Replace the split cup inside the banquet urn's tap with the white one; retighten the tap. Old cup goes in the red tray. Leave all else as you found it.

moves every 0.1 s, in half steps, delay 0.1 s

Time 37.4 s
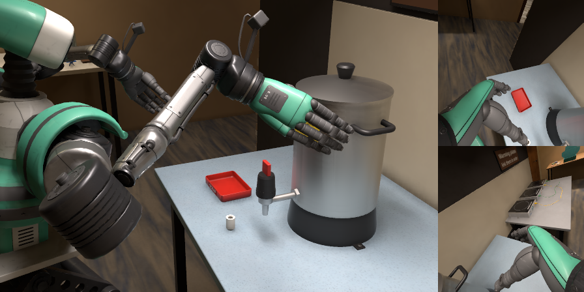C523 R546578454565556552557510418096t515488623i521606624m504606625r487607622l472604602e462578380 L467605561576563485515460409096t515512623i521394624m504394625r487393622l472396602e374584599

hold
R499494499e493486499 L499494499
R499480499e483460498 L499480499e500492497
R497462497501500499500e479434497 L499462499501500499500e500480494
R497448497e479422497 L499450499e497468492
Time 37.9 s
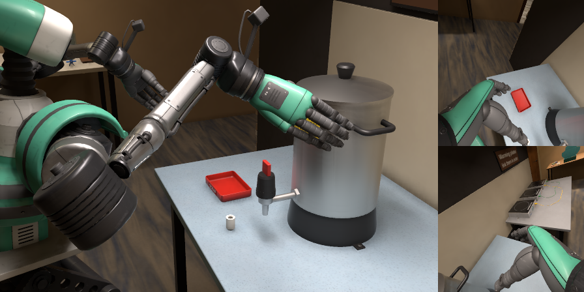C523 R546574454565556552557510418096t515488623i521606624m504606625r487607622l472604602e459571380 L467601561576563485515461409096t515512623i521394624m504394625r487393622l472396602e374583598

R496442499e486422498 L497442497e495460490
R499450499e490430499 L499448499e495462490
R501456501e494438497 L501456501e494462492
R501460501e496442499 L501460501e494462492
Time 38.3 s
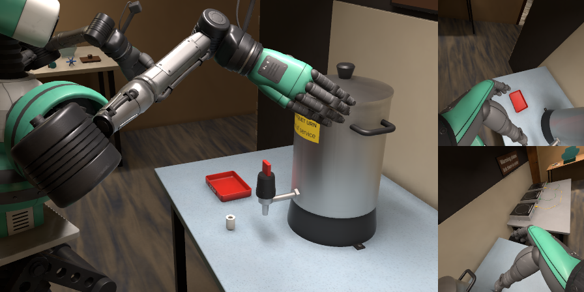C523 R546563453565555552557510418096t515488623i521606624m504606625r487607622l472604602e457557380 L467590561576563486515461409096t515512623i521394624m504394625r487393622l472396602e373574596

R501460501e496442499 L501460501e495464493
R501458501e496440499 L500460500e495464493
R501460501e497438500 L500462500e495464493
R501468501e494438500 L501468501e494466495
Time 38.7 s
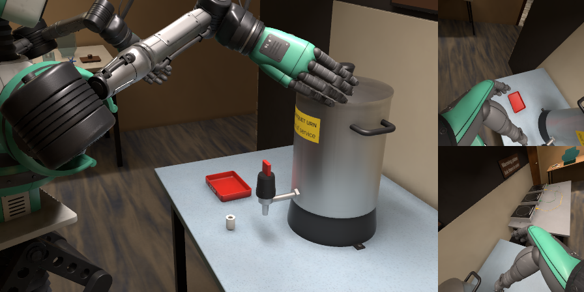C523 R546556454565555552557510418096t515488623i521606624m504606625r487607622l472604602e456548380 L467582561576563486515461409096t515512623i521394624m504394625r487393622l472396602e373568595

R501482501499500501500e493450502 L501484501499500501500e496480496
Re494474503
hold
hold
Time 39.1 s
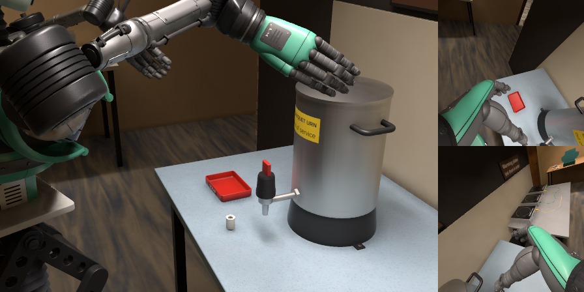C523 R546553454565556551557510418096t515488623i521606624m504606625r487607622l472604602e455538380 L467580561576564485516460410096t515512623i521394624m504394625r487393622l472396602e372564594

hold
L500496500
B501503495
B504510483
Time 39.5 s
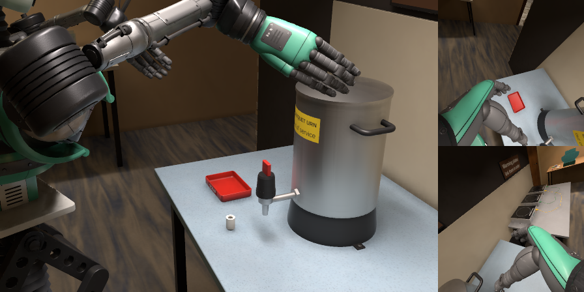C523 R546553453565556551556510418096t515488623i521606624m504606625r487607622l472604602e455538380 L468579561576564485515461409096t515512623i521394624m504394625r487393622l472396602e372564595

B509520465
B513529449
B517536437
B519539431
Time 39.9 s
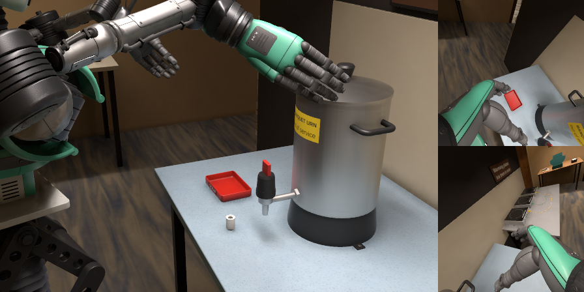C523 R538553444571556543545510411096t515488623i521606624m504606625r487607622l472604602e438538383 L474579561573564475503461408096t515512623i521394624m504394625r487393622l472396602e384564607

L499500504 B519540429
B518538432
B516534439
B513526452
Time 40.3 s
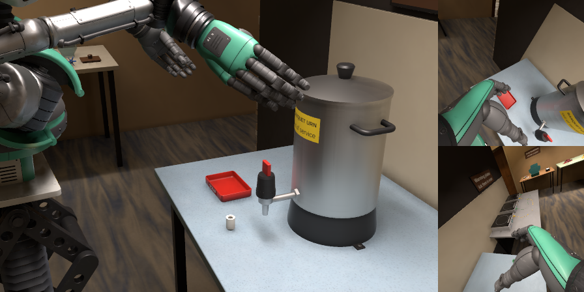C523 R523553434578556528527510404096t515488623i521606624m504606625r487607622l472604602e413538393 L483579562567563462486460409096t515512623i521394624m504394625r487393622l472396602e403564623

B508517468
B503508486
hold
hold
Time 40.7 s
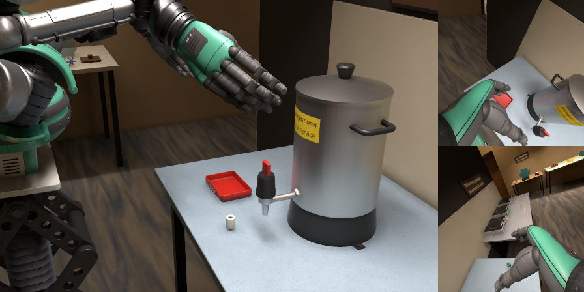C523 R519553432579556523522510403096t515488623i521606624m504606625r487607622l472604602e407538397 L486580561565563458480460410096t515512623i521394624m504394625r487393622l472396602e410564627

hold
hold
hold
hold
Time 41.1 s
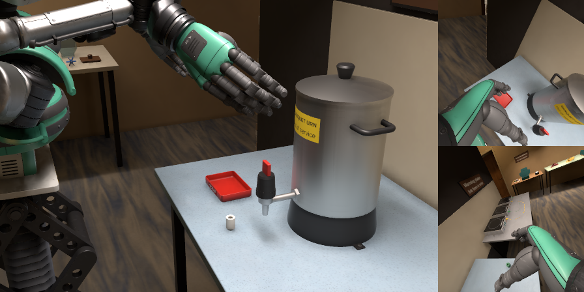C523 R519553431579556524522510403096t515488623i521606624m504606625r487607622l472604602e407538396 L486580560565563458481460410096t515512623i521394624m504394625r487393622l472396602e410564626

R500500500
hold
hold
hold
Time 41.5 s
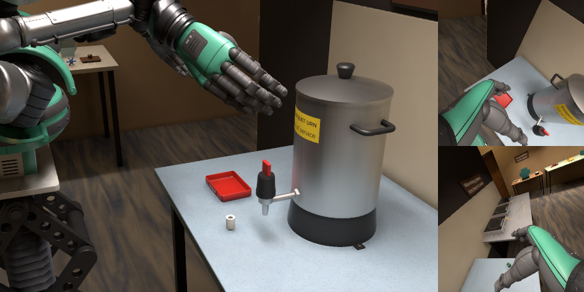C523 R519553431579556524522510403096t515488623i521606624m504606625r487607622l472604602e407538397 L486579560565563458480460410096t515512623i521394624m504394625r487393622l472396602e410564626

hold
Ri501500500r500492501l500499501
Ri502500500m501500500r500462496l502480507
Rm502500500r502437471l505448498
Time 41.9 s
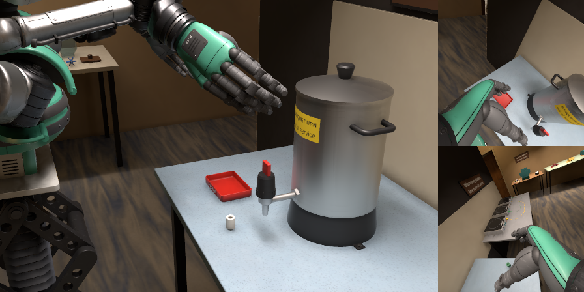C523 R519553431579556524522510403096t515488623i522605624m504606625r487592623l472599605e407538397 L486579561565563458481460410096t515512623i521394624m504394625r487393622l472396602e410564626

Ri502500500m502500500r502447450l507438471
Rr502475452l505460452
Rl502487464
Rl500500483
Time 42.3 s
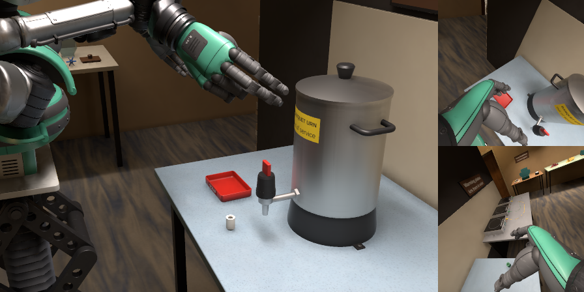C523 R519553431579556524522510403096t515488623i524605624m506606625r489540569l479538565e407538397 L486579560565563458481460410096t515512623i521394624m504394625r487393622l472396602e410564626

hold
Rr501500498l500501497 Lm500501500
Li498500500m500515500r500508501l500502501
Rr500500499 Li496500500m500547485r500538496l502520507
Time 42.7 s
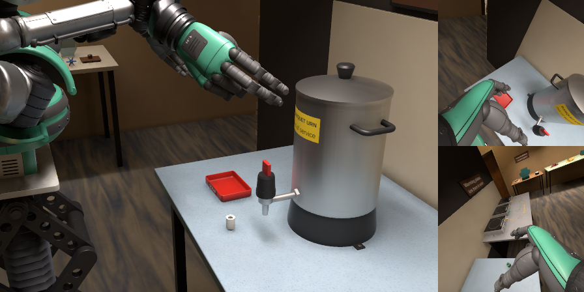C523 R519553431579556524522510403096t515488623i524605624m506606625r490540566l478539560e407538397 L486579560565563458480460410096t515512623i521394624m504398625r488395622l472396603e410564626

Li495500500m501555465r502563471l505551498
Rl501500500 Lm502541453r502553450l507562471
Li498500500m502517465r502525452l505541452
Lr501504473l502513465
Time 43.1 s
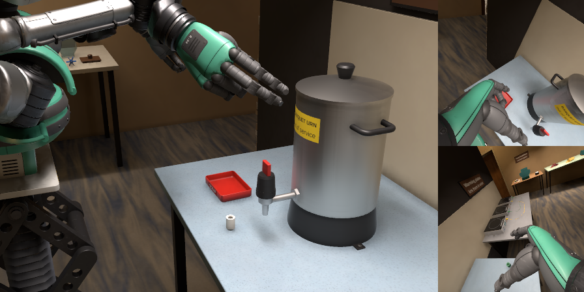C523 R519553431579556524522510403096t515488623i524605624m506606625r490540566l479539560e407538397 L486579560565563458481460410072t515512623i516396624m506455580r489460576l479462578e410564626

Ll500499483
Lm500500498l501500496
Lm500500499r500500499l501500498
R502504507506500500500 Ll500500498
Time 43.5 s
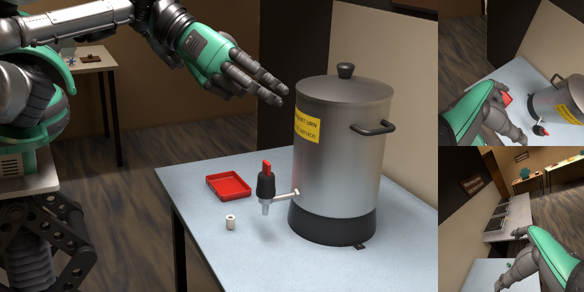C523 R519553431579556524522510403096t515488623i524605624m506606625r490540566l479539560e407538397 L486579560565563458480460410072t515512623i515394624m506456574r490460567l479462562e410564626

R505510515514498499500e504502498
R508516529524496497500e506502500
R512522541534494498500e507502498
R511528553544494499500e513506498
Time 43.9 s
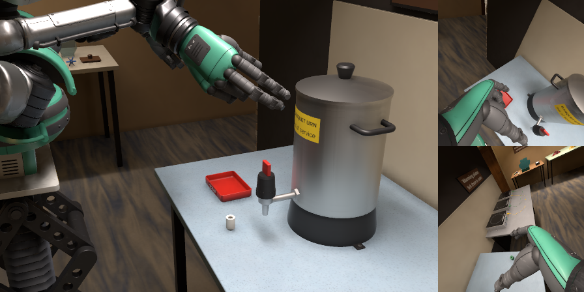C523 R521556437579551534524525406096t515488623i524605624m506606625r490540566l479539560e408538396 L486580560565563458481460410072t515512623i515394624m506456574r490460566l478461560e410564626

R511530565557494500500e515508495
R511534575568496502500e518510495
R508532583578498506500e520510496
R504532590587502512500e522512496
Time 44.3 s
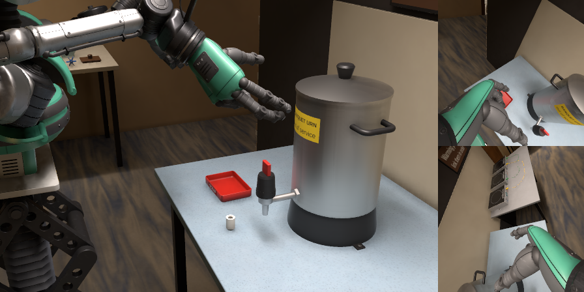C523 R523562453578531555525564427096t515488623i524605624m506606625r490540566l479539560e412540395 L486579560565563458480460410072t515512623i515394624m506456574r490460566l478461560e410564626

R500526598598504517500e525514496
R498520601607508525500e527516495
R493516599613512533500e528518496
R489510595620516544500e530520497
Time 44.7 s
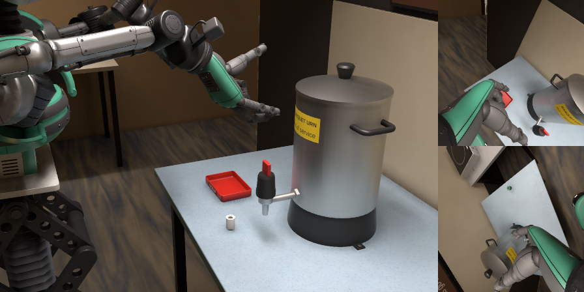C523 R523565473579500561508599489096t515488623i524605624m506606625r490540566l479539560e418543395 L486580560565563458481460410072t515512623i515394624m506456574r490460566l478461560e410564626

R489502590624520554500e531522496
R493492582630522562500e534526496
R499482572633520565500e535528497
R510470555632520560500
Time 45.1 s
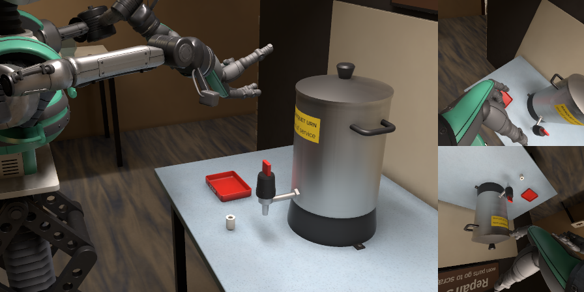C523 R522563489591489540476566572096t515488623i524605624m506606625r490540566l479539560e424547394 L486579561565563458481460410072t515512623i515394624m506456574r490460566l478461560e410564626

R524464533624520554500
R534466510620524550500
R543476488617528550500
R548486471616532551500
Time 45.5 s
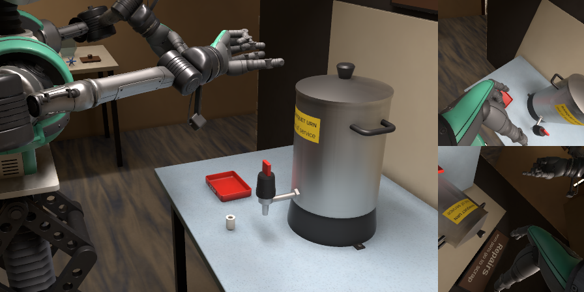C523 R528558491598501517483480596096t515488623i524605624m506606625r490540566l479539560e431554394 L486579561565563458481460410072t515512623i515394624m506456574r490460566l478461560e410564626

R548494460616536551500
R544508448611538553500
R538528443606540553500
R531548442597544551500
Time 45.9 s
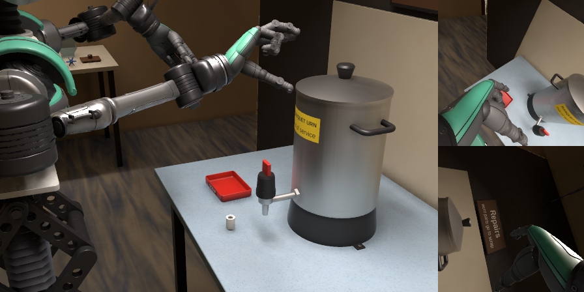C523 R537561481595531504525418552096t515488623i524605624m506606625r490540566l479539560e437560395 L486579561565563458481460410072t515512623i515394624m506456574r490460566l478461560e410564626

R521568444587546550500
R509580446577548549500
R498586452567548548500
R485588460557546544500
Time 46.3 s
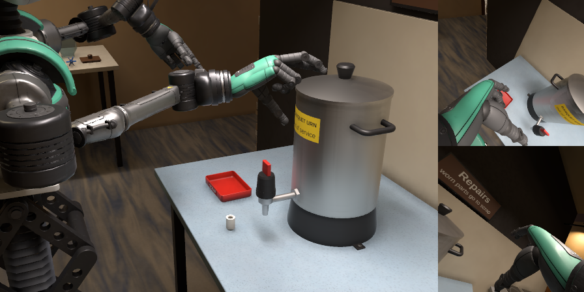C523 R539577470579561502561421490096t515488623i524605624m506606625r490540566l479539560e443565397 L486579560565563458481460410072t515512623i515394624m506456574r490460566l478461560e410564626

R477584466544544540500
R469578472537542536500
R465568476530538533500
R465558482523534529500
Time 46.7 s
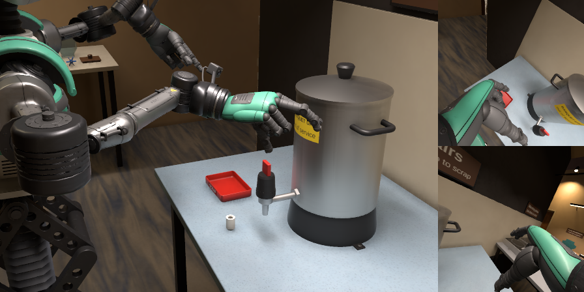C523 R534592464564577501569444455096t515488623i524605624m506606625r490540566l479539560e446567399 L486579561565563458481460410072t515512623i515394624m506456574r490460566l478461560e410564626

R467546486515528525500
R471536490511522521500
R477526493506516514500
R486516495503510508500
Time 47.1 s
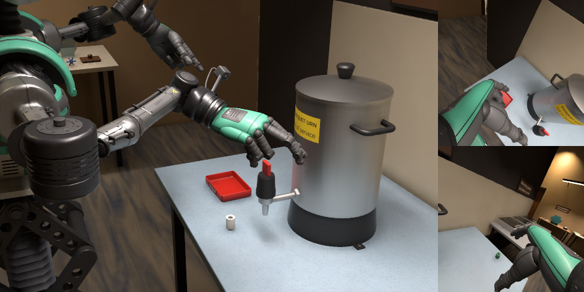C523 R527602462551586500567461437096t515488623i524605624m506606625r490540566l479539560e448570400 L486579561565563458481460410072t515512623i515394624m506456574r490460566l478461560e410564626

R494506497502504504500
hold
hold
hold
R500500503i500498501
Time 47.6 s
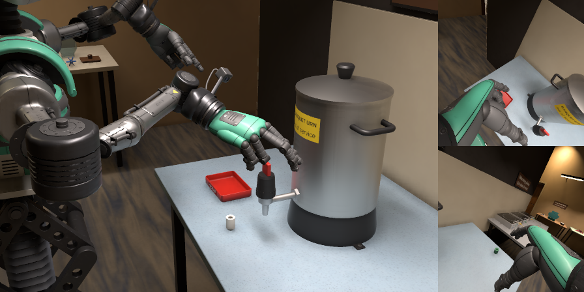C523 R526603461548588499566463434096t515488623i524605624m506606625r490540566l479539560e449570401 L486579560565563458480460410072t515512623i515394624m506456574r490460566l478461560e410564626

R501504514499500504500t500506501i500491501m500494500
R501510531500500508500t500511501i500486501m500488500
R505518554501500514500t500511501i500488500m500488500
R506526573501500520500t500508500i500497499m500489500
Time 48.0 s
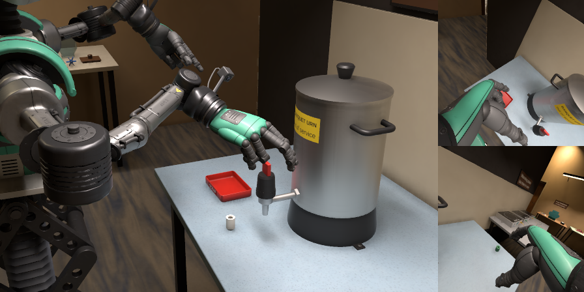C523 R526605467543590499568467434081t515498624i524592626m506596625r490540566l479539560e455576405 L486579560565563458481461410072t515512623i515394624m506456574r490460566l478461560e410564626

R507530590500500524500t500505500i500498500m500495500e576556580
R509534600501500525500i500498500m500499500e574550591
R509534603500500527500t500510501i499493501m500496500r500500498l500500498e567544602
R509536603500500527500t500504500i500499500m500498500r501500500l500500499e560528603
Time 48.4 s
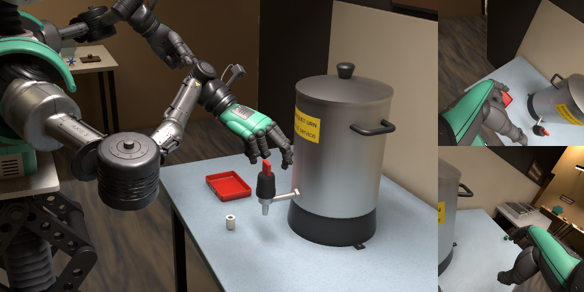C523 R527612486526597500573480434070t515504625i524588626m506590625r490540566l479539559e470586423 L486579561565563458481460410072t515512623i515394624m506456574r490460566l478461560e410564626

R509536603500500527500t500508500i500497500m500495500r500500499l500500498e554502601
R508536602501500525500t500497500i500503500m500501500r500500501l500500501e547490597
R509530594501500523500t500496500i500502500e535490592
R507528582502500521500e524498581
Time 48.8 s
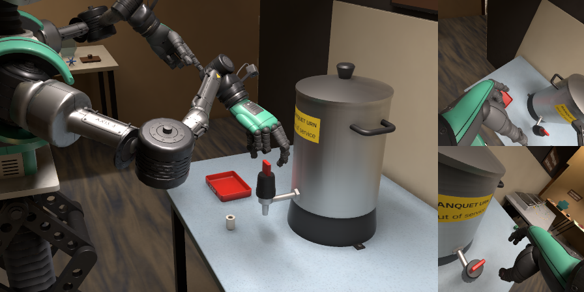C523 R528619505510599499575492434065t515508625i524588626m506588625r490540565l479539559e478586439 L486579561565563458481461410072t515512623i515394624m506456574r490460566l478461560e410564626

R506520559502500515500e516492560
R503514538502500510500e510486536
R502506518e506488517
hold
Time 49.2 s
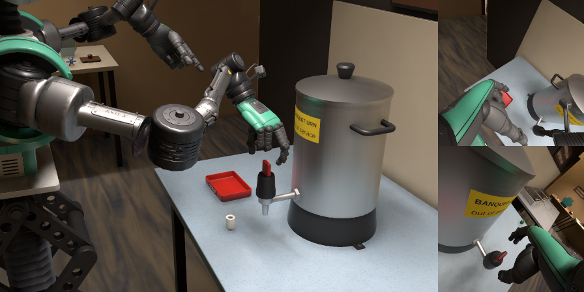C523 R529623516500600500575500434070t515505625i524589626m506589625r490540566l478539560e482584453 L486580561565563458481460410072t515512623i515394624m506456574r490460566l478461560e410564626

R500500500500498500500
R499500499
hold
R499500499500502500500t500502500i500498500m500497500
R500504500500506500500t500504500i500496500m500495500
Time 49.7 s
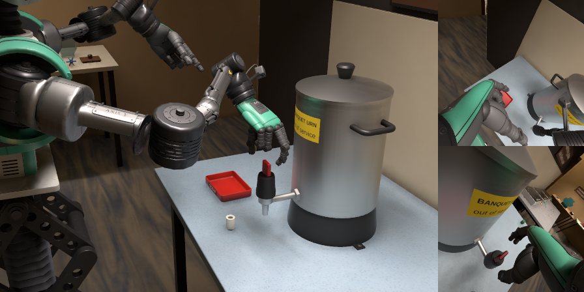C523 R529623516500600500575500434069t515505625i524589626m506589625r490540566l478539560e482584453 L486579561565563458481460410072t515512623i515394624m506456574r490460566l478461560e410564626

R500512500500510500500m500495500e502496507
R500524500500518500500t500504500i500496500m500495500e503492511
R500532500501526499500t500504500i500496500m500495500e504492517
R499542499501532499500i500496500m500495500e502498521
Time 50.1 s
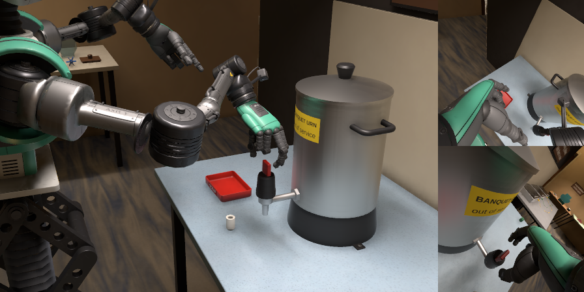C523 R529627516500600500569500427060t515509625i524584626m506583625r490540566l478539560e482583455 L486579560565563458481460410072t515512623i515394624m506456574r490460566l478461560e410564626

R499546499500532500500t500504500i500495500m500495500e503498524
R500550500500528500500t500504500i500495500m500495500e503500527
R500546500500524500500t500504500i500495500m500495500e501500523
R500536500500518500500t500504500i500495500m500495500e501498517
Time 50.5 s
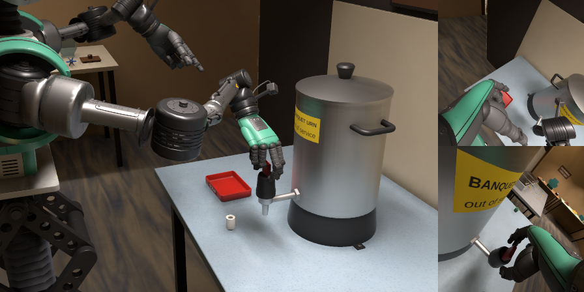C523 R529637516500600500552500414049t515514625i524578626m506577625r490540566l478539560e483583460 L486580561565563458481460410072t515512623i515394624m506456574r490460566l478461560e410564626

R500526500500512500500t500504500i500494500m500495500e501498511
Rt500504500i500494500m500495500
R500502500t500505500i500494500m500495500
R499500499t500501500i500498500m500499500
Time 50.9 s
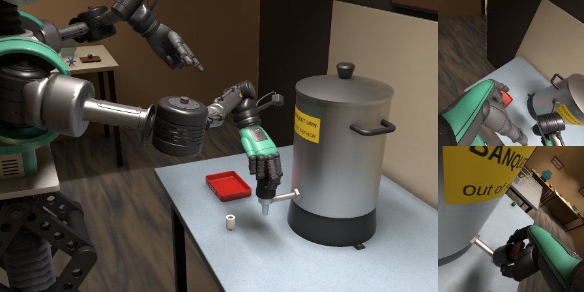C523 R529641516500600500545500411039t515517625i524573626m506571626r490540566l478539560e483583461 L486579561565563458481460410072t515512623i515394624m506456574r490460566l478461560e410564626

Rt501513497i499493498m500494497r500500499l501500499
Rt502527493i499487496m500488495r500500497l501500497
Rt503536488i498482494m500484493
Ri498482495m500485494r500500497l501500497
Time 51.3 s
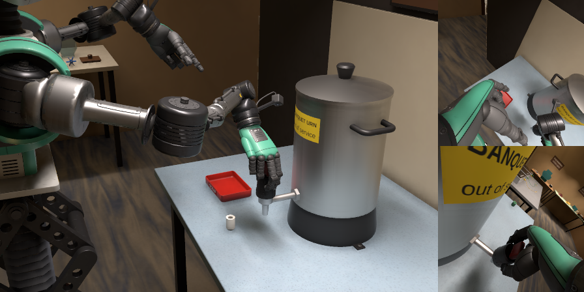C523 R528641516500600500545500411036t515520624i524571625m506569625r490540564l479539558e483583461 L486579561565563458481460410072t515512623i515394624m506456574r490460566l478461560e410564626

R499498501500496500500t503535488i498481495m499483494r500500497l500500498
R499498501500488500500l500500498
R499498501500480500500r500500497l500500498
R499500501500472500500
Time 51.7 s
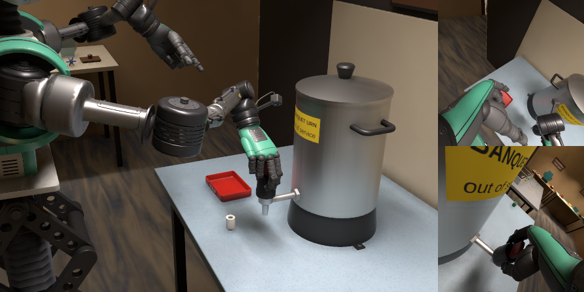C523 R528641516500600500550500413035t517520624i524572625m505569625r490540561l479539555e483583460 L486579560565563458480460410072t515512623i515394624m506456574r490460566l478461560e410564626

R499500501500462500500i497479494m500484494r500501497l500501498
R499498501500450500500
R500498503500434500500t496534489l500501498
R500500503501420501500r500501498e491480432
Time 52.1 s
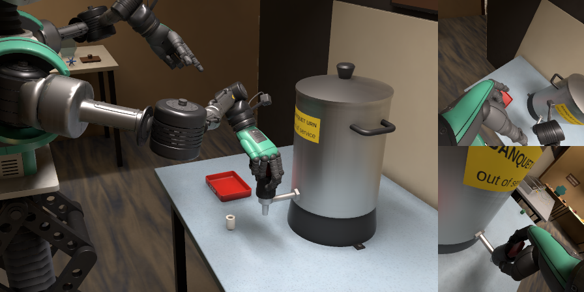C523 R528641516500600499572500431034t521521624i523573626m505568625r490541558l479540553e482581452 L486579560565563458480460410072t515512623i515394624m506456574r490460566l478461560e410564626

R499500504501404501500
R497500503500394500500t496534489m501485494r499501499l500501499
R496500502500388500500e470480411
R494500500499386501500
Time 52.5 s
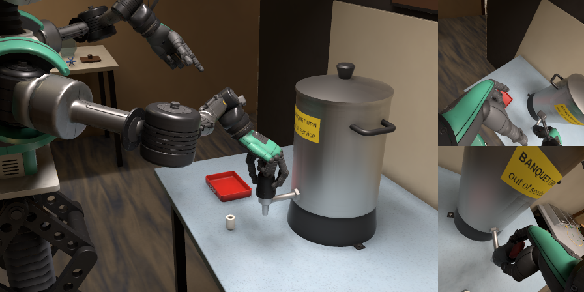C523 R529641516500600500600500490035t515521624i524572626m506570625r490542556l478541551e478577435 L486580560565563458480460410072t515512623i515394624m506456574r490460566l478461560e410564626

R492500500500388503500t502533489i498479494m500482493r500502499
R490502499500392503500e477482454
R491502498501402501500e486482474
R491500498501412501500e494490489
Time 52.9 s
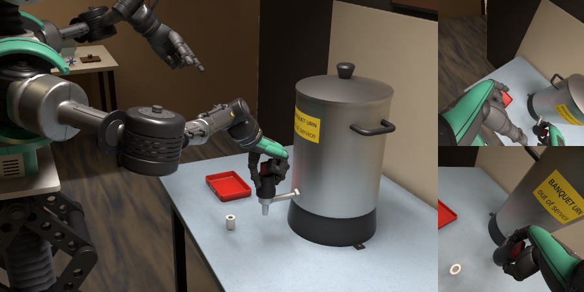C523 R529641516500600499578500562035t512522624i525572626m506571625r490543556l478542551e474574425 L486580561565564458481460410072t515512623i515394624m506456574r490460566l478461560e410564626

R491500498500418503500t506532489m499480492
R493500496499420501500
R493500496499420501500
R491500495499416501500t507532489
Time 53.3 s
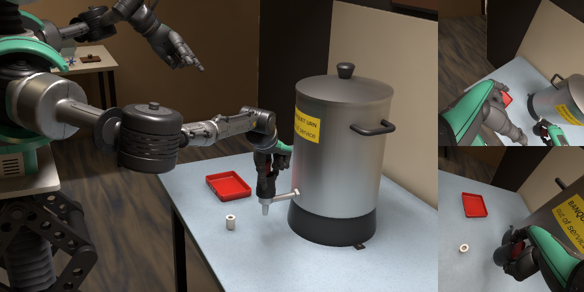C523 R529641517501600500532500595035t512522624i525572626m506571625r490543555l478542551e475575427 L486580561565563458481460410072t515512623i515394624m506456574r490460566l478461560e410564626

R491500495497404503500
R491500495497398503500
R491500495499408504500t508532489
R493500493497428503500
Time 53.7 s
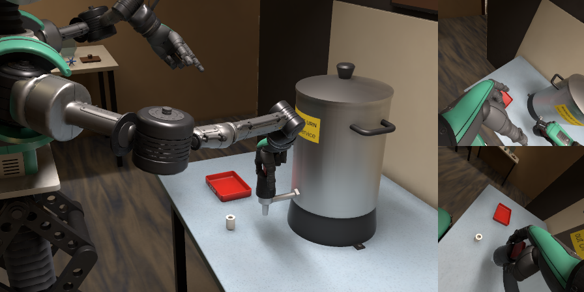C523 R529641517501600500468500595035t511522624i524572626m506571625r490543555l478542551e480580441 L486580561565563458481460410072t515512623i515394624m506456574r490460566l478461560e410564626

R493500493499448501500
R491500492499468501500t510533489i497479494
R491500492497484500500
hold
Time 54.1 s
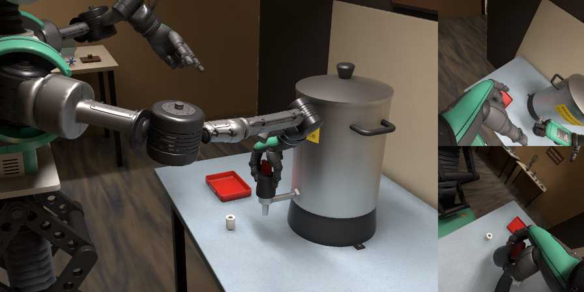C523 R529641517501600501440499580035t512521624i524571625m506570625r490543555l478542551e482581449 L486580561565563458481460410072t515512623i515394624m506456574r490460566l478461560e410564626

hold
R497498497500500500500
hold
hold
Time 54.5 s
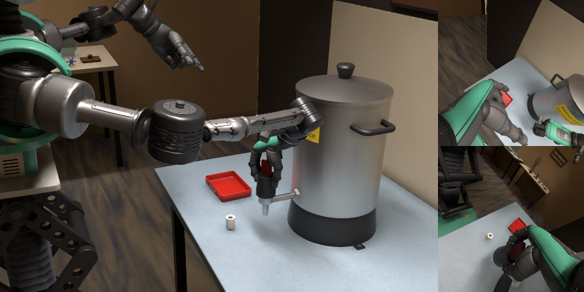C523 R529641517501600501439500579035t514520624i524571625m506569625r490543555l478542551e482581449 L486580561565563458481460410072t515512623i515394624m506456574r490460566l478461560e410564626

hold
R499498499500500500500
Rt508535488m500483493
hold
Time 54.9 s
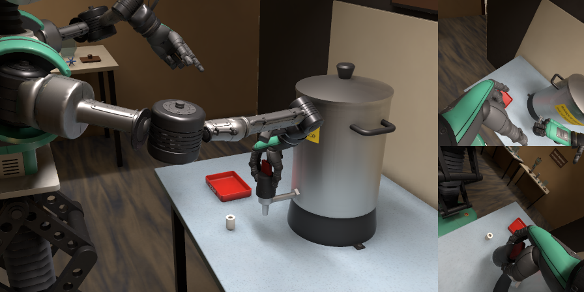C523 R530641518502600502438500579035t516520624i524571625m506569625r490543555l478542551e482581450 L486580561565563458481460410072t515512623i515394624m506456574r490460566l478461560e410564626

hold
hold
R499498499500500500500
hold
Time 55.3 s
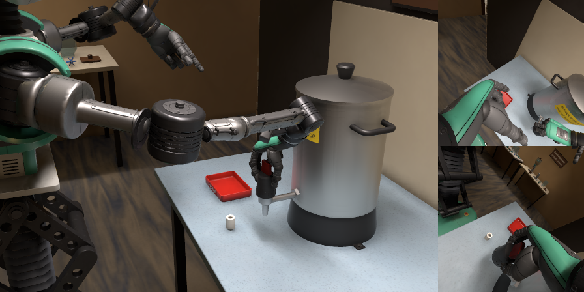C523 R530641518502600502438500579035t517520624i524571625m506569625r490543555l478542551e482581450 L486580561565563458481460410072t515512623i515394624m506456574r490460566l478461560e410564626

hold
hold
R494500492497502503500t502524494i498486497m499489496
R490500488496504504500t500506499i499497499m500497499
R490500488496508504500t501499500i500501500m500501500
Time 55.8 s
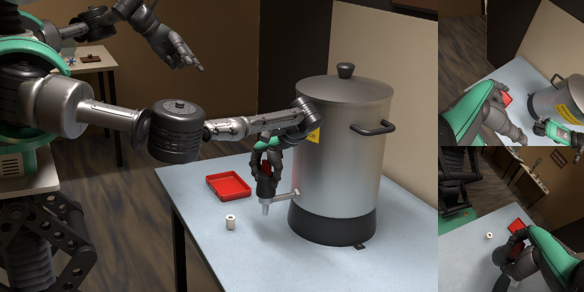C523 R530641518501600501439500579035t516520624i524572626m506569625r490543555l478542551e482581449 L486580561565563458481460410072t515512623i515394624m506456574r490460566l478461560e410564626

R492500490499512501500t502499500i501501500m501501500
R494500492499524501500t503499500i501502500m501501500
R495500493500538500500t502498500i500502500m501501500
R498500496500560500500t500495500i500506500m500505500r500499502l500499501
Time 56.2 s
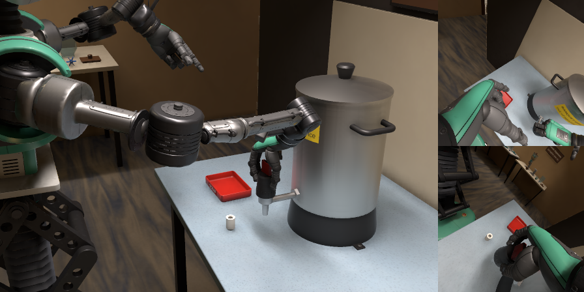C523 R529641517500600500446500584041t517517624i524573626m506573626r490543555l478542551e481581446 L486579561565563458480460410072t515512623i515394624m506456574r490460566l478461560e410564626

R500502497500580500500t499497500i500504500m500505499r500496504l501497503e474488422
R500502497501592501500t498499500i500502500r500499505l501498505
R499500499501594501500t498501500r500499503
R499498499500592500500t499502500m500499500r500501505l500500502
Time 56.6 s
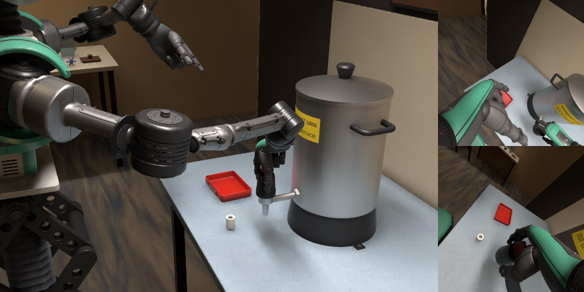C523 R528641516500600499502501600049t516514624i524578626m506579625r490541560l479539555e475578429 L486580560565563458480460410072t515512623i515394624m506456574r490460566l478461560e410564626

R497498500501586499500l500500502
R497498500501582499500
R499500501501584501500i499499500m500498500r500500502l500500502
R500500500500586500500
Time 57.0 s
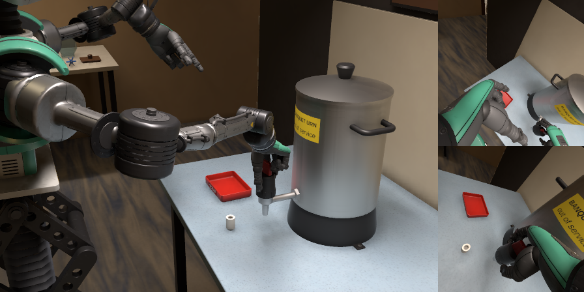C523 R528641516500600499558501582048t516516624i524578626m506579625r490541564l478539557e473575424 L486579561565563458480460410072t515512623i515394624m506456574r490460566l478461560e410564626

R501500499501592499500m500497500r500499501l501500502
R501498499501602499500r500499501
R501498501501610499500m500497500
R501498501499614499500e535514578
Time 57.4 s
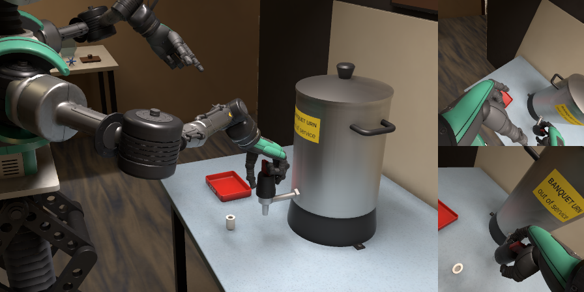C523 R528641516499600500596501528048t516516624i524579626m507578625r490540566l479539559e476578431 L486579561565563458481460410072t515512623i515394624m506456574r490460566l478461560e410564626

R500498503499616499500i500498499m500498500
R500498503500616500500m500499500
R499500501500612500500m500501500e522518601
R499500501499596501500
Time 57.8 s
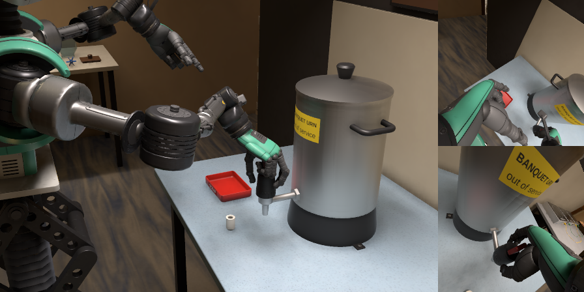C523 R528641516500600501587500450045t516516624i524577625m507576625r490540566l479539559e482582449 L486579561565563458481460410072t515512623i515394624m506456574r490460566l478461560e410564626

R499498501499578501500i500501501
R497502500499556501500
R499502499499536501500e503498532
R500500500499518501500
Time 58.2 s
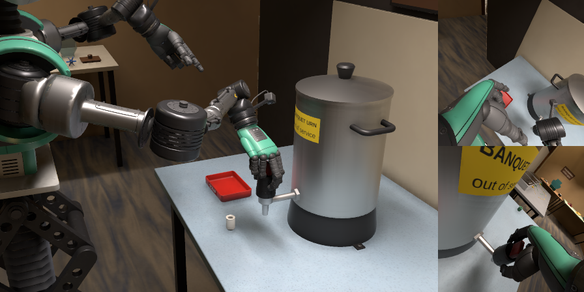C523 R528641517500600500552500415046t516516624i524578626m507577625r490540566l479539559e483584460 L486580561565563458481460410072t515512623i515394624m506456574r490460566l478461560e410564626

R500498500
hold
hold
R500498500500498500500t499504500i500496500m500496500
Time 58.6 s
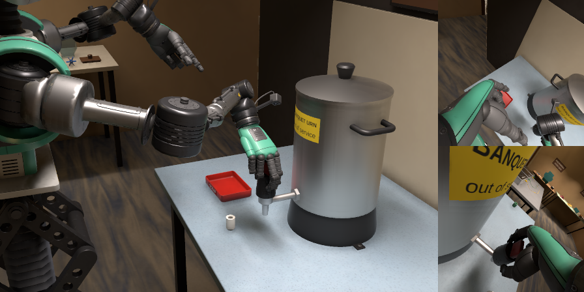C523 R528641517500600500548500412046t516516624i524578626m507577625r490540566l479539559e483583461 L486579561565563458480460410072t515512623i515394624m506456574r490460566l478461560e410564626

Rt499505500i500494500m500495500
R501500499500496500500t500505500i500494500m500495500
Rt500505500i500499500m500495500
R500500500500496500500t501506499i500496499m500497499
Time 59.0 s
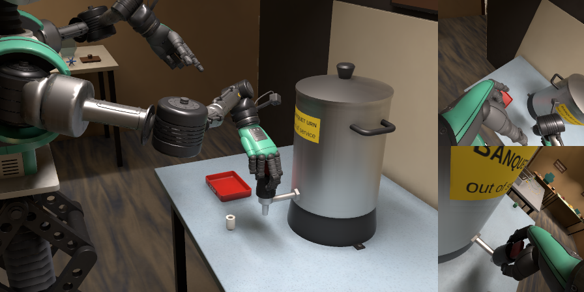C523 R528641516500600500550500413039t515519625i524574626m506572626r490540566l479539559e483583460 L486579561565563458480460410072t515512623i515394624m506456574r490460566l478461560e410564626

R499500501500494500500t502520495i499489497m500492497r500500498l500500498
R500500500500480500500t502526493i499486497m499489496r500500497
R500498500500462500500l501500497
R500498500500438500500t502525493i498485497m500488496r500500497
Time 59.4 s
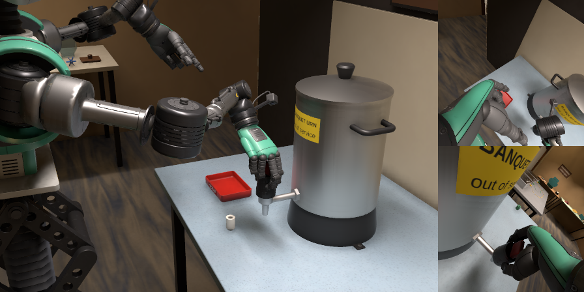C523 R528641516500600500561500421036t515521624i524573625m506571625r490540563l479539557e483582457 L486579561565563458480460410072t515512623i515394624m506456574r490460566l478461560e410564626

R500498500500418500500r500500497l501501498e492480428
R500498500500402500500r500500497l500500498
R499498501501392501500
R497500500501388501500r500500497l500500498e472478406
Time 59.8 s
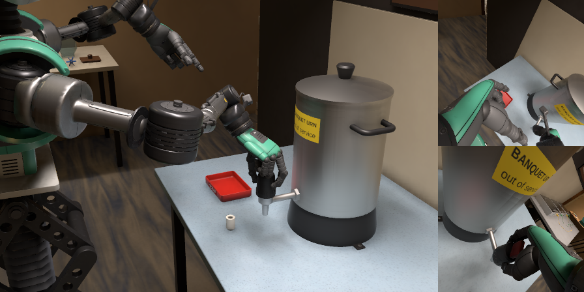C523 R529641516500600500597500474036t515522624i523574626m506572625r490540560l479539555e480579441 L486579560565563458480460410072t515512623i515394624m506456574r490460566l478461560e410564626

R496500502500386500500t502528492i499483496m499486496l500501498
R496500502500384500500t502531490i498481495m499485495r500501497l500501498
R493500502500386503500t503534488i498479494m499483493l500501498e473480446
R493500502500398503500m500482493
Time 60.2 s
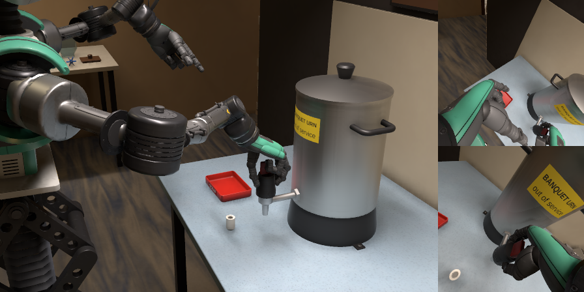C523 R529641516500600499585500552035t514523624i524574626m505572625r490541557l479541552e474575426 L486580560565564458481460410072t515512623i515394624m506456574r490460566l478461560e410564626

R493500502500412503500t504532488r499501499l500501499
R492500500500420503500
R493500499500420503500
R493500499500418503500r500502499
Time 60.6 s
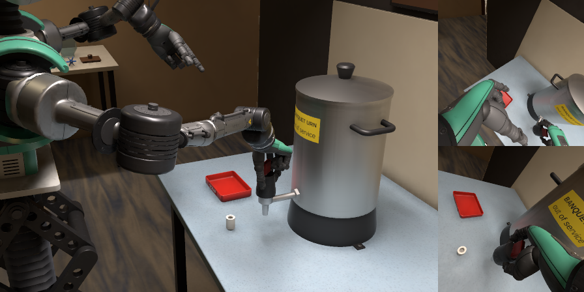C523 R530640516501600499542500591035t513523624i524574626m506573625r490542556l478541551e474574426 L486580561565564458481460410072t515512623i515394624m506456574r490460566l478461560e410564626

R490500499500414503500
R490500499499404504500
R490500499499398504500
R491500498499406504500
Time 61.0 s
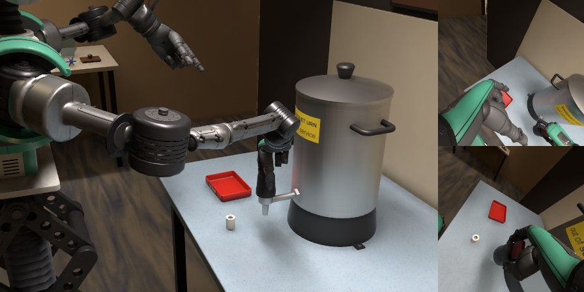C523 R530640517501600500478500598035t512523624i524573625m506572625r490543556l478542551e478579436 L486580561565564458481460410072t515512623i515394624m506456574r490460566l478461560e410564626

R490500496497424503500t507533489
R490498496497446503500
R491498495497464503500
Rt509534488
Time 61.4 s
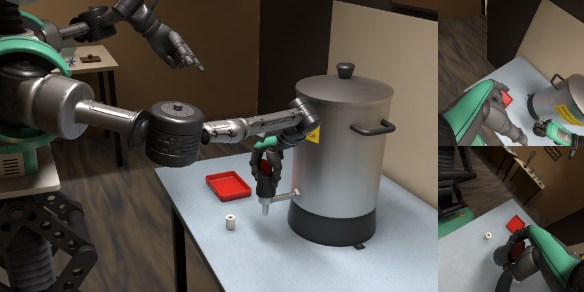C523 R530640517501600501441500581035t512522624i524573625m506572625r490543556l478542551e482581448 L486580561565563458481460410072t515512623i515394624m506456574r490460566l478461560e410564626

hold
hold
R493500496t506523494i498487497m500488496
R494500500499502501500t501506499i500497499m500497499
R496500502499506501500t500499500i500501500m500501500e501496501
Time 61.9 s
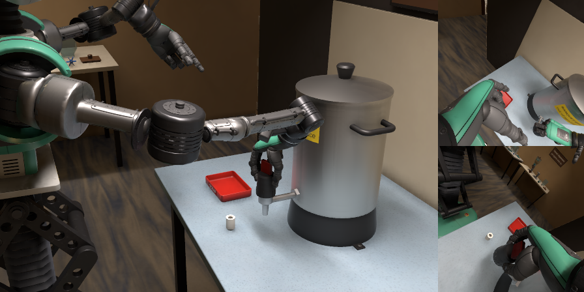C523 R530640517501600501439500579036t512522624i524573625m506572625r490543556l478542551e482581449 L486580561565563458481460410072t515512623i515394624m506456574r490460566l478461560e410564626

R497500503499510501500t500499500i500502500m500502500e501492496
R499500501500524503500t500499500i500502500m500502500
R500500500500538503500t501499500i500503500m500502500
R501498499499560501500t502493500i500506500m500506500r500499502l500499501
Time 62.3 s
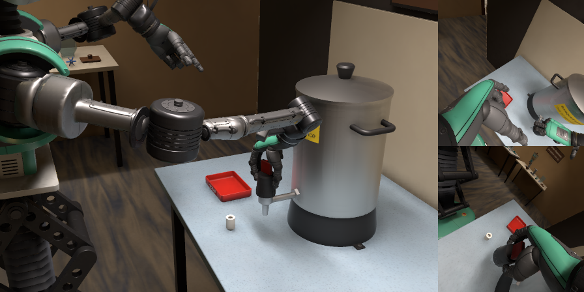C523 R530641517500600500449500586041t510518624i524575625m506574625r490543556l478542551e481580445 L486580560565563458480460410072t515512623i515394624m506456574r490460566l478461560e410564626

R500498497500580500500t504493500i500505500r500496503l501497503
R498500496501592499500t503496500i500502500r500499505l501498505e471482419
R498500496501598499500t502500500m501501500r500499504
R499498499503594500500t501502500r500501505l500500502
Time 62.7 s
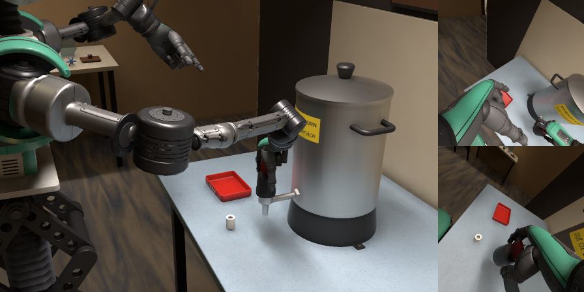C523 R530641517500600499503501600052t514512624i524580625m506580625r490541560l479539555e476577430 L486579560565563458480460410072t515512623i515394624m506456574r490460566l478461560e410564626

R499498501503586500500l500501503
R500498500501580501500r500500503l500500504
R499500499500580500500r500500502l500500502
R499500499500582500500l500500501
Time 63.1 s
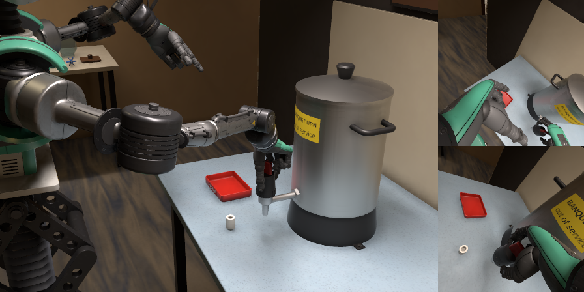C523 R530640517499600500559501581050t515514624i524580625m507580625r490541564l478539559e474574425 L486580561565563458481460410072t515512623i515394624m506456574r490460566l478461560e410564626

R499498499501588499500r500499501
R500498500501598499500r500499501l501500501
R500498500500608500500
R500498500500614500500e533512573
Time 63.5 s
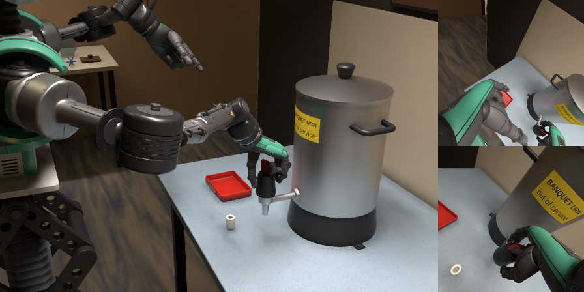C523 R529641516500600500595500530050t515514624i524580625m507580625r490540566l479539559e476576431 L486579560565563458481460410072t515512623i515394624m506456574r490460566l478461560e410564626

R499500499499616499500
R497500500499616499500
R496500502499612501500e523518599
R497500500499598501500
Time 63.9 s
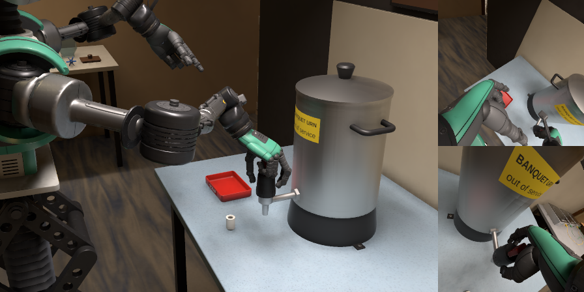C523 R529640516501600501588500452050t515514624i524580625m507580625r490540566l479539560e482579449 L486579561565563458481460410072t515512623i515394624m506456574r490460566l478461560e410564626

R497498500499578501500
R496500499497556503500
R497500500499536501500
R497500500499518501500
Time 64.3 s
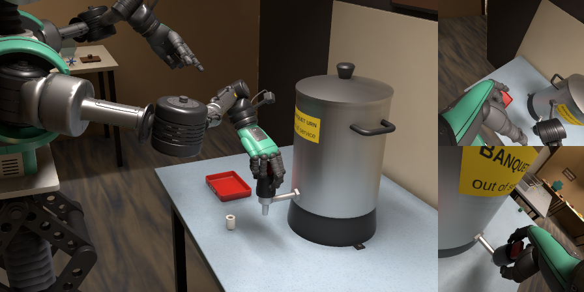C523 R528640516500600500554500416050t515514624i524580625m507580625r490540566l479539560e483582460 L486579561565563458481460410072t515512623i515394624m506456574r490460566l478461560e410564626

hold
R500500500
hold
Rt500503500i500497500m500497500
Rt500505500i500495500m500495500
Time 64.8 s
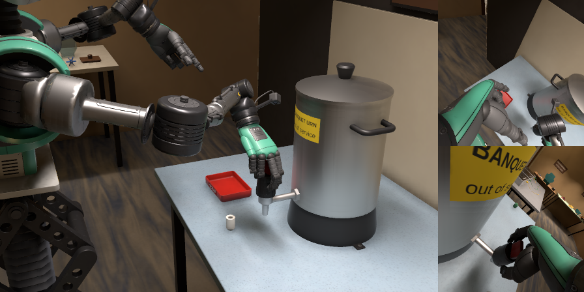C523 R528640516500600500550500413050t515514624i524579625m507580625r490540566l479539560e483582460 L486579561565563458480460410072t515512623i515394624m506456574r490460566l478461560e410564626

R500500500500498500500t500505500i500495500
R500500500500496500500t500504500i500495500m500495500
Rt500504500i500499500m500495500
R500498500500496500500t500499500i500501500m500495500
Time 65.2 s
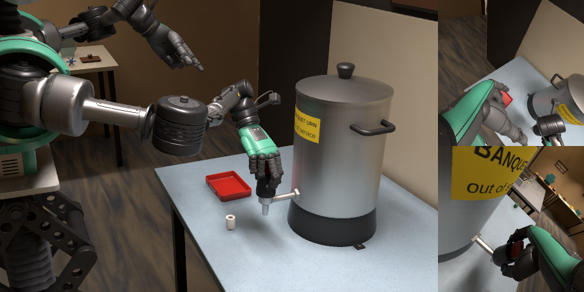C523 R528640516500600500551500414041t515518624i524575625m507573625r490540566l479539560e483582460 L486579561565563458480460410072t515512623i515394624m506456574r490460566l478461560e410564626

Rt500500499i500499500m499500500
R500500500500496500500t501514497i499492499m500494498r500500499l500500499
R500500500500492500500t502528493i498486497m499488495r500500497l500500497
R500498500500478500500t503535489i498482496m500483494
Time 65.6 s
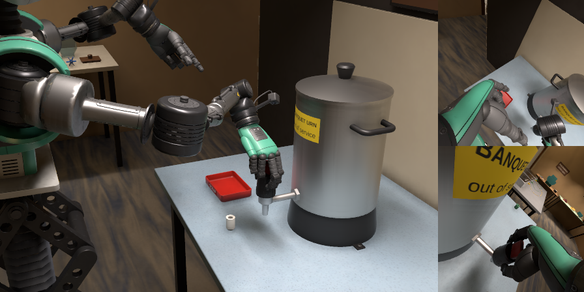C523 R528640516500600500553500415038t515520624i524574625m506571625r490540565l479539559e483582459 L486579561565563458481460410072t515512623i515394624m506456574r490460566l478461560e410564626

R500498500500462500500r500500497l501500497e498486463
R501498499500438500500t503534489i498481495m500483494r500500497l501501498
R501498499500418500500r500500497l501501498
R503498500500402500500r500500497l500500498e485480413
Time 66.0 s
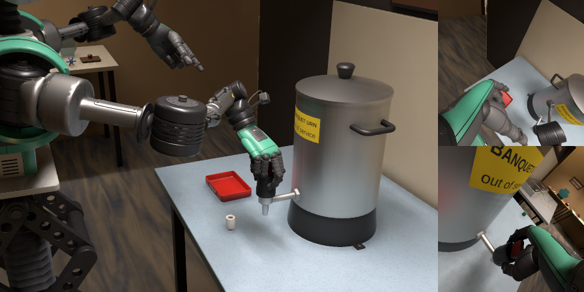C523 R528640516500600500578500437036t515521624i524573625m506571625r490540561l479540556e482579449 L486579561565563458480460410072t515512623i515394624m506456574r490460566l478461560e410564626

R503500500500392500500
R503500500500386500500r500501497l500500498
R501500501500386500500e468482419
R501500501501386501500
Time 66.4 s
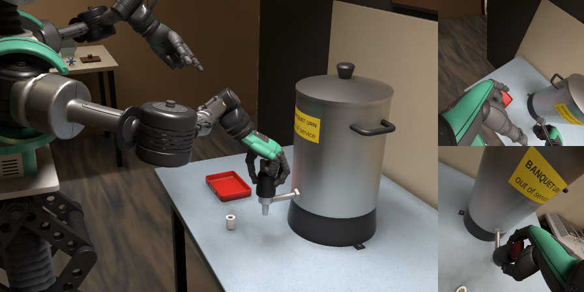C523 R529640516500600499600500499036t515521624i524573625m506571625r491540559l479540554e478577436 L486579560565563458480460410072t515512623i515394624m506456574r490460566l478461560e410564626

R500500503501390501500r499501499l500501498e478480456
R500500503501400501500
R500500503500412500500
R500500503500418500500r500501499l500501499
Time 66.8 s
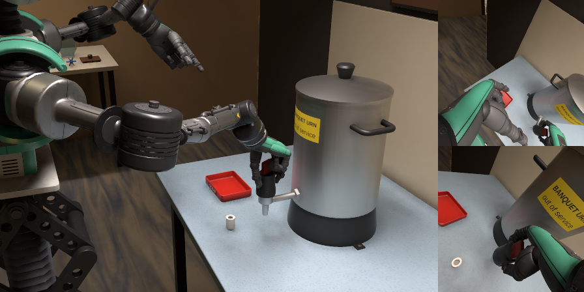C523 R530640516499600499568501573036t514521624i524573625m506571625r490541557l478541551e474573425 L486579560565563458481460410072t515512623i515394624m506456574r490460566l478461560e410564626

R500500503500420500500
R499500504500418500500
R499500504500410500500e518538543
R499500504500398500500
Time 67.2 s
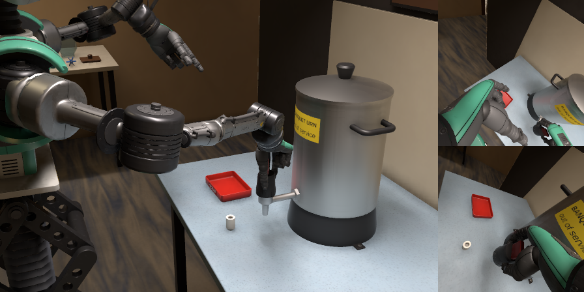C523 R530640517500600499518501598036t515521624i524573625m506571625r490542556l478542551e476577431 L486579560565563458481460410072t515512623i515394624m506456574r490460566l478461560e410564626

R496500504500398500500
R496500504500410500500
R496500504499430501500
R496498502499452501500
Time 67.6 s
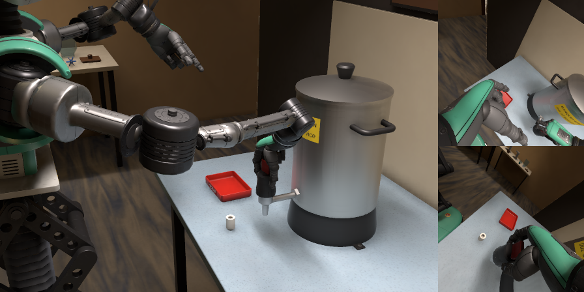C523 R530640517500600501454500589036t515521624i524573625m506570625r490542556l478542551e481581446 L486579560565563458481460410072t515512623i515394624m506456574r490460566l478461560e410564626

R496498502500472500500
R496500502499486499500
hold
hold
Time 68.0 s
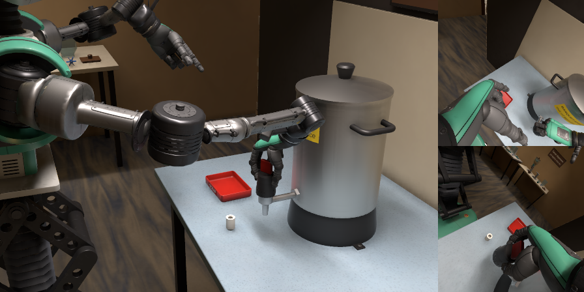C523 R530640517500600501439500579036t514520624i524572625m506570625r490542556l478542551e482582451 L486579560565563458481460410072t515512623i515394624m506456574r490460566l478461560e410564626

hold
R499498501500500500500
hold
hold
hold
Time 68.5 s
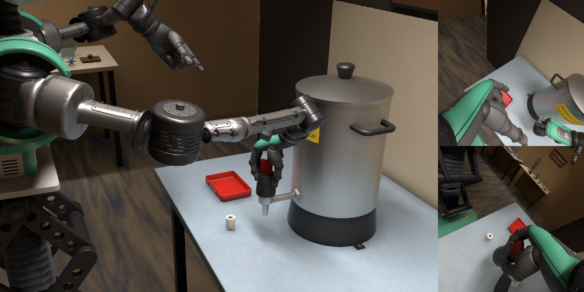C523 R530640517500600501438499579036t514521624i524572625m506570625r490542556l478542551e482582451 L486579560565563458481460410072t515512623i515394624m506456574r490460566l478461560e410564626

R499498501500500500500
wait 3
R497500500499502499500t503525493i498488497m500489496r500501500
R496500502497504500500t501508499i500496499m500497499r500501500
R496500502497506500500t500499500i500501500m500501500r500499500
R499500501497510500500t500499500i500502500m500502500r500499500
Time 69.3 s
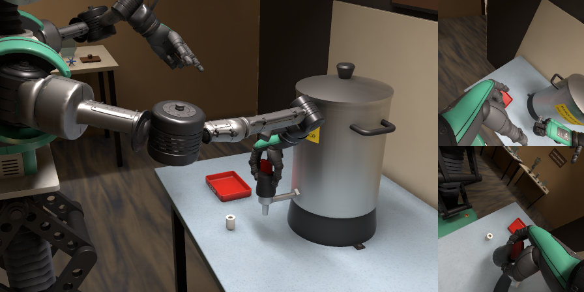C523 R529640518500600500440500580038t514519624i524572625m506570625r490543556l478542550e482582450 L486579560565563458481460410072t515512623i515394624m506456574r490460566l478461560e410564626

R499500499500524500500t501500500i500503500m500503500
R500500497500538500500t501500500i500503500m500503500
R500500497500560500500t501495499i500506500m500506500r500500502l500499501
R501498499499580499500m500506500r500500504l501497503
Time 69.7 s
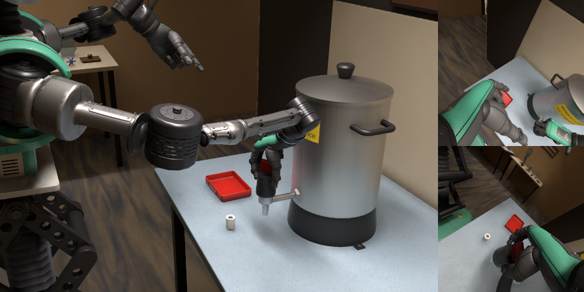C523 R529640518500600500456500590043t514516624i524576625m506574625r490542556l478542550e480582442 L486579561565563458480460410072t515512623i515394624m506456574r490460566l478461560e410564626

R501498496501594499500t501497500i500502500r500499503l500499504e472482418
R501498496501598499500t501500500r500499506l500499503
R500498497501594499500t501502500r500500504l500500506
R497498500501588499500t500502500r500500504
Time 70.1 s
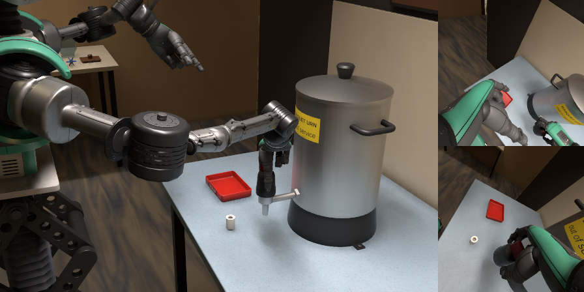C523 R530640517500600499520501598051t515513624i524579625m506579625r490541562l478540555e475578428 L486579560565563458480460410072t515512623i515394624m506456574r490460566l478461560e410564626

R497500500503584500500
R499500499501586501500r500500502
R501498499500586500500r500500502
R501498499500592497500r500499501
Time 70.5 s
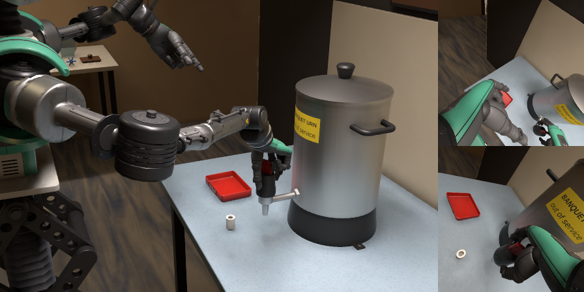C523 R529640516499600500572501570050t515514624i524579625m506579625r490541565l478540559e473577425 L486579561565563458480460410072t515512623i515394624m506456574r490460566l478461560e410564626

R500498500501602499500
R499498499500612500500
R499500499500614500500e532516575
R499500499499614499500
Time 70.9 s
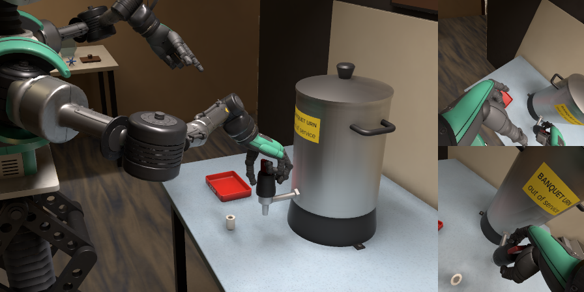C523 R529640516499600501600501505050t515514624i524579625m506579625r490540566l478540559e478580435 L486579560565563458481460410072t515512623i515394624m506456574r490460566l478461560e410564626

R499498501497614500500
R496500502499604501500
R494502500499590501500e512514582
R496500499499568501500
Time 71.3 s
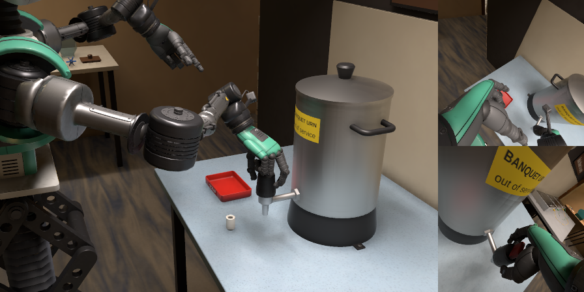C523 R529640516500600501577500436050t515514624i524579625m506579625r490540566l478540559e482584453 L486579561565563458481460410072t515512623i515394624m506456574r490460566l478461560e410564626

R499498499499546501500
R499500499499528501500
hold
hold
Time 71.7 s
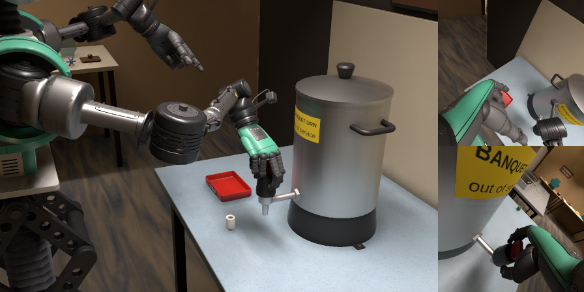C523 R528640516500600500554500416050t515514624i524579625m506579625r490540566l478540559e482585459 L486579561565563458481460410072t515512623i515394624m506456574r490460566l478461560e410564626

hold
Rt500503500i500497500m500498500
R500500500500498500500t500505500i500495500m500495500
R500500500500496500500
Rt500504500i500496500m500495500
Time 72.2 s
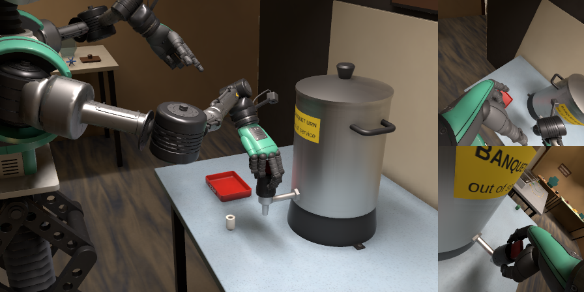C523 R528640516500600500555500416042t515518624i524575625m506575625r490540566l478540559e482585459 L486579561565563458480460410072t515512623i515394624m506456574r490460566l478461560e410564626

R500498500500496500500t500503500i500496500m500496500
Rt500498500i500501500m500495500
R500500500500496500500m501496500
R500500500500494500500t500501500i500499500m501500500
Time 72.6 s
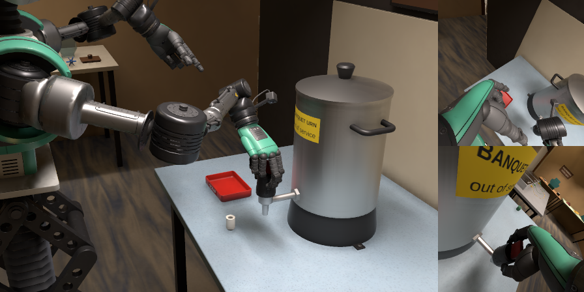C523 R528640516500600500557500418041t515517624i524575625m506571625r490540566l478540559e482585458 L486579560565563458480460410072t515512623i515394624m506456574r490460566l478461560e410564626

R500500500500480500500t501514498i499492499m500495498r500500499l501500499
R500498500500464500500t502528494i498486498m499489496r500500497l501500498
R500498500500440500500t502530492i498485497m499486495l501500497
R501498499500420500500t502523494i499487497m500489496r500500497e493480431
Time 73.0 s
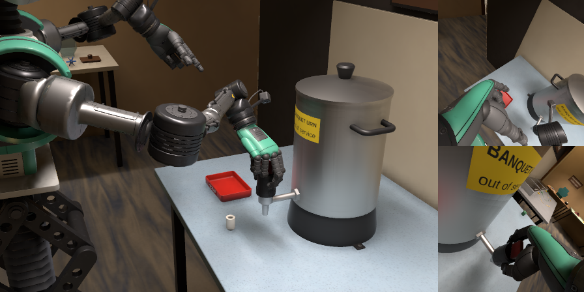C523 R528640516500600500575500434036t515521624i523574625m506570625r490540563l479540557e482584452 L486579561565563458480460410072t515512623i515394624m506456574r490460566l478461560e410564626

R503500500500404500500r500500497l500500498
R503500500500394500500r500500497l500500498
R503500500500390500500t502523494r500500497l500500498
R501500501500388500500t502527493i498486497m500488496r500500497l500501498e469478421
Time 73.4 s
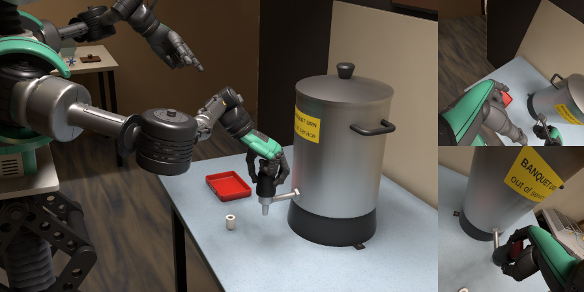C523 R529640516500600500600500500036t515521624i524573625m506570625r491540560l479540555e477580435 L486579560565563458480460410072t515512623i515394624m506456574r490460566l478461560e410564626

R501500501500388500500t503530491i498484496m500486495l500501498
R500500503500390503500t503533489i498483495m500484494r500501498l500501498e480478457
R500500503501400501500l500501498
R500500503501410501500m499484494
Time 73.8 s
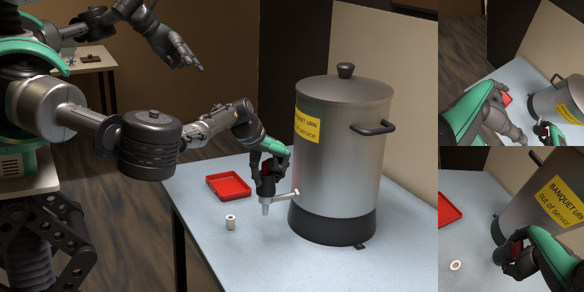C523 R530640516500600499573501569035t514521624i524573625m507570625r491540557l478541552e473576425 L486579560565563458480460410072t515512623i515394624m506456574r490460566l478461560e410564626

R500500503500416500500t505533489i498483496r499501499
R500500503500416500500
R500500503500416500500
R499500501500410500500r500502499
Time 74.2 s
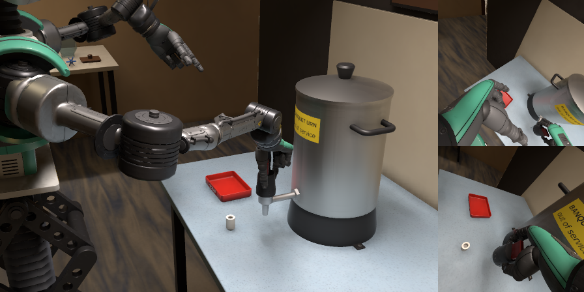C523 R530640517500600499522501597035t515521624i524573625m506570625r490541557l478542551e475578428 L486579560565563458481460410072t515512623i515394624m506456574r490460566l478461560e410564626

R497500503500398500500e532512569
R497500503500400500500
R497500503500412500500
R497500503500434500500
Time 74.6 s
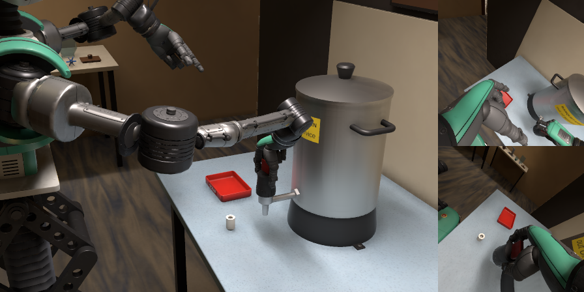C523 R530640517500600500458500591035t515521624i524573625m505570625r490543556l478542551e481581443 L486579561565563458481460410072t515512623i515394624m506456574r490460566l478461560e410564626

R496498502499454501500
R496500502499474499500
R497500500
R497500500499498499500
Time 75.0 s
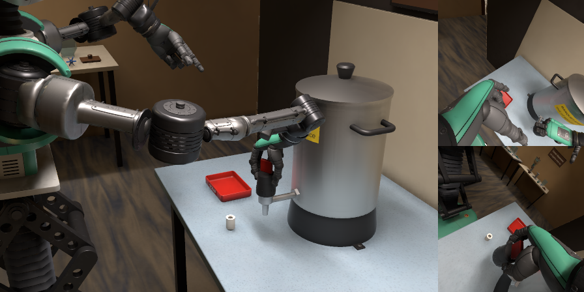C523 R530640517500600501439500579035t514521624i524573625m505570625r490543556l478542551e482581450 L486579560565563458481460410072t515512623i515394624m506456574r490460566l478461560e410564626

hold
R500498500500500500500
hold
hold
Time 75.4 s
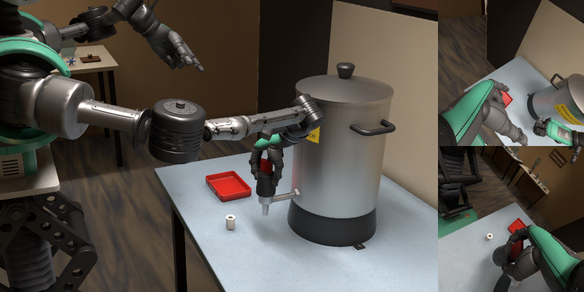C523 R530639517500600501438499579035t514521624i524573625m506570625r490543556l478542551e482581451 L486579561565563458481460410072t515512623i515394624m506456574r490460566l478461560e410564626

R497498500
hold
R500498500
hold
hold
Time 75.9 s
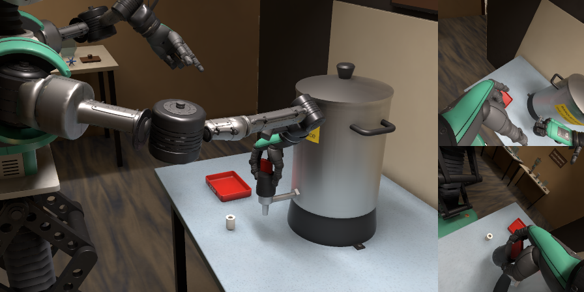C523 R530639517500600501439499579035t515521624i524573625m506570625r490543556l478542551e482581451 L486579561565563458481460410072t515512623i515394624m506456574r490460566l478461560e410564626

hold
R497500500500502500500t503522494i498488497m500490496
Rt501505499i499497499m500498499
R496500502499506499500t500499500i500501500m500501500
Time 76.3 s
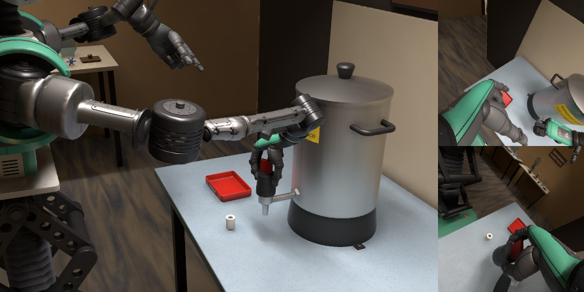C523 R530640517500600501439500579036t514520624i524573625m506570625r490543556l478542551e482581450 L486579560565563458481460410072t515512623i515394624m506456574r490460566l478461560e410564626

R497500500499512499500t500499500i500502500m500502500
R499500499500522500500t501500500i500503500m500502500
R500500497501536501500t501499500i500503500m500503500
R500498497500558500500t501494500i500507500m500507500r500499502l500499501
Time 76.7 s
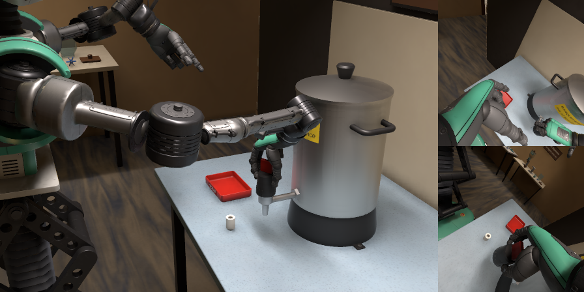C523 R529640517500600500452500588042t514517624i524576625m506572625r490543556l478542551e481581445 L486579561565563458480460410072t515512623i515394624m506456574r490460566l478461560e410564626

R500498497500578500500t501494500i500504500r500497503l500499504
R500498497501590499500t501497500i500502500r500498506l500499503e472482421
R500500497501596499500t501500500r500499504l501499505
R500498497503594500500t500502500l500500503
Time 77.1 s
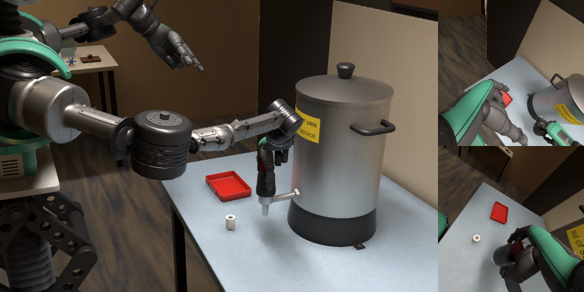C523 R530640517500600499510501600051t515513624i524580625m506579625r490540561l478540555e476579430 L486579560565563458480460410072t515512623i515394624m506456574r490460566l478461560e410564626

R500498500503590500500m501501500r500500502l500500503
R500498500501586501500r500500502
R497500500500586500500r500500502
R499500499500588500500r500500502l501500501
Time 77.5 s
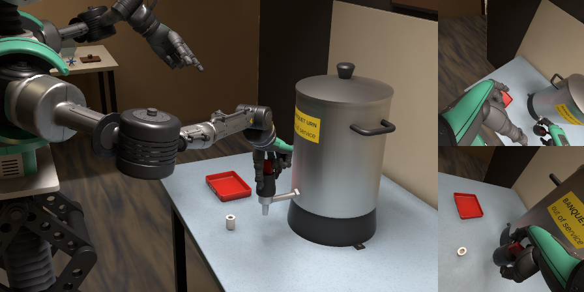C523 R529640516499600499565501576050t515514624i524580625m507579625r490540563l478540558e473576425 L486579561565563458481460410072t515512623i515394624m506456574r490460566l478461560e410564626

R501498499501594499500r500500502
R501498499501604499500r500500502
R500498500500610500500l500499501
R499498501499612499500e533514576
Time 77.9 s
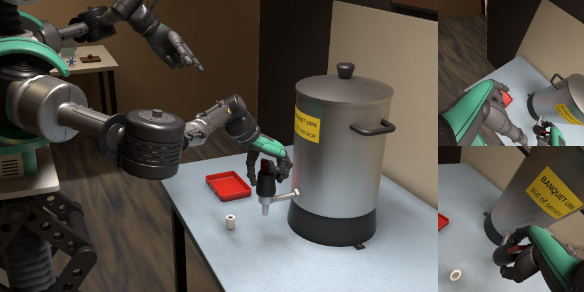C523 R529640516499600501599500516050t515514624i524580625m507579625r490540566l479540559e476578431 L486579560565563458481460410072t515512623i515394624m506456574r490460566l478461560e410564626

R497500500499610499500
R497500500497610500500
R497500500499600501500e521516590
R496500499499584501500
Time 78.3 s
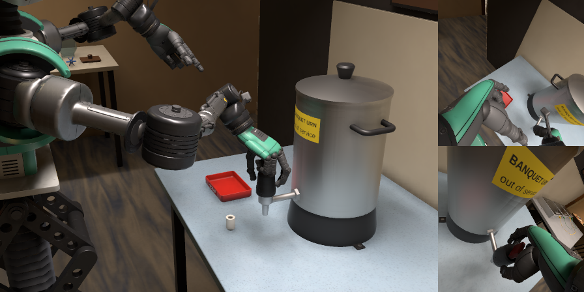C523 R529640516500600501583500445050t515514624i524580625m507579625r490540566l478539560e482582448 L486579561565563458481460410072t515512623i515394624m506456574r490460566l478461560e410564626

R499500499499562501500
R497500500499542501500
R497500500499524501500
hold
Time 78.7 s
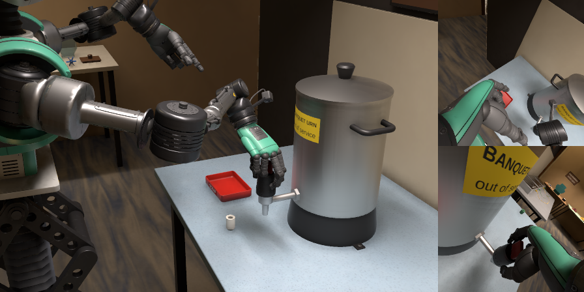C523 R528639516500600500561500420050t515514624i524580625m507579625r490540566l478539560e483584457 L486579561565563458481460410072t515512623i515394624m506456574r490460566l478461560e410564626

hold
Rt500501500i500499500
R500500500500498500500t500505500i500495500m500496500
R500500500500496500500
R499498499t500505500i500495500m500496500
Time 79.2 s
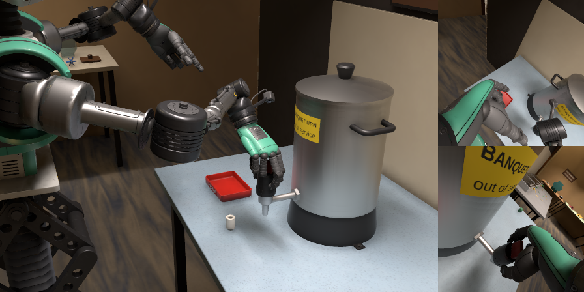C523 R528640516500600500561500421043t515518624i524576625m507577625r490540566l478539560e483584457 L486579561565563458480460410072t515512623i515394624m506456574r490460566l478461560e410564626

R499498499500496500500t500504500i500495500m500496500
Rt500504500i500501500m500496500
R500500500500496500500t500499500m500496501
R500500500500494500500m500496501
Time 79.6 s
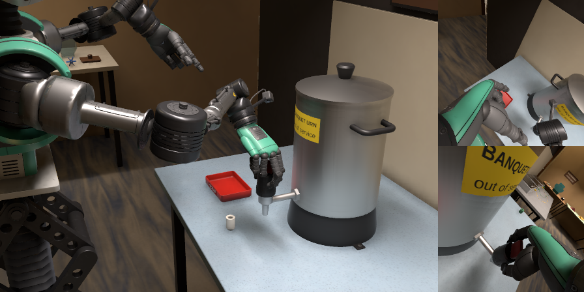C523 R528640516500600500563500422040t515519625i524576625m507573625r490540566l478539560e483584456 L486579561565563458481460410072t515512623i515394624m506456574r490460566l478461560e410564626

R500500500500480500500t500507499i499496500m500498500
R500500500500464500500t501520496i499490499m499493497r500500498l500500498
R501500499500442500500t501522495i499489498m499492496r500500497l501500497e495484449
R503498497500422500500t501523494i499488498m500490496
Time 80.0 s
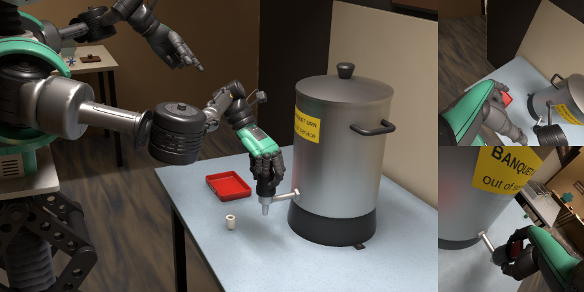C523 R528640516500600500579500439037t515521624i524574625m506571625r490540564l479539558e482582450 L486579561565563458480460410072t515512623i515394624m506456574r490460566l478461560e410564626

R503498497500406500500t502526493i499487497m500489496r500500497l501501497
R504498498500396500500t503529491i498485497m500487496r500500497
R504500498500392500500t503532489i498484496m500486495l500500498e471480416
R503500500500392500500t504534488i498483496m500485495r500500497l500500498
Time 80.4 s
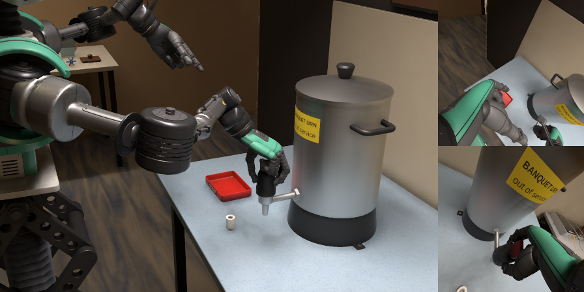C523 R529640516500600499600500505036t515522624i524574625m506571625r490540561l479540555e477579434 L486579560565563458480460410072t515512623i515394624m506456574r490460566l478461560e410564626

R503500500500394500500l500500498
R503500503501394501500r500501497l500501498e480482460
R503500503501402501500
R503500503501412501500
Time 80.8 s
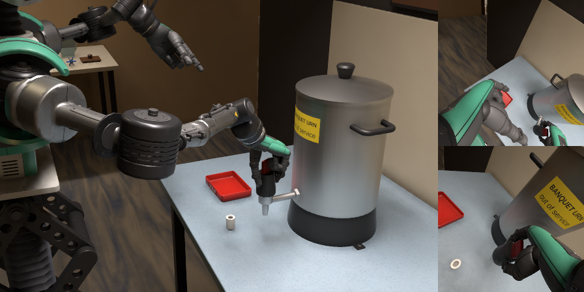C523 R529639516500600499576501565035t515522624i524574625m506571625r490541558l479540553e474576426 L486579560565563458480460410072t515512623i515394624m506456574r490460566l478461560e410564626

R502500504500418500500r499501499l500501499
R500500503500418500500
R500500503500416500500
R500500503500408500500r500501499
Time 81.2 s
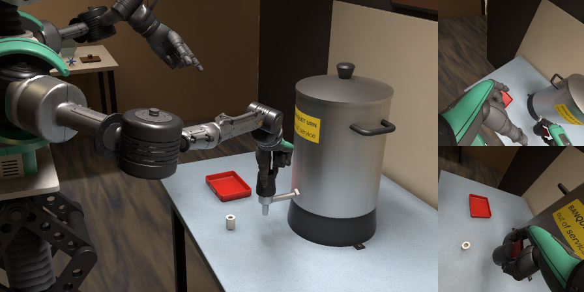C523 R530639516500600500521500598035t515522624i524574625m506571625r490542557l478542552e475578428 L486579560565563458481460410072t515512623i515394624m506456574r490460566l478461560e410564626

R499500504500400500500e532516572
R499500504500402500500
R496500504500414500500
R496498504500436500500
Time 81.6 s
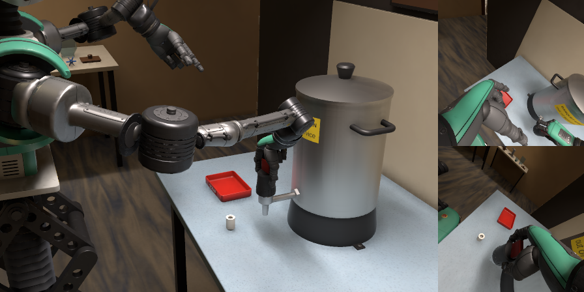C523 R530639517500600501457499590035t515522624i524574625m506571625r490542556l478542551e481581443 L486579560565563458481460410072t515512623i515394624m506456574r490460566l478461560e410564626

R497498503499456499500
R496498502499474499500
hold
hold
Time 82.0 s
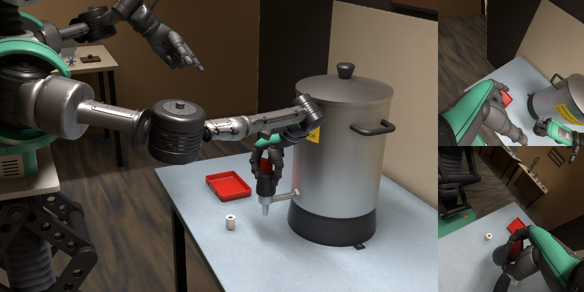C523 R530639517500600501439499579035t515522624i524574625m506571625r490542556l478542551e482581450 L486579560565563458481460410072t515512623i515394624m506456574r490460566l478461560e410564626

Rt504532490m500486495r500501499
Rt502516497i499492499m500493498
R496500502497502500500t500499500i500501500m499500500r500499500
R496500502497506500500m500501500r500499500
R496500502499512499500t500500499i500502500m500502500
R499500499499522499500t501500500i500503500m500503500
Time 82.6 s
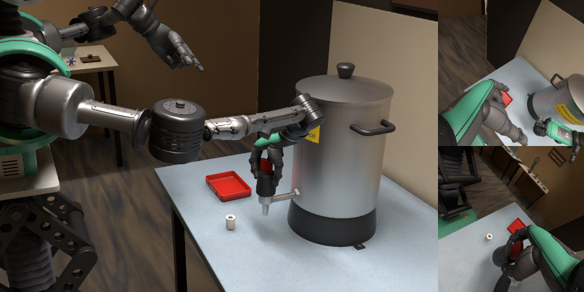C523 R530639518500600500441500581040t514518624i524574625m506571625r490542556l478542551e482581449 L486579561565563458481460410072t515512623i515394624m506456574r490460566l478461560e410564626

R499500499500536500500t501499500i500504500m500504500e490494458
R500500497500556500500t502495500i500506500m500506500r500500503l500499503
R500498497501576499500t502495500i500504500m500505500r500499504
R500500494501590499500t501497500i500501500r500499507
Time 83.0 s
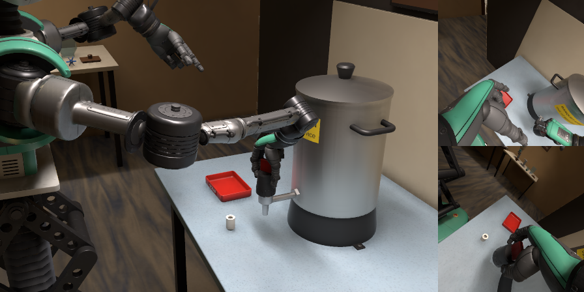C523 R530639518500600500462500592046t514516624i524579625m506576625r490542557l478541552e480580442 L486579561565563458480460410072t515512623i515394624m506456574r490460566l478461560e410564626

R501498496501598499500t500501500i500499500l501498503e473476429
R500498497501596499500t500501500r500499504l501498503
R499498501503588500500t500501500r500500502l501499503
R497498500503582500500r500500502
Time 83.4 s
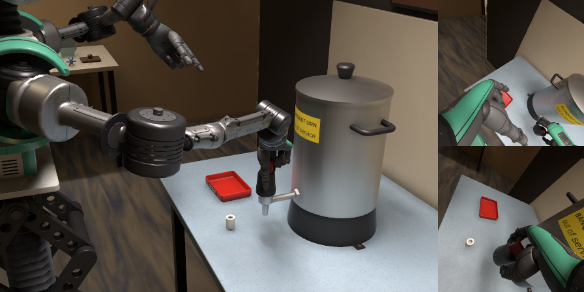C523 R530639516500600499533501594050t515514624i524580625m506579625r490540564l479539557e474575426 L486579560565563458480460410072t515512623i515394624m506456574r490460566l478461560e410564626

R499498499500582500500l500500502
R500498497500582500500r500500501
R501498499500590500500
R500500500500600500500l500500501
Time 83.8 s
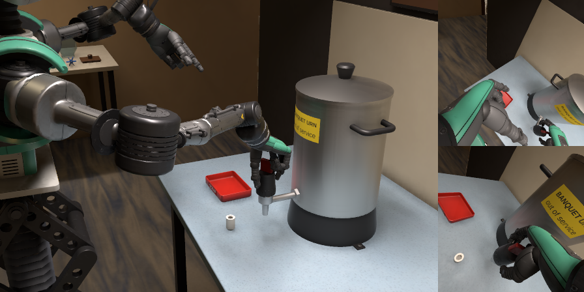C523 R529639516500600500574501567050t515514624i524580625m506579625r490540566l479539559e473574425 L486579561565563458481460410072t515512623i515394624m506456574r490460566l478461560e410564626

R499500501501606499500
R500500500501608499500e530514565
R500498500500608500500
R499498499497606500500
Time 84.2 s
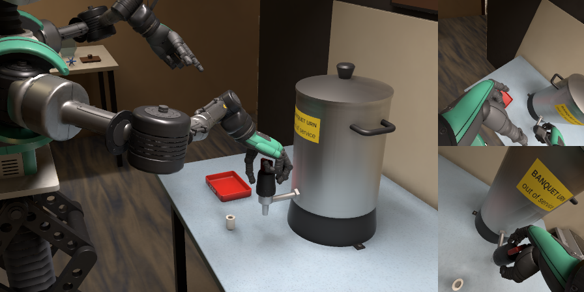C523 R529639516500600501600500493050t515514624i524580625m506579625r490540566l478539560e479578438 L486579560565563458481460410072t515512623i515394624m506456574r490460566l478461560e410564626

R496500502497594500500e522514585
R496500502499578501500
R497500500499558501500
R497500500499540501500
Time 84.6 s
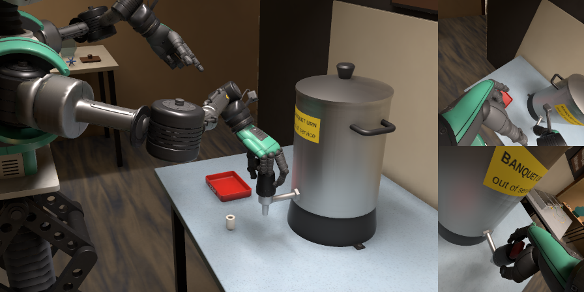C523 R529639516501600501581500441050t515514624i524580625m506579625r490540566l478539560e482580450 L486579561565563458481460410072t515512623i515394624m506456574r490460566l478461560e410564626

R499500499499522501500
hold
hold
hold
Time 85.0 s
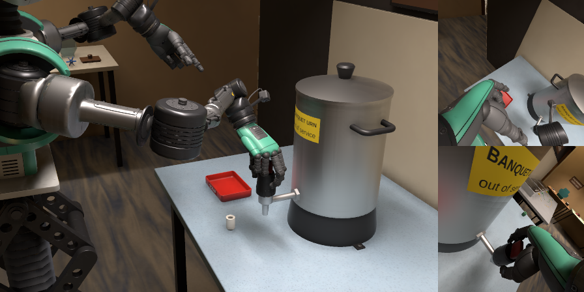C523 R528639516500600500568500426050t515514624i524580625m506579625r490540566l478539560e483581455 L486579561565563458481460410072t515512623i515394624m506456574r490460566l478461560e410564626

R500500500500498500500t500505500i500496500m500496500
Ri500495500m500495500
R499500499500496500500t500505500i500495500
Rt500504500i500495500m500495500
R499498499500496500500t500504500i499500500m500495500
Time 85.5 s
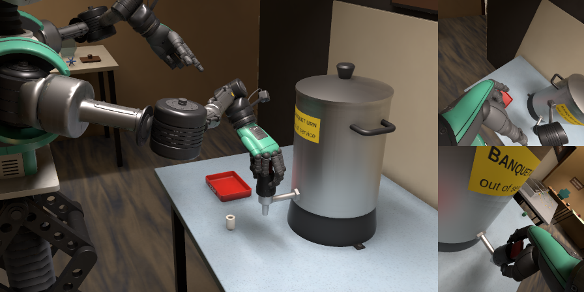C523 R528639516500600500569500428041t515518624i524575625m506574625r490540566l478539560e483581454 L486579561565563458481460410072t515512623i515394624m506456574r490460566l478461560e410564626

R500498500t499499500m500495500
R500500500500496500500t500506499i499496499m500498499
R500500500500494500500t501519496i499489498m500493497r500500498l501501498
R500500500500480500500t501522495i500489498m500492497r500500497
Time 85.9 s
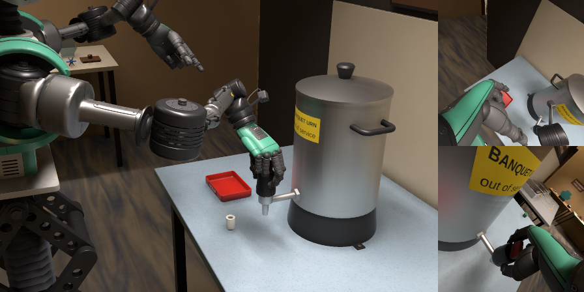C523 R528639516500600500571500429039t516519624i523574625m506571625r490540566l479539560e483581453 L486579561565563458481460410072t515512623i515394624m506456574r490460566l478461560e410564626

R500498500500466500500t501523494i499488498m500491497l501501497
R501498499500444500500t501524494i499487498m500490497r500500497e493482451
R503498497500426500500r500500497l500500498
R504498498500410500500t502524494r500500497l500500498
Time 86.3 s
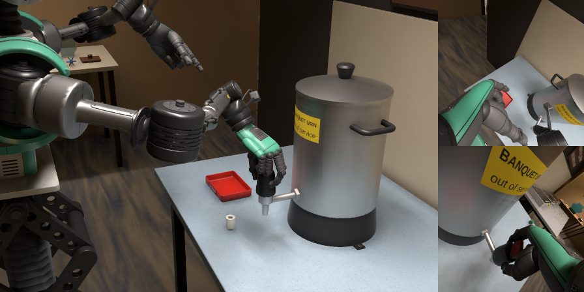C523 R529639516500600500588500453036t515521624i524574625m506571625r490540562l479540556e481579444 L486579561565563458480460410072t515512623i515394624m506456574r490460566l478461560e410564626

R504498498500400500500t502526493i498487497m500489496r500500497l500500498
R503498500500394500500t503529491i498485496m500488495l500501498e469482421
R503498500500394500500t503533489i498483496m500486495r500501497l500501498
R503496500501396501500t503534488i498482495l500501498
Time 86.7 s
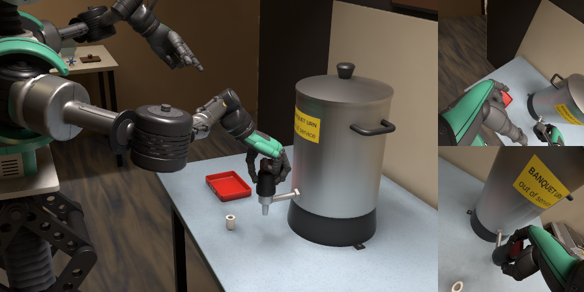C523 R529639516500600499598500522036t515521624i524574625m505570625r490540559l479540554e476576429 L486579560565563458480460410072t515512623i515394624m506456574r490460566l478461560e410564626

R501496501501400501500m500485495l500501498e483486468
R501496501501406501500m500485494r499501499
R503496503500414500500
R500496503500418500500
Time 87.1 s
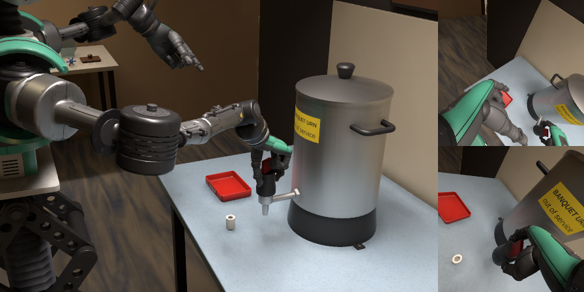C523 R530639516500600499562501579035t516522624i524574625m505571625r490542557l478542551e473574425 L486579560565563458481460410072t515512623i515394624m506456574r490460566l478461560e410564626

R500496503501416501500t503532489r500501499
R500496503501412501500
R500494503500404500500e527516557
R499494504500400500500
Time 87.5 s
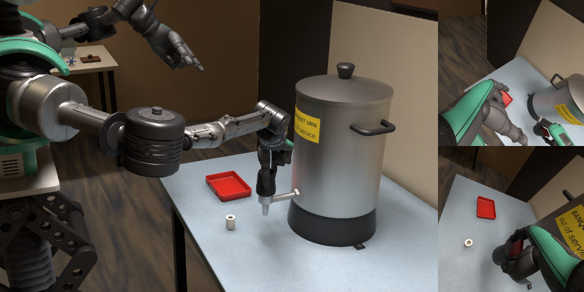C523 R530639516500600500507500600035t516522624i524574625m505571625r490542556l478542551e477578432 L486580561565563458481460410072t515512623i515394624m506456574r490460566l478461560e410564626

R497494503500408500500
R497494503500422500500
R496494502499444499500
R497498500499464499500
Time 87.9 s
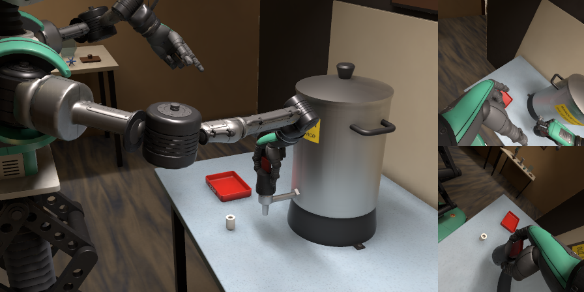C523 R530638517500600501449499586035t516522624i524574625m505570625r490543556l478542551e482580447 L486579561565563458481460410072t515512623i515394624m506456574r490460566l478461560e410564626

R500500500499482499500t501530490i498482496m500486495
Rt500522494i499486497m501490497r500501499l500500499
R500500500499498501500
hold
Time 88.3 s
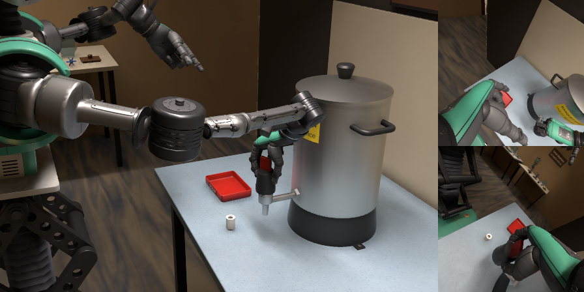C523 R530638517500600500439500579035t515522624i524574625m505571625r490543556l478542551e482580450 L486579561565563458480460410072t515512623i515394624m506456574r490460566l478461560e410564626

R500498500500500500500t502523494
hold
hold
R499488499500504500500 Lt500495501i500504501
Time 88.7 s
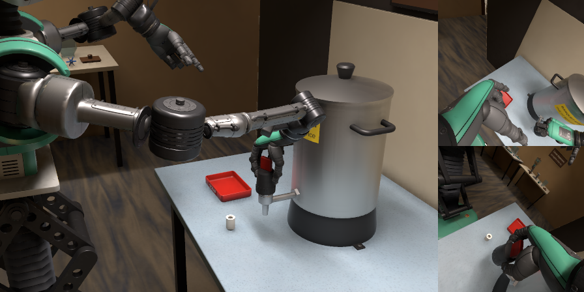C523 R530638517500600500439500579036t515521624i525574625m506571625r490543555l478542550e483580451 L486579561565563458480460410072t515512623i515394624m506456574r490460566l478461560e410564626

R499474499500510500500e501482484 L501502499t500490502i500510502
R500458500500516500500 L507510493503504500500t500489501i500512501
R500450500500520500500 L515520481506508500500t500487500i500513500
R499444499500528500500 L527536468510512498500t500490500i500511500
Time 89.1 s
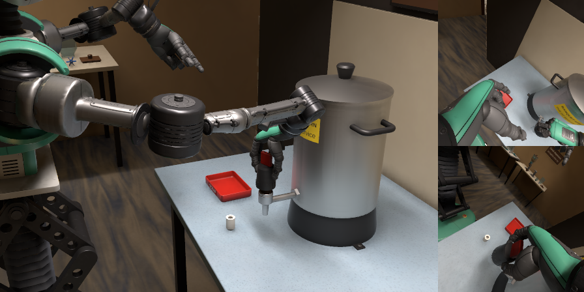C523 R530632517500600500445500584036t515521624i525574625m506571625r490543555l478542550e482576446 L487581560564564458479462410055t515501625i515406626m506456574r490460566l478461560e411565626

R504440493500532497500 L538550456514516497500t500489500i500512500
R514454475498528487500 L547564445517520496500t500489500i500505500
R525474455495522476500 L552570440517522496500t500496500i500505500
R531490442493518469500 L554574435518524495500t500497500i500503500
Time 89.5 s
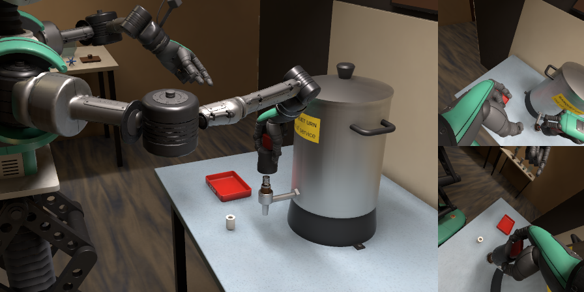C523 R532622514506600498463504593036t515521624i525574625m506571625r490543555l478542550e479572436 L495592550560567457468471410035t515488625i516418625m506456574r490460566l478461560e419568619

R534498436493516466500t503523494i497486497 L554574435520524496500t500498500
R535506437493514466500e472488445 L554574435520526496500
R535516437491514468500 L555572437520526496500t500496499i500506499r500500499l501499499
R537526439491514468500 L554574438520524496500t500499500i500501500r500500499l501500500
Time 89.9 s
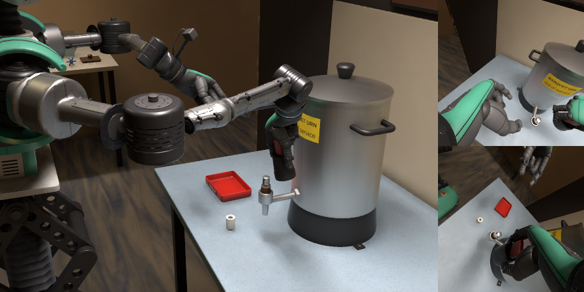C523 R540622501528596491476516596036t516521624i524574625m506571625r490543555l478542550e474570425 L506607537554572456451484414032t515486625i516421625m506456574r490460566l478461560e428573609

R534534439491512468500 L554572438518524495500r500500501
R531538445493512469500 L550566442517522496500r500500501
R526534453493510472500 L543556450515518495500
R520526467495508479500 L531542463511514497500
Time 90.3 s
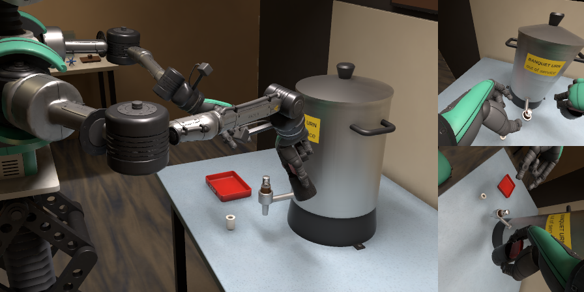C523 R548629489547587483489525596036t517521624i523574625m506570625r490543555l478542550e469572418 L516622525548576457438496422031t515485625i516422625m506456574r490460566l479461560e435577597

R512516478497506486500 L519528476507510498500
R507506490 L509512490
hold
hold
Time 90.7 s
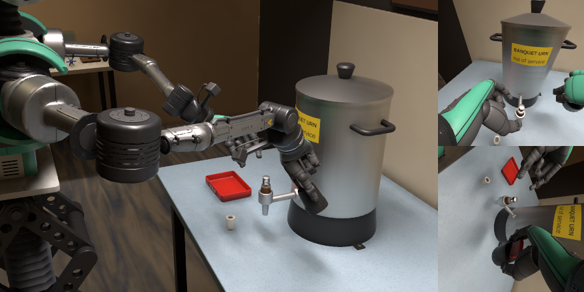C523 R551632485554582479495528596036t517521624i523574625m506570625r490543555l478542550e467572416 L520627521547578458433500425031t515485625i516422625m506456574r490460566l479461560e436578593

hold
L511514499t500496500i500503500
L524530497t500494500i500505500
L534548496
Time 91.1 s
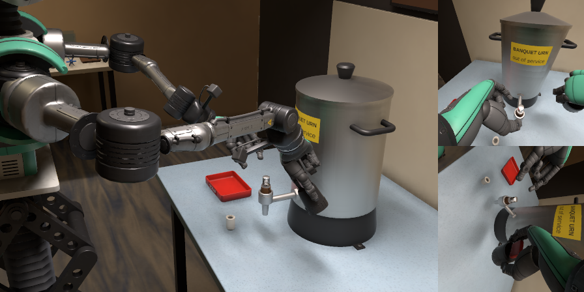C523 R551632485553582479495528596036t517521624i523574625m506570625r490543555l478542550e467572416 L522630521547578458434500425027t515482625i516425625m506456574r490460566l479461560e437579591

L539554493t500495500i500505500
L532548489t500495500i500505500
L522534488i500505500e502528472
L510518492t500495500i500505500e498522485
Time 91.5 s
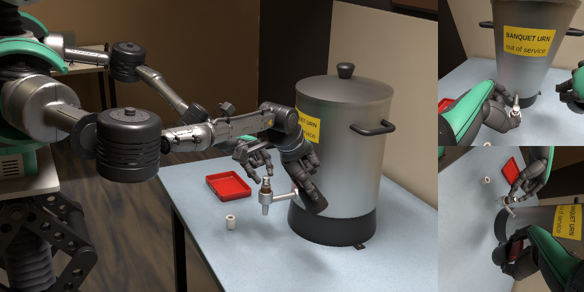C523 R551632485553582479495528596036t517521624i523574625m506570625r490543555l478542550e467572416 L529639519547578458433500425019t515477625i516430626m506456574r490460566l479461560e438583586

Lt500495500i500505500
Lt500495500i500505500
Lt500495500i500505500
Lt500495500i500505500
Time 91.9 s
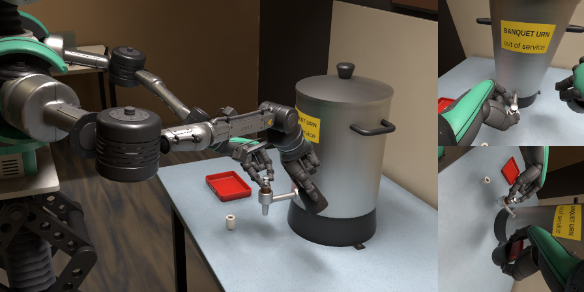C523 R551632485553582479495528596036t517521624i523574625m506570625r490543555l478542550e467572417 L529640518547578458433500425009t515471625i516437626m506456574r490460566l479461560e437586584

Lt500495500i500506500
Li500506500
Lt500495498i501505498r500500499l500499499
Rt500523494 Lt501489496i502510496m500500497r500500497l500500498
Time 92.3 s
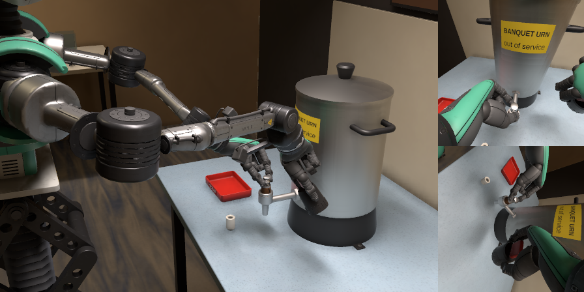C523 R551632485553582479495528596036t517521624i523574625m506570625r490543555l478542550e467572417 L529640518547578458434500425006t515469625i516440626m506456574r490460566l479461560e437586584

Lt501484494i502514494l501500497
Lt501485495i502513495m500500497r500500497l501500497
L499496499i502514495m500500497r500500497
L499482499m500500497r500500497l500500497
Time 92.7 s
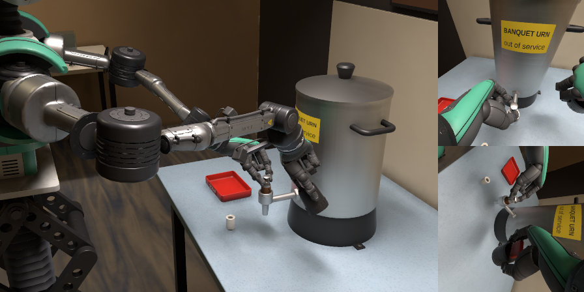C523 R551632485553582479495528596036t516521624i523574625m506571625r490543555l478542550e467572417 L529640518547578458434500425004t515467624i516440625m506456571r490460562l479461556e437586584

L496464502m500500497r500500497
L482452508500496500500
L460456515501490501500m500500497r500499497l500499498
L434488521503484503500
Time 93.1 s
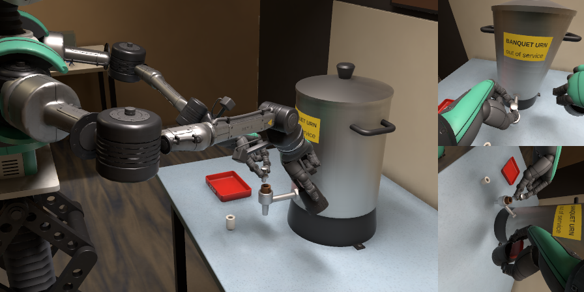C523 R551632485553582479495528596036t516521624i523574625m506571625r490543555l478542550e467572417 L526632520548578460436500423004t515467624i516440625m507456567r490460559l479461554e437582588

L416530527504480504500
L413562527503478506500m500500497r500499498l500499498
L419574526502478504500
L430578523502482504500
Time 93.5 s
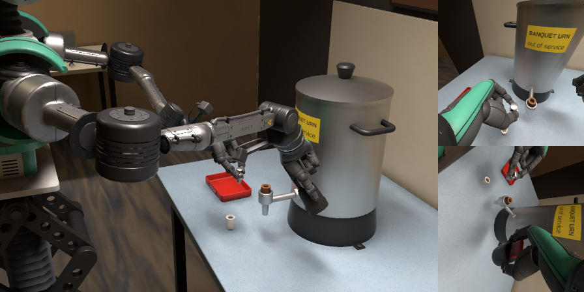C523 R551632485553582479495528596036t516521624i523574625m506571625r490543555l478542550e467572417 L509642525551580468448500415004t515467624i516440625m507456564r490459557l478459551e434587592

L439574520502484504500m500499499r499499499l500499499
L454556515503488503500e493520499
L469538510501492501500e501500496
L486518503e506492497
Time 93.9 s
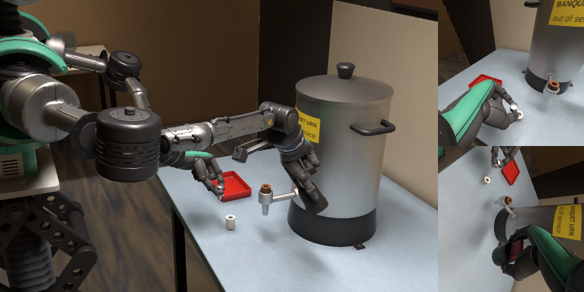C523 R551632485553582479495528596036t516521624i523574625m506571625r490543555l478542550e467572417 L499654529552581474455500411005t515467624i516440625m507455563r490458556l478458551e433591593

R499500499
hold
hold
hold
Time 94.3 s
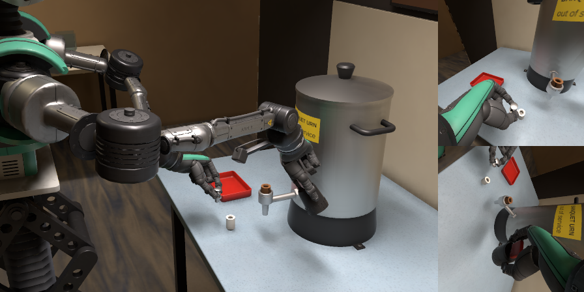C523 R550632485553582479495528596036t516521624i523574625m506571625r490543555l478542550e467572416 L499655529552581474455500410005t515467624i516440625m507455563r490458556l478458551e433591592

hold
L508508500499500499500
L521518498498500496500
L534528496498500493500
L539534495497500492500
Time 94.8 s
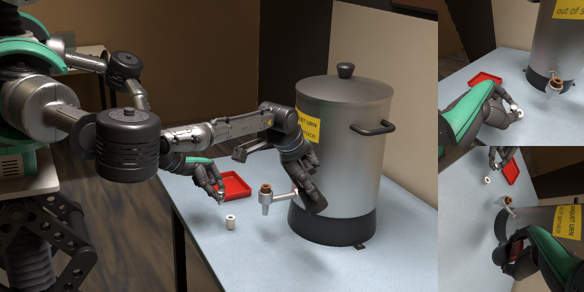C523 R550632485553582479495528596036t516521624i523574625m506571625r490543555l478542550e467572416 L503658528554580473455500410005t515467624i516440625m507455563r490458556l478458551e434592590

L530536497498500493500e504508474
L515534498e507496477
L504528498e506496481
L500528500
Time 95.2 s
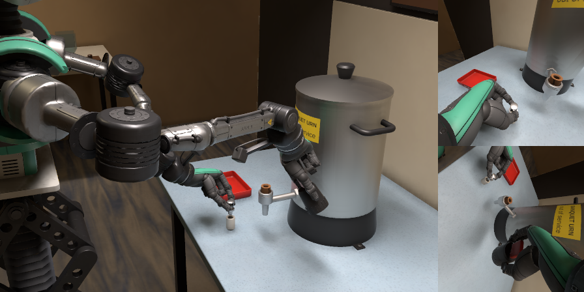C523 R550632485553582479495528596036t516521624i523574625m506571625r490543555l478542550e467572416 L507665528557578473455501410005t515467624i516440625m507455563r490458556l478458551e435593585

L500524500
L499520501
L499512501
hold
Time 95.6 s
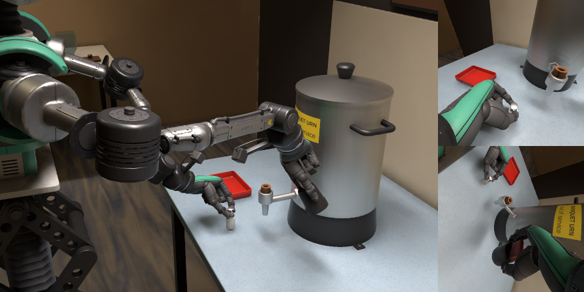C523 R550632485553582479495528596036t516521624i523574625m506571625r490543555l478542550e467572416 L507669528557578473456501410005t515467624i516440625m507455563r490458556l478458551e434595584

hold
hold
L500500500
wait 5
Lt501491497i502509497r500499500
L500500500499498499500t500498499i500502499r500499500
Lt500501500i500499500r500501500
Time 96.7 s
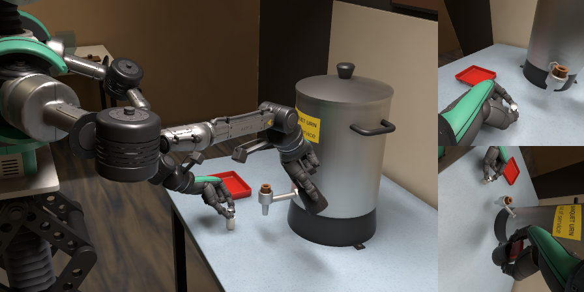C523 R550632485553582479495528596036t516521624i523574625m506571625r490543555l478542550e467572416 L507669528557578473456501410005t515468624i516440625m507455563r490458556l478458550e434595584

Lt500501500i499499500r500501500
Lt500502500i500498500
Lt500502500i500498500
Lt500507500i500493500m500500502r500501502l500501501
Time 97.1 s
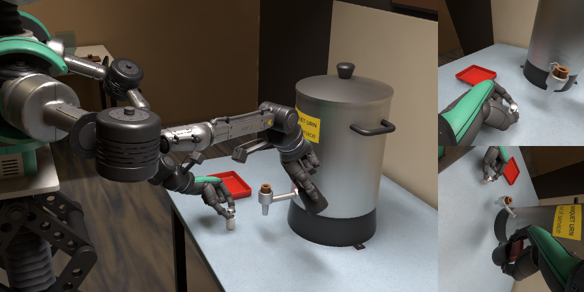C523 R550632485553582479495528596036t516521624i523574625m506571625r490543555l478542550e467572416 L507669528557577473456501410009t515470624i515438625m507455563r490458556l478458550e434595584

L499498501t500512500i500488500m500499504r500501504l500501503
L494486503t500516500i500484500m500501504r500501507l501502506
L489468506i500487500m500500506l501501504
L486446506500502500500m500500505r500501503
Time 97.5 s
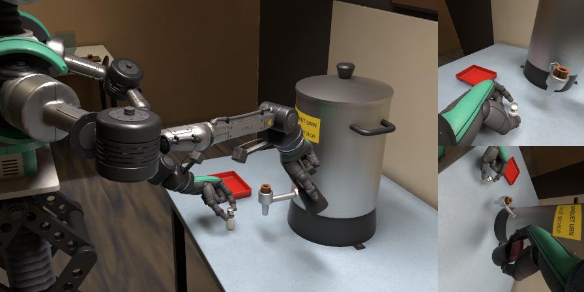C523 R550632485553582479495528596036t516521624i523574625m506571625r490543555l478542550e467572416 L507667528557577473456501410029t515484624i515423625m507455567r490460561l478460555e434594586

L490430505500506500500m500500505r500500502l500500502
L510420498501514501500m500501504r500500502
L532418489501520501500r500500502
L549416482499522501500r500500502l500500502
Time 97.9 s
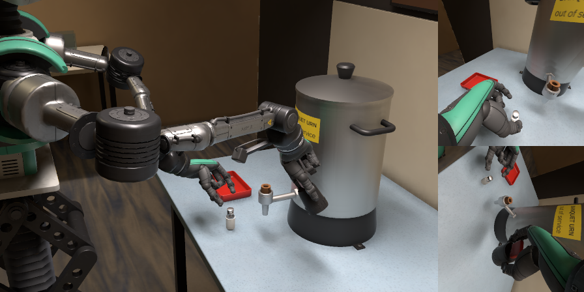C523 R550632485553582479495528596036t516521624i523574625m506571625r490543555l478542550e467572416 L507653528555578470451501413036t515488624i515419625m507456573r490460564l478460557e435585592

L554418479499522501500
Rt502523494i499486497m500490496 L550426481500522500500
L542436484500520500500l501500501
L531454490500514500500
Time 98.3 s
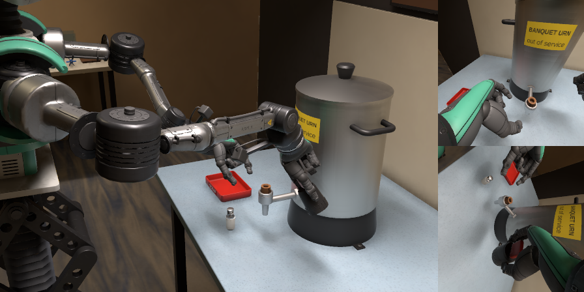C523 R551632485553582479495528596036t516521624i524574625m506571625r490543555l478542550e467572416 L517638524549578461438500422035t515488624i515419625m507456574r490460566l478461559e437576592

L520468493500508500500
L510484495500504500500
hold
hold
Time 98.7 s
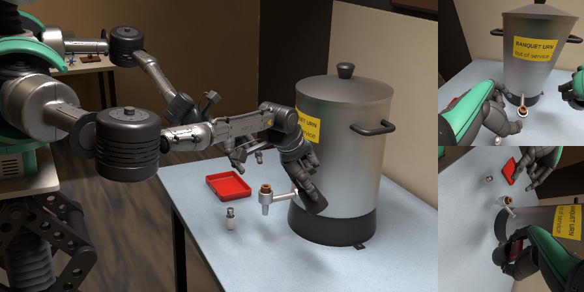C523 R550632485553582479495528596036t516521624i524574625m506571625r490543555l478542550e467572416 L520632522547578458433500425035t515488624i515419625m507456574r490460566l479461560e437574592

hold
L510516498t500495500i500505500
L521532495
L532548489t500495500i500505500
L538554486499500499500t500496500i500505500
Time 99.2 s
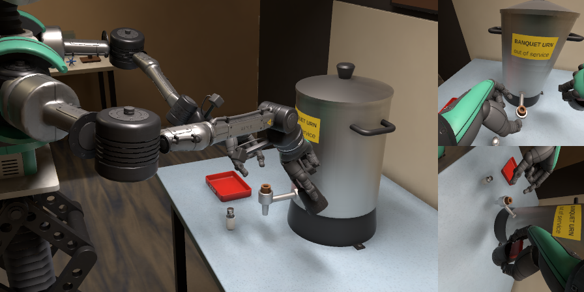C523 R550632485553582479495528596036t516521624i524574625m506571625r490543555l478542550e467572416 L523636522547578458433500425029t515484624i515423625m507456574r490460566l479461560e438577588

L532550483t500496500i500505500e504544463
L522536485i500505500e499546472
L510520492t500497500i500505500e498532485
Lt500496500i500505500
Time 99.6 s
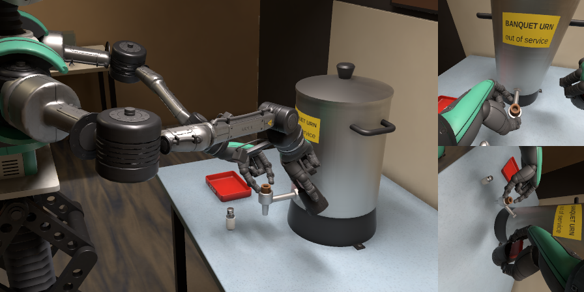C523 R551632485553582479495528596036t516521624i524574625m506571625r490543555l478542550e467572416 L529645518547578458433500425022t515480624i515429625m507456574r490460566l479461560e438585582

L500500500i500505500
Lt500496500i500505500
Lt500496500i500505500
Lt500496500i500505500
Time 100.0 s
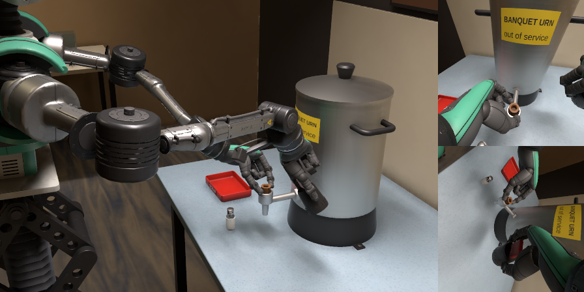C523 R550632485553582479495528596036t516521624i524574625m506571625r490543555l478542550e467572416 L529646519547577458433500425015t515476624i516435625m507456574r490460566l479461560e438585582

Lt499496500i500505500
Lt499496500i500506500
Lt500496499i501505498
Lt501490497i502510496m500500497r500500497l500500498
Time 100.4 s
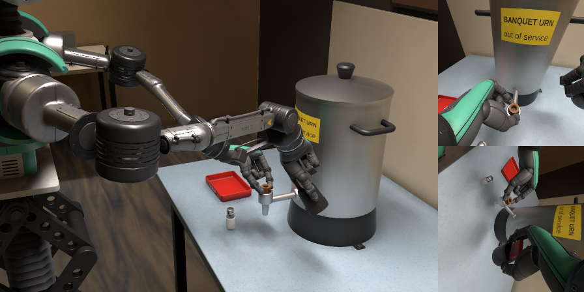C523 R550632485553582479495528596036t516521624i524574625m506571625r490543555l478542550e467572416 L529645519547577458433500425012t515474625i515438626m507456574r490460566l479461560e438585582

L499498499
L499482499t500495499i500506498m500500497r500500497l501500497e497504506
L499460501m500500497r500500497e498500511
L496442510500496500500m500500497r500500497l500500498e499480518
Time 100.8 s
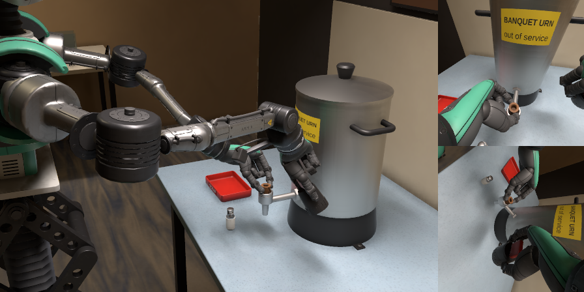C523 R551632485553582479495528596036t516521624i524574625m506571625r490543555l478542550e467572416 L529643518547577458433500425011t516473624i515438625m507456571r490460563l479460557e438585583

L492436520501492501500m500500497r500500497l500500498
L482462546501482501500
L474498576500472503500t500493498i501507498m500500497r500499498l500499498
L466524594500464503500t500491498i501508498r500499498l500499498
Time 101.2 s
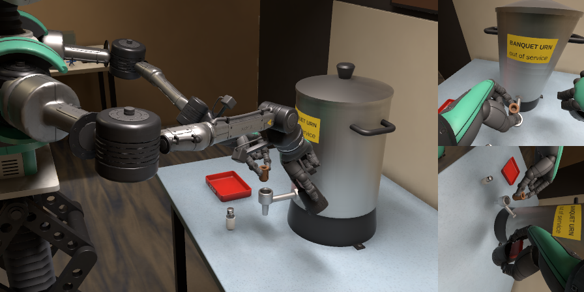C523 R550632485553582479495528596036t516521624i524574625m506571625r490543555l478542550e467572416 L527634525550578463440500420011t515473624i515438625m507456568r490460560l479460555e437581590

Rt503523494 L465534598502462504500t501490497i502510497m500500497r500499498l500499498
L466540596502462504500t501489497i502511497m500500497r500499498l500499498
L468546595502464504500t501487497i502512496m500499498
L467552592502464504500i502513496r500499499
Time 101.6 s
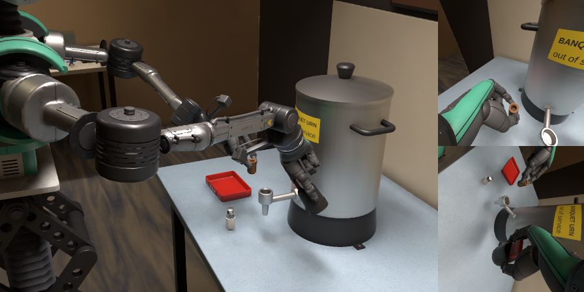C523 R550632485553582479495528596036t517521624i524574625m506570625r490543555l478542550e467572416 L520641545556579477463499407010t515472624i516439625m507456564r490459557l478459552e433584598

L467556589502466504500t501489498i501511497r499499499
L469560585502466504500t501494499i501507498m500500499e489504517
L470562584502468504500t500495499i500505499m499500500e496494510
L474554576500470503500i501506498m499500501r500499500e500488506
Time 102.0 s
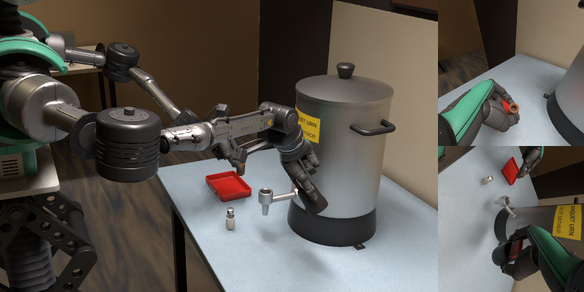C523 R550632485553582479495528596036t517521624i524574625m506570625r490543555l478542550e467572416 L514653564558581491486499401011t516473624i515439625m507455563r490458556l478459551e430586602

L478548566500474503500i501505498e499496504
L484536547501480501500t500493498i501507498
L490524532501488501500t501494499i501505499r500500501l501500501
L494510516501494501500m500501501
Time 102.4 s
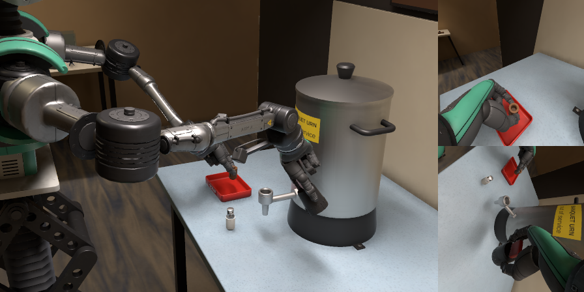C523 R550632485553582479495528596036t517521624i524574625m506570625r490543555l478542550e467572416 L510662576558582501503500400011t515473624i516438625m506455564r490457557l478459552e429587603

hold
Lt500495499i501506498
Rt500523494i497486497
L500500500
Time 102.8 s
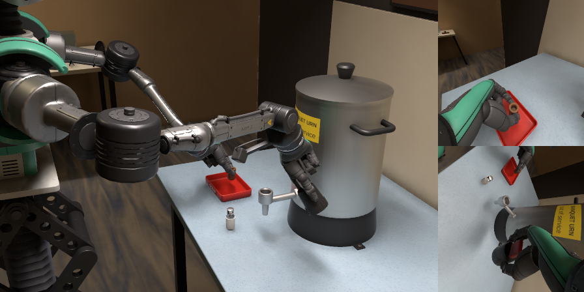C523 R550632485553582479495528596036t517521624i524574625m506570625r490543555l478542550e467572416 L509663578557582503504500400011t516472624i516438625m506456565r490457558l479459552e429587603

L496506507500500497500
L491512516500500494500
L488524522500500492500
L488534522500500492500
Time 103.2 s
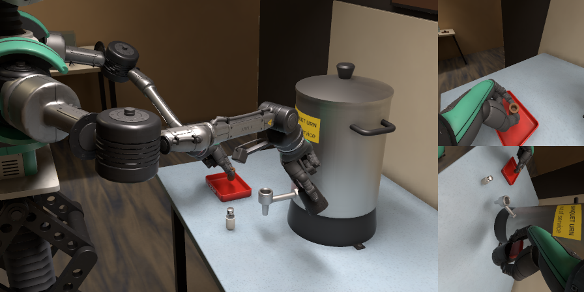C523 R551632485553582479495528596036t517521624i523574625m506570625r490543555l478542550e467572416 L508665580559581503505500400011t516473624i516438625m506456565r490457558l479459552e428588604

L492536515
L497530506
L499522499
L499516499
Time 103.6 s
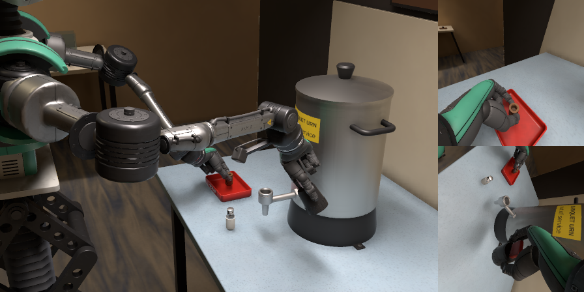C523 R550632485553582479495528596036t517521624i523574625m506570625r490543555l478542550e467572416 L507671582562579503504500400011t516473624i516438625m506456565r490457558l479459552e427591604

L500510500
hold
hold
Lt500493498i500507498
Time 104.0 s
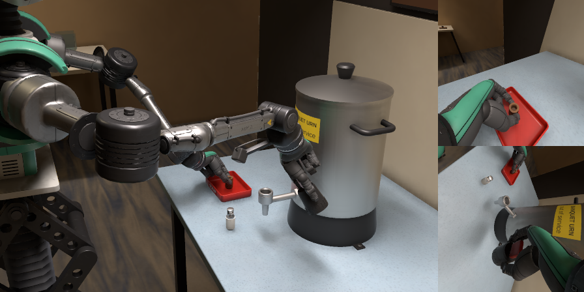C523 R550632485553582479495528596036t517521624i523574625m506570625r490543555l478542550e467572416 L507673582562579503505500400011t516473624i516438625m506456565r490457558l479459552e427592603

Lt500494499i500506499
Lt500498500i500502500
L500500500500498500500t500501500i501500500
Lt500502500i501499500
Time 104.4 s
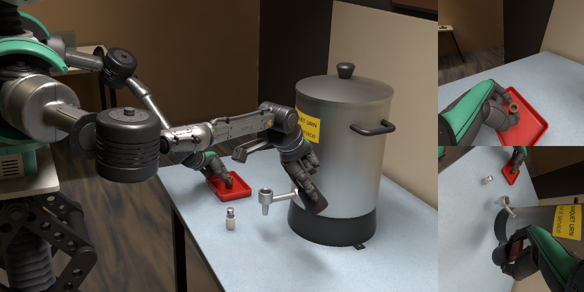C523 R550632485553582479495528596036t517521624i523574625m506570625r490543555l478542550e467572416 L507673582562579503505500400012t516473625i516438626m506456565r490457558l479459552e427592603

Rt499523494i499486497m500491497 Lt500502500i500498500
L500500500t500502500i500497500
Lt500505500i500493500m500500501r500501501l500501501
Lt499510500i499488500m500499504r500500502
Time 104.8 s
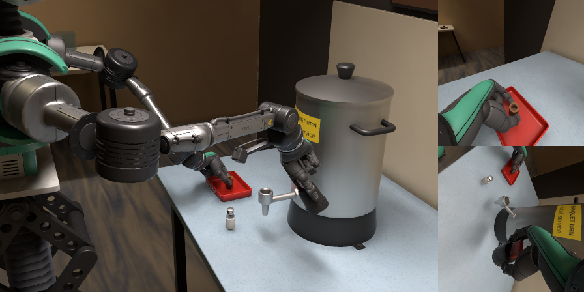C523 R550632485553582479495528596036t514521624i524574625m506571625r490543555l478542550e467572416 L507673582561579503505500400016t516476625i516434625m506456565r490458558l479459553e427592603

L499496499t499512500i499485500m500500506r500503504l501503503
L493480499m500500506r500503504l501503503
Rt503523494m500490497 L486462498500502500500t500504500m500501505r500502504l500501505
L477446484500506500500
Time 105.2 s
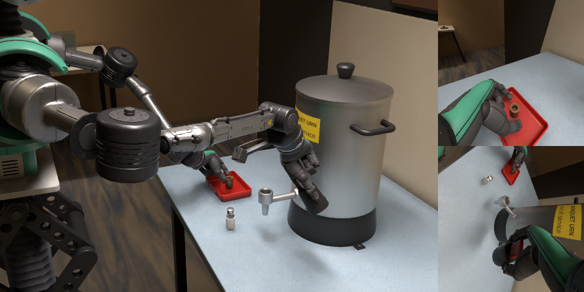C523 R551632485553582479495528596036t514521624i524574625m506571625r490543555l478542550e467572416 L506670582562579503505500400035t515488625i515419625m506456572r490461563l479462557e426590605

L473440462500512500500m500500502r500500502
L478456429501520501500m500500501r500500502
L487478402502528504500l501500501
L490490386502532504500r500499501
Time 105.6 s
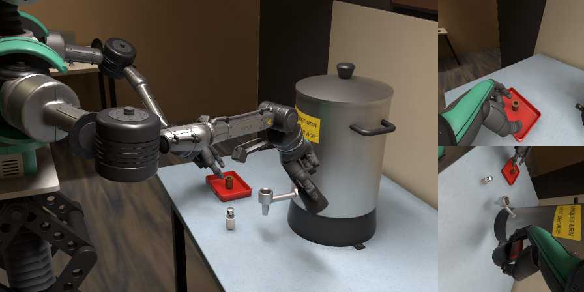C523 R550632485553582479495528596036t515521624i524574625m506571625r490543555l478542550e467572416 L502661572561579497495500400035t515488625i515419625m506456574r490461565l478461559e426586607

L492490387500532503500r500499501
L492492387500532503500
L491492389500532503500
L491492397500530503500
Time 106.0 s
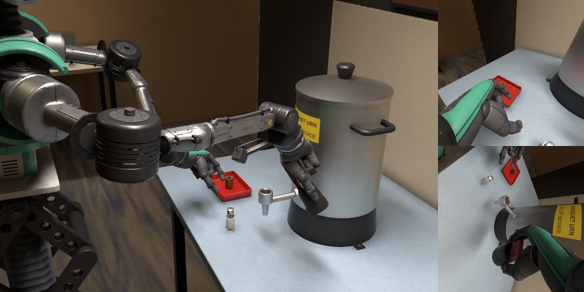C523 R550632485553582479495528596036t515521624i524574625m506571625r490543555l478542550e467572416 L500659545556581483470501405035t515488625i515419625m506456574r490460566l479461560e433586597

L493492410499526501500
L497494432499518501500
L496496453500512500500
L498498479500506500500
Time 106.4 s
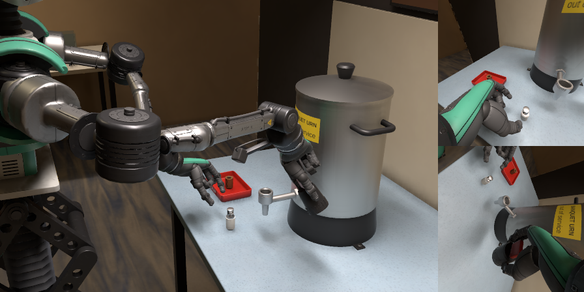C523 R550632485553582479495528596036t515521624i524574625m506571625r490543555l478542550e467572416 L499658530552581475457500410035t515488625i515419625m506456574r490460566l479461560e436586590

hold
hold
hold
L507510501t500497500i500503500
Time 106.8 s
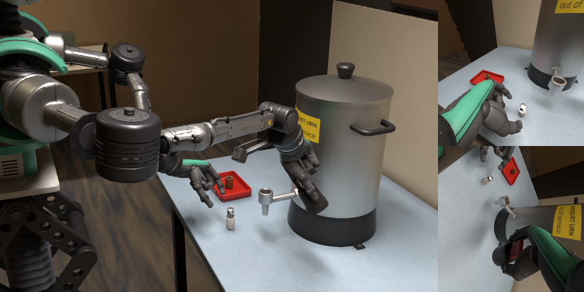C523 R550632485553582479495528596036t515521624i524574625m506571625r490543555l478542550e467572416 L498658529552581474456500410035t515488625i515419625m506456574r490460566l479461560e436586590

L513522501t500495500i500505500
L521538500i500505500
L528546502t500496500i500505500
L528548499t500496500i500505500
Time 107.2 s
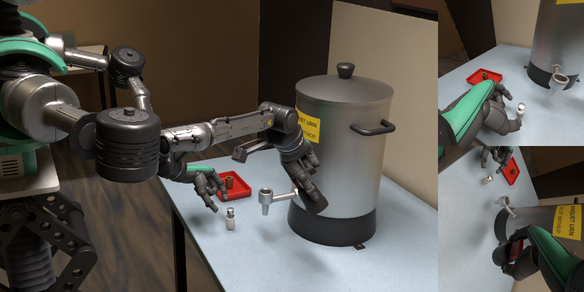C523 R550632485553582479495528596036t515521624i524574625m506571625r490543555l478542550e467572416 L503665529552582474456500410028t515483625i515424626m506456574r490460566l479461560e436589587

L525542496t500496500i500505500e493536478
L520534493t500496500i500505500e491536483
L513526495t500495500i500505500e491530486
Rt503523494 L506514497t500495500i500505500e495516493
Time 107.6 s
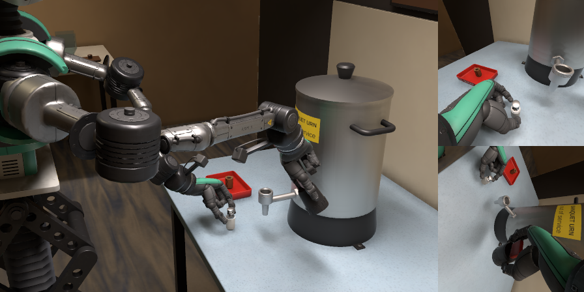C523 R550632485553582479495528596036t515521624i524574625m506571625r490543555l478542550e467572416 L507672528552582474456500410021t515479625i515430626m506456574r490460566l479461560e435595583

Lt500495500i500505500
Lt500495500i500506500
Lt500495500i500506500
Lt500495500i500506500
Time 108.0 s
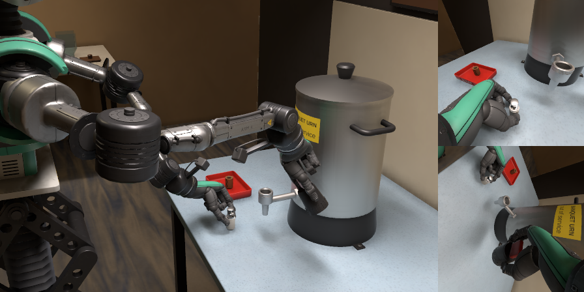C523 R550632485553582479495528596036t516521624i524574625m506570625r490543555l478542550e467572416 L507673528552581474456500410011t515473625i515436626m506456574r490460566l479461560e434597582

Lt500497499i500504499
Lt500492497i501508497m500500498r500500498l500499499
Lt501486496i502513495m500500497r500500497l500500497
L500496500t501484495i502514495m500500497
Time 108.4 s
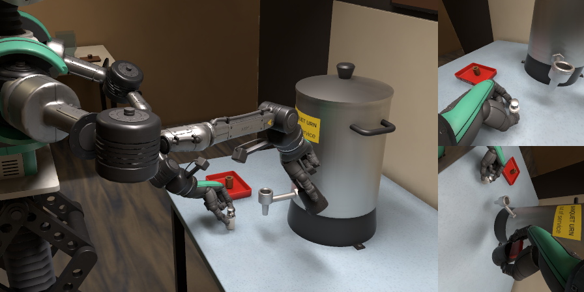C523 R550632485553582479495528596036t516521624i524574625m506570625r490543555l478542550e467572416 L507673528552581474456500410010t515472624i515438625m506456572r490460564l479461558e434597582

L500482500t502485496m500500497r500500497l501500497
L500464500500502500500m500500497r500500497
L504442498m500500497l501499498
L508424497500506500500m500500497r500500497l500500498
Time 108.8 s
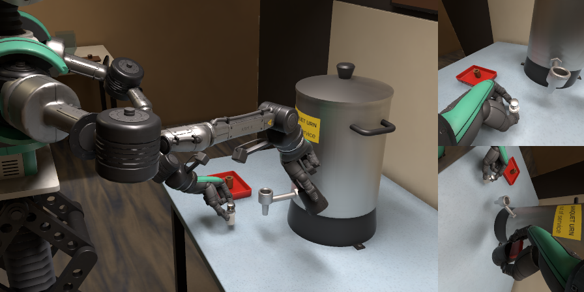C523 R550632485553582479495528596036t516521624i524574625m506570625r490543555l478542550e467572416 L508667528552581474455500411009t515471624i515438625m506456569r490460561l479461555e435593585

L515410495499510499500
L524404492497514497500m500500497r500499497l500500498
L531402487498518496500
L535404486498522496500m500500497l500499498
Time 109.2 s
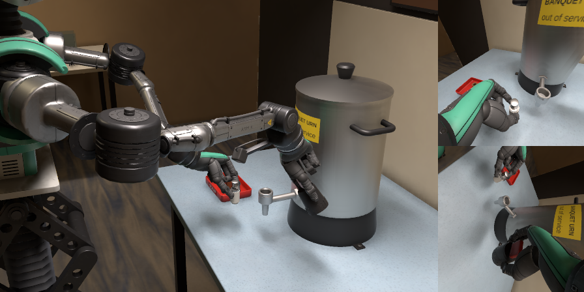C523 R550632485553582479495528596036t516521624i524574625m506570625r490543555l478542550e467572416 L512648526551580468447500415009t515471624i515438625m506456565r490459558l479460553e437583590

L535416486497522494500
L535432488496520496500m500499498r499499499l500499499
L528452490497516497500
L520468493500512497500
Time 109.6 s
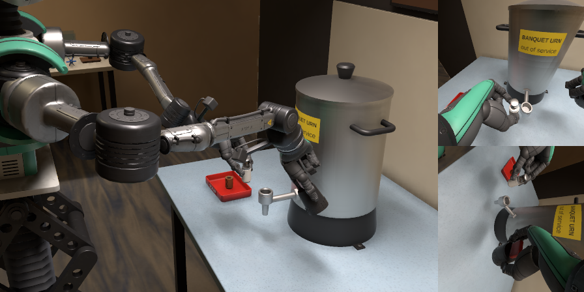C523 R550632485553582479495528596036t516521624i524574625m506570625r490543555l478542550e467572416 L519633523547578460436500423010t515471624i515438625m506455563r490459557l478459551e437575593

L510484495r500499499l500499499
L503494500499502499500
hold
hold
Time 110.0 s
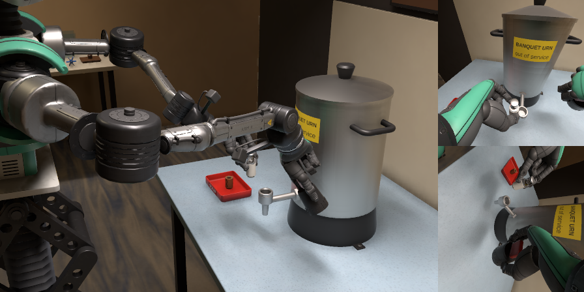C523 R550632485553582479495528596036t516521624i524574625m506570625r490543555l478542550e467572416 L520631523547578458433500425010t515471624i515438625m506455563r490458556l478458551e437574593

L514506494501500501500
Rt501523494i498485497 L530514484504500504500
L544522478505500507500
L546528477503500506500e512530448
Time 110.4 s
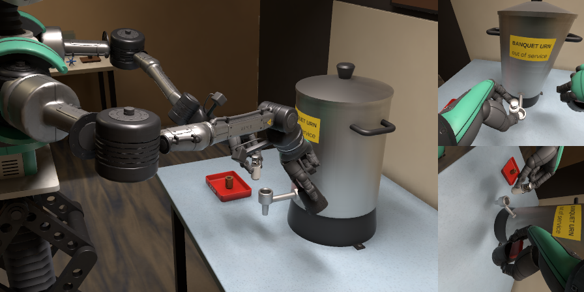C523 R550632485553582479495528596036t516521624i524574625m506570625r490543555l478542550e467572416 L525634520545580460433500425010t515471624i515438625m506455563r490458556l478458551e439576587

L532530486503500503500e503544464
L513532495501500501500e495546485
L501530501e493540493
L497528500e493534496
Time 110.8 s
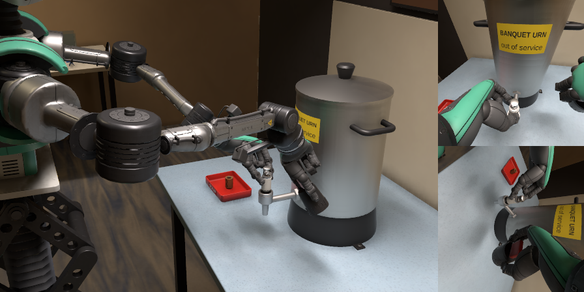C523 R550632485553582479495528596036t516521624i524574625m506570625r490543555l478542550e467572416 L530641519543581461433499426010t515471624i515438625m506455563r490458556l478458551e438584582

L499526499e493528496
L499524499e494526495
L500514500
hold
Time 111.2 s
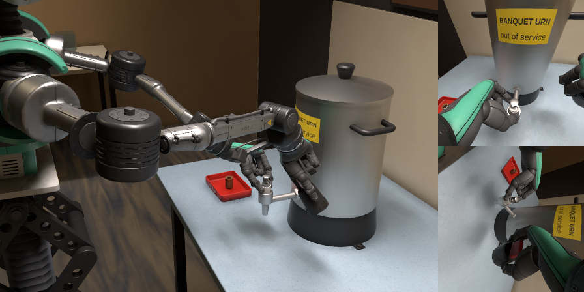C523 R551632485553582479495528596036t516521624i524574625m506570625r490543555l478542550e467572416 L529645518544581460433499425010t515472624i515439625m506455563r490458556l478458551e437589581

hold
hold
Lt502489497i502510497r500499500
L500502500500498500500t501496499i501503499r500499500
Lt500501500i500499500r500501500
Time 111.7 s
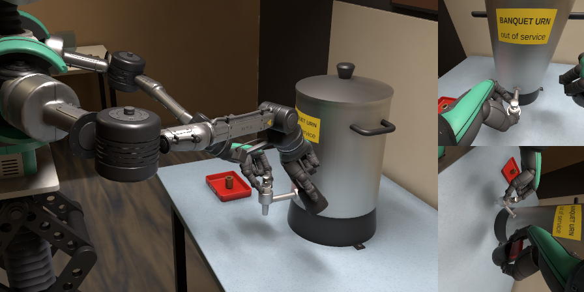C523 R550632485553582479495528596036t516521624i524574625m506570625r490543555l478542550e467572416 L529645518544581461434500425011t515472624i516438625m506455563r490457556l478458551e437589581

L500502500i499498500r500501500
Lt500502500
R499498501 Lt500502500i500498500
R496496507502500504500 Lt500506500i500493500m500500502r500500501l500501501
R491492516505500510500 L499498501t500510500i500488500m500499504r500501502l501503503
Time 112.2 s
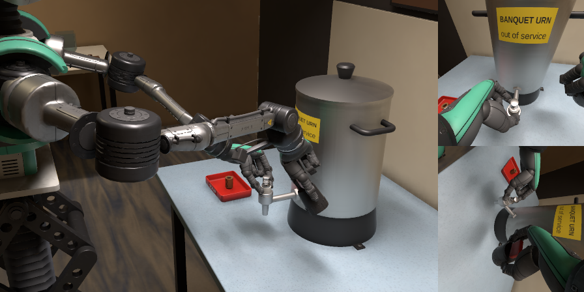C523 R550632485553582479495528596036t516521624i524574625m506570625r490543555l478542550e468572417 L529645518544581461434500425014t515475624i515435625m506455563r490458556l478458551e437589581

R484486529506502517500 L496486504t500513500i500485500m500502507r500501506l500501504
R478482539510504522500 L491468510t500509500m500502508r500501504l500501503
R473478548513504528500t500523494m501491497 L482450519m500501506l501500506
R470476551514504532500 L475442534500502500500m500500504r500500502l501501504
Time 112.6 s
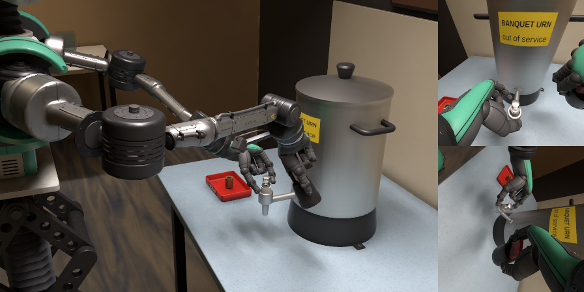C523 R546629491542589483493522597036t516521624i524574625m506570625r490543555l478542550e470572420 L528642520544581461434500425034t515487624i515420625m506457571r490459561l478460555e437586585

R469476555514504532500 L463452553l501500504
R469478555514504532500e520492529 L455468573501502501500r500500502
R467478557514504532500 L449482586r500500502l500500501
R467480557513504531500 L446488589r500500502
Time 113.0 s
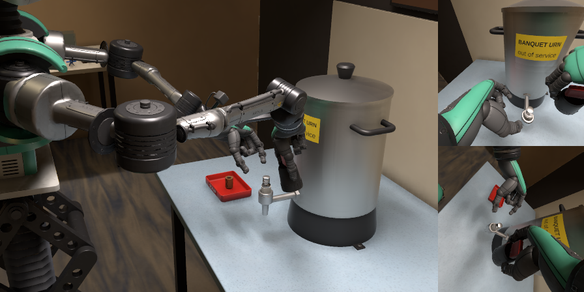C523 R539625503520598492492510599036t515521624i524573625m507571625r490543555l478542550e474571426 L520633531544581461433500426035t515488624i515419625m506457574r490459563l479461559e431582601

R466488558511502526500 L448488590501500501500r500500502
R466496555508502521500 L449490589
R471500544506502514500 L451492583
R480500531505502510500 L454494574500500503500
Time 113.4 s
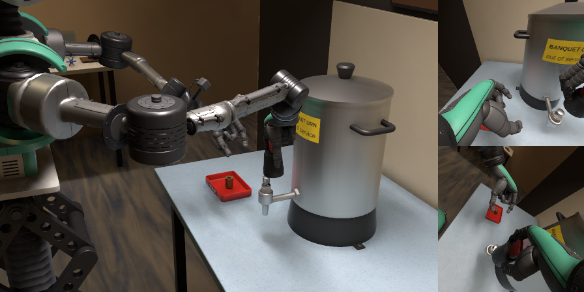C523 R532623514503600498493502600036t515521624i524573625m507571625r490543555l478542550e477572432 L510631549543581461433500426035t515488624i515419625m506457574r490459565l479461559e419580618

R489502515t503523494 L464494557
L478496539
R500500500 L491498519
hold
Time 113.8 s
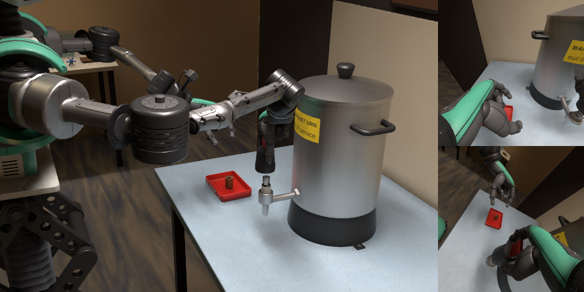C523 R530624517500600500494500600036t516521624i524574625m507571625r490543555l478542550e478573432 L503630560543582461433500425035t515488624i515419625m506457574r490459566l479461559e412578624

hold
hold
R500508500500494500500
R501516499500488500500
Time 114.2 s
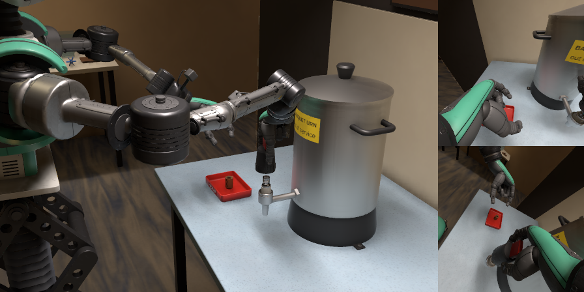C523 R530624517500600500493500600036t516521624i524574625m507571625r490543555l478542550e478573433 L503630560542582461433500426035t515488624i515419625m506457574r490459566l479461559e412578624

R504530498500482500500
R504538498500480500500
R501544499500480500500
R501540499500482497500
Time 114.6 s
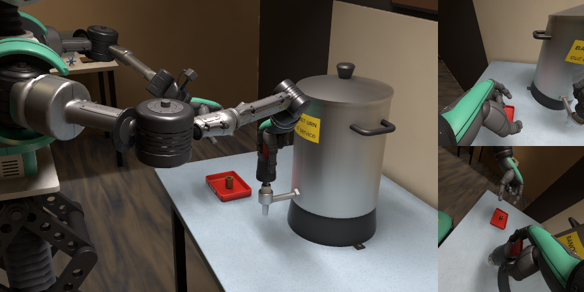C523 R530631517500600500479500598036t516521624i524574625m507571625r490543555l478542550e479577436 L503630560542582461433500426035t515488624i515419625m506457574r490459566l479461559e412578624

R500532500500486497500
R500522500500492500500e503502511
R499516501
R500512500
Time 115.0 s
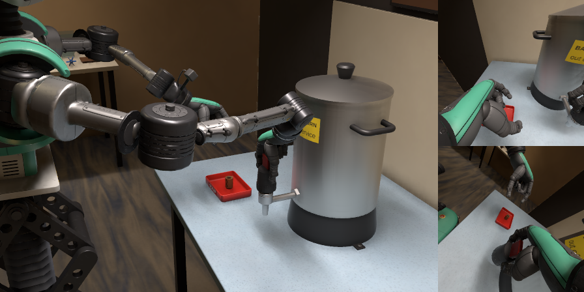C523 R531637517500600500473500596036t516521624i524574625m507571625r490543555l478542550e480578439 L503629560543582461433500426035t515488624i515419625m506457574r490459566l479461559e412578624

R499516499
R500514500
hold
R500504500t502525493i497485496m499491497
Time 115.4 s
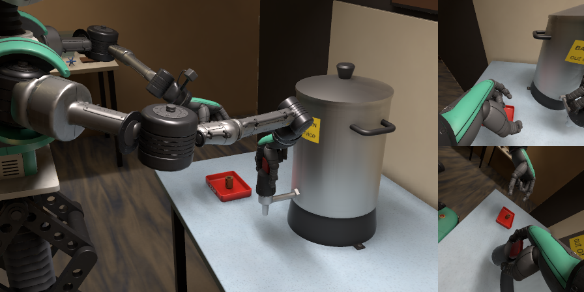C523 R530639517500600500473500596036t516521624i524573625m507570625r490543555l478542550e480579439 L503630560543582461433500426035t515488624i515419625m506457574r490459566l479461559e412578624

Rt503529491i497483495m499489496
Rt503532490i497481495m499487496
R500504500500502500500t503533489i498481495
R499504499500516500500
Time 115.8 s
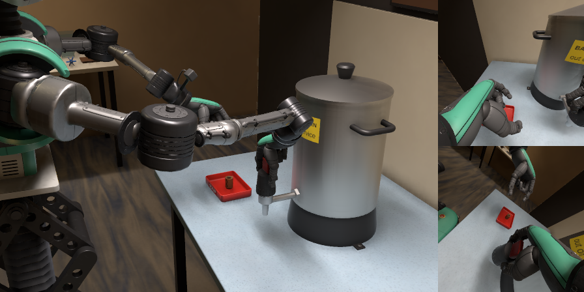C523 R530639517500600500473500596036t516521624i523573625m506570625r490543555l478542550e480579439 L503630560543582461433500426035t515488624i515419625m506457574r490459566l479461559e412578624

R500504497500532500500m500487495
R498504496499556499500
R497504494499572499500
R497504494500580500500
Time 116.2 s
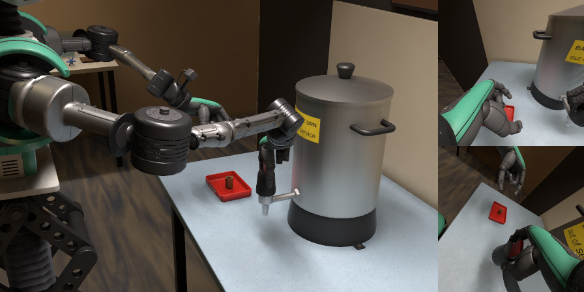C523 R530639517501600500507500600035t516521624i523573625m506570625r490543555l478542550e476577431 L503630560542582461433500426035t515488624i515419625m506457574r490459566l479461559e412578624

R497504497501582501500e481474461
R497504497501582501500
R497504497500580500500
R496504499500580500500
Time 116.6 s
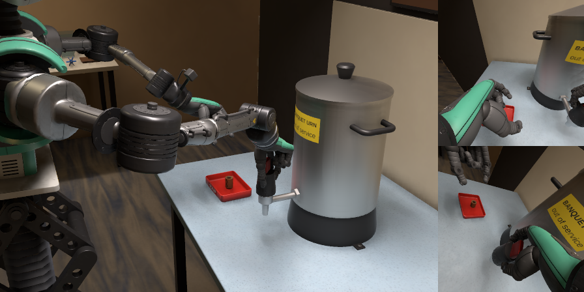C523 R530639516500600500559500580035t516521624i523573625m506570625r490543555l478542550e474573425 L503630560543582461433500426035t515488624i515419625m506457574r490459566l479461559e412578624

R496506499500588500500
R496506499500598500500
R494504500500604500500
R496504502500606500500
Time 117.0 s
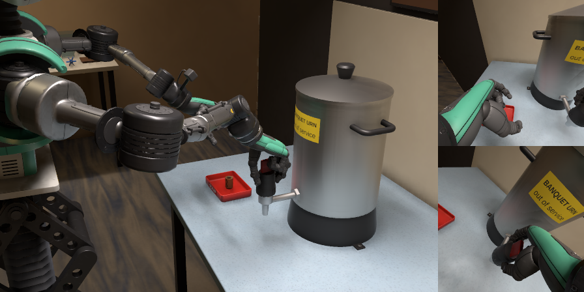C523 R529639516500600500596500528035t516521624i523573625m506570625r490543555l478542550e476575429 L503630560543582461433500426035t515488624i515419625m506457574r490459566l479461559e412578624

R496504502500606500500
R496504502500606500500e529514584
R497504503500606500500
R497504503500604500500
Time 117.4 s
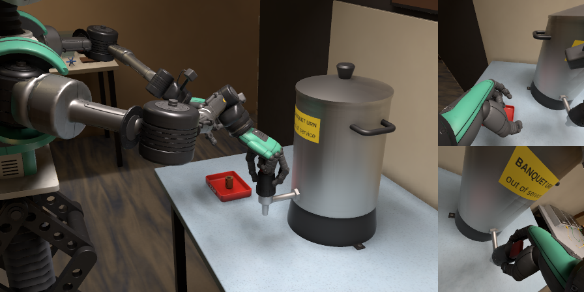C523 R529639516500600500590500456035t515521624i523573625m506570625r490543555l478542550e482578445 L503629560543582461433500426035t515488624i515419625m506457574r490459566l479461559e412578624

R497504503500594500500 L500500500
R500504503500578500500e508512572
R500504503499556501500
R500504503500538500500
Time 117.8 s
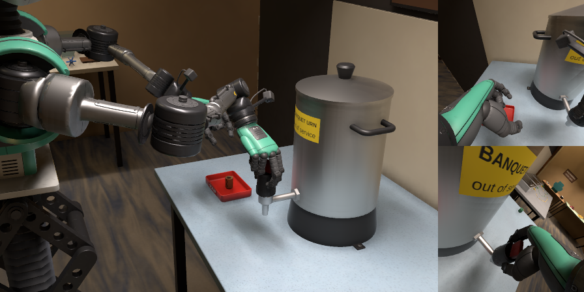C523 R528639516500600500554500416035t515521624i523573625m506570625r490543555l478542550e483581459 L503629560543582461433500426035t515488624i515419625m506457574r490459566l479461559e412578624

R500504500500522500500e502498521
hold
hold
hold
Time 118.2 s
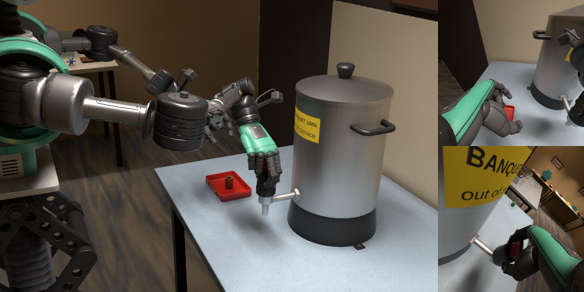C523 R528639516500600500545500411035t515521624i523573625m506570625r490543555l478542550e484581461 L503629560543582461433500426035t515488624i515419625m506457574r490459566l479461559e412578624

R500500500
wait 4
R500500500
hold
hold
R500502500t504527492i498484496m500489496
R503504500500498500500t501510498i499494499m500496499
R503504500500494500500t500499500i500501500m500501500
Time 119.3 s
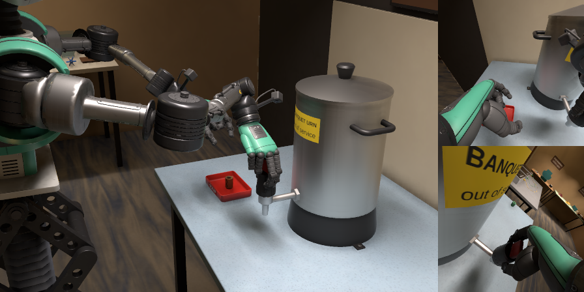C523 R528639516500600500545500411036t515521624i523573625m506570625r490543555l478542550e484581461 L503629560542582461433500426035t515488624i515419625m506457574r490459566l479461559e412578624

R501504499500490500500t500499500i500501500
R501504499500478500500t500499500i500502500m500502500
R501502501500462500500t500499500i500502500m500503500
R503500500500438500500t500495500i500505500m500506500r500499501l500500501
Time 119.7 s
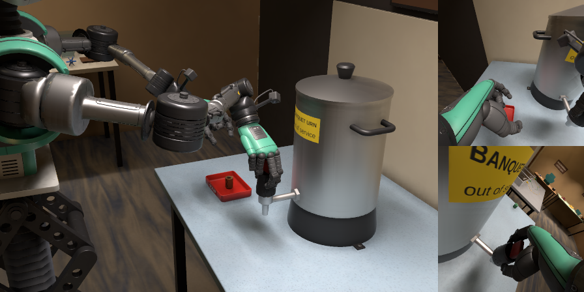C523 R528640516500600500555500417041t515518624i523576625m506572625r490543555l478542550e483580458 L503630560542582461433499426035t515488624i515419625m506457574r490459566l479461559e412578624

R501498499500418500500t500494500m501507500r500498504l501497503
R500498497500400500500t500496500i501502500m501505500r500497505l500499504e486476411
R501498499500390500500t500499500r500498506l501498504
R501498499500386500500l501499505
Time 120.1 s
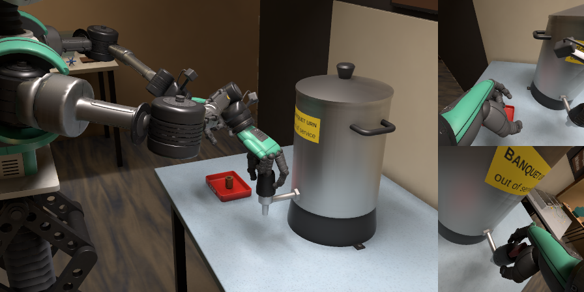C523 R529640516500600500593500463051t515513624i524580625m506579625r490541560l478540554e481576442 L503629560542582461433499426035t515488624i515419625m506457574r490459566l479461559e412578624

R503498500500386500500t500501500e466486412
R501498501500384500500r500500502l500501503
R501500501501386501500r500500502l500500502e473480446
R501498501501398501500r500500502
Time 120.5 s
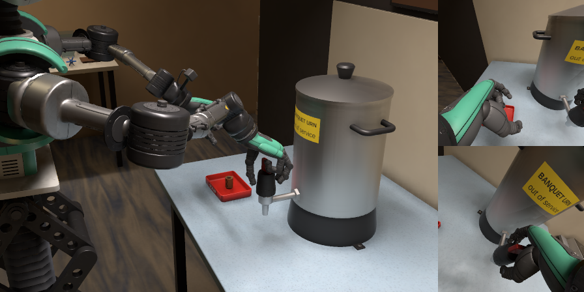C523 R529640516500600498590501543050t515514624i524579625m507580625r490540563l479539558e475573427 L503629560542582461433500426035t515488624i515419625m506457574r490459566l479461559e412578624

R504496501503412500500r500500502
R503498503501420501500
R503498503501422501500
R503498503501420501500
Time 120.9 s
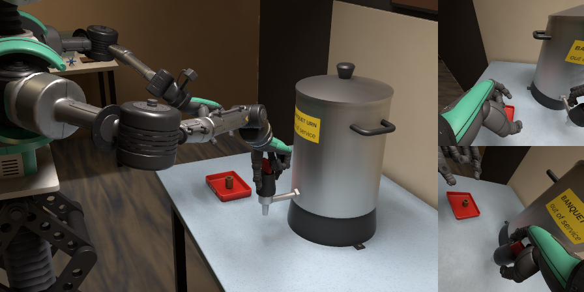C523 R529640517500600499549501587050t515514624i524579625m507580625r490540566l479539559e474573426 L503630560542582461433500426035t515488624i515419625m506457574r490459566l479461559e412578624

R501498501500416500500e516536536
R500498503500402500500
R497500503501396501500
R497498503501404501500
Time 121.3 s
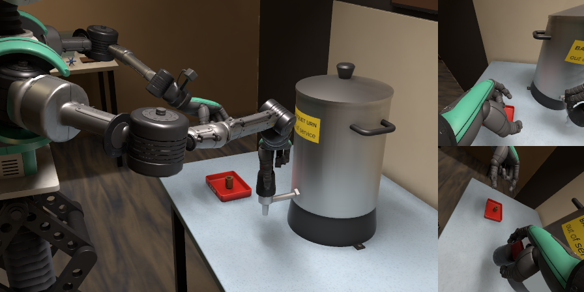C523 R530639517500600499488501599050t515514624i524579625m507580625r490540566l479539559e479580437 L503629560542582462433500426035t515488624i515419625m506457574r490459566l479461559e412578624

R497498503500422500500
R499498501500446500500
R499498501499466499500
R500498500499484499500
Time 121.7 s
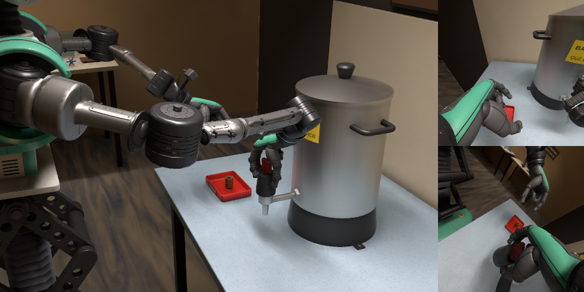C523 R529639517499600501442499582050t515514624i524579625m507580625r490540566l479539559e482581449 L503630560542582461433500426035t515488624i515419625m506457574r490459566l479461559e412578624

hold
hold
hold
R501500499t500504500i500496500m500497500
R503500497500502500500t500505500i500495500m500496500
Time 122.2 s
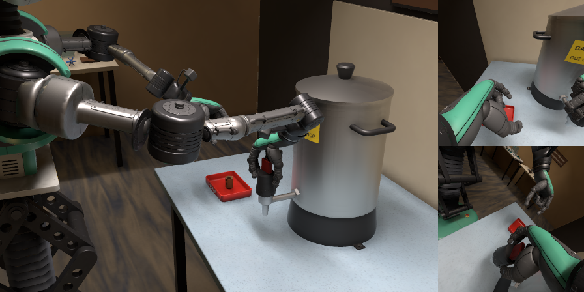C523 R529639518500600500439500579050t515514624i524579625m507580625r490540566l479539559e482581450 L503630560542582461433500426035t515488624i515419625m506457574r490459566l479461559e412578624

R504500498500504500500t500505500i500495500m500496500
R504500498t500504500i500495500m500496500
R503500500500502500500t500504500i500495500m500496500
R500500500500502500500t500504500i499500500m500496500
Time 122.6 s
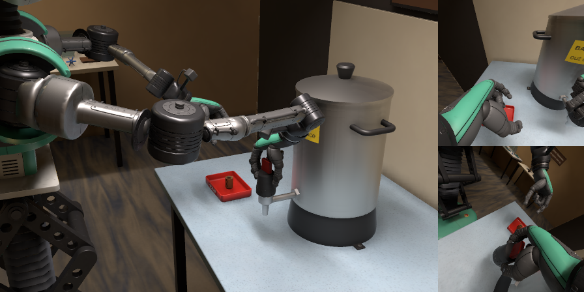C523 R530639517500600500440500580040t515519624i524575625m507574625r490540566l479539559e482581450 L503629560542582461433500426035t515488624i515419625m506457574r490459566l479461559e412578624

R500500500500504500500t500499500m500496500
R501500499500508500500t500505499i499496499m500498499
R501500499500520500500t501518496i499489498m499493498r500501498l500501498
R500500497500538500500t502527493i499486497m499489496r500500497l501500497e491492454
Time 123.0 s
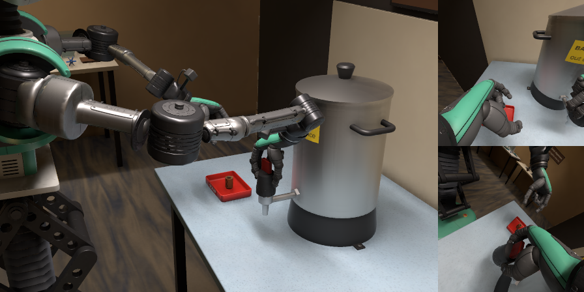C523 R530639517500600500444500583038t515520624i524574625m507573625r490540566l479539559e482581448 L503630560542582461433500426035t515488624i515419625m506457574r490459566l479461559e412578624

R500500497501562499500t503528492i499484497m499487496r500500497l501501497
R501500496501580499500r500500497l501501497
R501500496501590499500t503525493i498485497m500489497r500500497
R500500497500592500500t503527492m500488496r500500497l500500498
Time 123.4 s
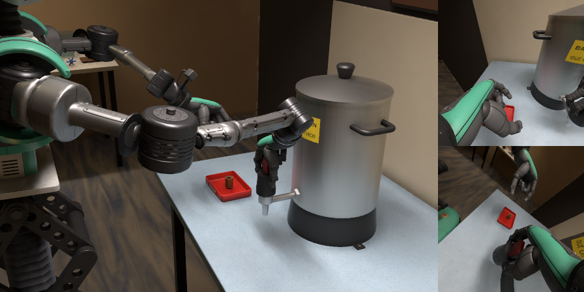C523 R530639517500600500486500599035t515522624i525574625m506572625r490540562l479540555e477579433 L503629560542582461433500426035t515488624i515419625m506457574r490459566l479461559e412578624

R498500496500590500500t504530490i497483496m500486495r500500497l500500498e476470446
R498500496500588500500t504533488i498481495m499485494l500500498
R498500496500584500500i498481495r500501497l500501498
R497500497500584500500
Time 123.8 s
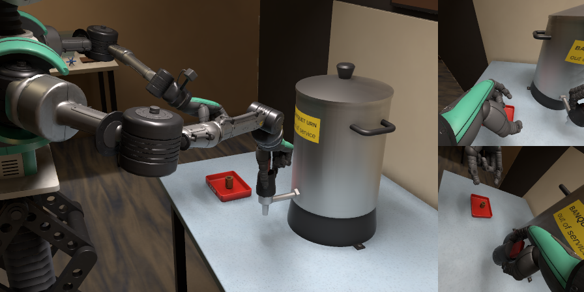C523 R530639516500600499547501588035t515523624i524574625m506572625r490540558l479540553e474574425 L503630560542582461433499426035t515488624i515419625m506457574r490459566l479461559e412578624

R499500499500588500500l500501499
R499500499501592499500r499501499l500501499
R499500499501602499500
R497500500500612500500
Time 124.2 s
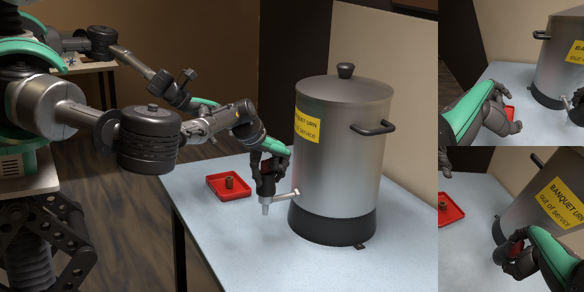C523 R529640516500600500589500545035t515523624i524574625m506572625r490542556l478542551e475576428 L503629560542582461433500426035t515488624i515419625m506457574r490459566l479461559e412578624

R499500501500616500500r500502499
R499500501500616500500
R499500501500616500500e529520599
R499500501500614500500
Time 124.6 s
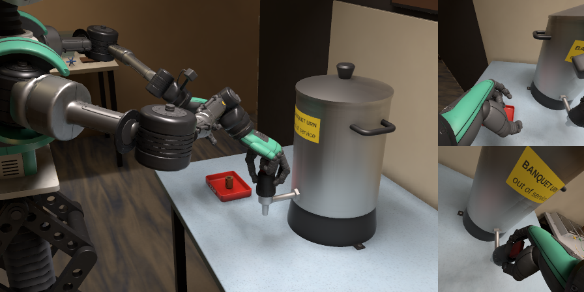C523 R529640516500600501594501467035t514522624i524573625m506571624r490543556l478542551e481580444 L503629560542582461433500426035t515488624i515419625m506457574r490459566l479461559e412578624

R499498501497600500500
R499500501499580501500e508510575
R500500500499556501500e505494551
R500498500500536500500e504486534
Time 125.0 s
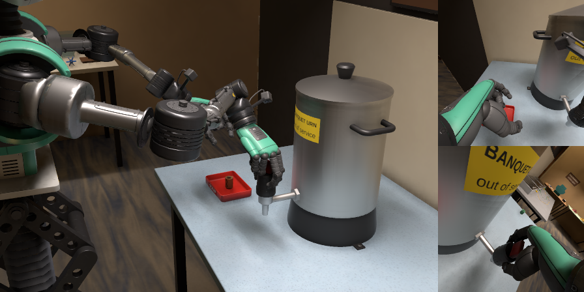C523 R528640517500600500555500417035t514522624i524573625m506571624r490543556l478542551e483582459 L503629560542582461433500426035t515488624i515419625m506457574r490459566l479461559e412578624

R500498500500518500500t505530491i498483496m500487496
Rt505533488i497481495m500485495
Rt505525493i498485497m500489497
Rt504523494i498486497m500490497
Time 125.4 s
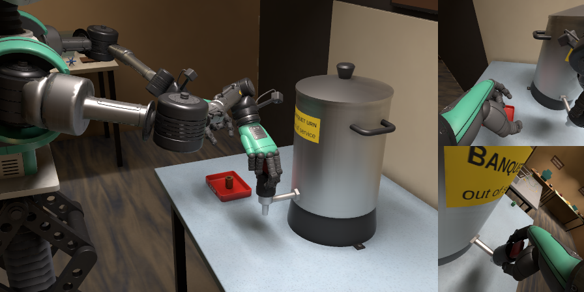C523 R528640517500600500545500411035t514522624i524573625m506571625r490543556l478542551e483581461 L503630560542582461433500426035t515488624i515419625m506457574r490459566l479461559e412578624

Rt504527492i498485496m500488496
R501500499t504524493i498486496m500490496
Rt502512498i499493499m500495499
Rt501500500i501500500m500501500
R500500500500496500500t500499500i500501500
R500500500500492500500t500499500i500502500m500502500
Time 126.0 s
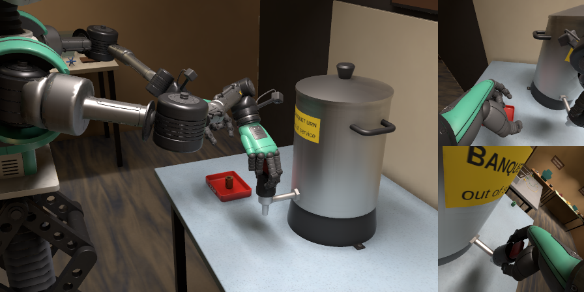C523 R528640516500600500546500411039t515520624i524574625m506572625r490543556l478542551e483581461 L503629560542582461433500426035t515488624i515419625m506457574r490459566l479461559e412578624

R500500500500482500500t500499500i500502500m500502500
R500500500500468500500t500498500i500503500m500503500
R501500499500448500500t500493500i500506500m500506500r500499502l500499501
R501498499500426500500t500495500i500503500r500498506l501498505e496480436
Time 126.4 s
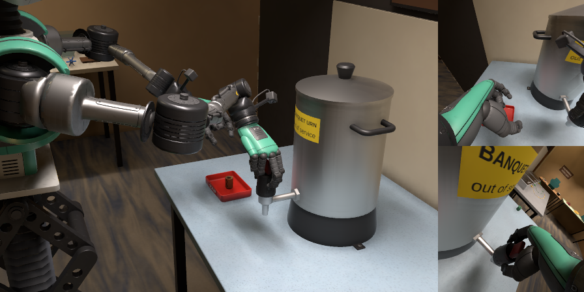C523 R529640516500600500564500424045t514517624i524578625m506576625r490543556l478542551e483580456 L503630560542582461433499426035t515488624i515419625m506457574r490459566l479461559e412578624

R501498499500408500500r500498504l500499504
R501498499500394500500r500498506l500499503
R501500499500388500500t501500500r500499505l501498503e474480406
R501500499500384500500
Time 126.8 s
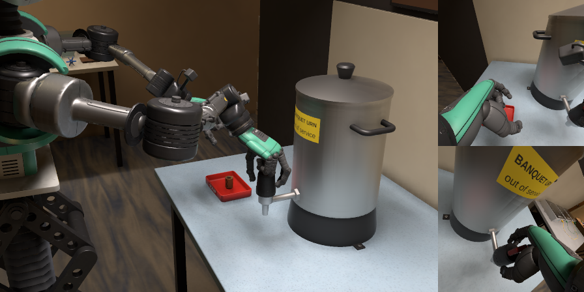C523 R529640516499600499599500484051t515514624i524580625m506579625r490540563l478539556e480576439 L503630560542582461433499426035t515488624i515419625m506457574r490459566l479461559e412578624

R503500500500384500500r500500502l501499502
R501500501500384500500r500500501l500500501e470486438
R501498501501394501500t500501500r500500501
R504496501503408500500l500501501e489484479
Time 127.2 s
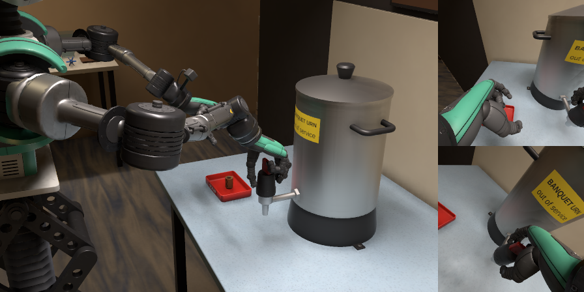C523 R529640516500600498580501560051t515514624i524580625m506580625r490540566l479538558e474573426 L503629560542582461433500426035t515488624i515419625m506457574r490459566l479461559e412578624

R504498501503418500500
R504498501501420501500l500501501
R503500503501420501500
R502498504500420500500e513532528
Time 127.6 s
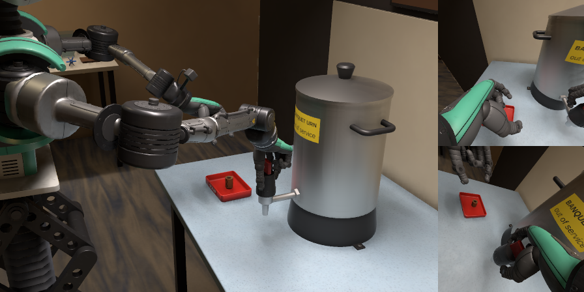C523 R530640517500600499535501594050t515514624i524580625m506580625r490540566l479539559e475573427 L503629560542582461433500426035t515488624i515419625m506457574r490459566l479461559e412578624

R500498503500408500500
R497500503500396500500
R497498503501400501500
R497500503501414501500
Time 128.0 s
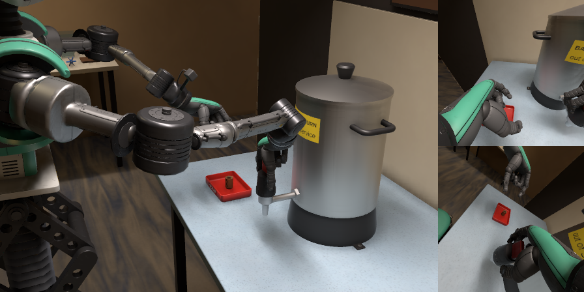C523 R530640517500600500469500595050t515514624i524579625m506580625r490540566l479539559e480580439 L503629560542582461433500426035t515488624i515419625m506457574r490459566l479461559e412578624

R499500501500436500500
R499498501499456499500
R500498500499478499500
hold
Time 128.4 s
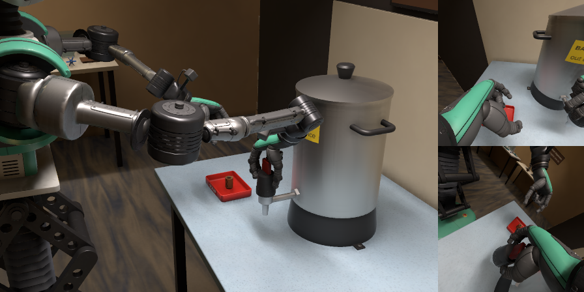C523 R529640518500600500439500579050t515514624i524579625m506580625r490540566l479539559e482581450 L503630560542582461433500426035t515488624i515419625m506457574r490459566l479461559e412578624

hold
R501500499t500502500i500498500m500499500
Rt500505500i500495500m500495500
R503500497500502500500i500495500
R503498497500504500500t500504500i500495500m500495500
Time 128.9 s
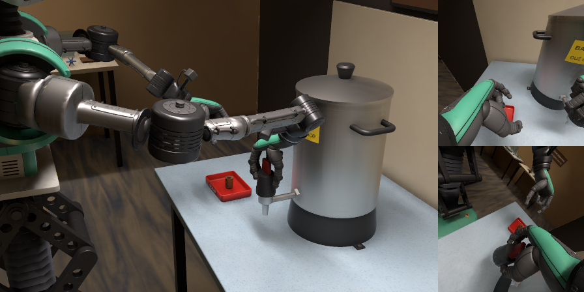C523 R530640517500600500439500580043t515518624i524575625m506576625r490540566l479539559e482581450 L503630560542582461433500426035t515488624i515419625m506457574r490459566l479461559e412578624

R501498499500504500500t500504500i500495500m500495500
R500500500500504500500t500504500i500499500
R501500499500504500500t500499500m500495500
R501500499500506500500t500507499i499495499m500497499
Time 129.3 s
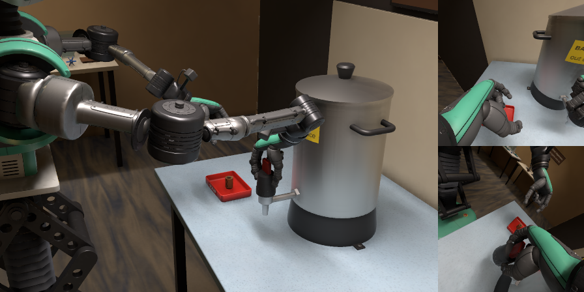C523 R530640517500600500441500581039t515520625i524575626m506572625r490540566l479539559e482581450 L503629560542582461433500426035t515488624i515419625m506457574r490459566l479461559e412578624

R501500499500520500500t501520495i498487497m500491497r500500497l500500498
R501500499500538500500t503532490i498482496m500485495l501500497
R501500496500562500500t504534488i498481495m499484494r500500497
R501500496500580500500t504534488i498480495m499483494r500500497l501501498e474486419
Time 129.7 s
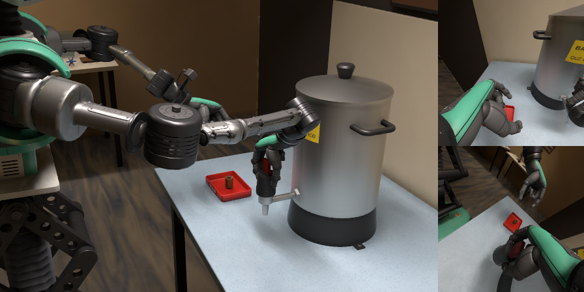C523 R530640517500600500464500593035t515522624i524573625m506571625r490540563l479539557e480581441 L503630560542582461433499426035t515488624i515419625m506457574r490459566l479461559e412578624

R501500496501590499500r500500497l501500498
R498500496501592499500r500500497l500500498
R498500496500592500500r500500497l500500498
R498502496500588500500
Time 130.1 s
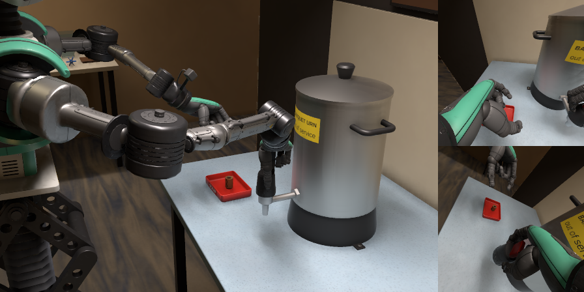C523 R530640516500600499526501596035t514523624i525573625m506571625r490540560l479540554e475577428 L503629560542582461433500426035t515488624i515419625m506457574r490459566l479461559e412578624

R498502496500584500500r500501497l500501498
R497500497500584500500
R499502499500586500500
R499500499500592500500i497479495r499501499l500501499
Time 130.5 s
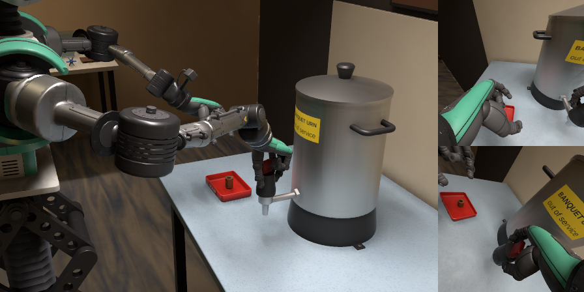C523 R530640516500600500571501571035t514523624i525573625m506571625r490541557l479541552e473575425 L503630560542582461433499426035t515488624i515419625m506457574r490459566l479461559e412578624

R499500499500602500500
R499500499500612500500
R497500500499616499500t505534488r500502499l500500499e533514576
R497500500499616499500
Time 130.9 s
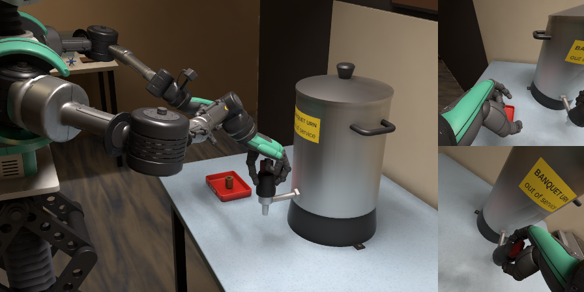C523 R529640516499600500600501496034t514522624i525573626m506571625r490542556l478542551e478578435 L503629560542582461433500426035t515488624i515419625m506457574r490459566l479461559e412578624

R499500501500616500500
R499500501500612500500e522520601
R499500501500598500500
R499500501499580501500
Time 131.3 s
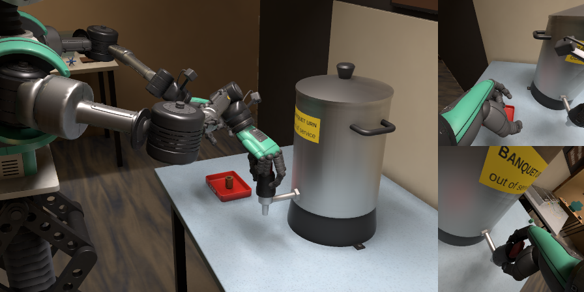C523 R528640516500600500569500428034t514522624i525573626m506570625r490543556l478541551e483582454 L503630560542582461433500426035t515488624i515419625m506457574r490459566l479461559e412578624

R499500501499558501500e504498552
R500500500500536500500
R500500500500518500500e504486517
Rt507535488
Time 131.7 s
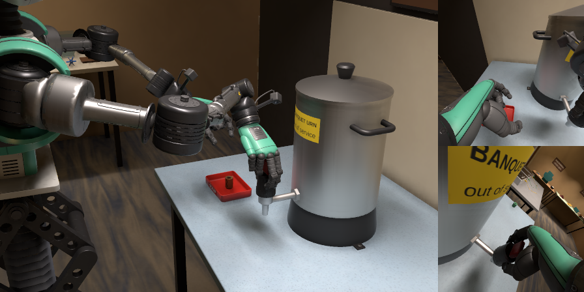C523 R528640516500600500546500411034t514522624i525573626m506570625r490543556l478541551e483582461 L503629560542582461433500426035t515488624i515419625m506457574r490459566l479461559e412578624

hold
hold
R501500499500498500500t504525493i497486497m500489496
Rt501508499i499496499m500497499
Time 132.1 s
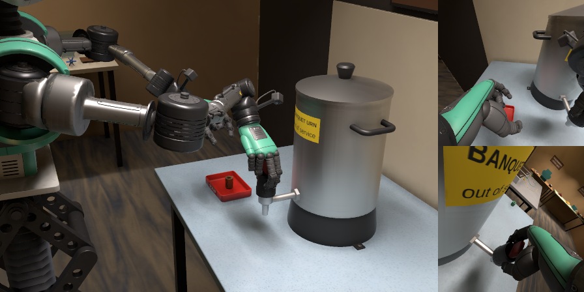C523 R528640516500600500545500411035t515522624i525573626m506570625r490543556l478541551e484581461 L503629560542582461433500426035t515488624i515419625m506457574r490459566l479461559e412578624

R501500499500494500500t499500500i500501500m500501500
R500500500500490500500t500499500i501501500m500502500
R500500500500476500500t500499500i501502500m500502500
R500500500500462500500t500499500i500502500m500502500
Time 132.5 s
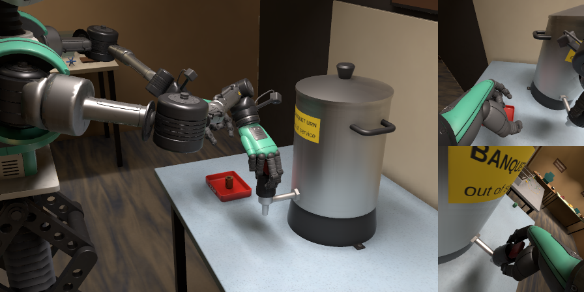C523 R528640516500600500553500415040t515519625i525575626m506573625r490543556l478541551e484581459 L503630560542582461433500426035t515488624i515419625m506457574r490459566l479461559e412578624

R501500499500438500500t500494500i500506500m500506500r500499502l500499501
R501500499500418500500t500493499i499506500m500507500r500498504l500499504
R501498499500400500500t500495500i499503500r500497505l500499503e486478414
R501498499500392500500t500499500i499500500m501502500r500499506l501499505
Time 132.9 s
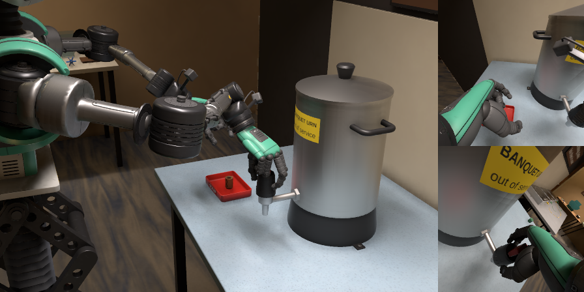C523 R529640516500600500589500454052t515513624i524581626m506579625r490541560l478540554e482578446 L503630560542582461433499426035t515488624i515419625m506457574r490459566l479461559e412578624

R501500499500386500500t500501500l501500503
R501500499500384500500t500502500i500499500r500501503l500500503e466484412
R501498501500384500500r500500502l500500502
R501498501501388501500r500500502e473480446
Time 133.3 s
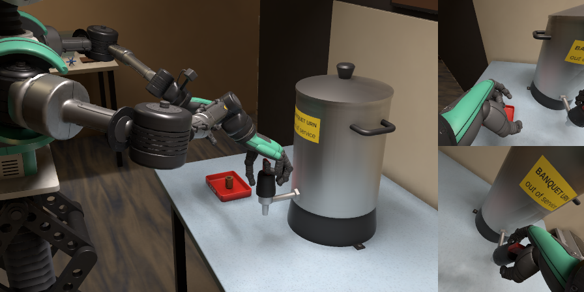C523 R529640516500600499594501533051t515514624i524580626m507580625r490541564l478540558e476575429 L503629560543582461433500426035t515488624i515419625m506457574r490459566l479461559e412578624

R501500501501400501500l501500501
R504498501503412500500r500499501l501500501
R504498501501418501500
R504498501501420501500l500499501
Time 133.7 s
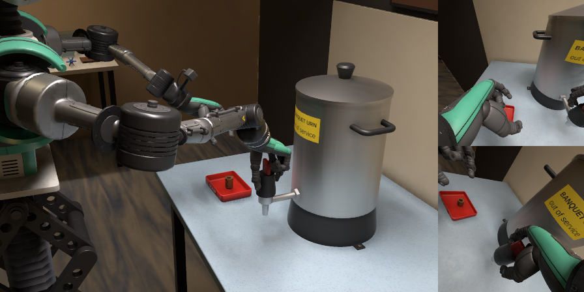C523 R529640516500600499555501584050t515514624i524580626m507580625r490540566l479540559e474573426 L503630560542582461433500426035t515488624i515419625m506457574r490459566l479461559e412578624

R502498504501420501500
R502500504500416500500e514532535
R500498503500404500500
R497500503501396501500
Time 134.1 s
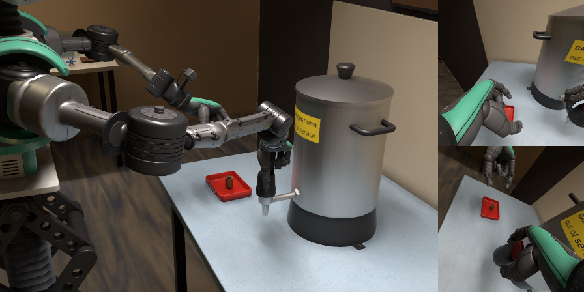C523 R530640517500600499498501600050t515514624i524580626m507580625r490540566l478539560e477578433 L503630560542582461433500426035t515488624i515419625m506457574r490459566l479461559e412578624

R499498504501404501500
R497500503500422500500
R499498501499446499500
R499498501499466499500
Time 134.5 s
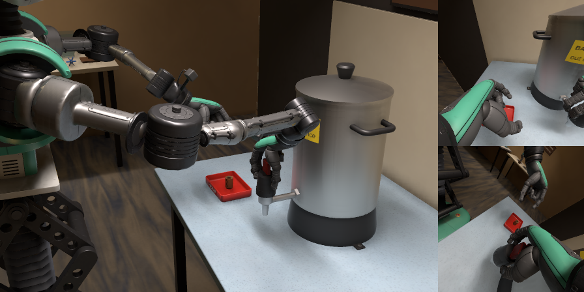C523 R529640517500600500445500583050t515514624i524580626m507580625r490540566l478539560e482581448 L503630560542582461433500426035t515488624i515419625m506457574r490459566l479461559e412578624

R500498500500484500500
R499500499500494500500
hold
hold
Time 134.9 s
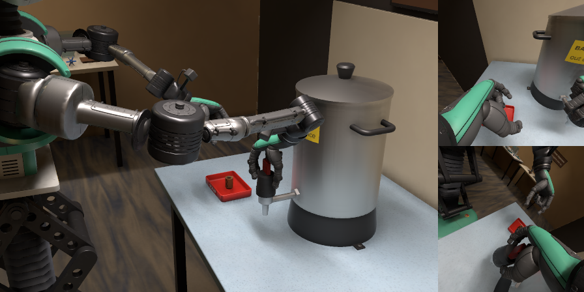C523 R529640517500600500439500579050t515514624i524580626m507580625r490540566l478539560e482581450 L503630560542582461433500426035t515488624i515419625m506457574r490459566l479461559e412578624

R503500500500502500500t500504500i500496500m500496500
R504500498500504500500t500505500i500494500m500495500
Ri500494500m500495500
Rt500504500i500494500m500495500
R501498499500502500500t500499500i500498499m500495500
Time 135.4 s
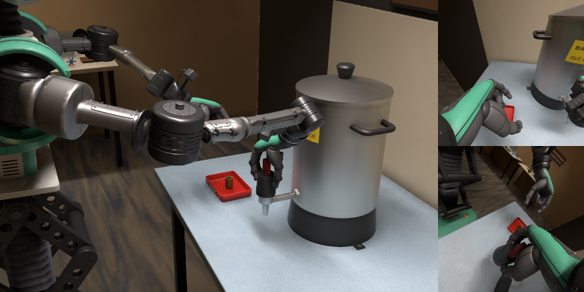C523 R530640517500600500440500580041t515518624i524575626m507574625r490540566l478539560e482581450 L503630560542582461433500426035t515488624i515419625m506457574r490459566l479461559e412578624

R501498499500504500500m500495500
R501500499500506500500t500507499i499494499m500497499
R500500497500508500500t501521496i498487498m499491497r500501498l501501498
R500500497500520500500t503532491i498481496m499486495r500500497
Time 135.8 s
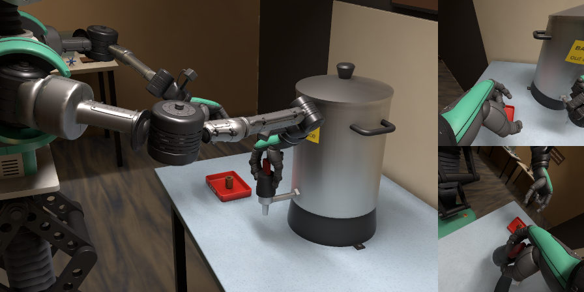C523 R530640517500600500442500582039t515519624i524573625m507572625r490540566l478539560e482582449 L503629560542582461433500426035t515488624i515419625m506457574r490459566l479461559e412578624

R501500499500536500500t504534489i498480495m499484494r500500497l501500497
R503500497499560499500t504535488i497478494m499483493r500500497l500500498e483490436
R501500496499580499500r500500497l500500498
R501500496501592499500m500483494r500500497l500500498
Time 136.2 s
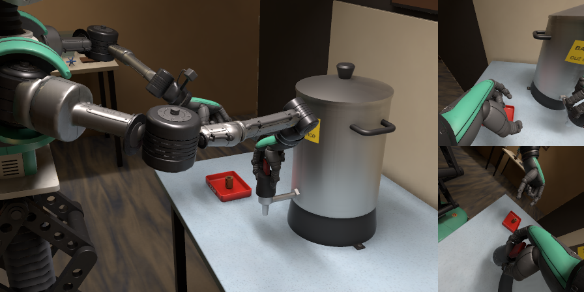C523 R530640517500600499470501596035t514521624i525573626m505571625r490540562l479540556e479580437 L503630560542582461433499426035t515488624i515419625m506457574r490459566l479461559e412578624

R501500496501594499500r500500497l501501498
R501500496501592499500e476472446
R500502494500588500500r500501497l500501498
R498502496500584500500
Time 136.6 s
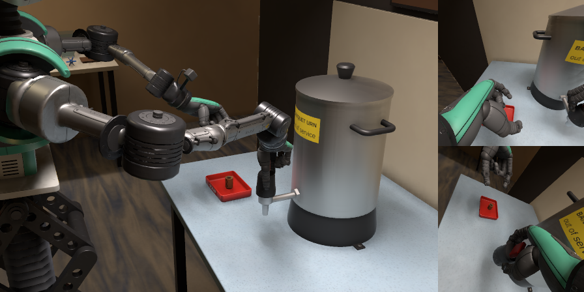C523 R530640517500600499534500594035t514521624i524573626m506571625r490540559l479540554e474576426 L503629560542582461433500426035t515488624i515419625m506457574r490459566l479461559e412578624

R498502496500584500500
R498502496500586500500r499501499l500501498
R498500496500592500500
R497500497500602500500
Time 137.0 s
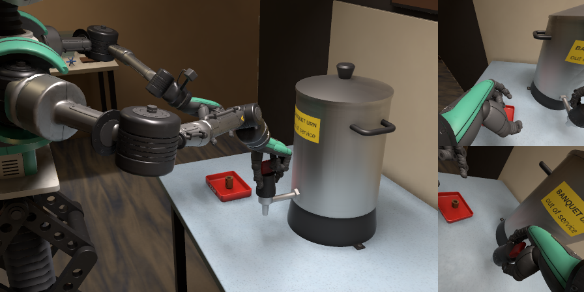C523 R529640516499600500581500559035t514521624i524573626m506571625r490541557l478541552e474575426 L503630560542582461433499426035t515488624i515419625m506457574r490459566l479461559e412578624

R497500497500610500500t505534489r500501499
R496500499500616500500
R497500500500616500500
R497500500499616499500e529520602
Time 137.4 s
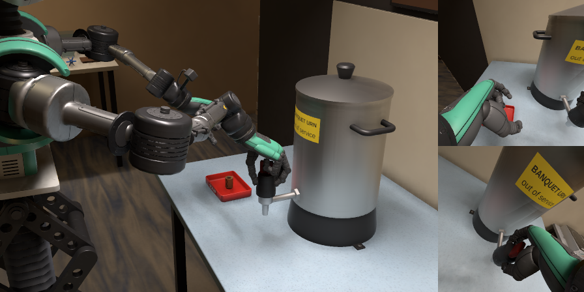C523 R529640516500600501599500486035t515521624i524573626m506571625r490542556l478542551e480580440 L503630560542582461433500426035t515488624i515419625m506457574r490459566l479461559e412578624

R496500502499612501500
R496500502499598501500
R496500502500578500500e508510572
R497500500500556500500e507494552
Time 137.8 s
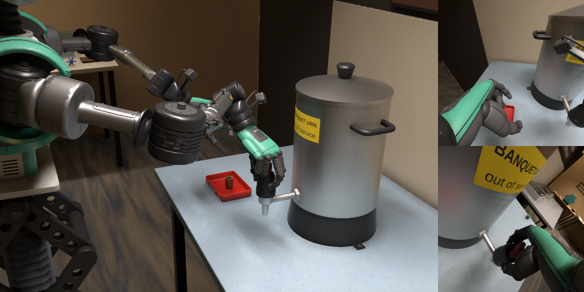C523 R529640516500600500564500423035t515521624i524572626m506570625r490542556l478542551e483583457 L503630560542582461433500426035t515488624i515419625m506457574r490459566l479461559e412578624

R497500500500536500500
R497500500500518500500t503527492i497482495m500489496r500501499e502492515
Rt503525493i498483496
Rt503529491i497481495m500488495r500501500
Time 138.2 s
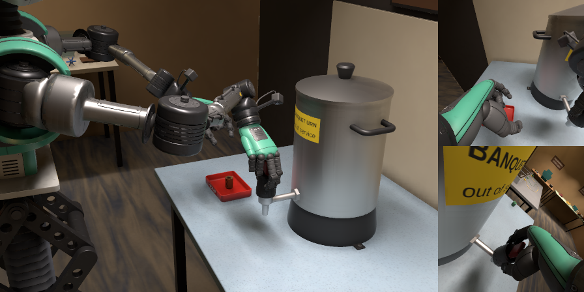C523 R528641516500600500544500410036t515520624i524572626m506570625r490543556l478542551e483582462 L503630560542582461433500426035t515488624i515419625m506457574r490459566l479461559e412578624

Rt504532490i497480495m500486495
Rt503524494i498485497m500490497
R500500500500498500500t501507499i500495499m500497499
R500500500500496500500t500499500i501500500m500501500
R500500500500494500500t500498500i500501500m500501500
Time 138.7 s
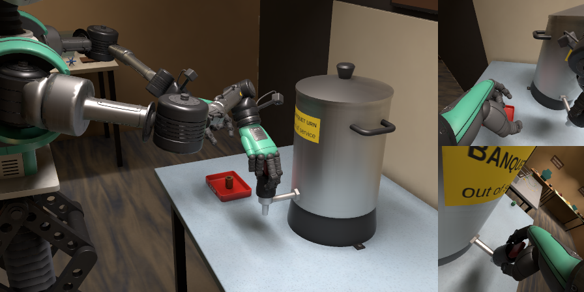C523 R528641516500600500546500411038t515519624i525574626m506571625r490543556l478542551e483582461 L503630560542582461433500426035t515488624i515419625m506457574r490459566l479461559e412578624

R500500500500488500500t500498500i499502500m500502500
R500500500500476500500t499498500i499502500m500502500
R500500500500458500500t499495500i499506500m500506500r500499501l500499501
R501498499500436500500m500508500r500498504l500498504
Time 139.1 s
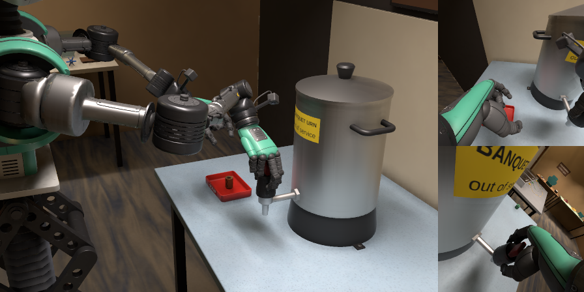C523 R528641516500600500560500420045t515516625i524577626m506575626r490543556l478542551e483581457 L503630560542582461433499426035t515488624i515419625m506457574r490459566l479461559e412578624

R501498499500416500500t500497500i500503500m500506500r500499504l500499503e492480425
R501500499500400500500m500502500r500497505l501499505
R501500499500390500500t500501500i500499500m500499500r500499506
R501500499500386500500l500500503e472480406
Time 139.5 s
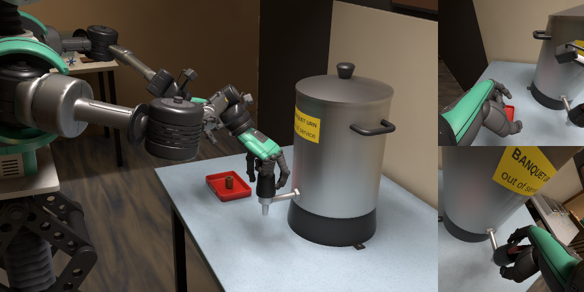C523 R529641516499600499597500474052t515513624i524580626m506580626r490540563l479540556e480578441 L503630560542582461433499426035t515488624i515419625m506457574r490459566l479461559e412578624

R503498500500384500500l500500502
R501498501501384501500r500500502l500500502
R501500501501388501500e475482450
R503500500503400500500
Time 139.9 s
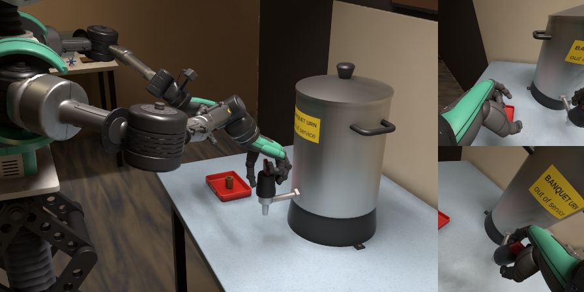C523 R529641516499600498585502553050t515514624i524580626m506579626r490540566l478540559e475574427 L503629560542582461433500426035t515488624i515419625m506457574r490459566l479461559e412578624

R504496501503414500500l501499501
R503498500501420501500
R503498503501422501500
R503500503500420500500
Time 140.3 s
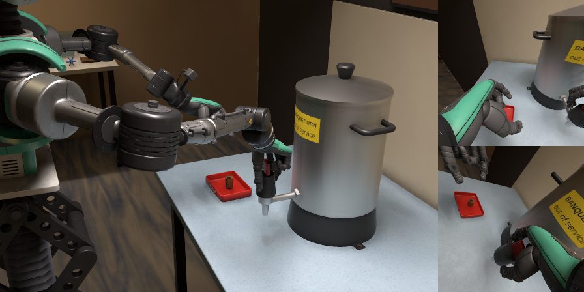C523 R529641517500600499542501591050t515514624i524580626m506579626r490540566l479539560e474574427 L503630560542582461433500426035t515488624i515419625m506457574r490459566l479461559e412578624

R500500503500414500500e514534535
R499498501500400500500
R497500503501396501500
R499498504503406500500
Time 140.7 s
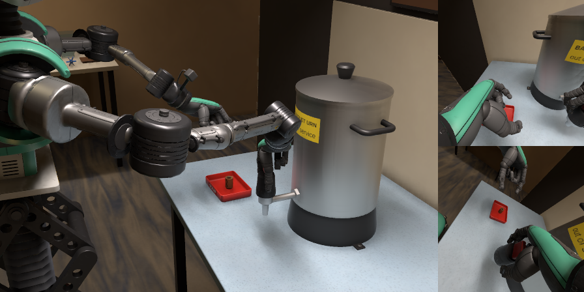C523 R529641517500600500477500597050t515514624i524579626m506579626r490540566l479539560e479580437 L503629560542582461433500426035t515488624i515419625m506457574r490459566l479461559e412578624

R497500503500426500500
R499498501499448499500
R500498500499468499500
R500498500500484500500
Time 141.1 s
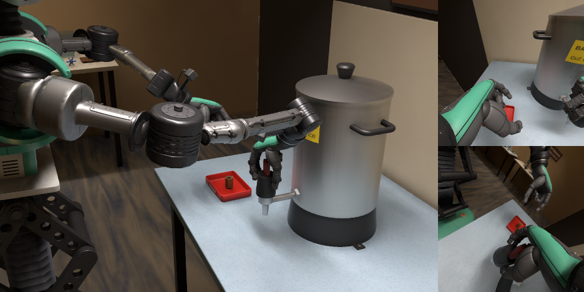C523 R529641517500600500441500580050t515514624i524580626m506579626r490540566l479539560e482582449 L503630560542582461433500426035t515488624i515419625m506457574r490459566l479461559e412578624

hold
hold
hold
R501500499t500504500i500495500m500495500
R504500498499502499500t500505500i500494500
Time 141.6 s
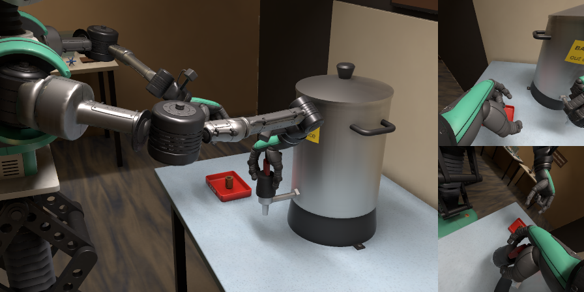C523 R529641517500600500439500579048t515515625i524578626m506578626r490540566l479539560e482582450 L503630560542582461433500426035t515488624i515419625m506457574r490459566l479461559e412578624

R504500498500504500500t500505500i500493500m500494500
R504500498500504500500t500504500i500493500m500494500
R501500499500504500500t500499500i500497500m500494500
Rt500506499i499494499m500497499
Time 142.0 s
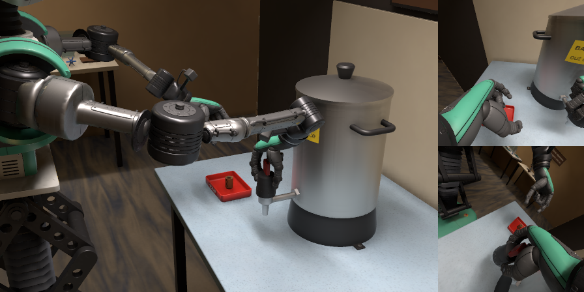C523 R530640517500600500441500580040t515518625i525573626m507572626r490540566l479539560e482582450 L503629560542582461433500426035t515488624i515419625m506457574r490459566l479461559e412578624

R501500499500504500500t501520496i498488497m499492497r500500497l500500498
R503500497500508500500t503533490i497482495m499486494l500500497
R503500497500520500500t504535488i497480494m499484493r500500497l501500497
R501500499500538500500t504535488i497478494m500482494r500500497l501501497
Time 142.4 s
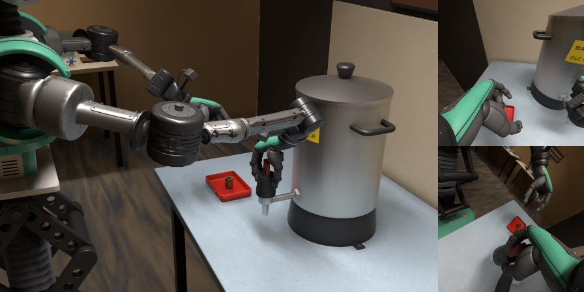C523 R530641517500600500446500584036t515521624i524573626m505571625r490540563l479539557e482582448 L503630560542582461433499426035t515488624i515419625m506457574r490459566l479461559e412578624

R501500499500562500500m500483494r500500497e481492434
R501500496500580500500i497477493r500500497l500500498
R500500494501590499500r500500497l500500498
R500500494501594499500
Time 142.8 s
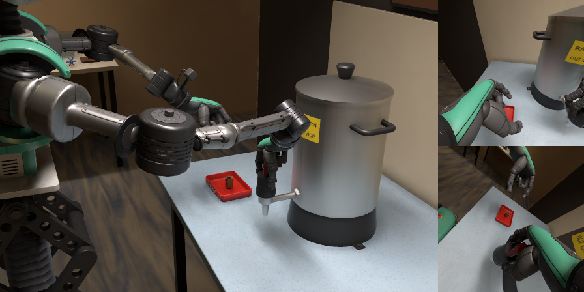C523 R530641517500600499494501600035t515521624i524573626m506571625r491540560l479539554e477580434 L503629560542582461433500426035t515488624i515419625m506457574r490459566l479461559e412578624

R500500494500592500500r500501497l500501498e479474449
R498500496500588500500
R498500496501584499500
R497500497501584499500r499501499l500501499
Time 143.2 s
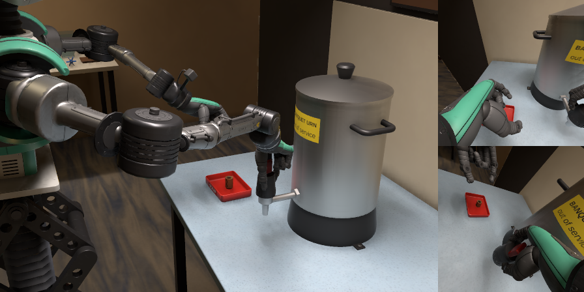C523 R530641516500600500554501584035t515521624i524573626m506571625r491541557l479540552e473575425 L503630560542582461433499426035t515488624i515419625m506457574r490459566l479461559e412578624

R497500497500586500500
R497500497500592500500
R497500497500602500500r500501499l500501499
R496500499500610500500
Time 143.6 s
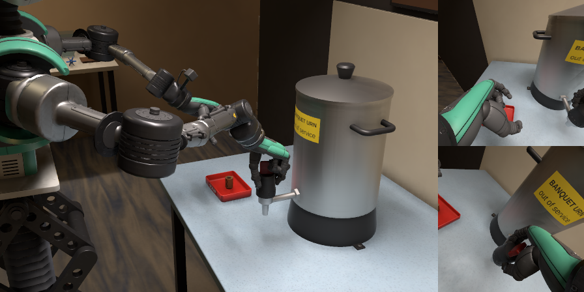C523 R529641516499600500594501535035t515521624i524573626m506570625r490542557l478542551e475577428 L503630560542582461433500426035t515488624i515419625m506457574r490459566l479461559e412578624

R497500500500616500500e533516576
R497500500499616499500
R496500502499616499500
R497500503500612500500e520520600
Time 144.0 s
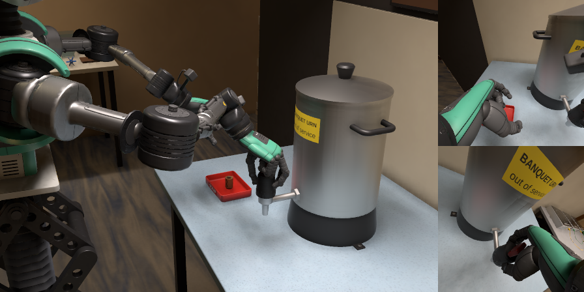C523 R529641516500600500590500457035t514521624i524572626m506570625r490542556l478542551e481581445 L503630560542582461433500426035t515488624i515419625m506457574r490459566l479461559e412578624

R497500503500598500500
R497500503500580500500
R499500501499556501500
R499500501499536501500t504527492i498482495m500488496r500501499e503496532
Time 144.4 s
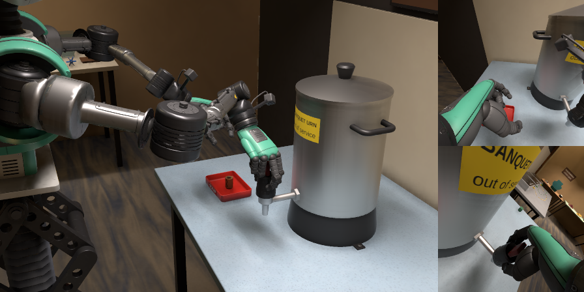C523 R528641516500600500552500414035t514521624i524572626m505570625r490542556l478542551e483584460 L503630560542582461433500426035t515488624i515419625m506457574r490459566l479461559e412578624

R499500501500518500500t504525493i498483496m501489496
hold
hold
hold
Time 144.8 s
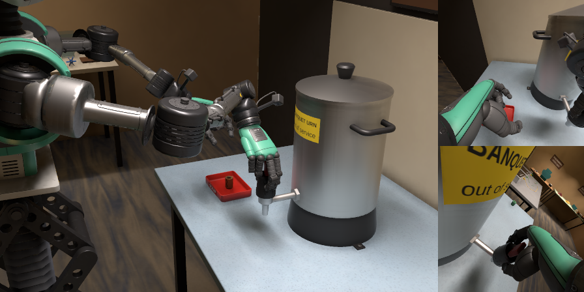C523 R528641516500600500545500411036t514521624i525572626m507571625r490543555l478542551e483583462 L503629560542582461433500426035t515488624i515419625m506457574r490459566l479461559e412578624

hold
Rt504524494i497484496
R500498500500498500500t502512498i498492499m500495499
Rt500499500i501500500m500499500e501488499
R499500501500494500500i500501500m500501500
R500500500500490500500t500499500i500501500m500501500e503482494
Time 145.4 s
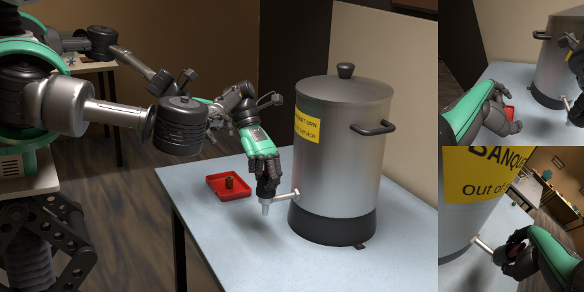C523 R528641516500600500547500411039t514519624i526574626m506572626r490543555l478542551e483582461 L503629560543582461433500426035t515488624i515419625m506457574r490459566l479461559e412578624

R500500500500476500500t500499500i500502500m500502500
R501498501500462500500t500497500i500503500m500503500
R501500499500438500500t500494500i499506500m500508500r500500503l500499501
R503498497500418500500t501496500i499504499r500499503l501498505
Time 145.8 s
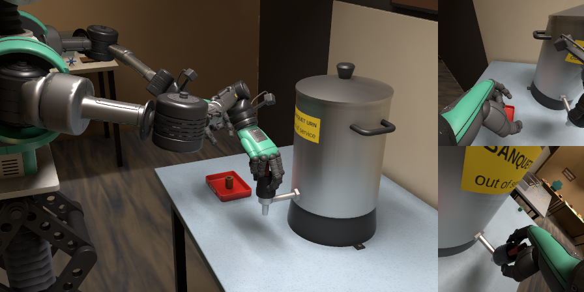C523 R528641517500600500568500427046t514516624i525578626m506577626r490543556l478542551e483579455 L503630560542582461433499426035t515488624i515419625m506457574r490459566l479461559e412578624

R503500497500402500500i499502499m500503500r500498507l500498504
R501500499500392500500r500499504l501498506
R501500499500386500500
R501500499500384500500r500500502l501499504e469480415
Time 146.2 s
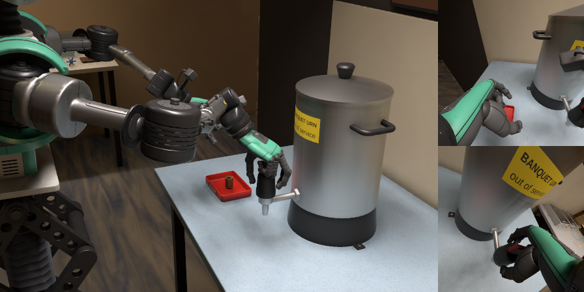C523 R529641516499600499600501492051t515514624i524580625m506580626r490541562l479539557e479577437 L503629560542582461433500426035t515488624i515419625m506457574r490459566l479461559e412578624

R501500501500388500500l500500502
R501498501501394501500r500500502
R503498500501404501500r500500502
R503498500503414500500
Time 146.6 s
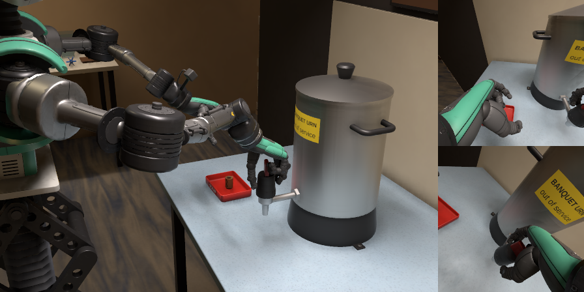C523 R529641516499600498578501563051t515514624i524580625m506580626r490541564l479539559e474574426 L503629560542582461433500426035t515488624i515419625m506457574r490459566l479461559e412578624

R504498501503420500500
R504498501501420501500r500499501
R503500503500420500500
R500500503500418500500
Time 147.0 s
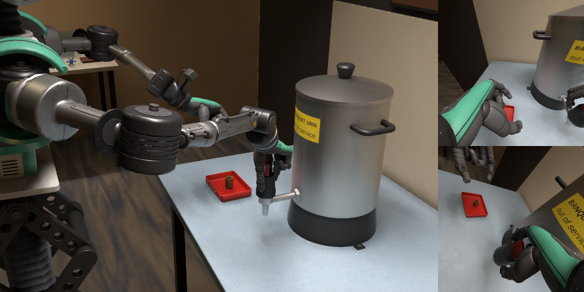C523 R530641517500600499533501595051t515514624i524580625m506580626r490540566l479539559e475575427 L503629560542582461433500426035t515488624i515419625m506457574r490459566l479461559e412578624

R500500503500408500500
R500498503501398501500
R499500504501402501500
R497500503500418500500
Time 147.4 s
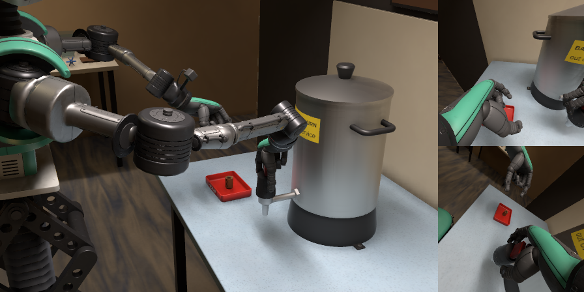C523 R530641517500600500467500595051t515514624i524580625m506580626r490540566l479539559e480581440 L503630560542582462433500426035t515488624i515419625m506457574r490459566l479461559e412578624

R497498503499440499500
R497498500499460499500
R499498499500478500500
hold
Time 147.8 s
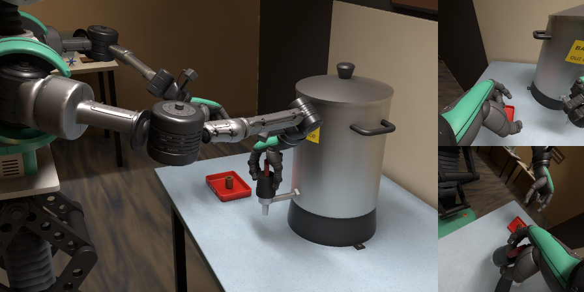C523 R529641518500600500439500579051t515514624i524580625m506580626r490540566l479539559e482581450 L503630560542582461433500426035t515488624i515419625m506457574r490459566l479461559e412578624

hold
hold
R501500501t500502500i500498500m500497500
R503500500500502500500t500505500i500495500m500494500
R504500498500504500500t500505500
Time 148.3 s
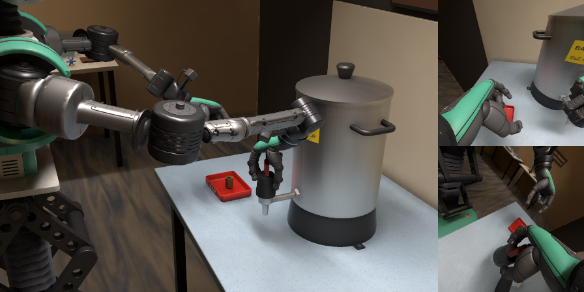C523 R530641517500600500439500579049t515515624i524579625m506578626r490540566l479539559e482581451 L503630560542582461433500426035t515488624i515419625m506457574r490459566l479461559e412578624

Rt500505500i500495500m500494500
R501498499500504500500t500504500i500495500m500494500
Rt500504500i499500500m500494500
R501500499499504499500t500505499i499497499m500496498
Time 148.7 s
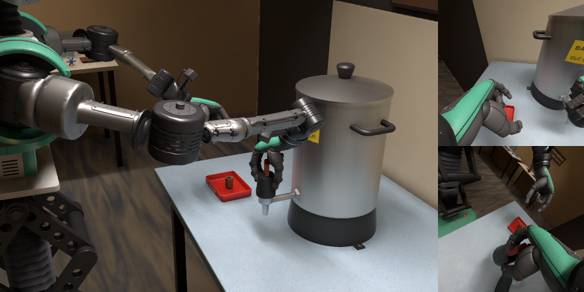C523 R530641517500600500441500581039t515519624i524574626m506572626r490540566l479539559e482581450 L503630560542582461433500426035t515488624i515419625m506457574r490459566l479461559e412578624

R501500499499508499500t502519496i499491498m499491496r500500498l500501498e500492492
R500500497500520500500t503531491i498484497m499485494r500500497l501500497e496492475
R500498497500536500500t503534489i498482496m499483494l501501497
R500500497500558500500t504534488i498480495m500481493r500500497l501501498
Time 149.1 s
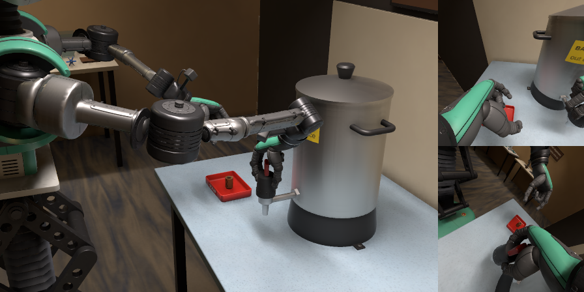C523 R530641517500600500449500586035t515522624i524574625m506571625r490540563l479539557e481580446 L503630560542582461433500426035t515488624i515419625m506457574r490459566l479461559e412578624

R501500496501576499500r500500497l500500498
R500500494501590499500t504534488l500500498
R500500494501596499500r500500497l500500498e473476429
R498500496501594499500
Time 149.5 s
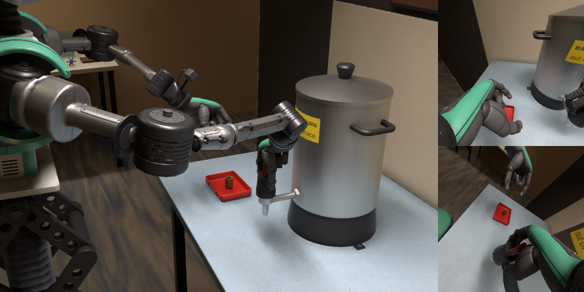C523 R530641517500600499501501600035t515522624i525573625m507571625r491540560l479540555e476578431 L503630560542582461433499426035t515488624i515419625m506457574r490459566l479461559e412578624

R497500497503586500500r500501497l500501498
R497500497501582501500
R497500497500582500500
R497500497499584499500r499501499l500501498
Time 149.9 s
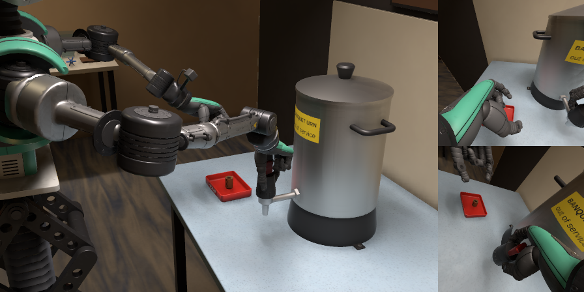C523 R530641516499600500558501581035t514522624i525573625m507571625r491541557l479541552e473574425 L503630560542582461433499426035t515488624i515419625m506457574r490459566l479461559e412578624

R496500499499590499500
R497500500500600500500
R497500500501608499500t505534488r500502499
R497500500500610497500e532514572
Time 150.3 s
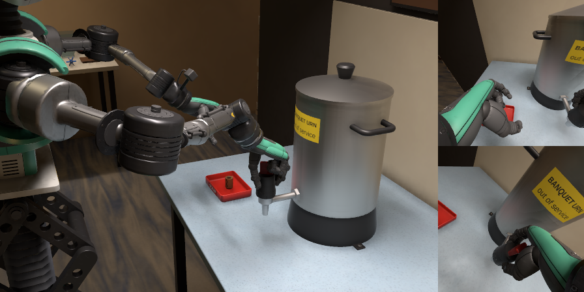C523 R529641516499600500596501529035t514522624i525573625m507571625r490542557l478542551e476577431 L503629560542582461433500426035t515488624i515419625m506457574r490459566l479461559e412578624

R499500501499602499500
R499500501497584500500
R499500501499566501500
R499500501500552500500
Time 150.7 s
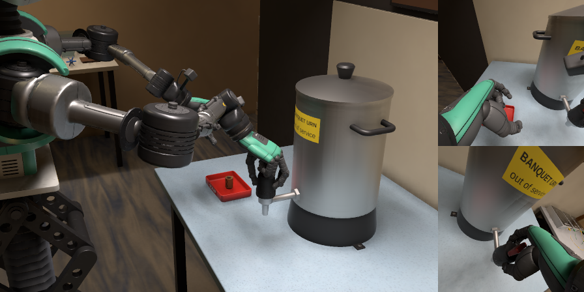C523 R529641516500600500594500465035t513522624i525572625m507571625r490543556l478542551e481580444 L503630560542582461433500426035t515488624i515419625m506457574r490459566l479461559e412578624

R499500501499544499500t509534488i497482495m498481493e511502545
R497500500497540500500
R497498500499538501500
R497500500500536500500t512535487
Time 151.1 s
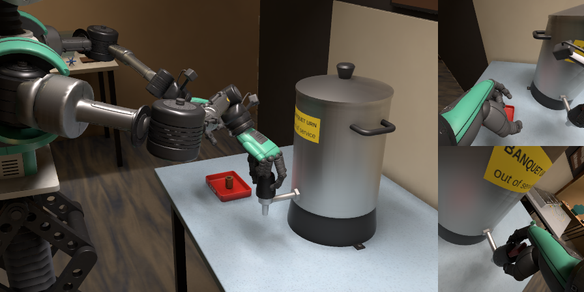C523 R529641516500600500579500438034t511522624i525572625m506571626r490543556l478542551e483581452 L503630560542582461433500426035t515488624i515419625m506457574r490459566l479461559e412578624

R497500500500530500500
R497498500500520500500
R500498500500514500500
R500500500500510500500t514534488i495481495
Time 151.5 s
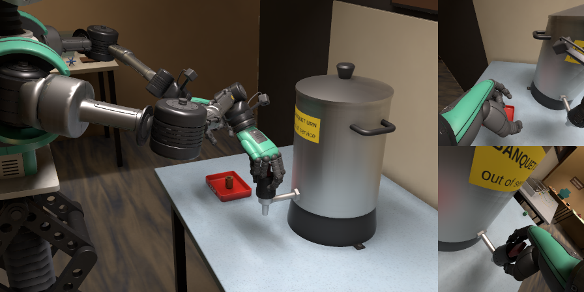C523 R528641516500600500568500426033t510523624i526572625m505571626r490543556l478542551e483582455 L503629560542582461433500426035t515488624i515419625m506457574r490459566l479461559e412578624

R500500500500510500500
R500498500500512500500
R500500500500512500500t517534488
R500500500500510500500
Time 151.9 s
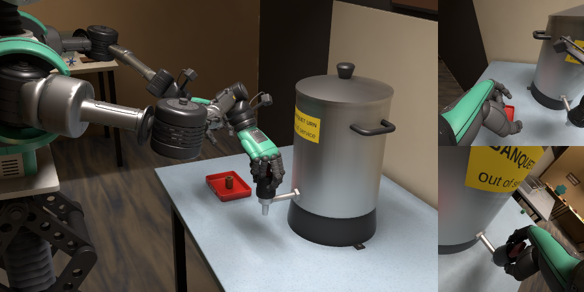C523 R528641516500600500563500422033t509523624i525572625m505570626r490543556l478542551e483582457 L503629560542582461433500426035t515488624i515419625m506457574r490459566l479461559e412578624

R500500500500510500500t518535487
R500500500500500500500
Rt520535487
hold
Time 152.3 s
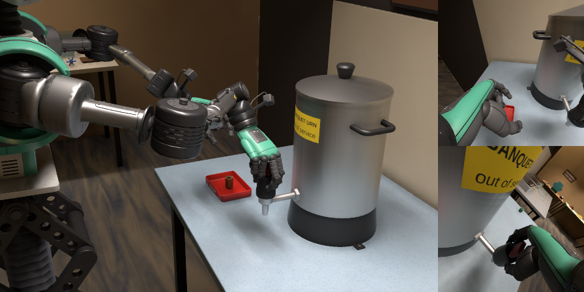C523 R528641516500600500563500422033t509523624i525572625m505570626r490543556l478542551e483582457 L503629560542582461433500426035t515488624i515419625m506457574r490459566l479461559e412578624

hold
hold
R501500501500502500500t514532490i496482495m500484494
Rt509515497i498492498m500493498
Rt500499500i500501500m500501500
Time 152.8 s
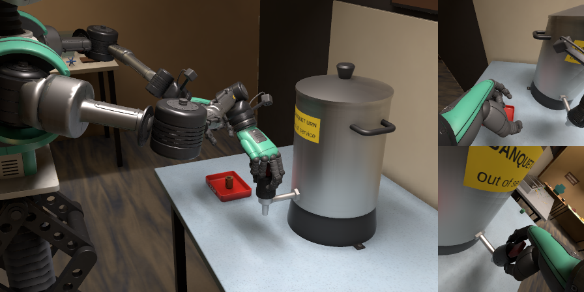C523 R528641516500600500563500423034t509522624i526572625m505570626r490543556l478542551e483582456 L503629560542582461433500426035t515488624i515419625m506457574r490459566l479461559e412578624

hold
Rt501499500i500502500m500502500
R499498501500500500500t502499500i500502500m500502500
R500486500500496500500t502497500i500504500m500504500
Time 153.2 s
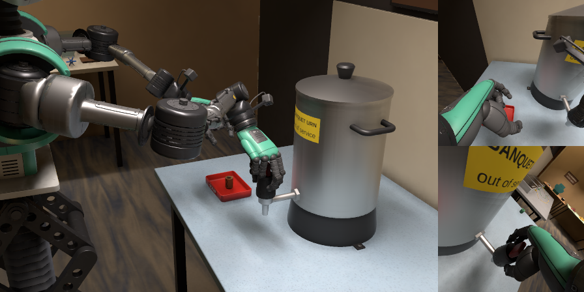C523 R528641516500600500563500422039t509520624i526575625m505573626r490543556l478542551e483582457 L503630560542582461433500426035t515488624i515419625m506457574r490459566l479461559e412578624

R500470500500492500500t504490500i499509500m500509500r500498503l500498504
R500448500500486500500t504487500i499513500m501513499r500497504l500499503
R499430499500480500500t504485500i499515500m501516499r500499505l501498506
R502420491498474496500t502485501i499514500m501516500r500499503l501499503
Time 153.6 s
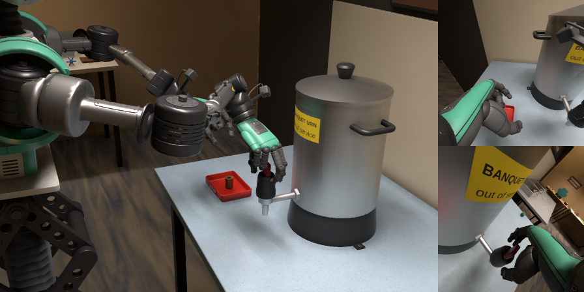C523 R529632516500600500570500428065t513507624i525589626m506586625r490541560l478540554e483579454 L503630560542582461433499426035t515488624i515419625m506457574r490459566l479461559e412578624

R508424483498472490500l500500502e497460456
R516442468499472483500t501495500i499503500m500505500r500500502l500500502
R521460457499474477500r500500502
R523476451497476473500r500500502
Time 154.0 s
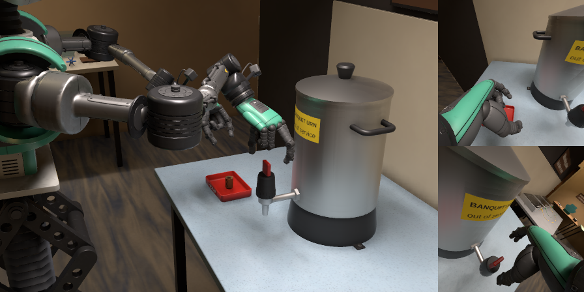C523 R532620511511599500582491443084t515497625i524597626m506597625r490541563l478539558e481572442 L503630560542582461433500426035t515488624i515419625m506457574r490459566l479461559e412578624

R525480449497476470500r500500502l500500502
R525488449499476472500r500500502
R525496449499476472500r500500502
R523504451499476472500
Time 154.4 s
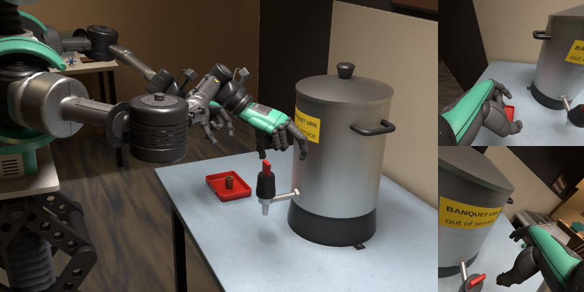C523 R538617501531595502587473458084t515497624i524597626m506597625r490540565l478539559e475572428 L503630560542582461433499426035t515488624i515419625m506457574r490459566l479461559e412578624

R523512451499476472500l501500500
R522514452499478472500
R521516457499480475500
R516512468498484482500
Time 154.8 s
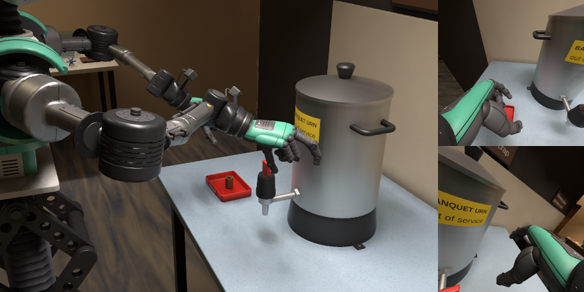C523 R543619491548587508585456472084t515497624i524597626m506597625r490540566l479539559e467574416 L503629560542582461433500426035t515488624i515419625m506457574r490459566l479461559e412578624

R512508478499490489500
R505504488
R501502496500498497500
hold
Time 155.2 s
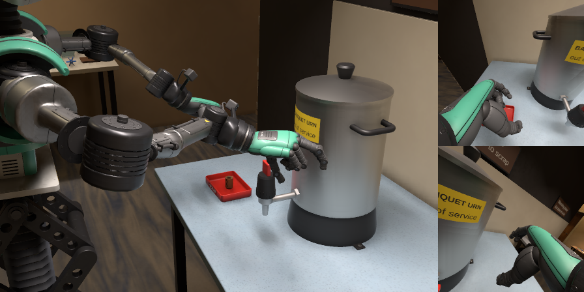C523 R545620488552585510584451477084t515497624i524597626m506597625r490540566l479539559e464574412 L503630560542582461433500426035t515488624i515419625m506457574r490459566l479461559e412578624

R500498500500500500500
R500498500
hold
hold
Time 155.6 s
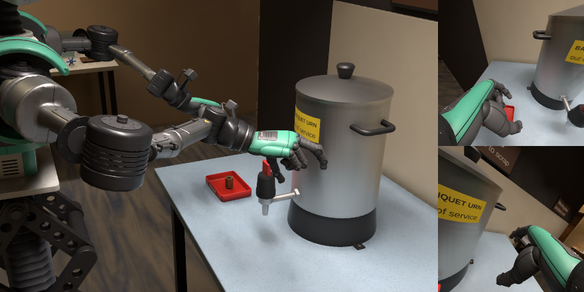C523 R545620488552585510584451477084t515497624i524597626m506597625r490540566l479539559e464574412 L503630560542582461433500426035t515488624i515419625m506457574r490459566l479461559e412578624

hold
hold
hold
hold
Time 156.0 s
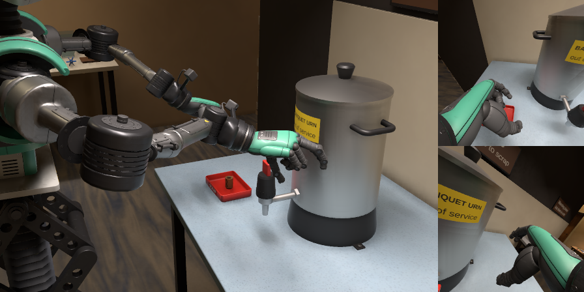C523 R545620488552585510584451477084t515497624i524597626m506597625r490540566l479539559e464574413 L503630560542582461433500426035t515488624i515419625m506457574r490459566l479461559e412578624

hold
hold
hold
hold
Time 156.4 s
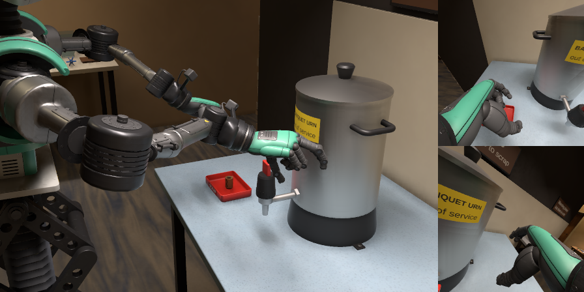C523 R545620488552585510584451477084t515497624i524597626m506597625r490540566l479539559e464574413 L503630560542582461433500426035t515488624i515419625m506457574r490459566l479461559e412578624

done
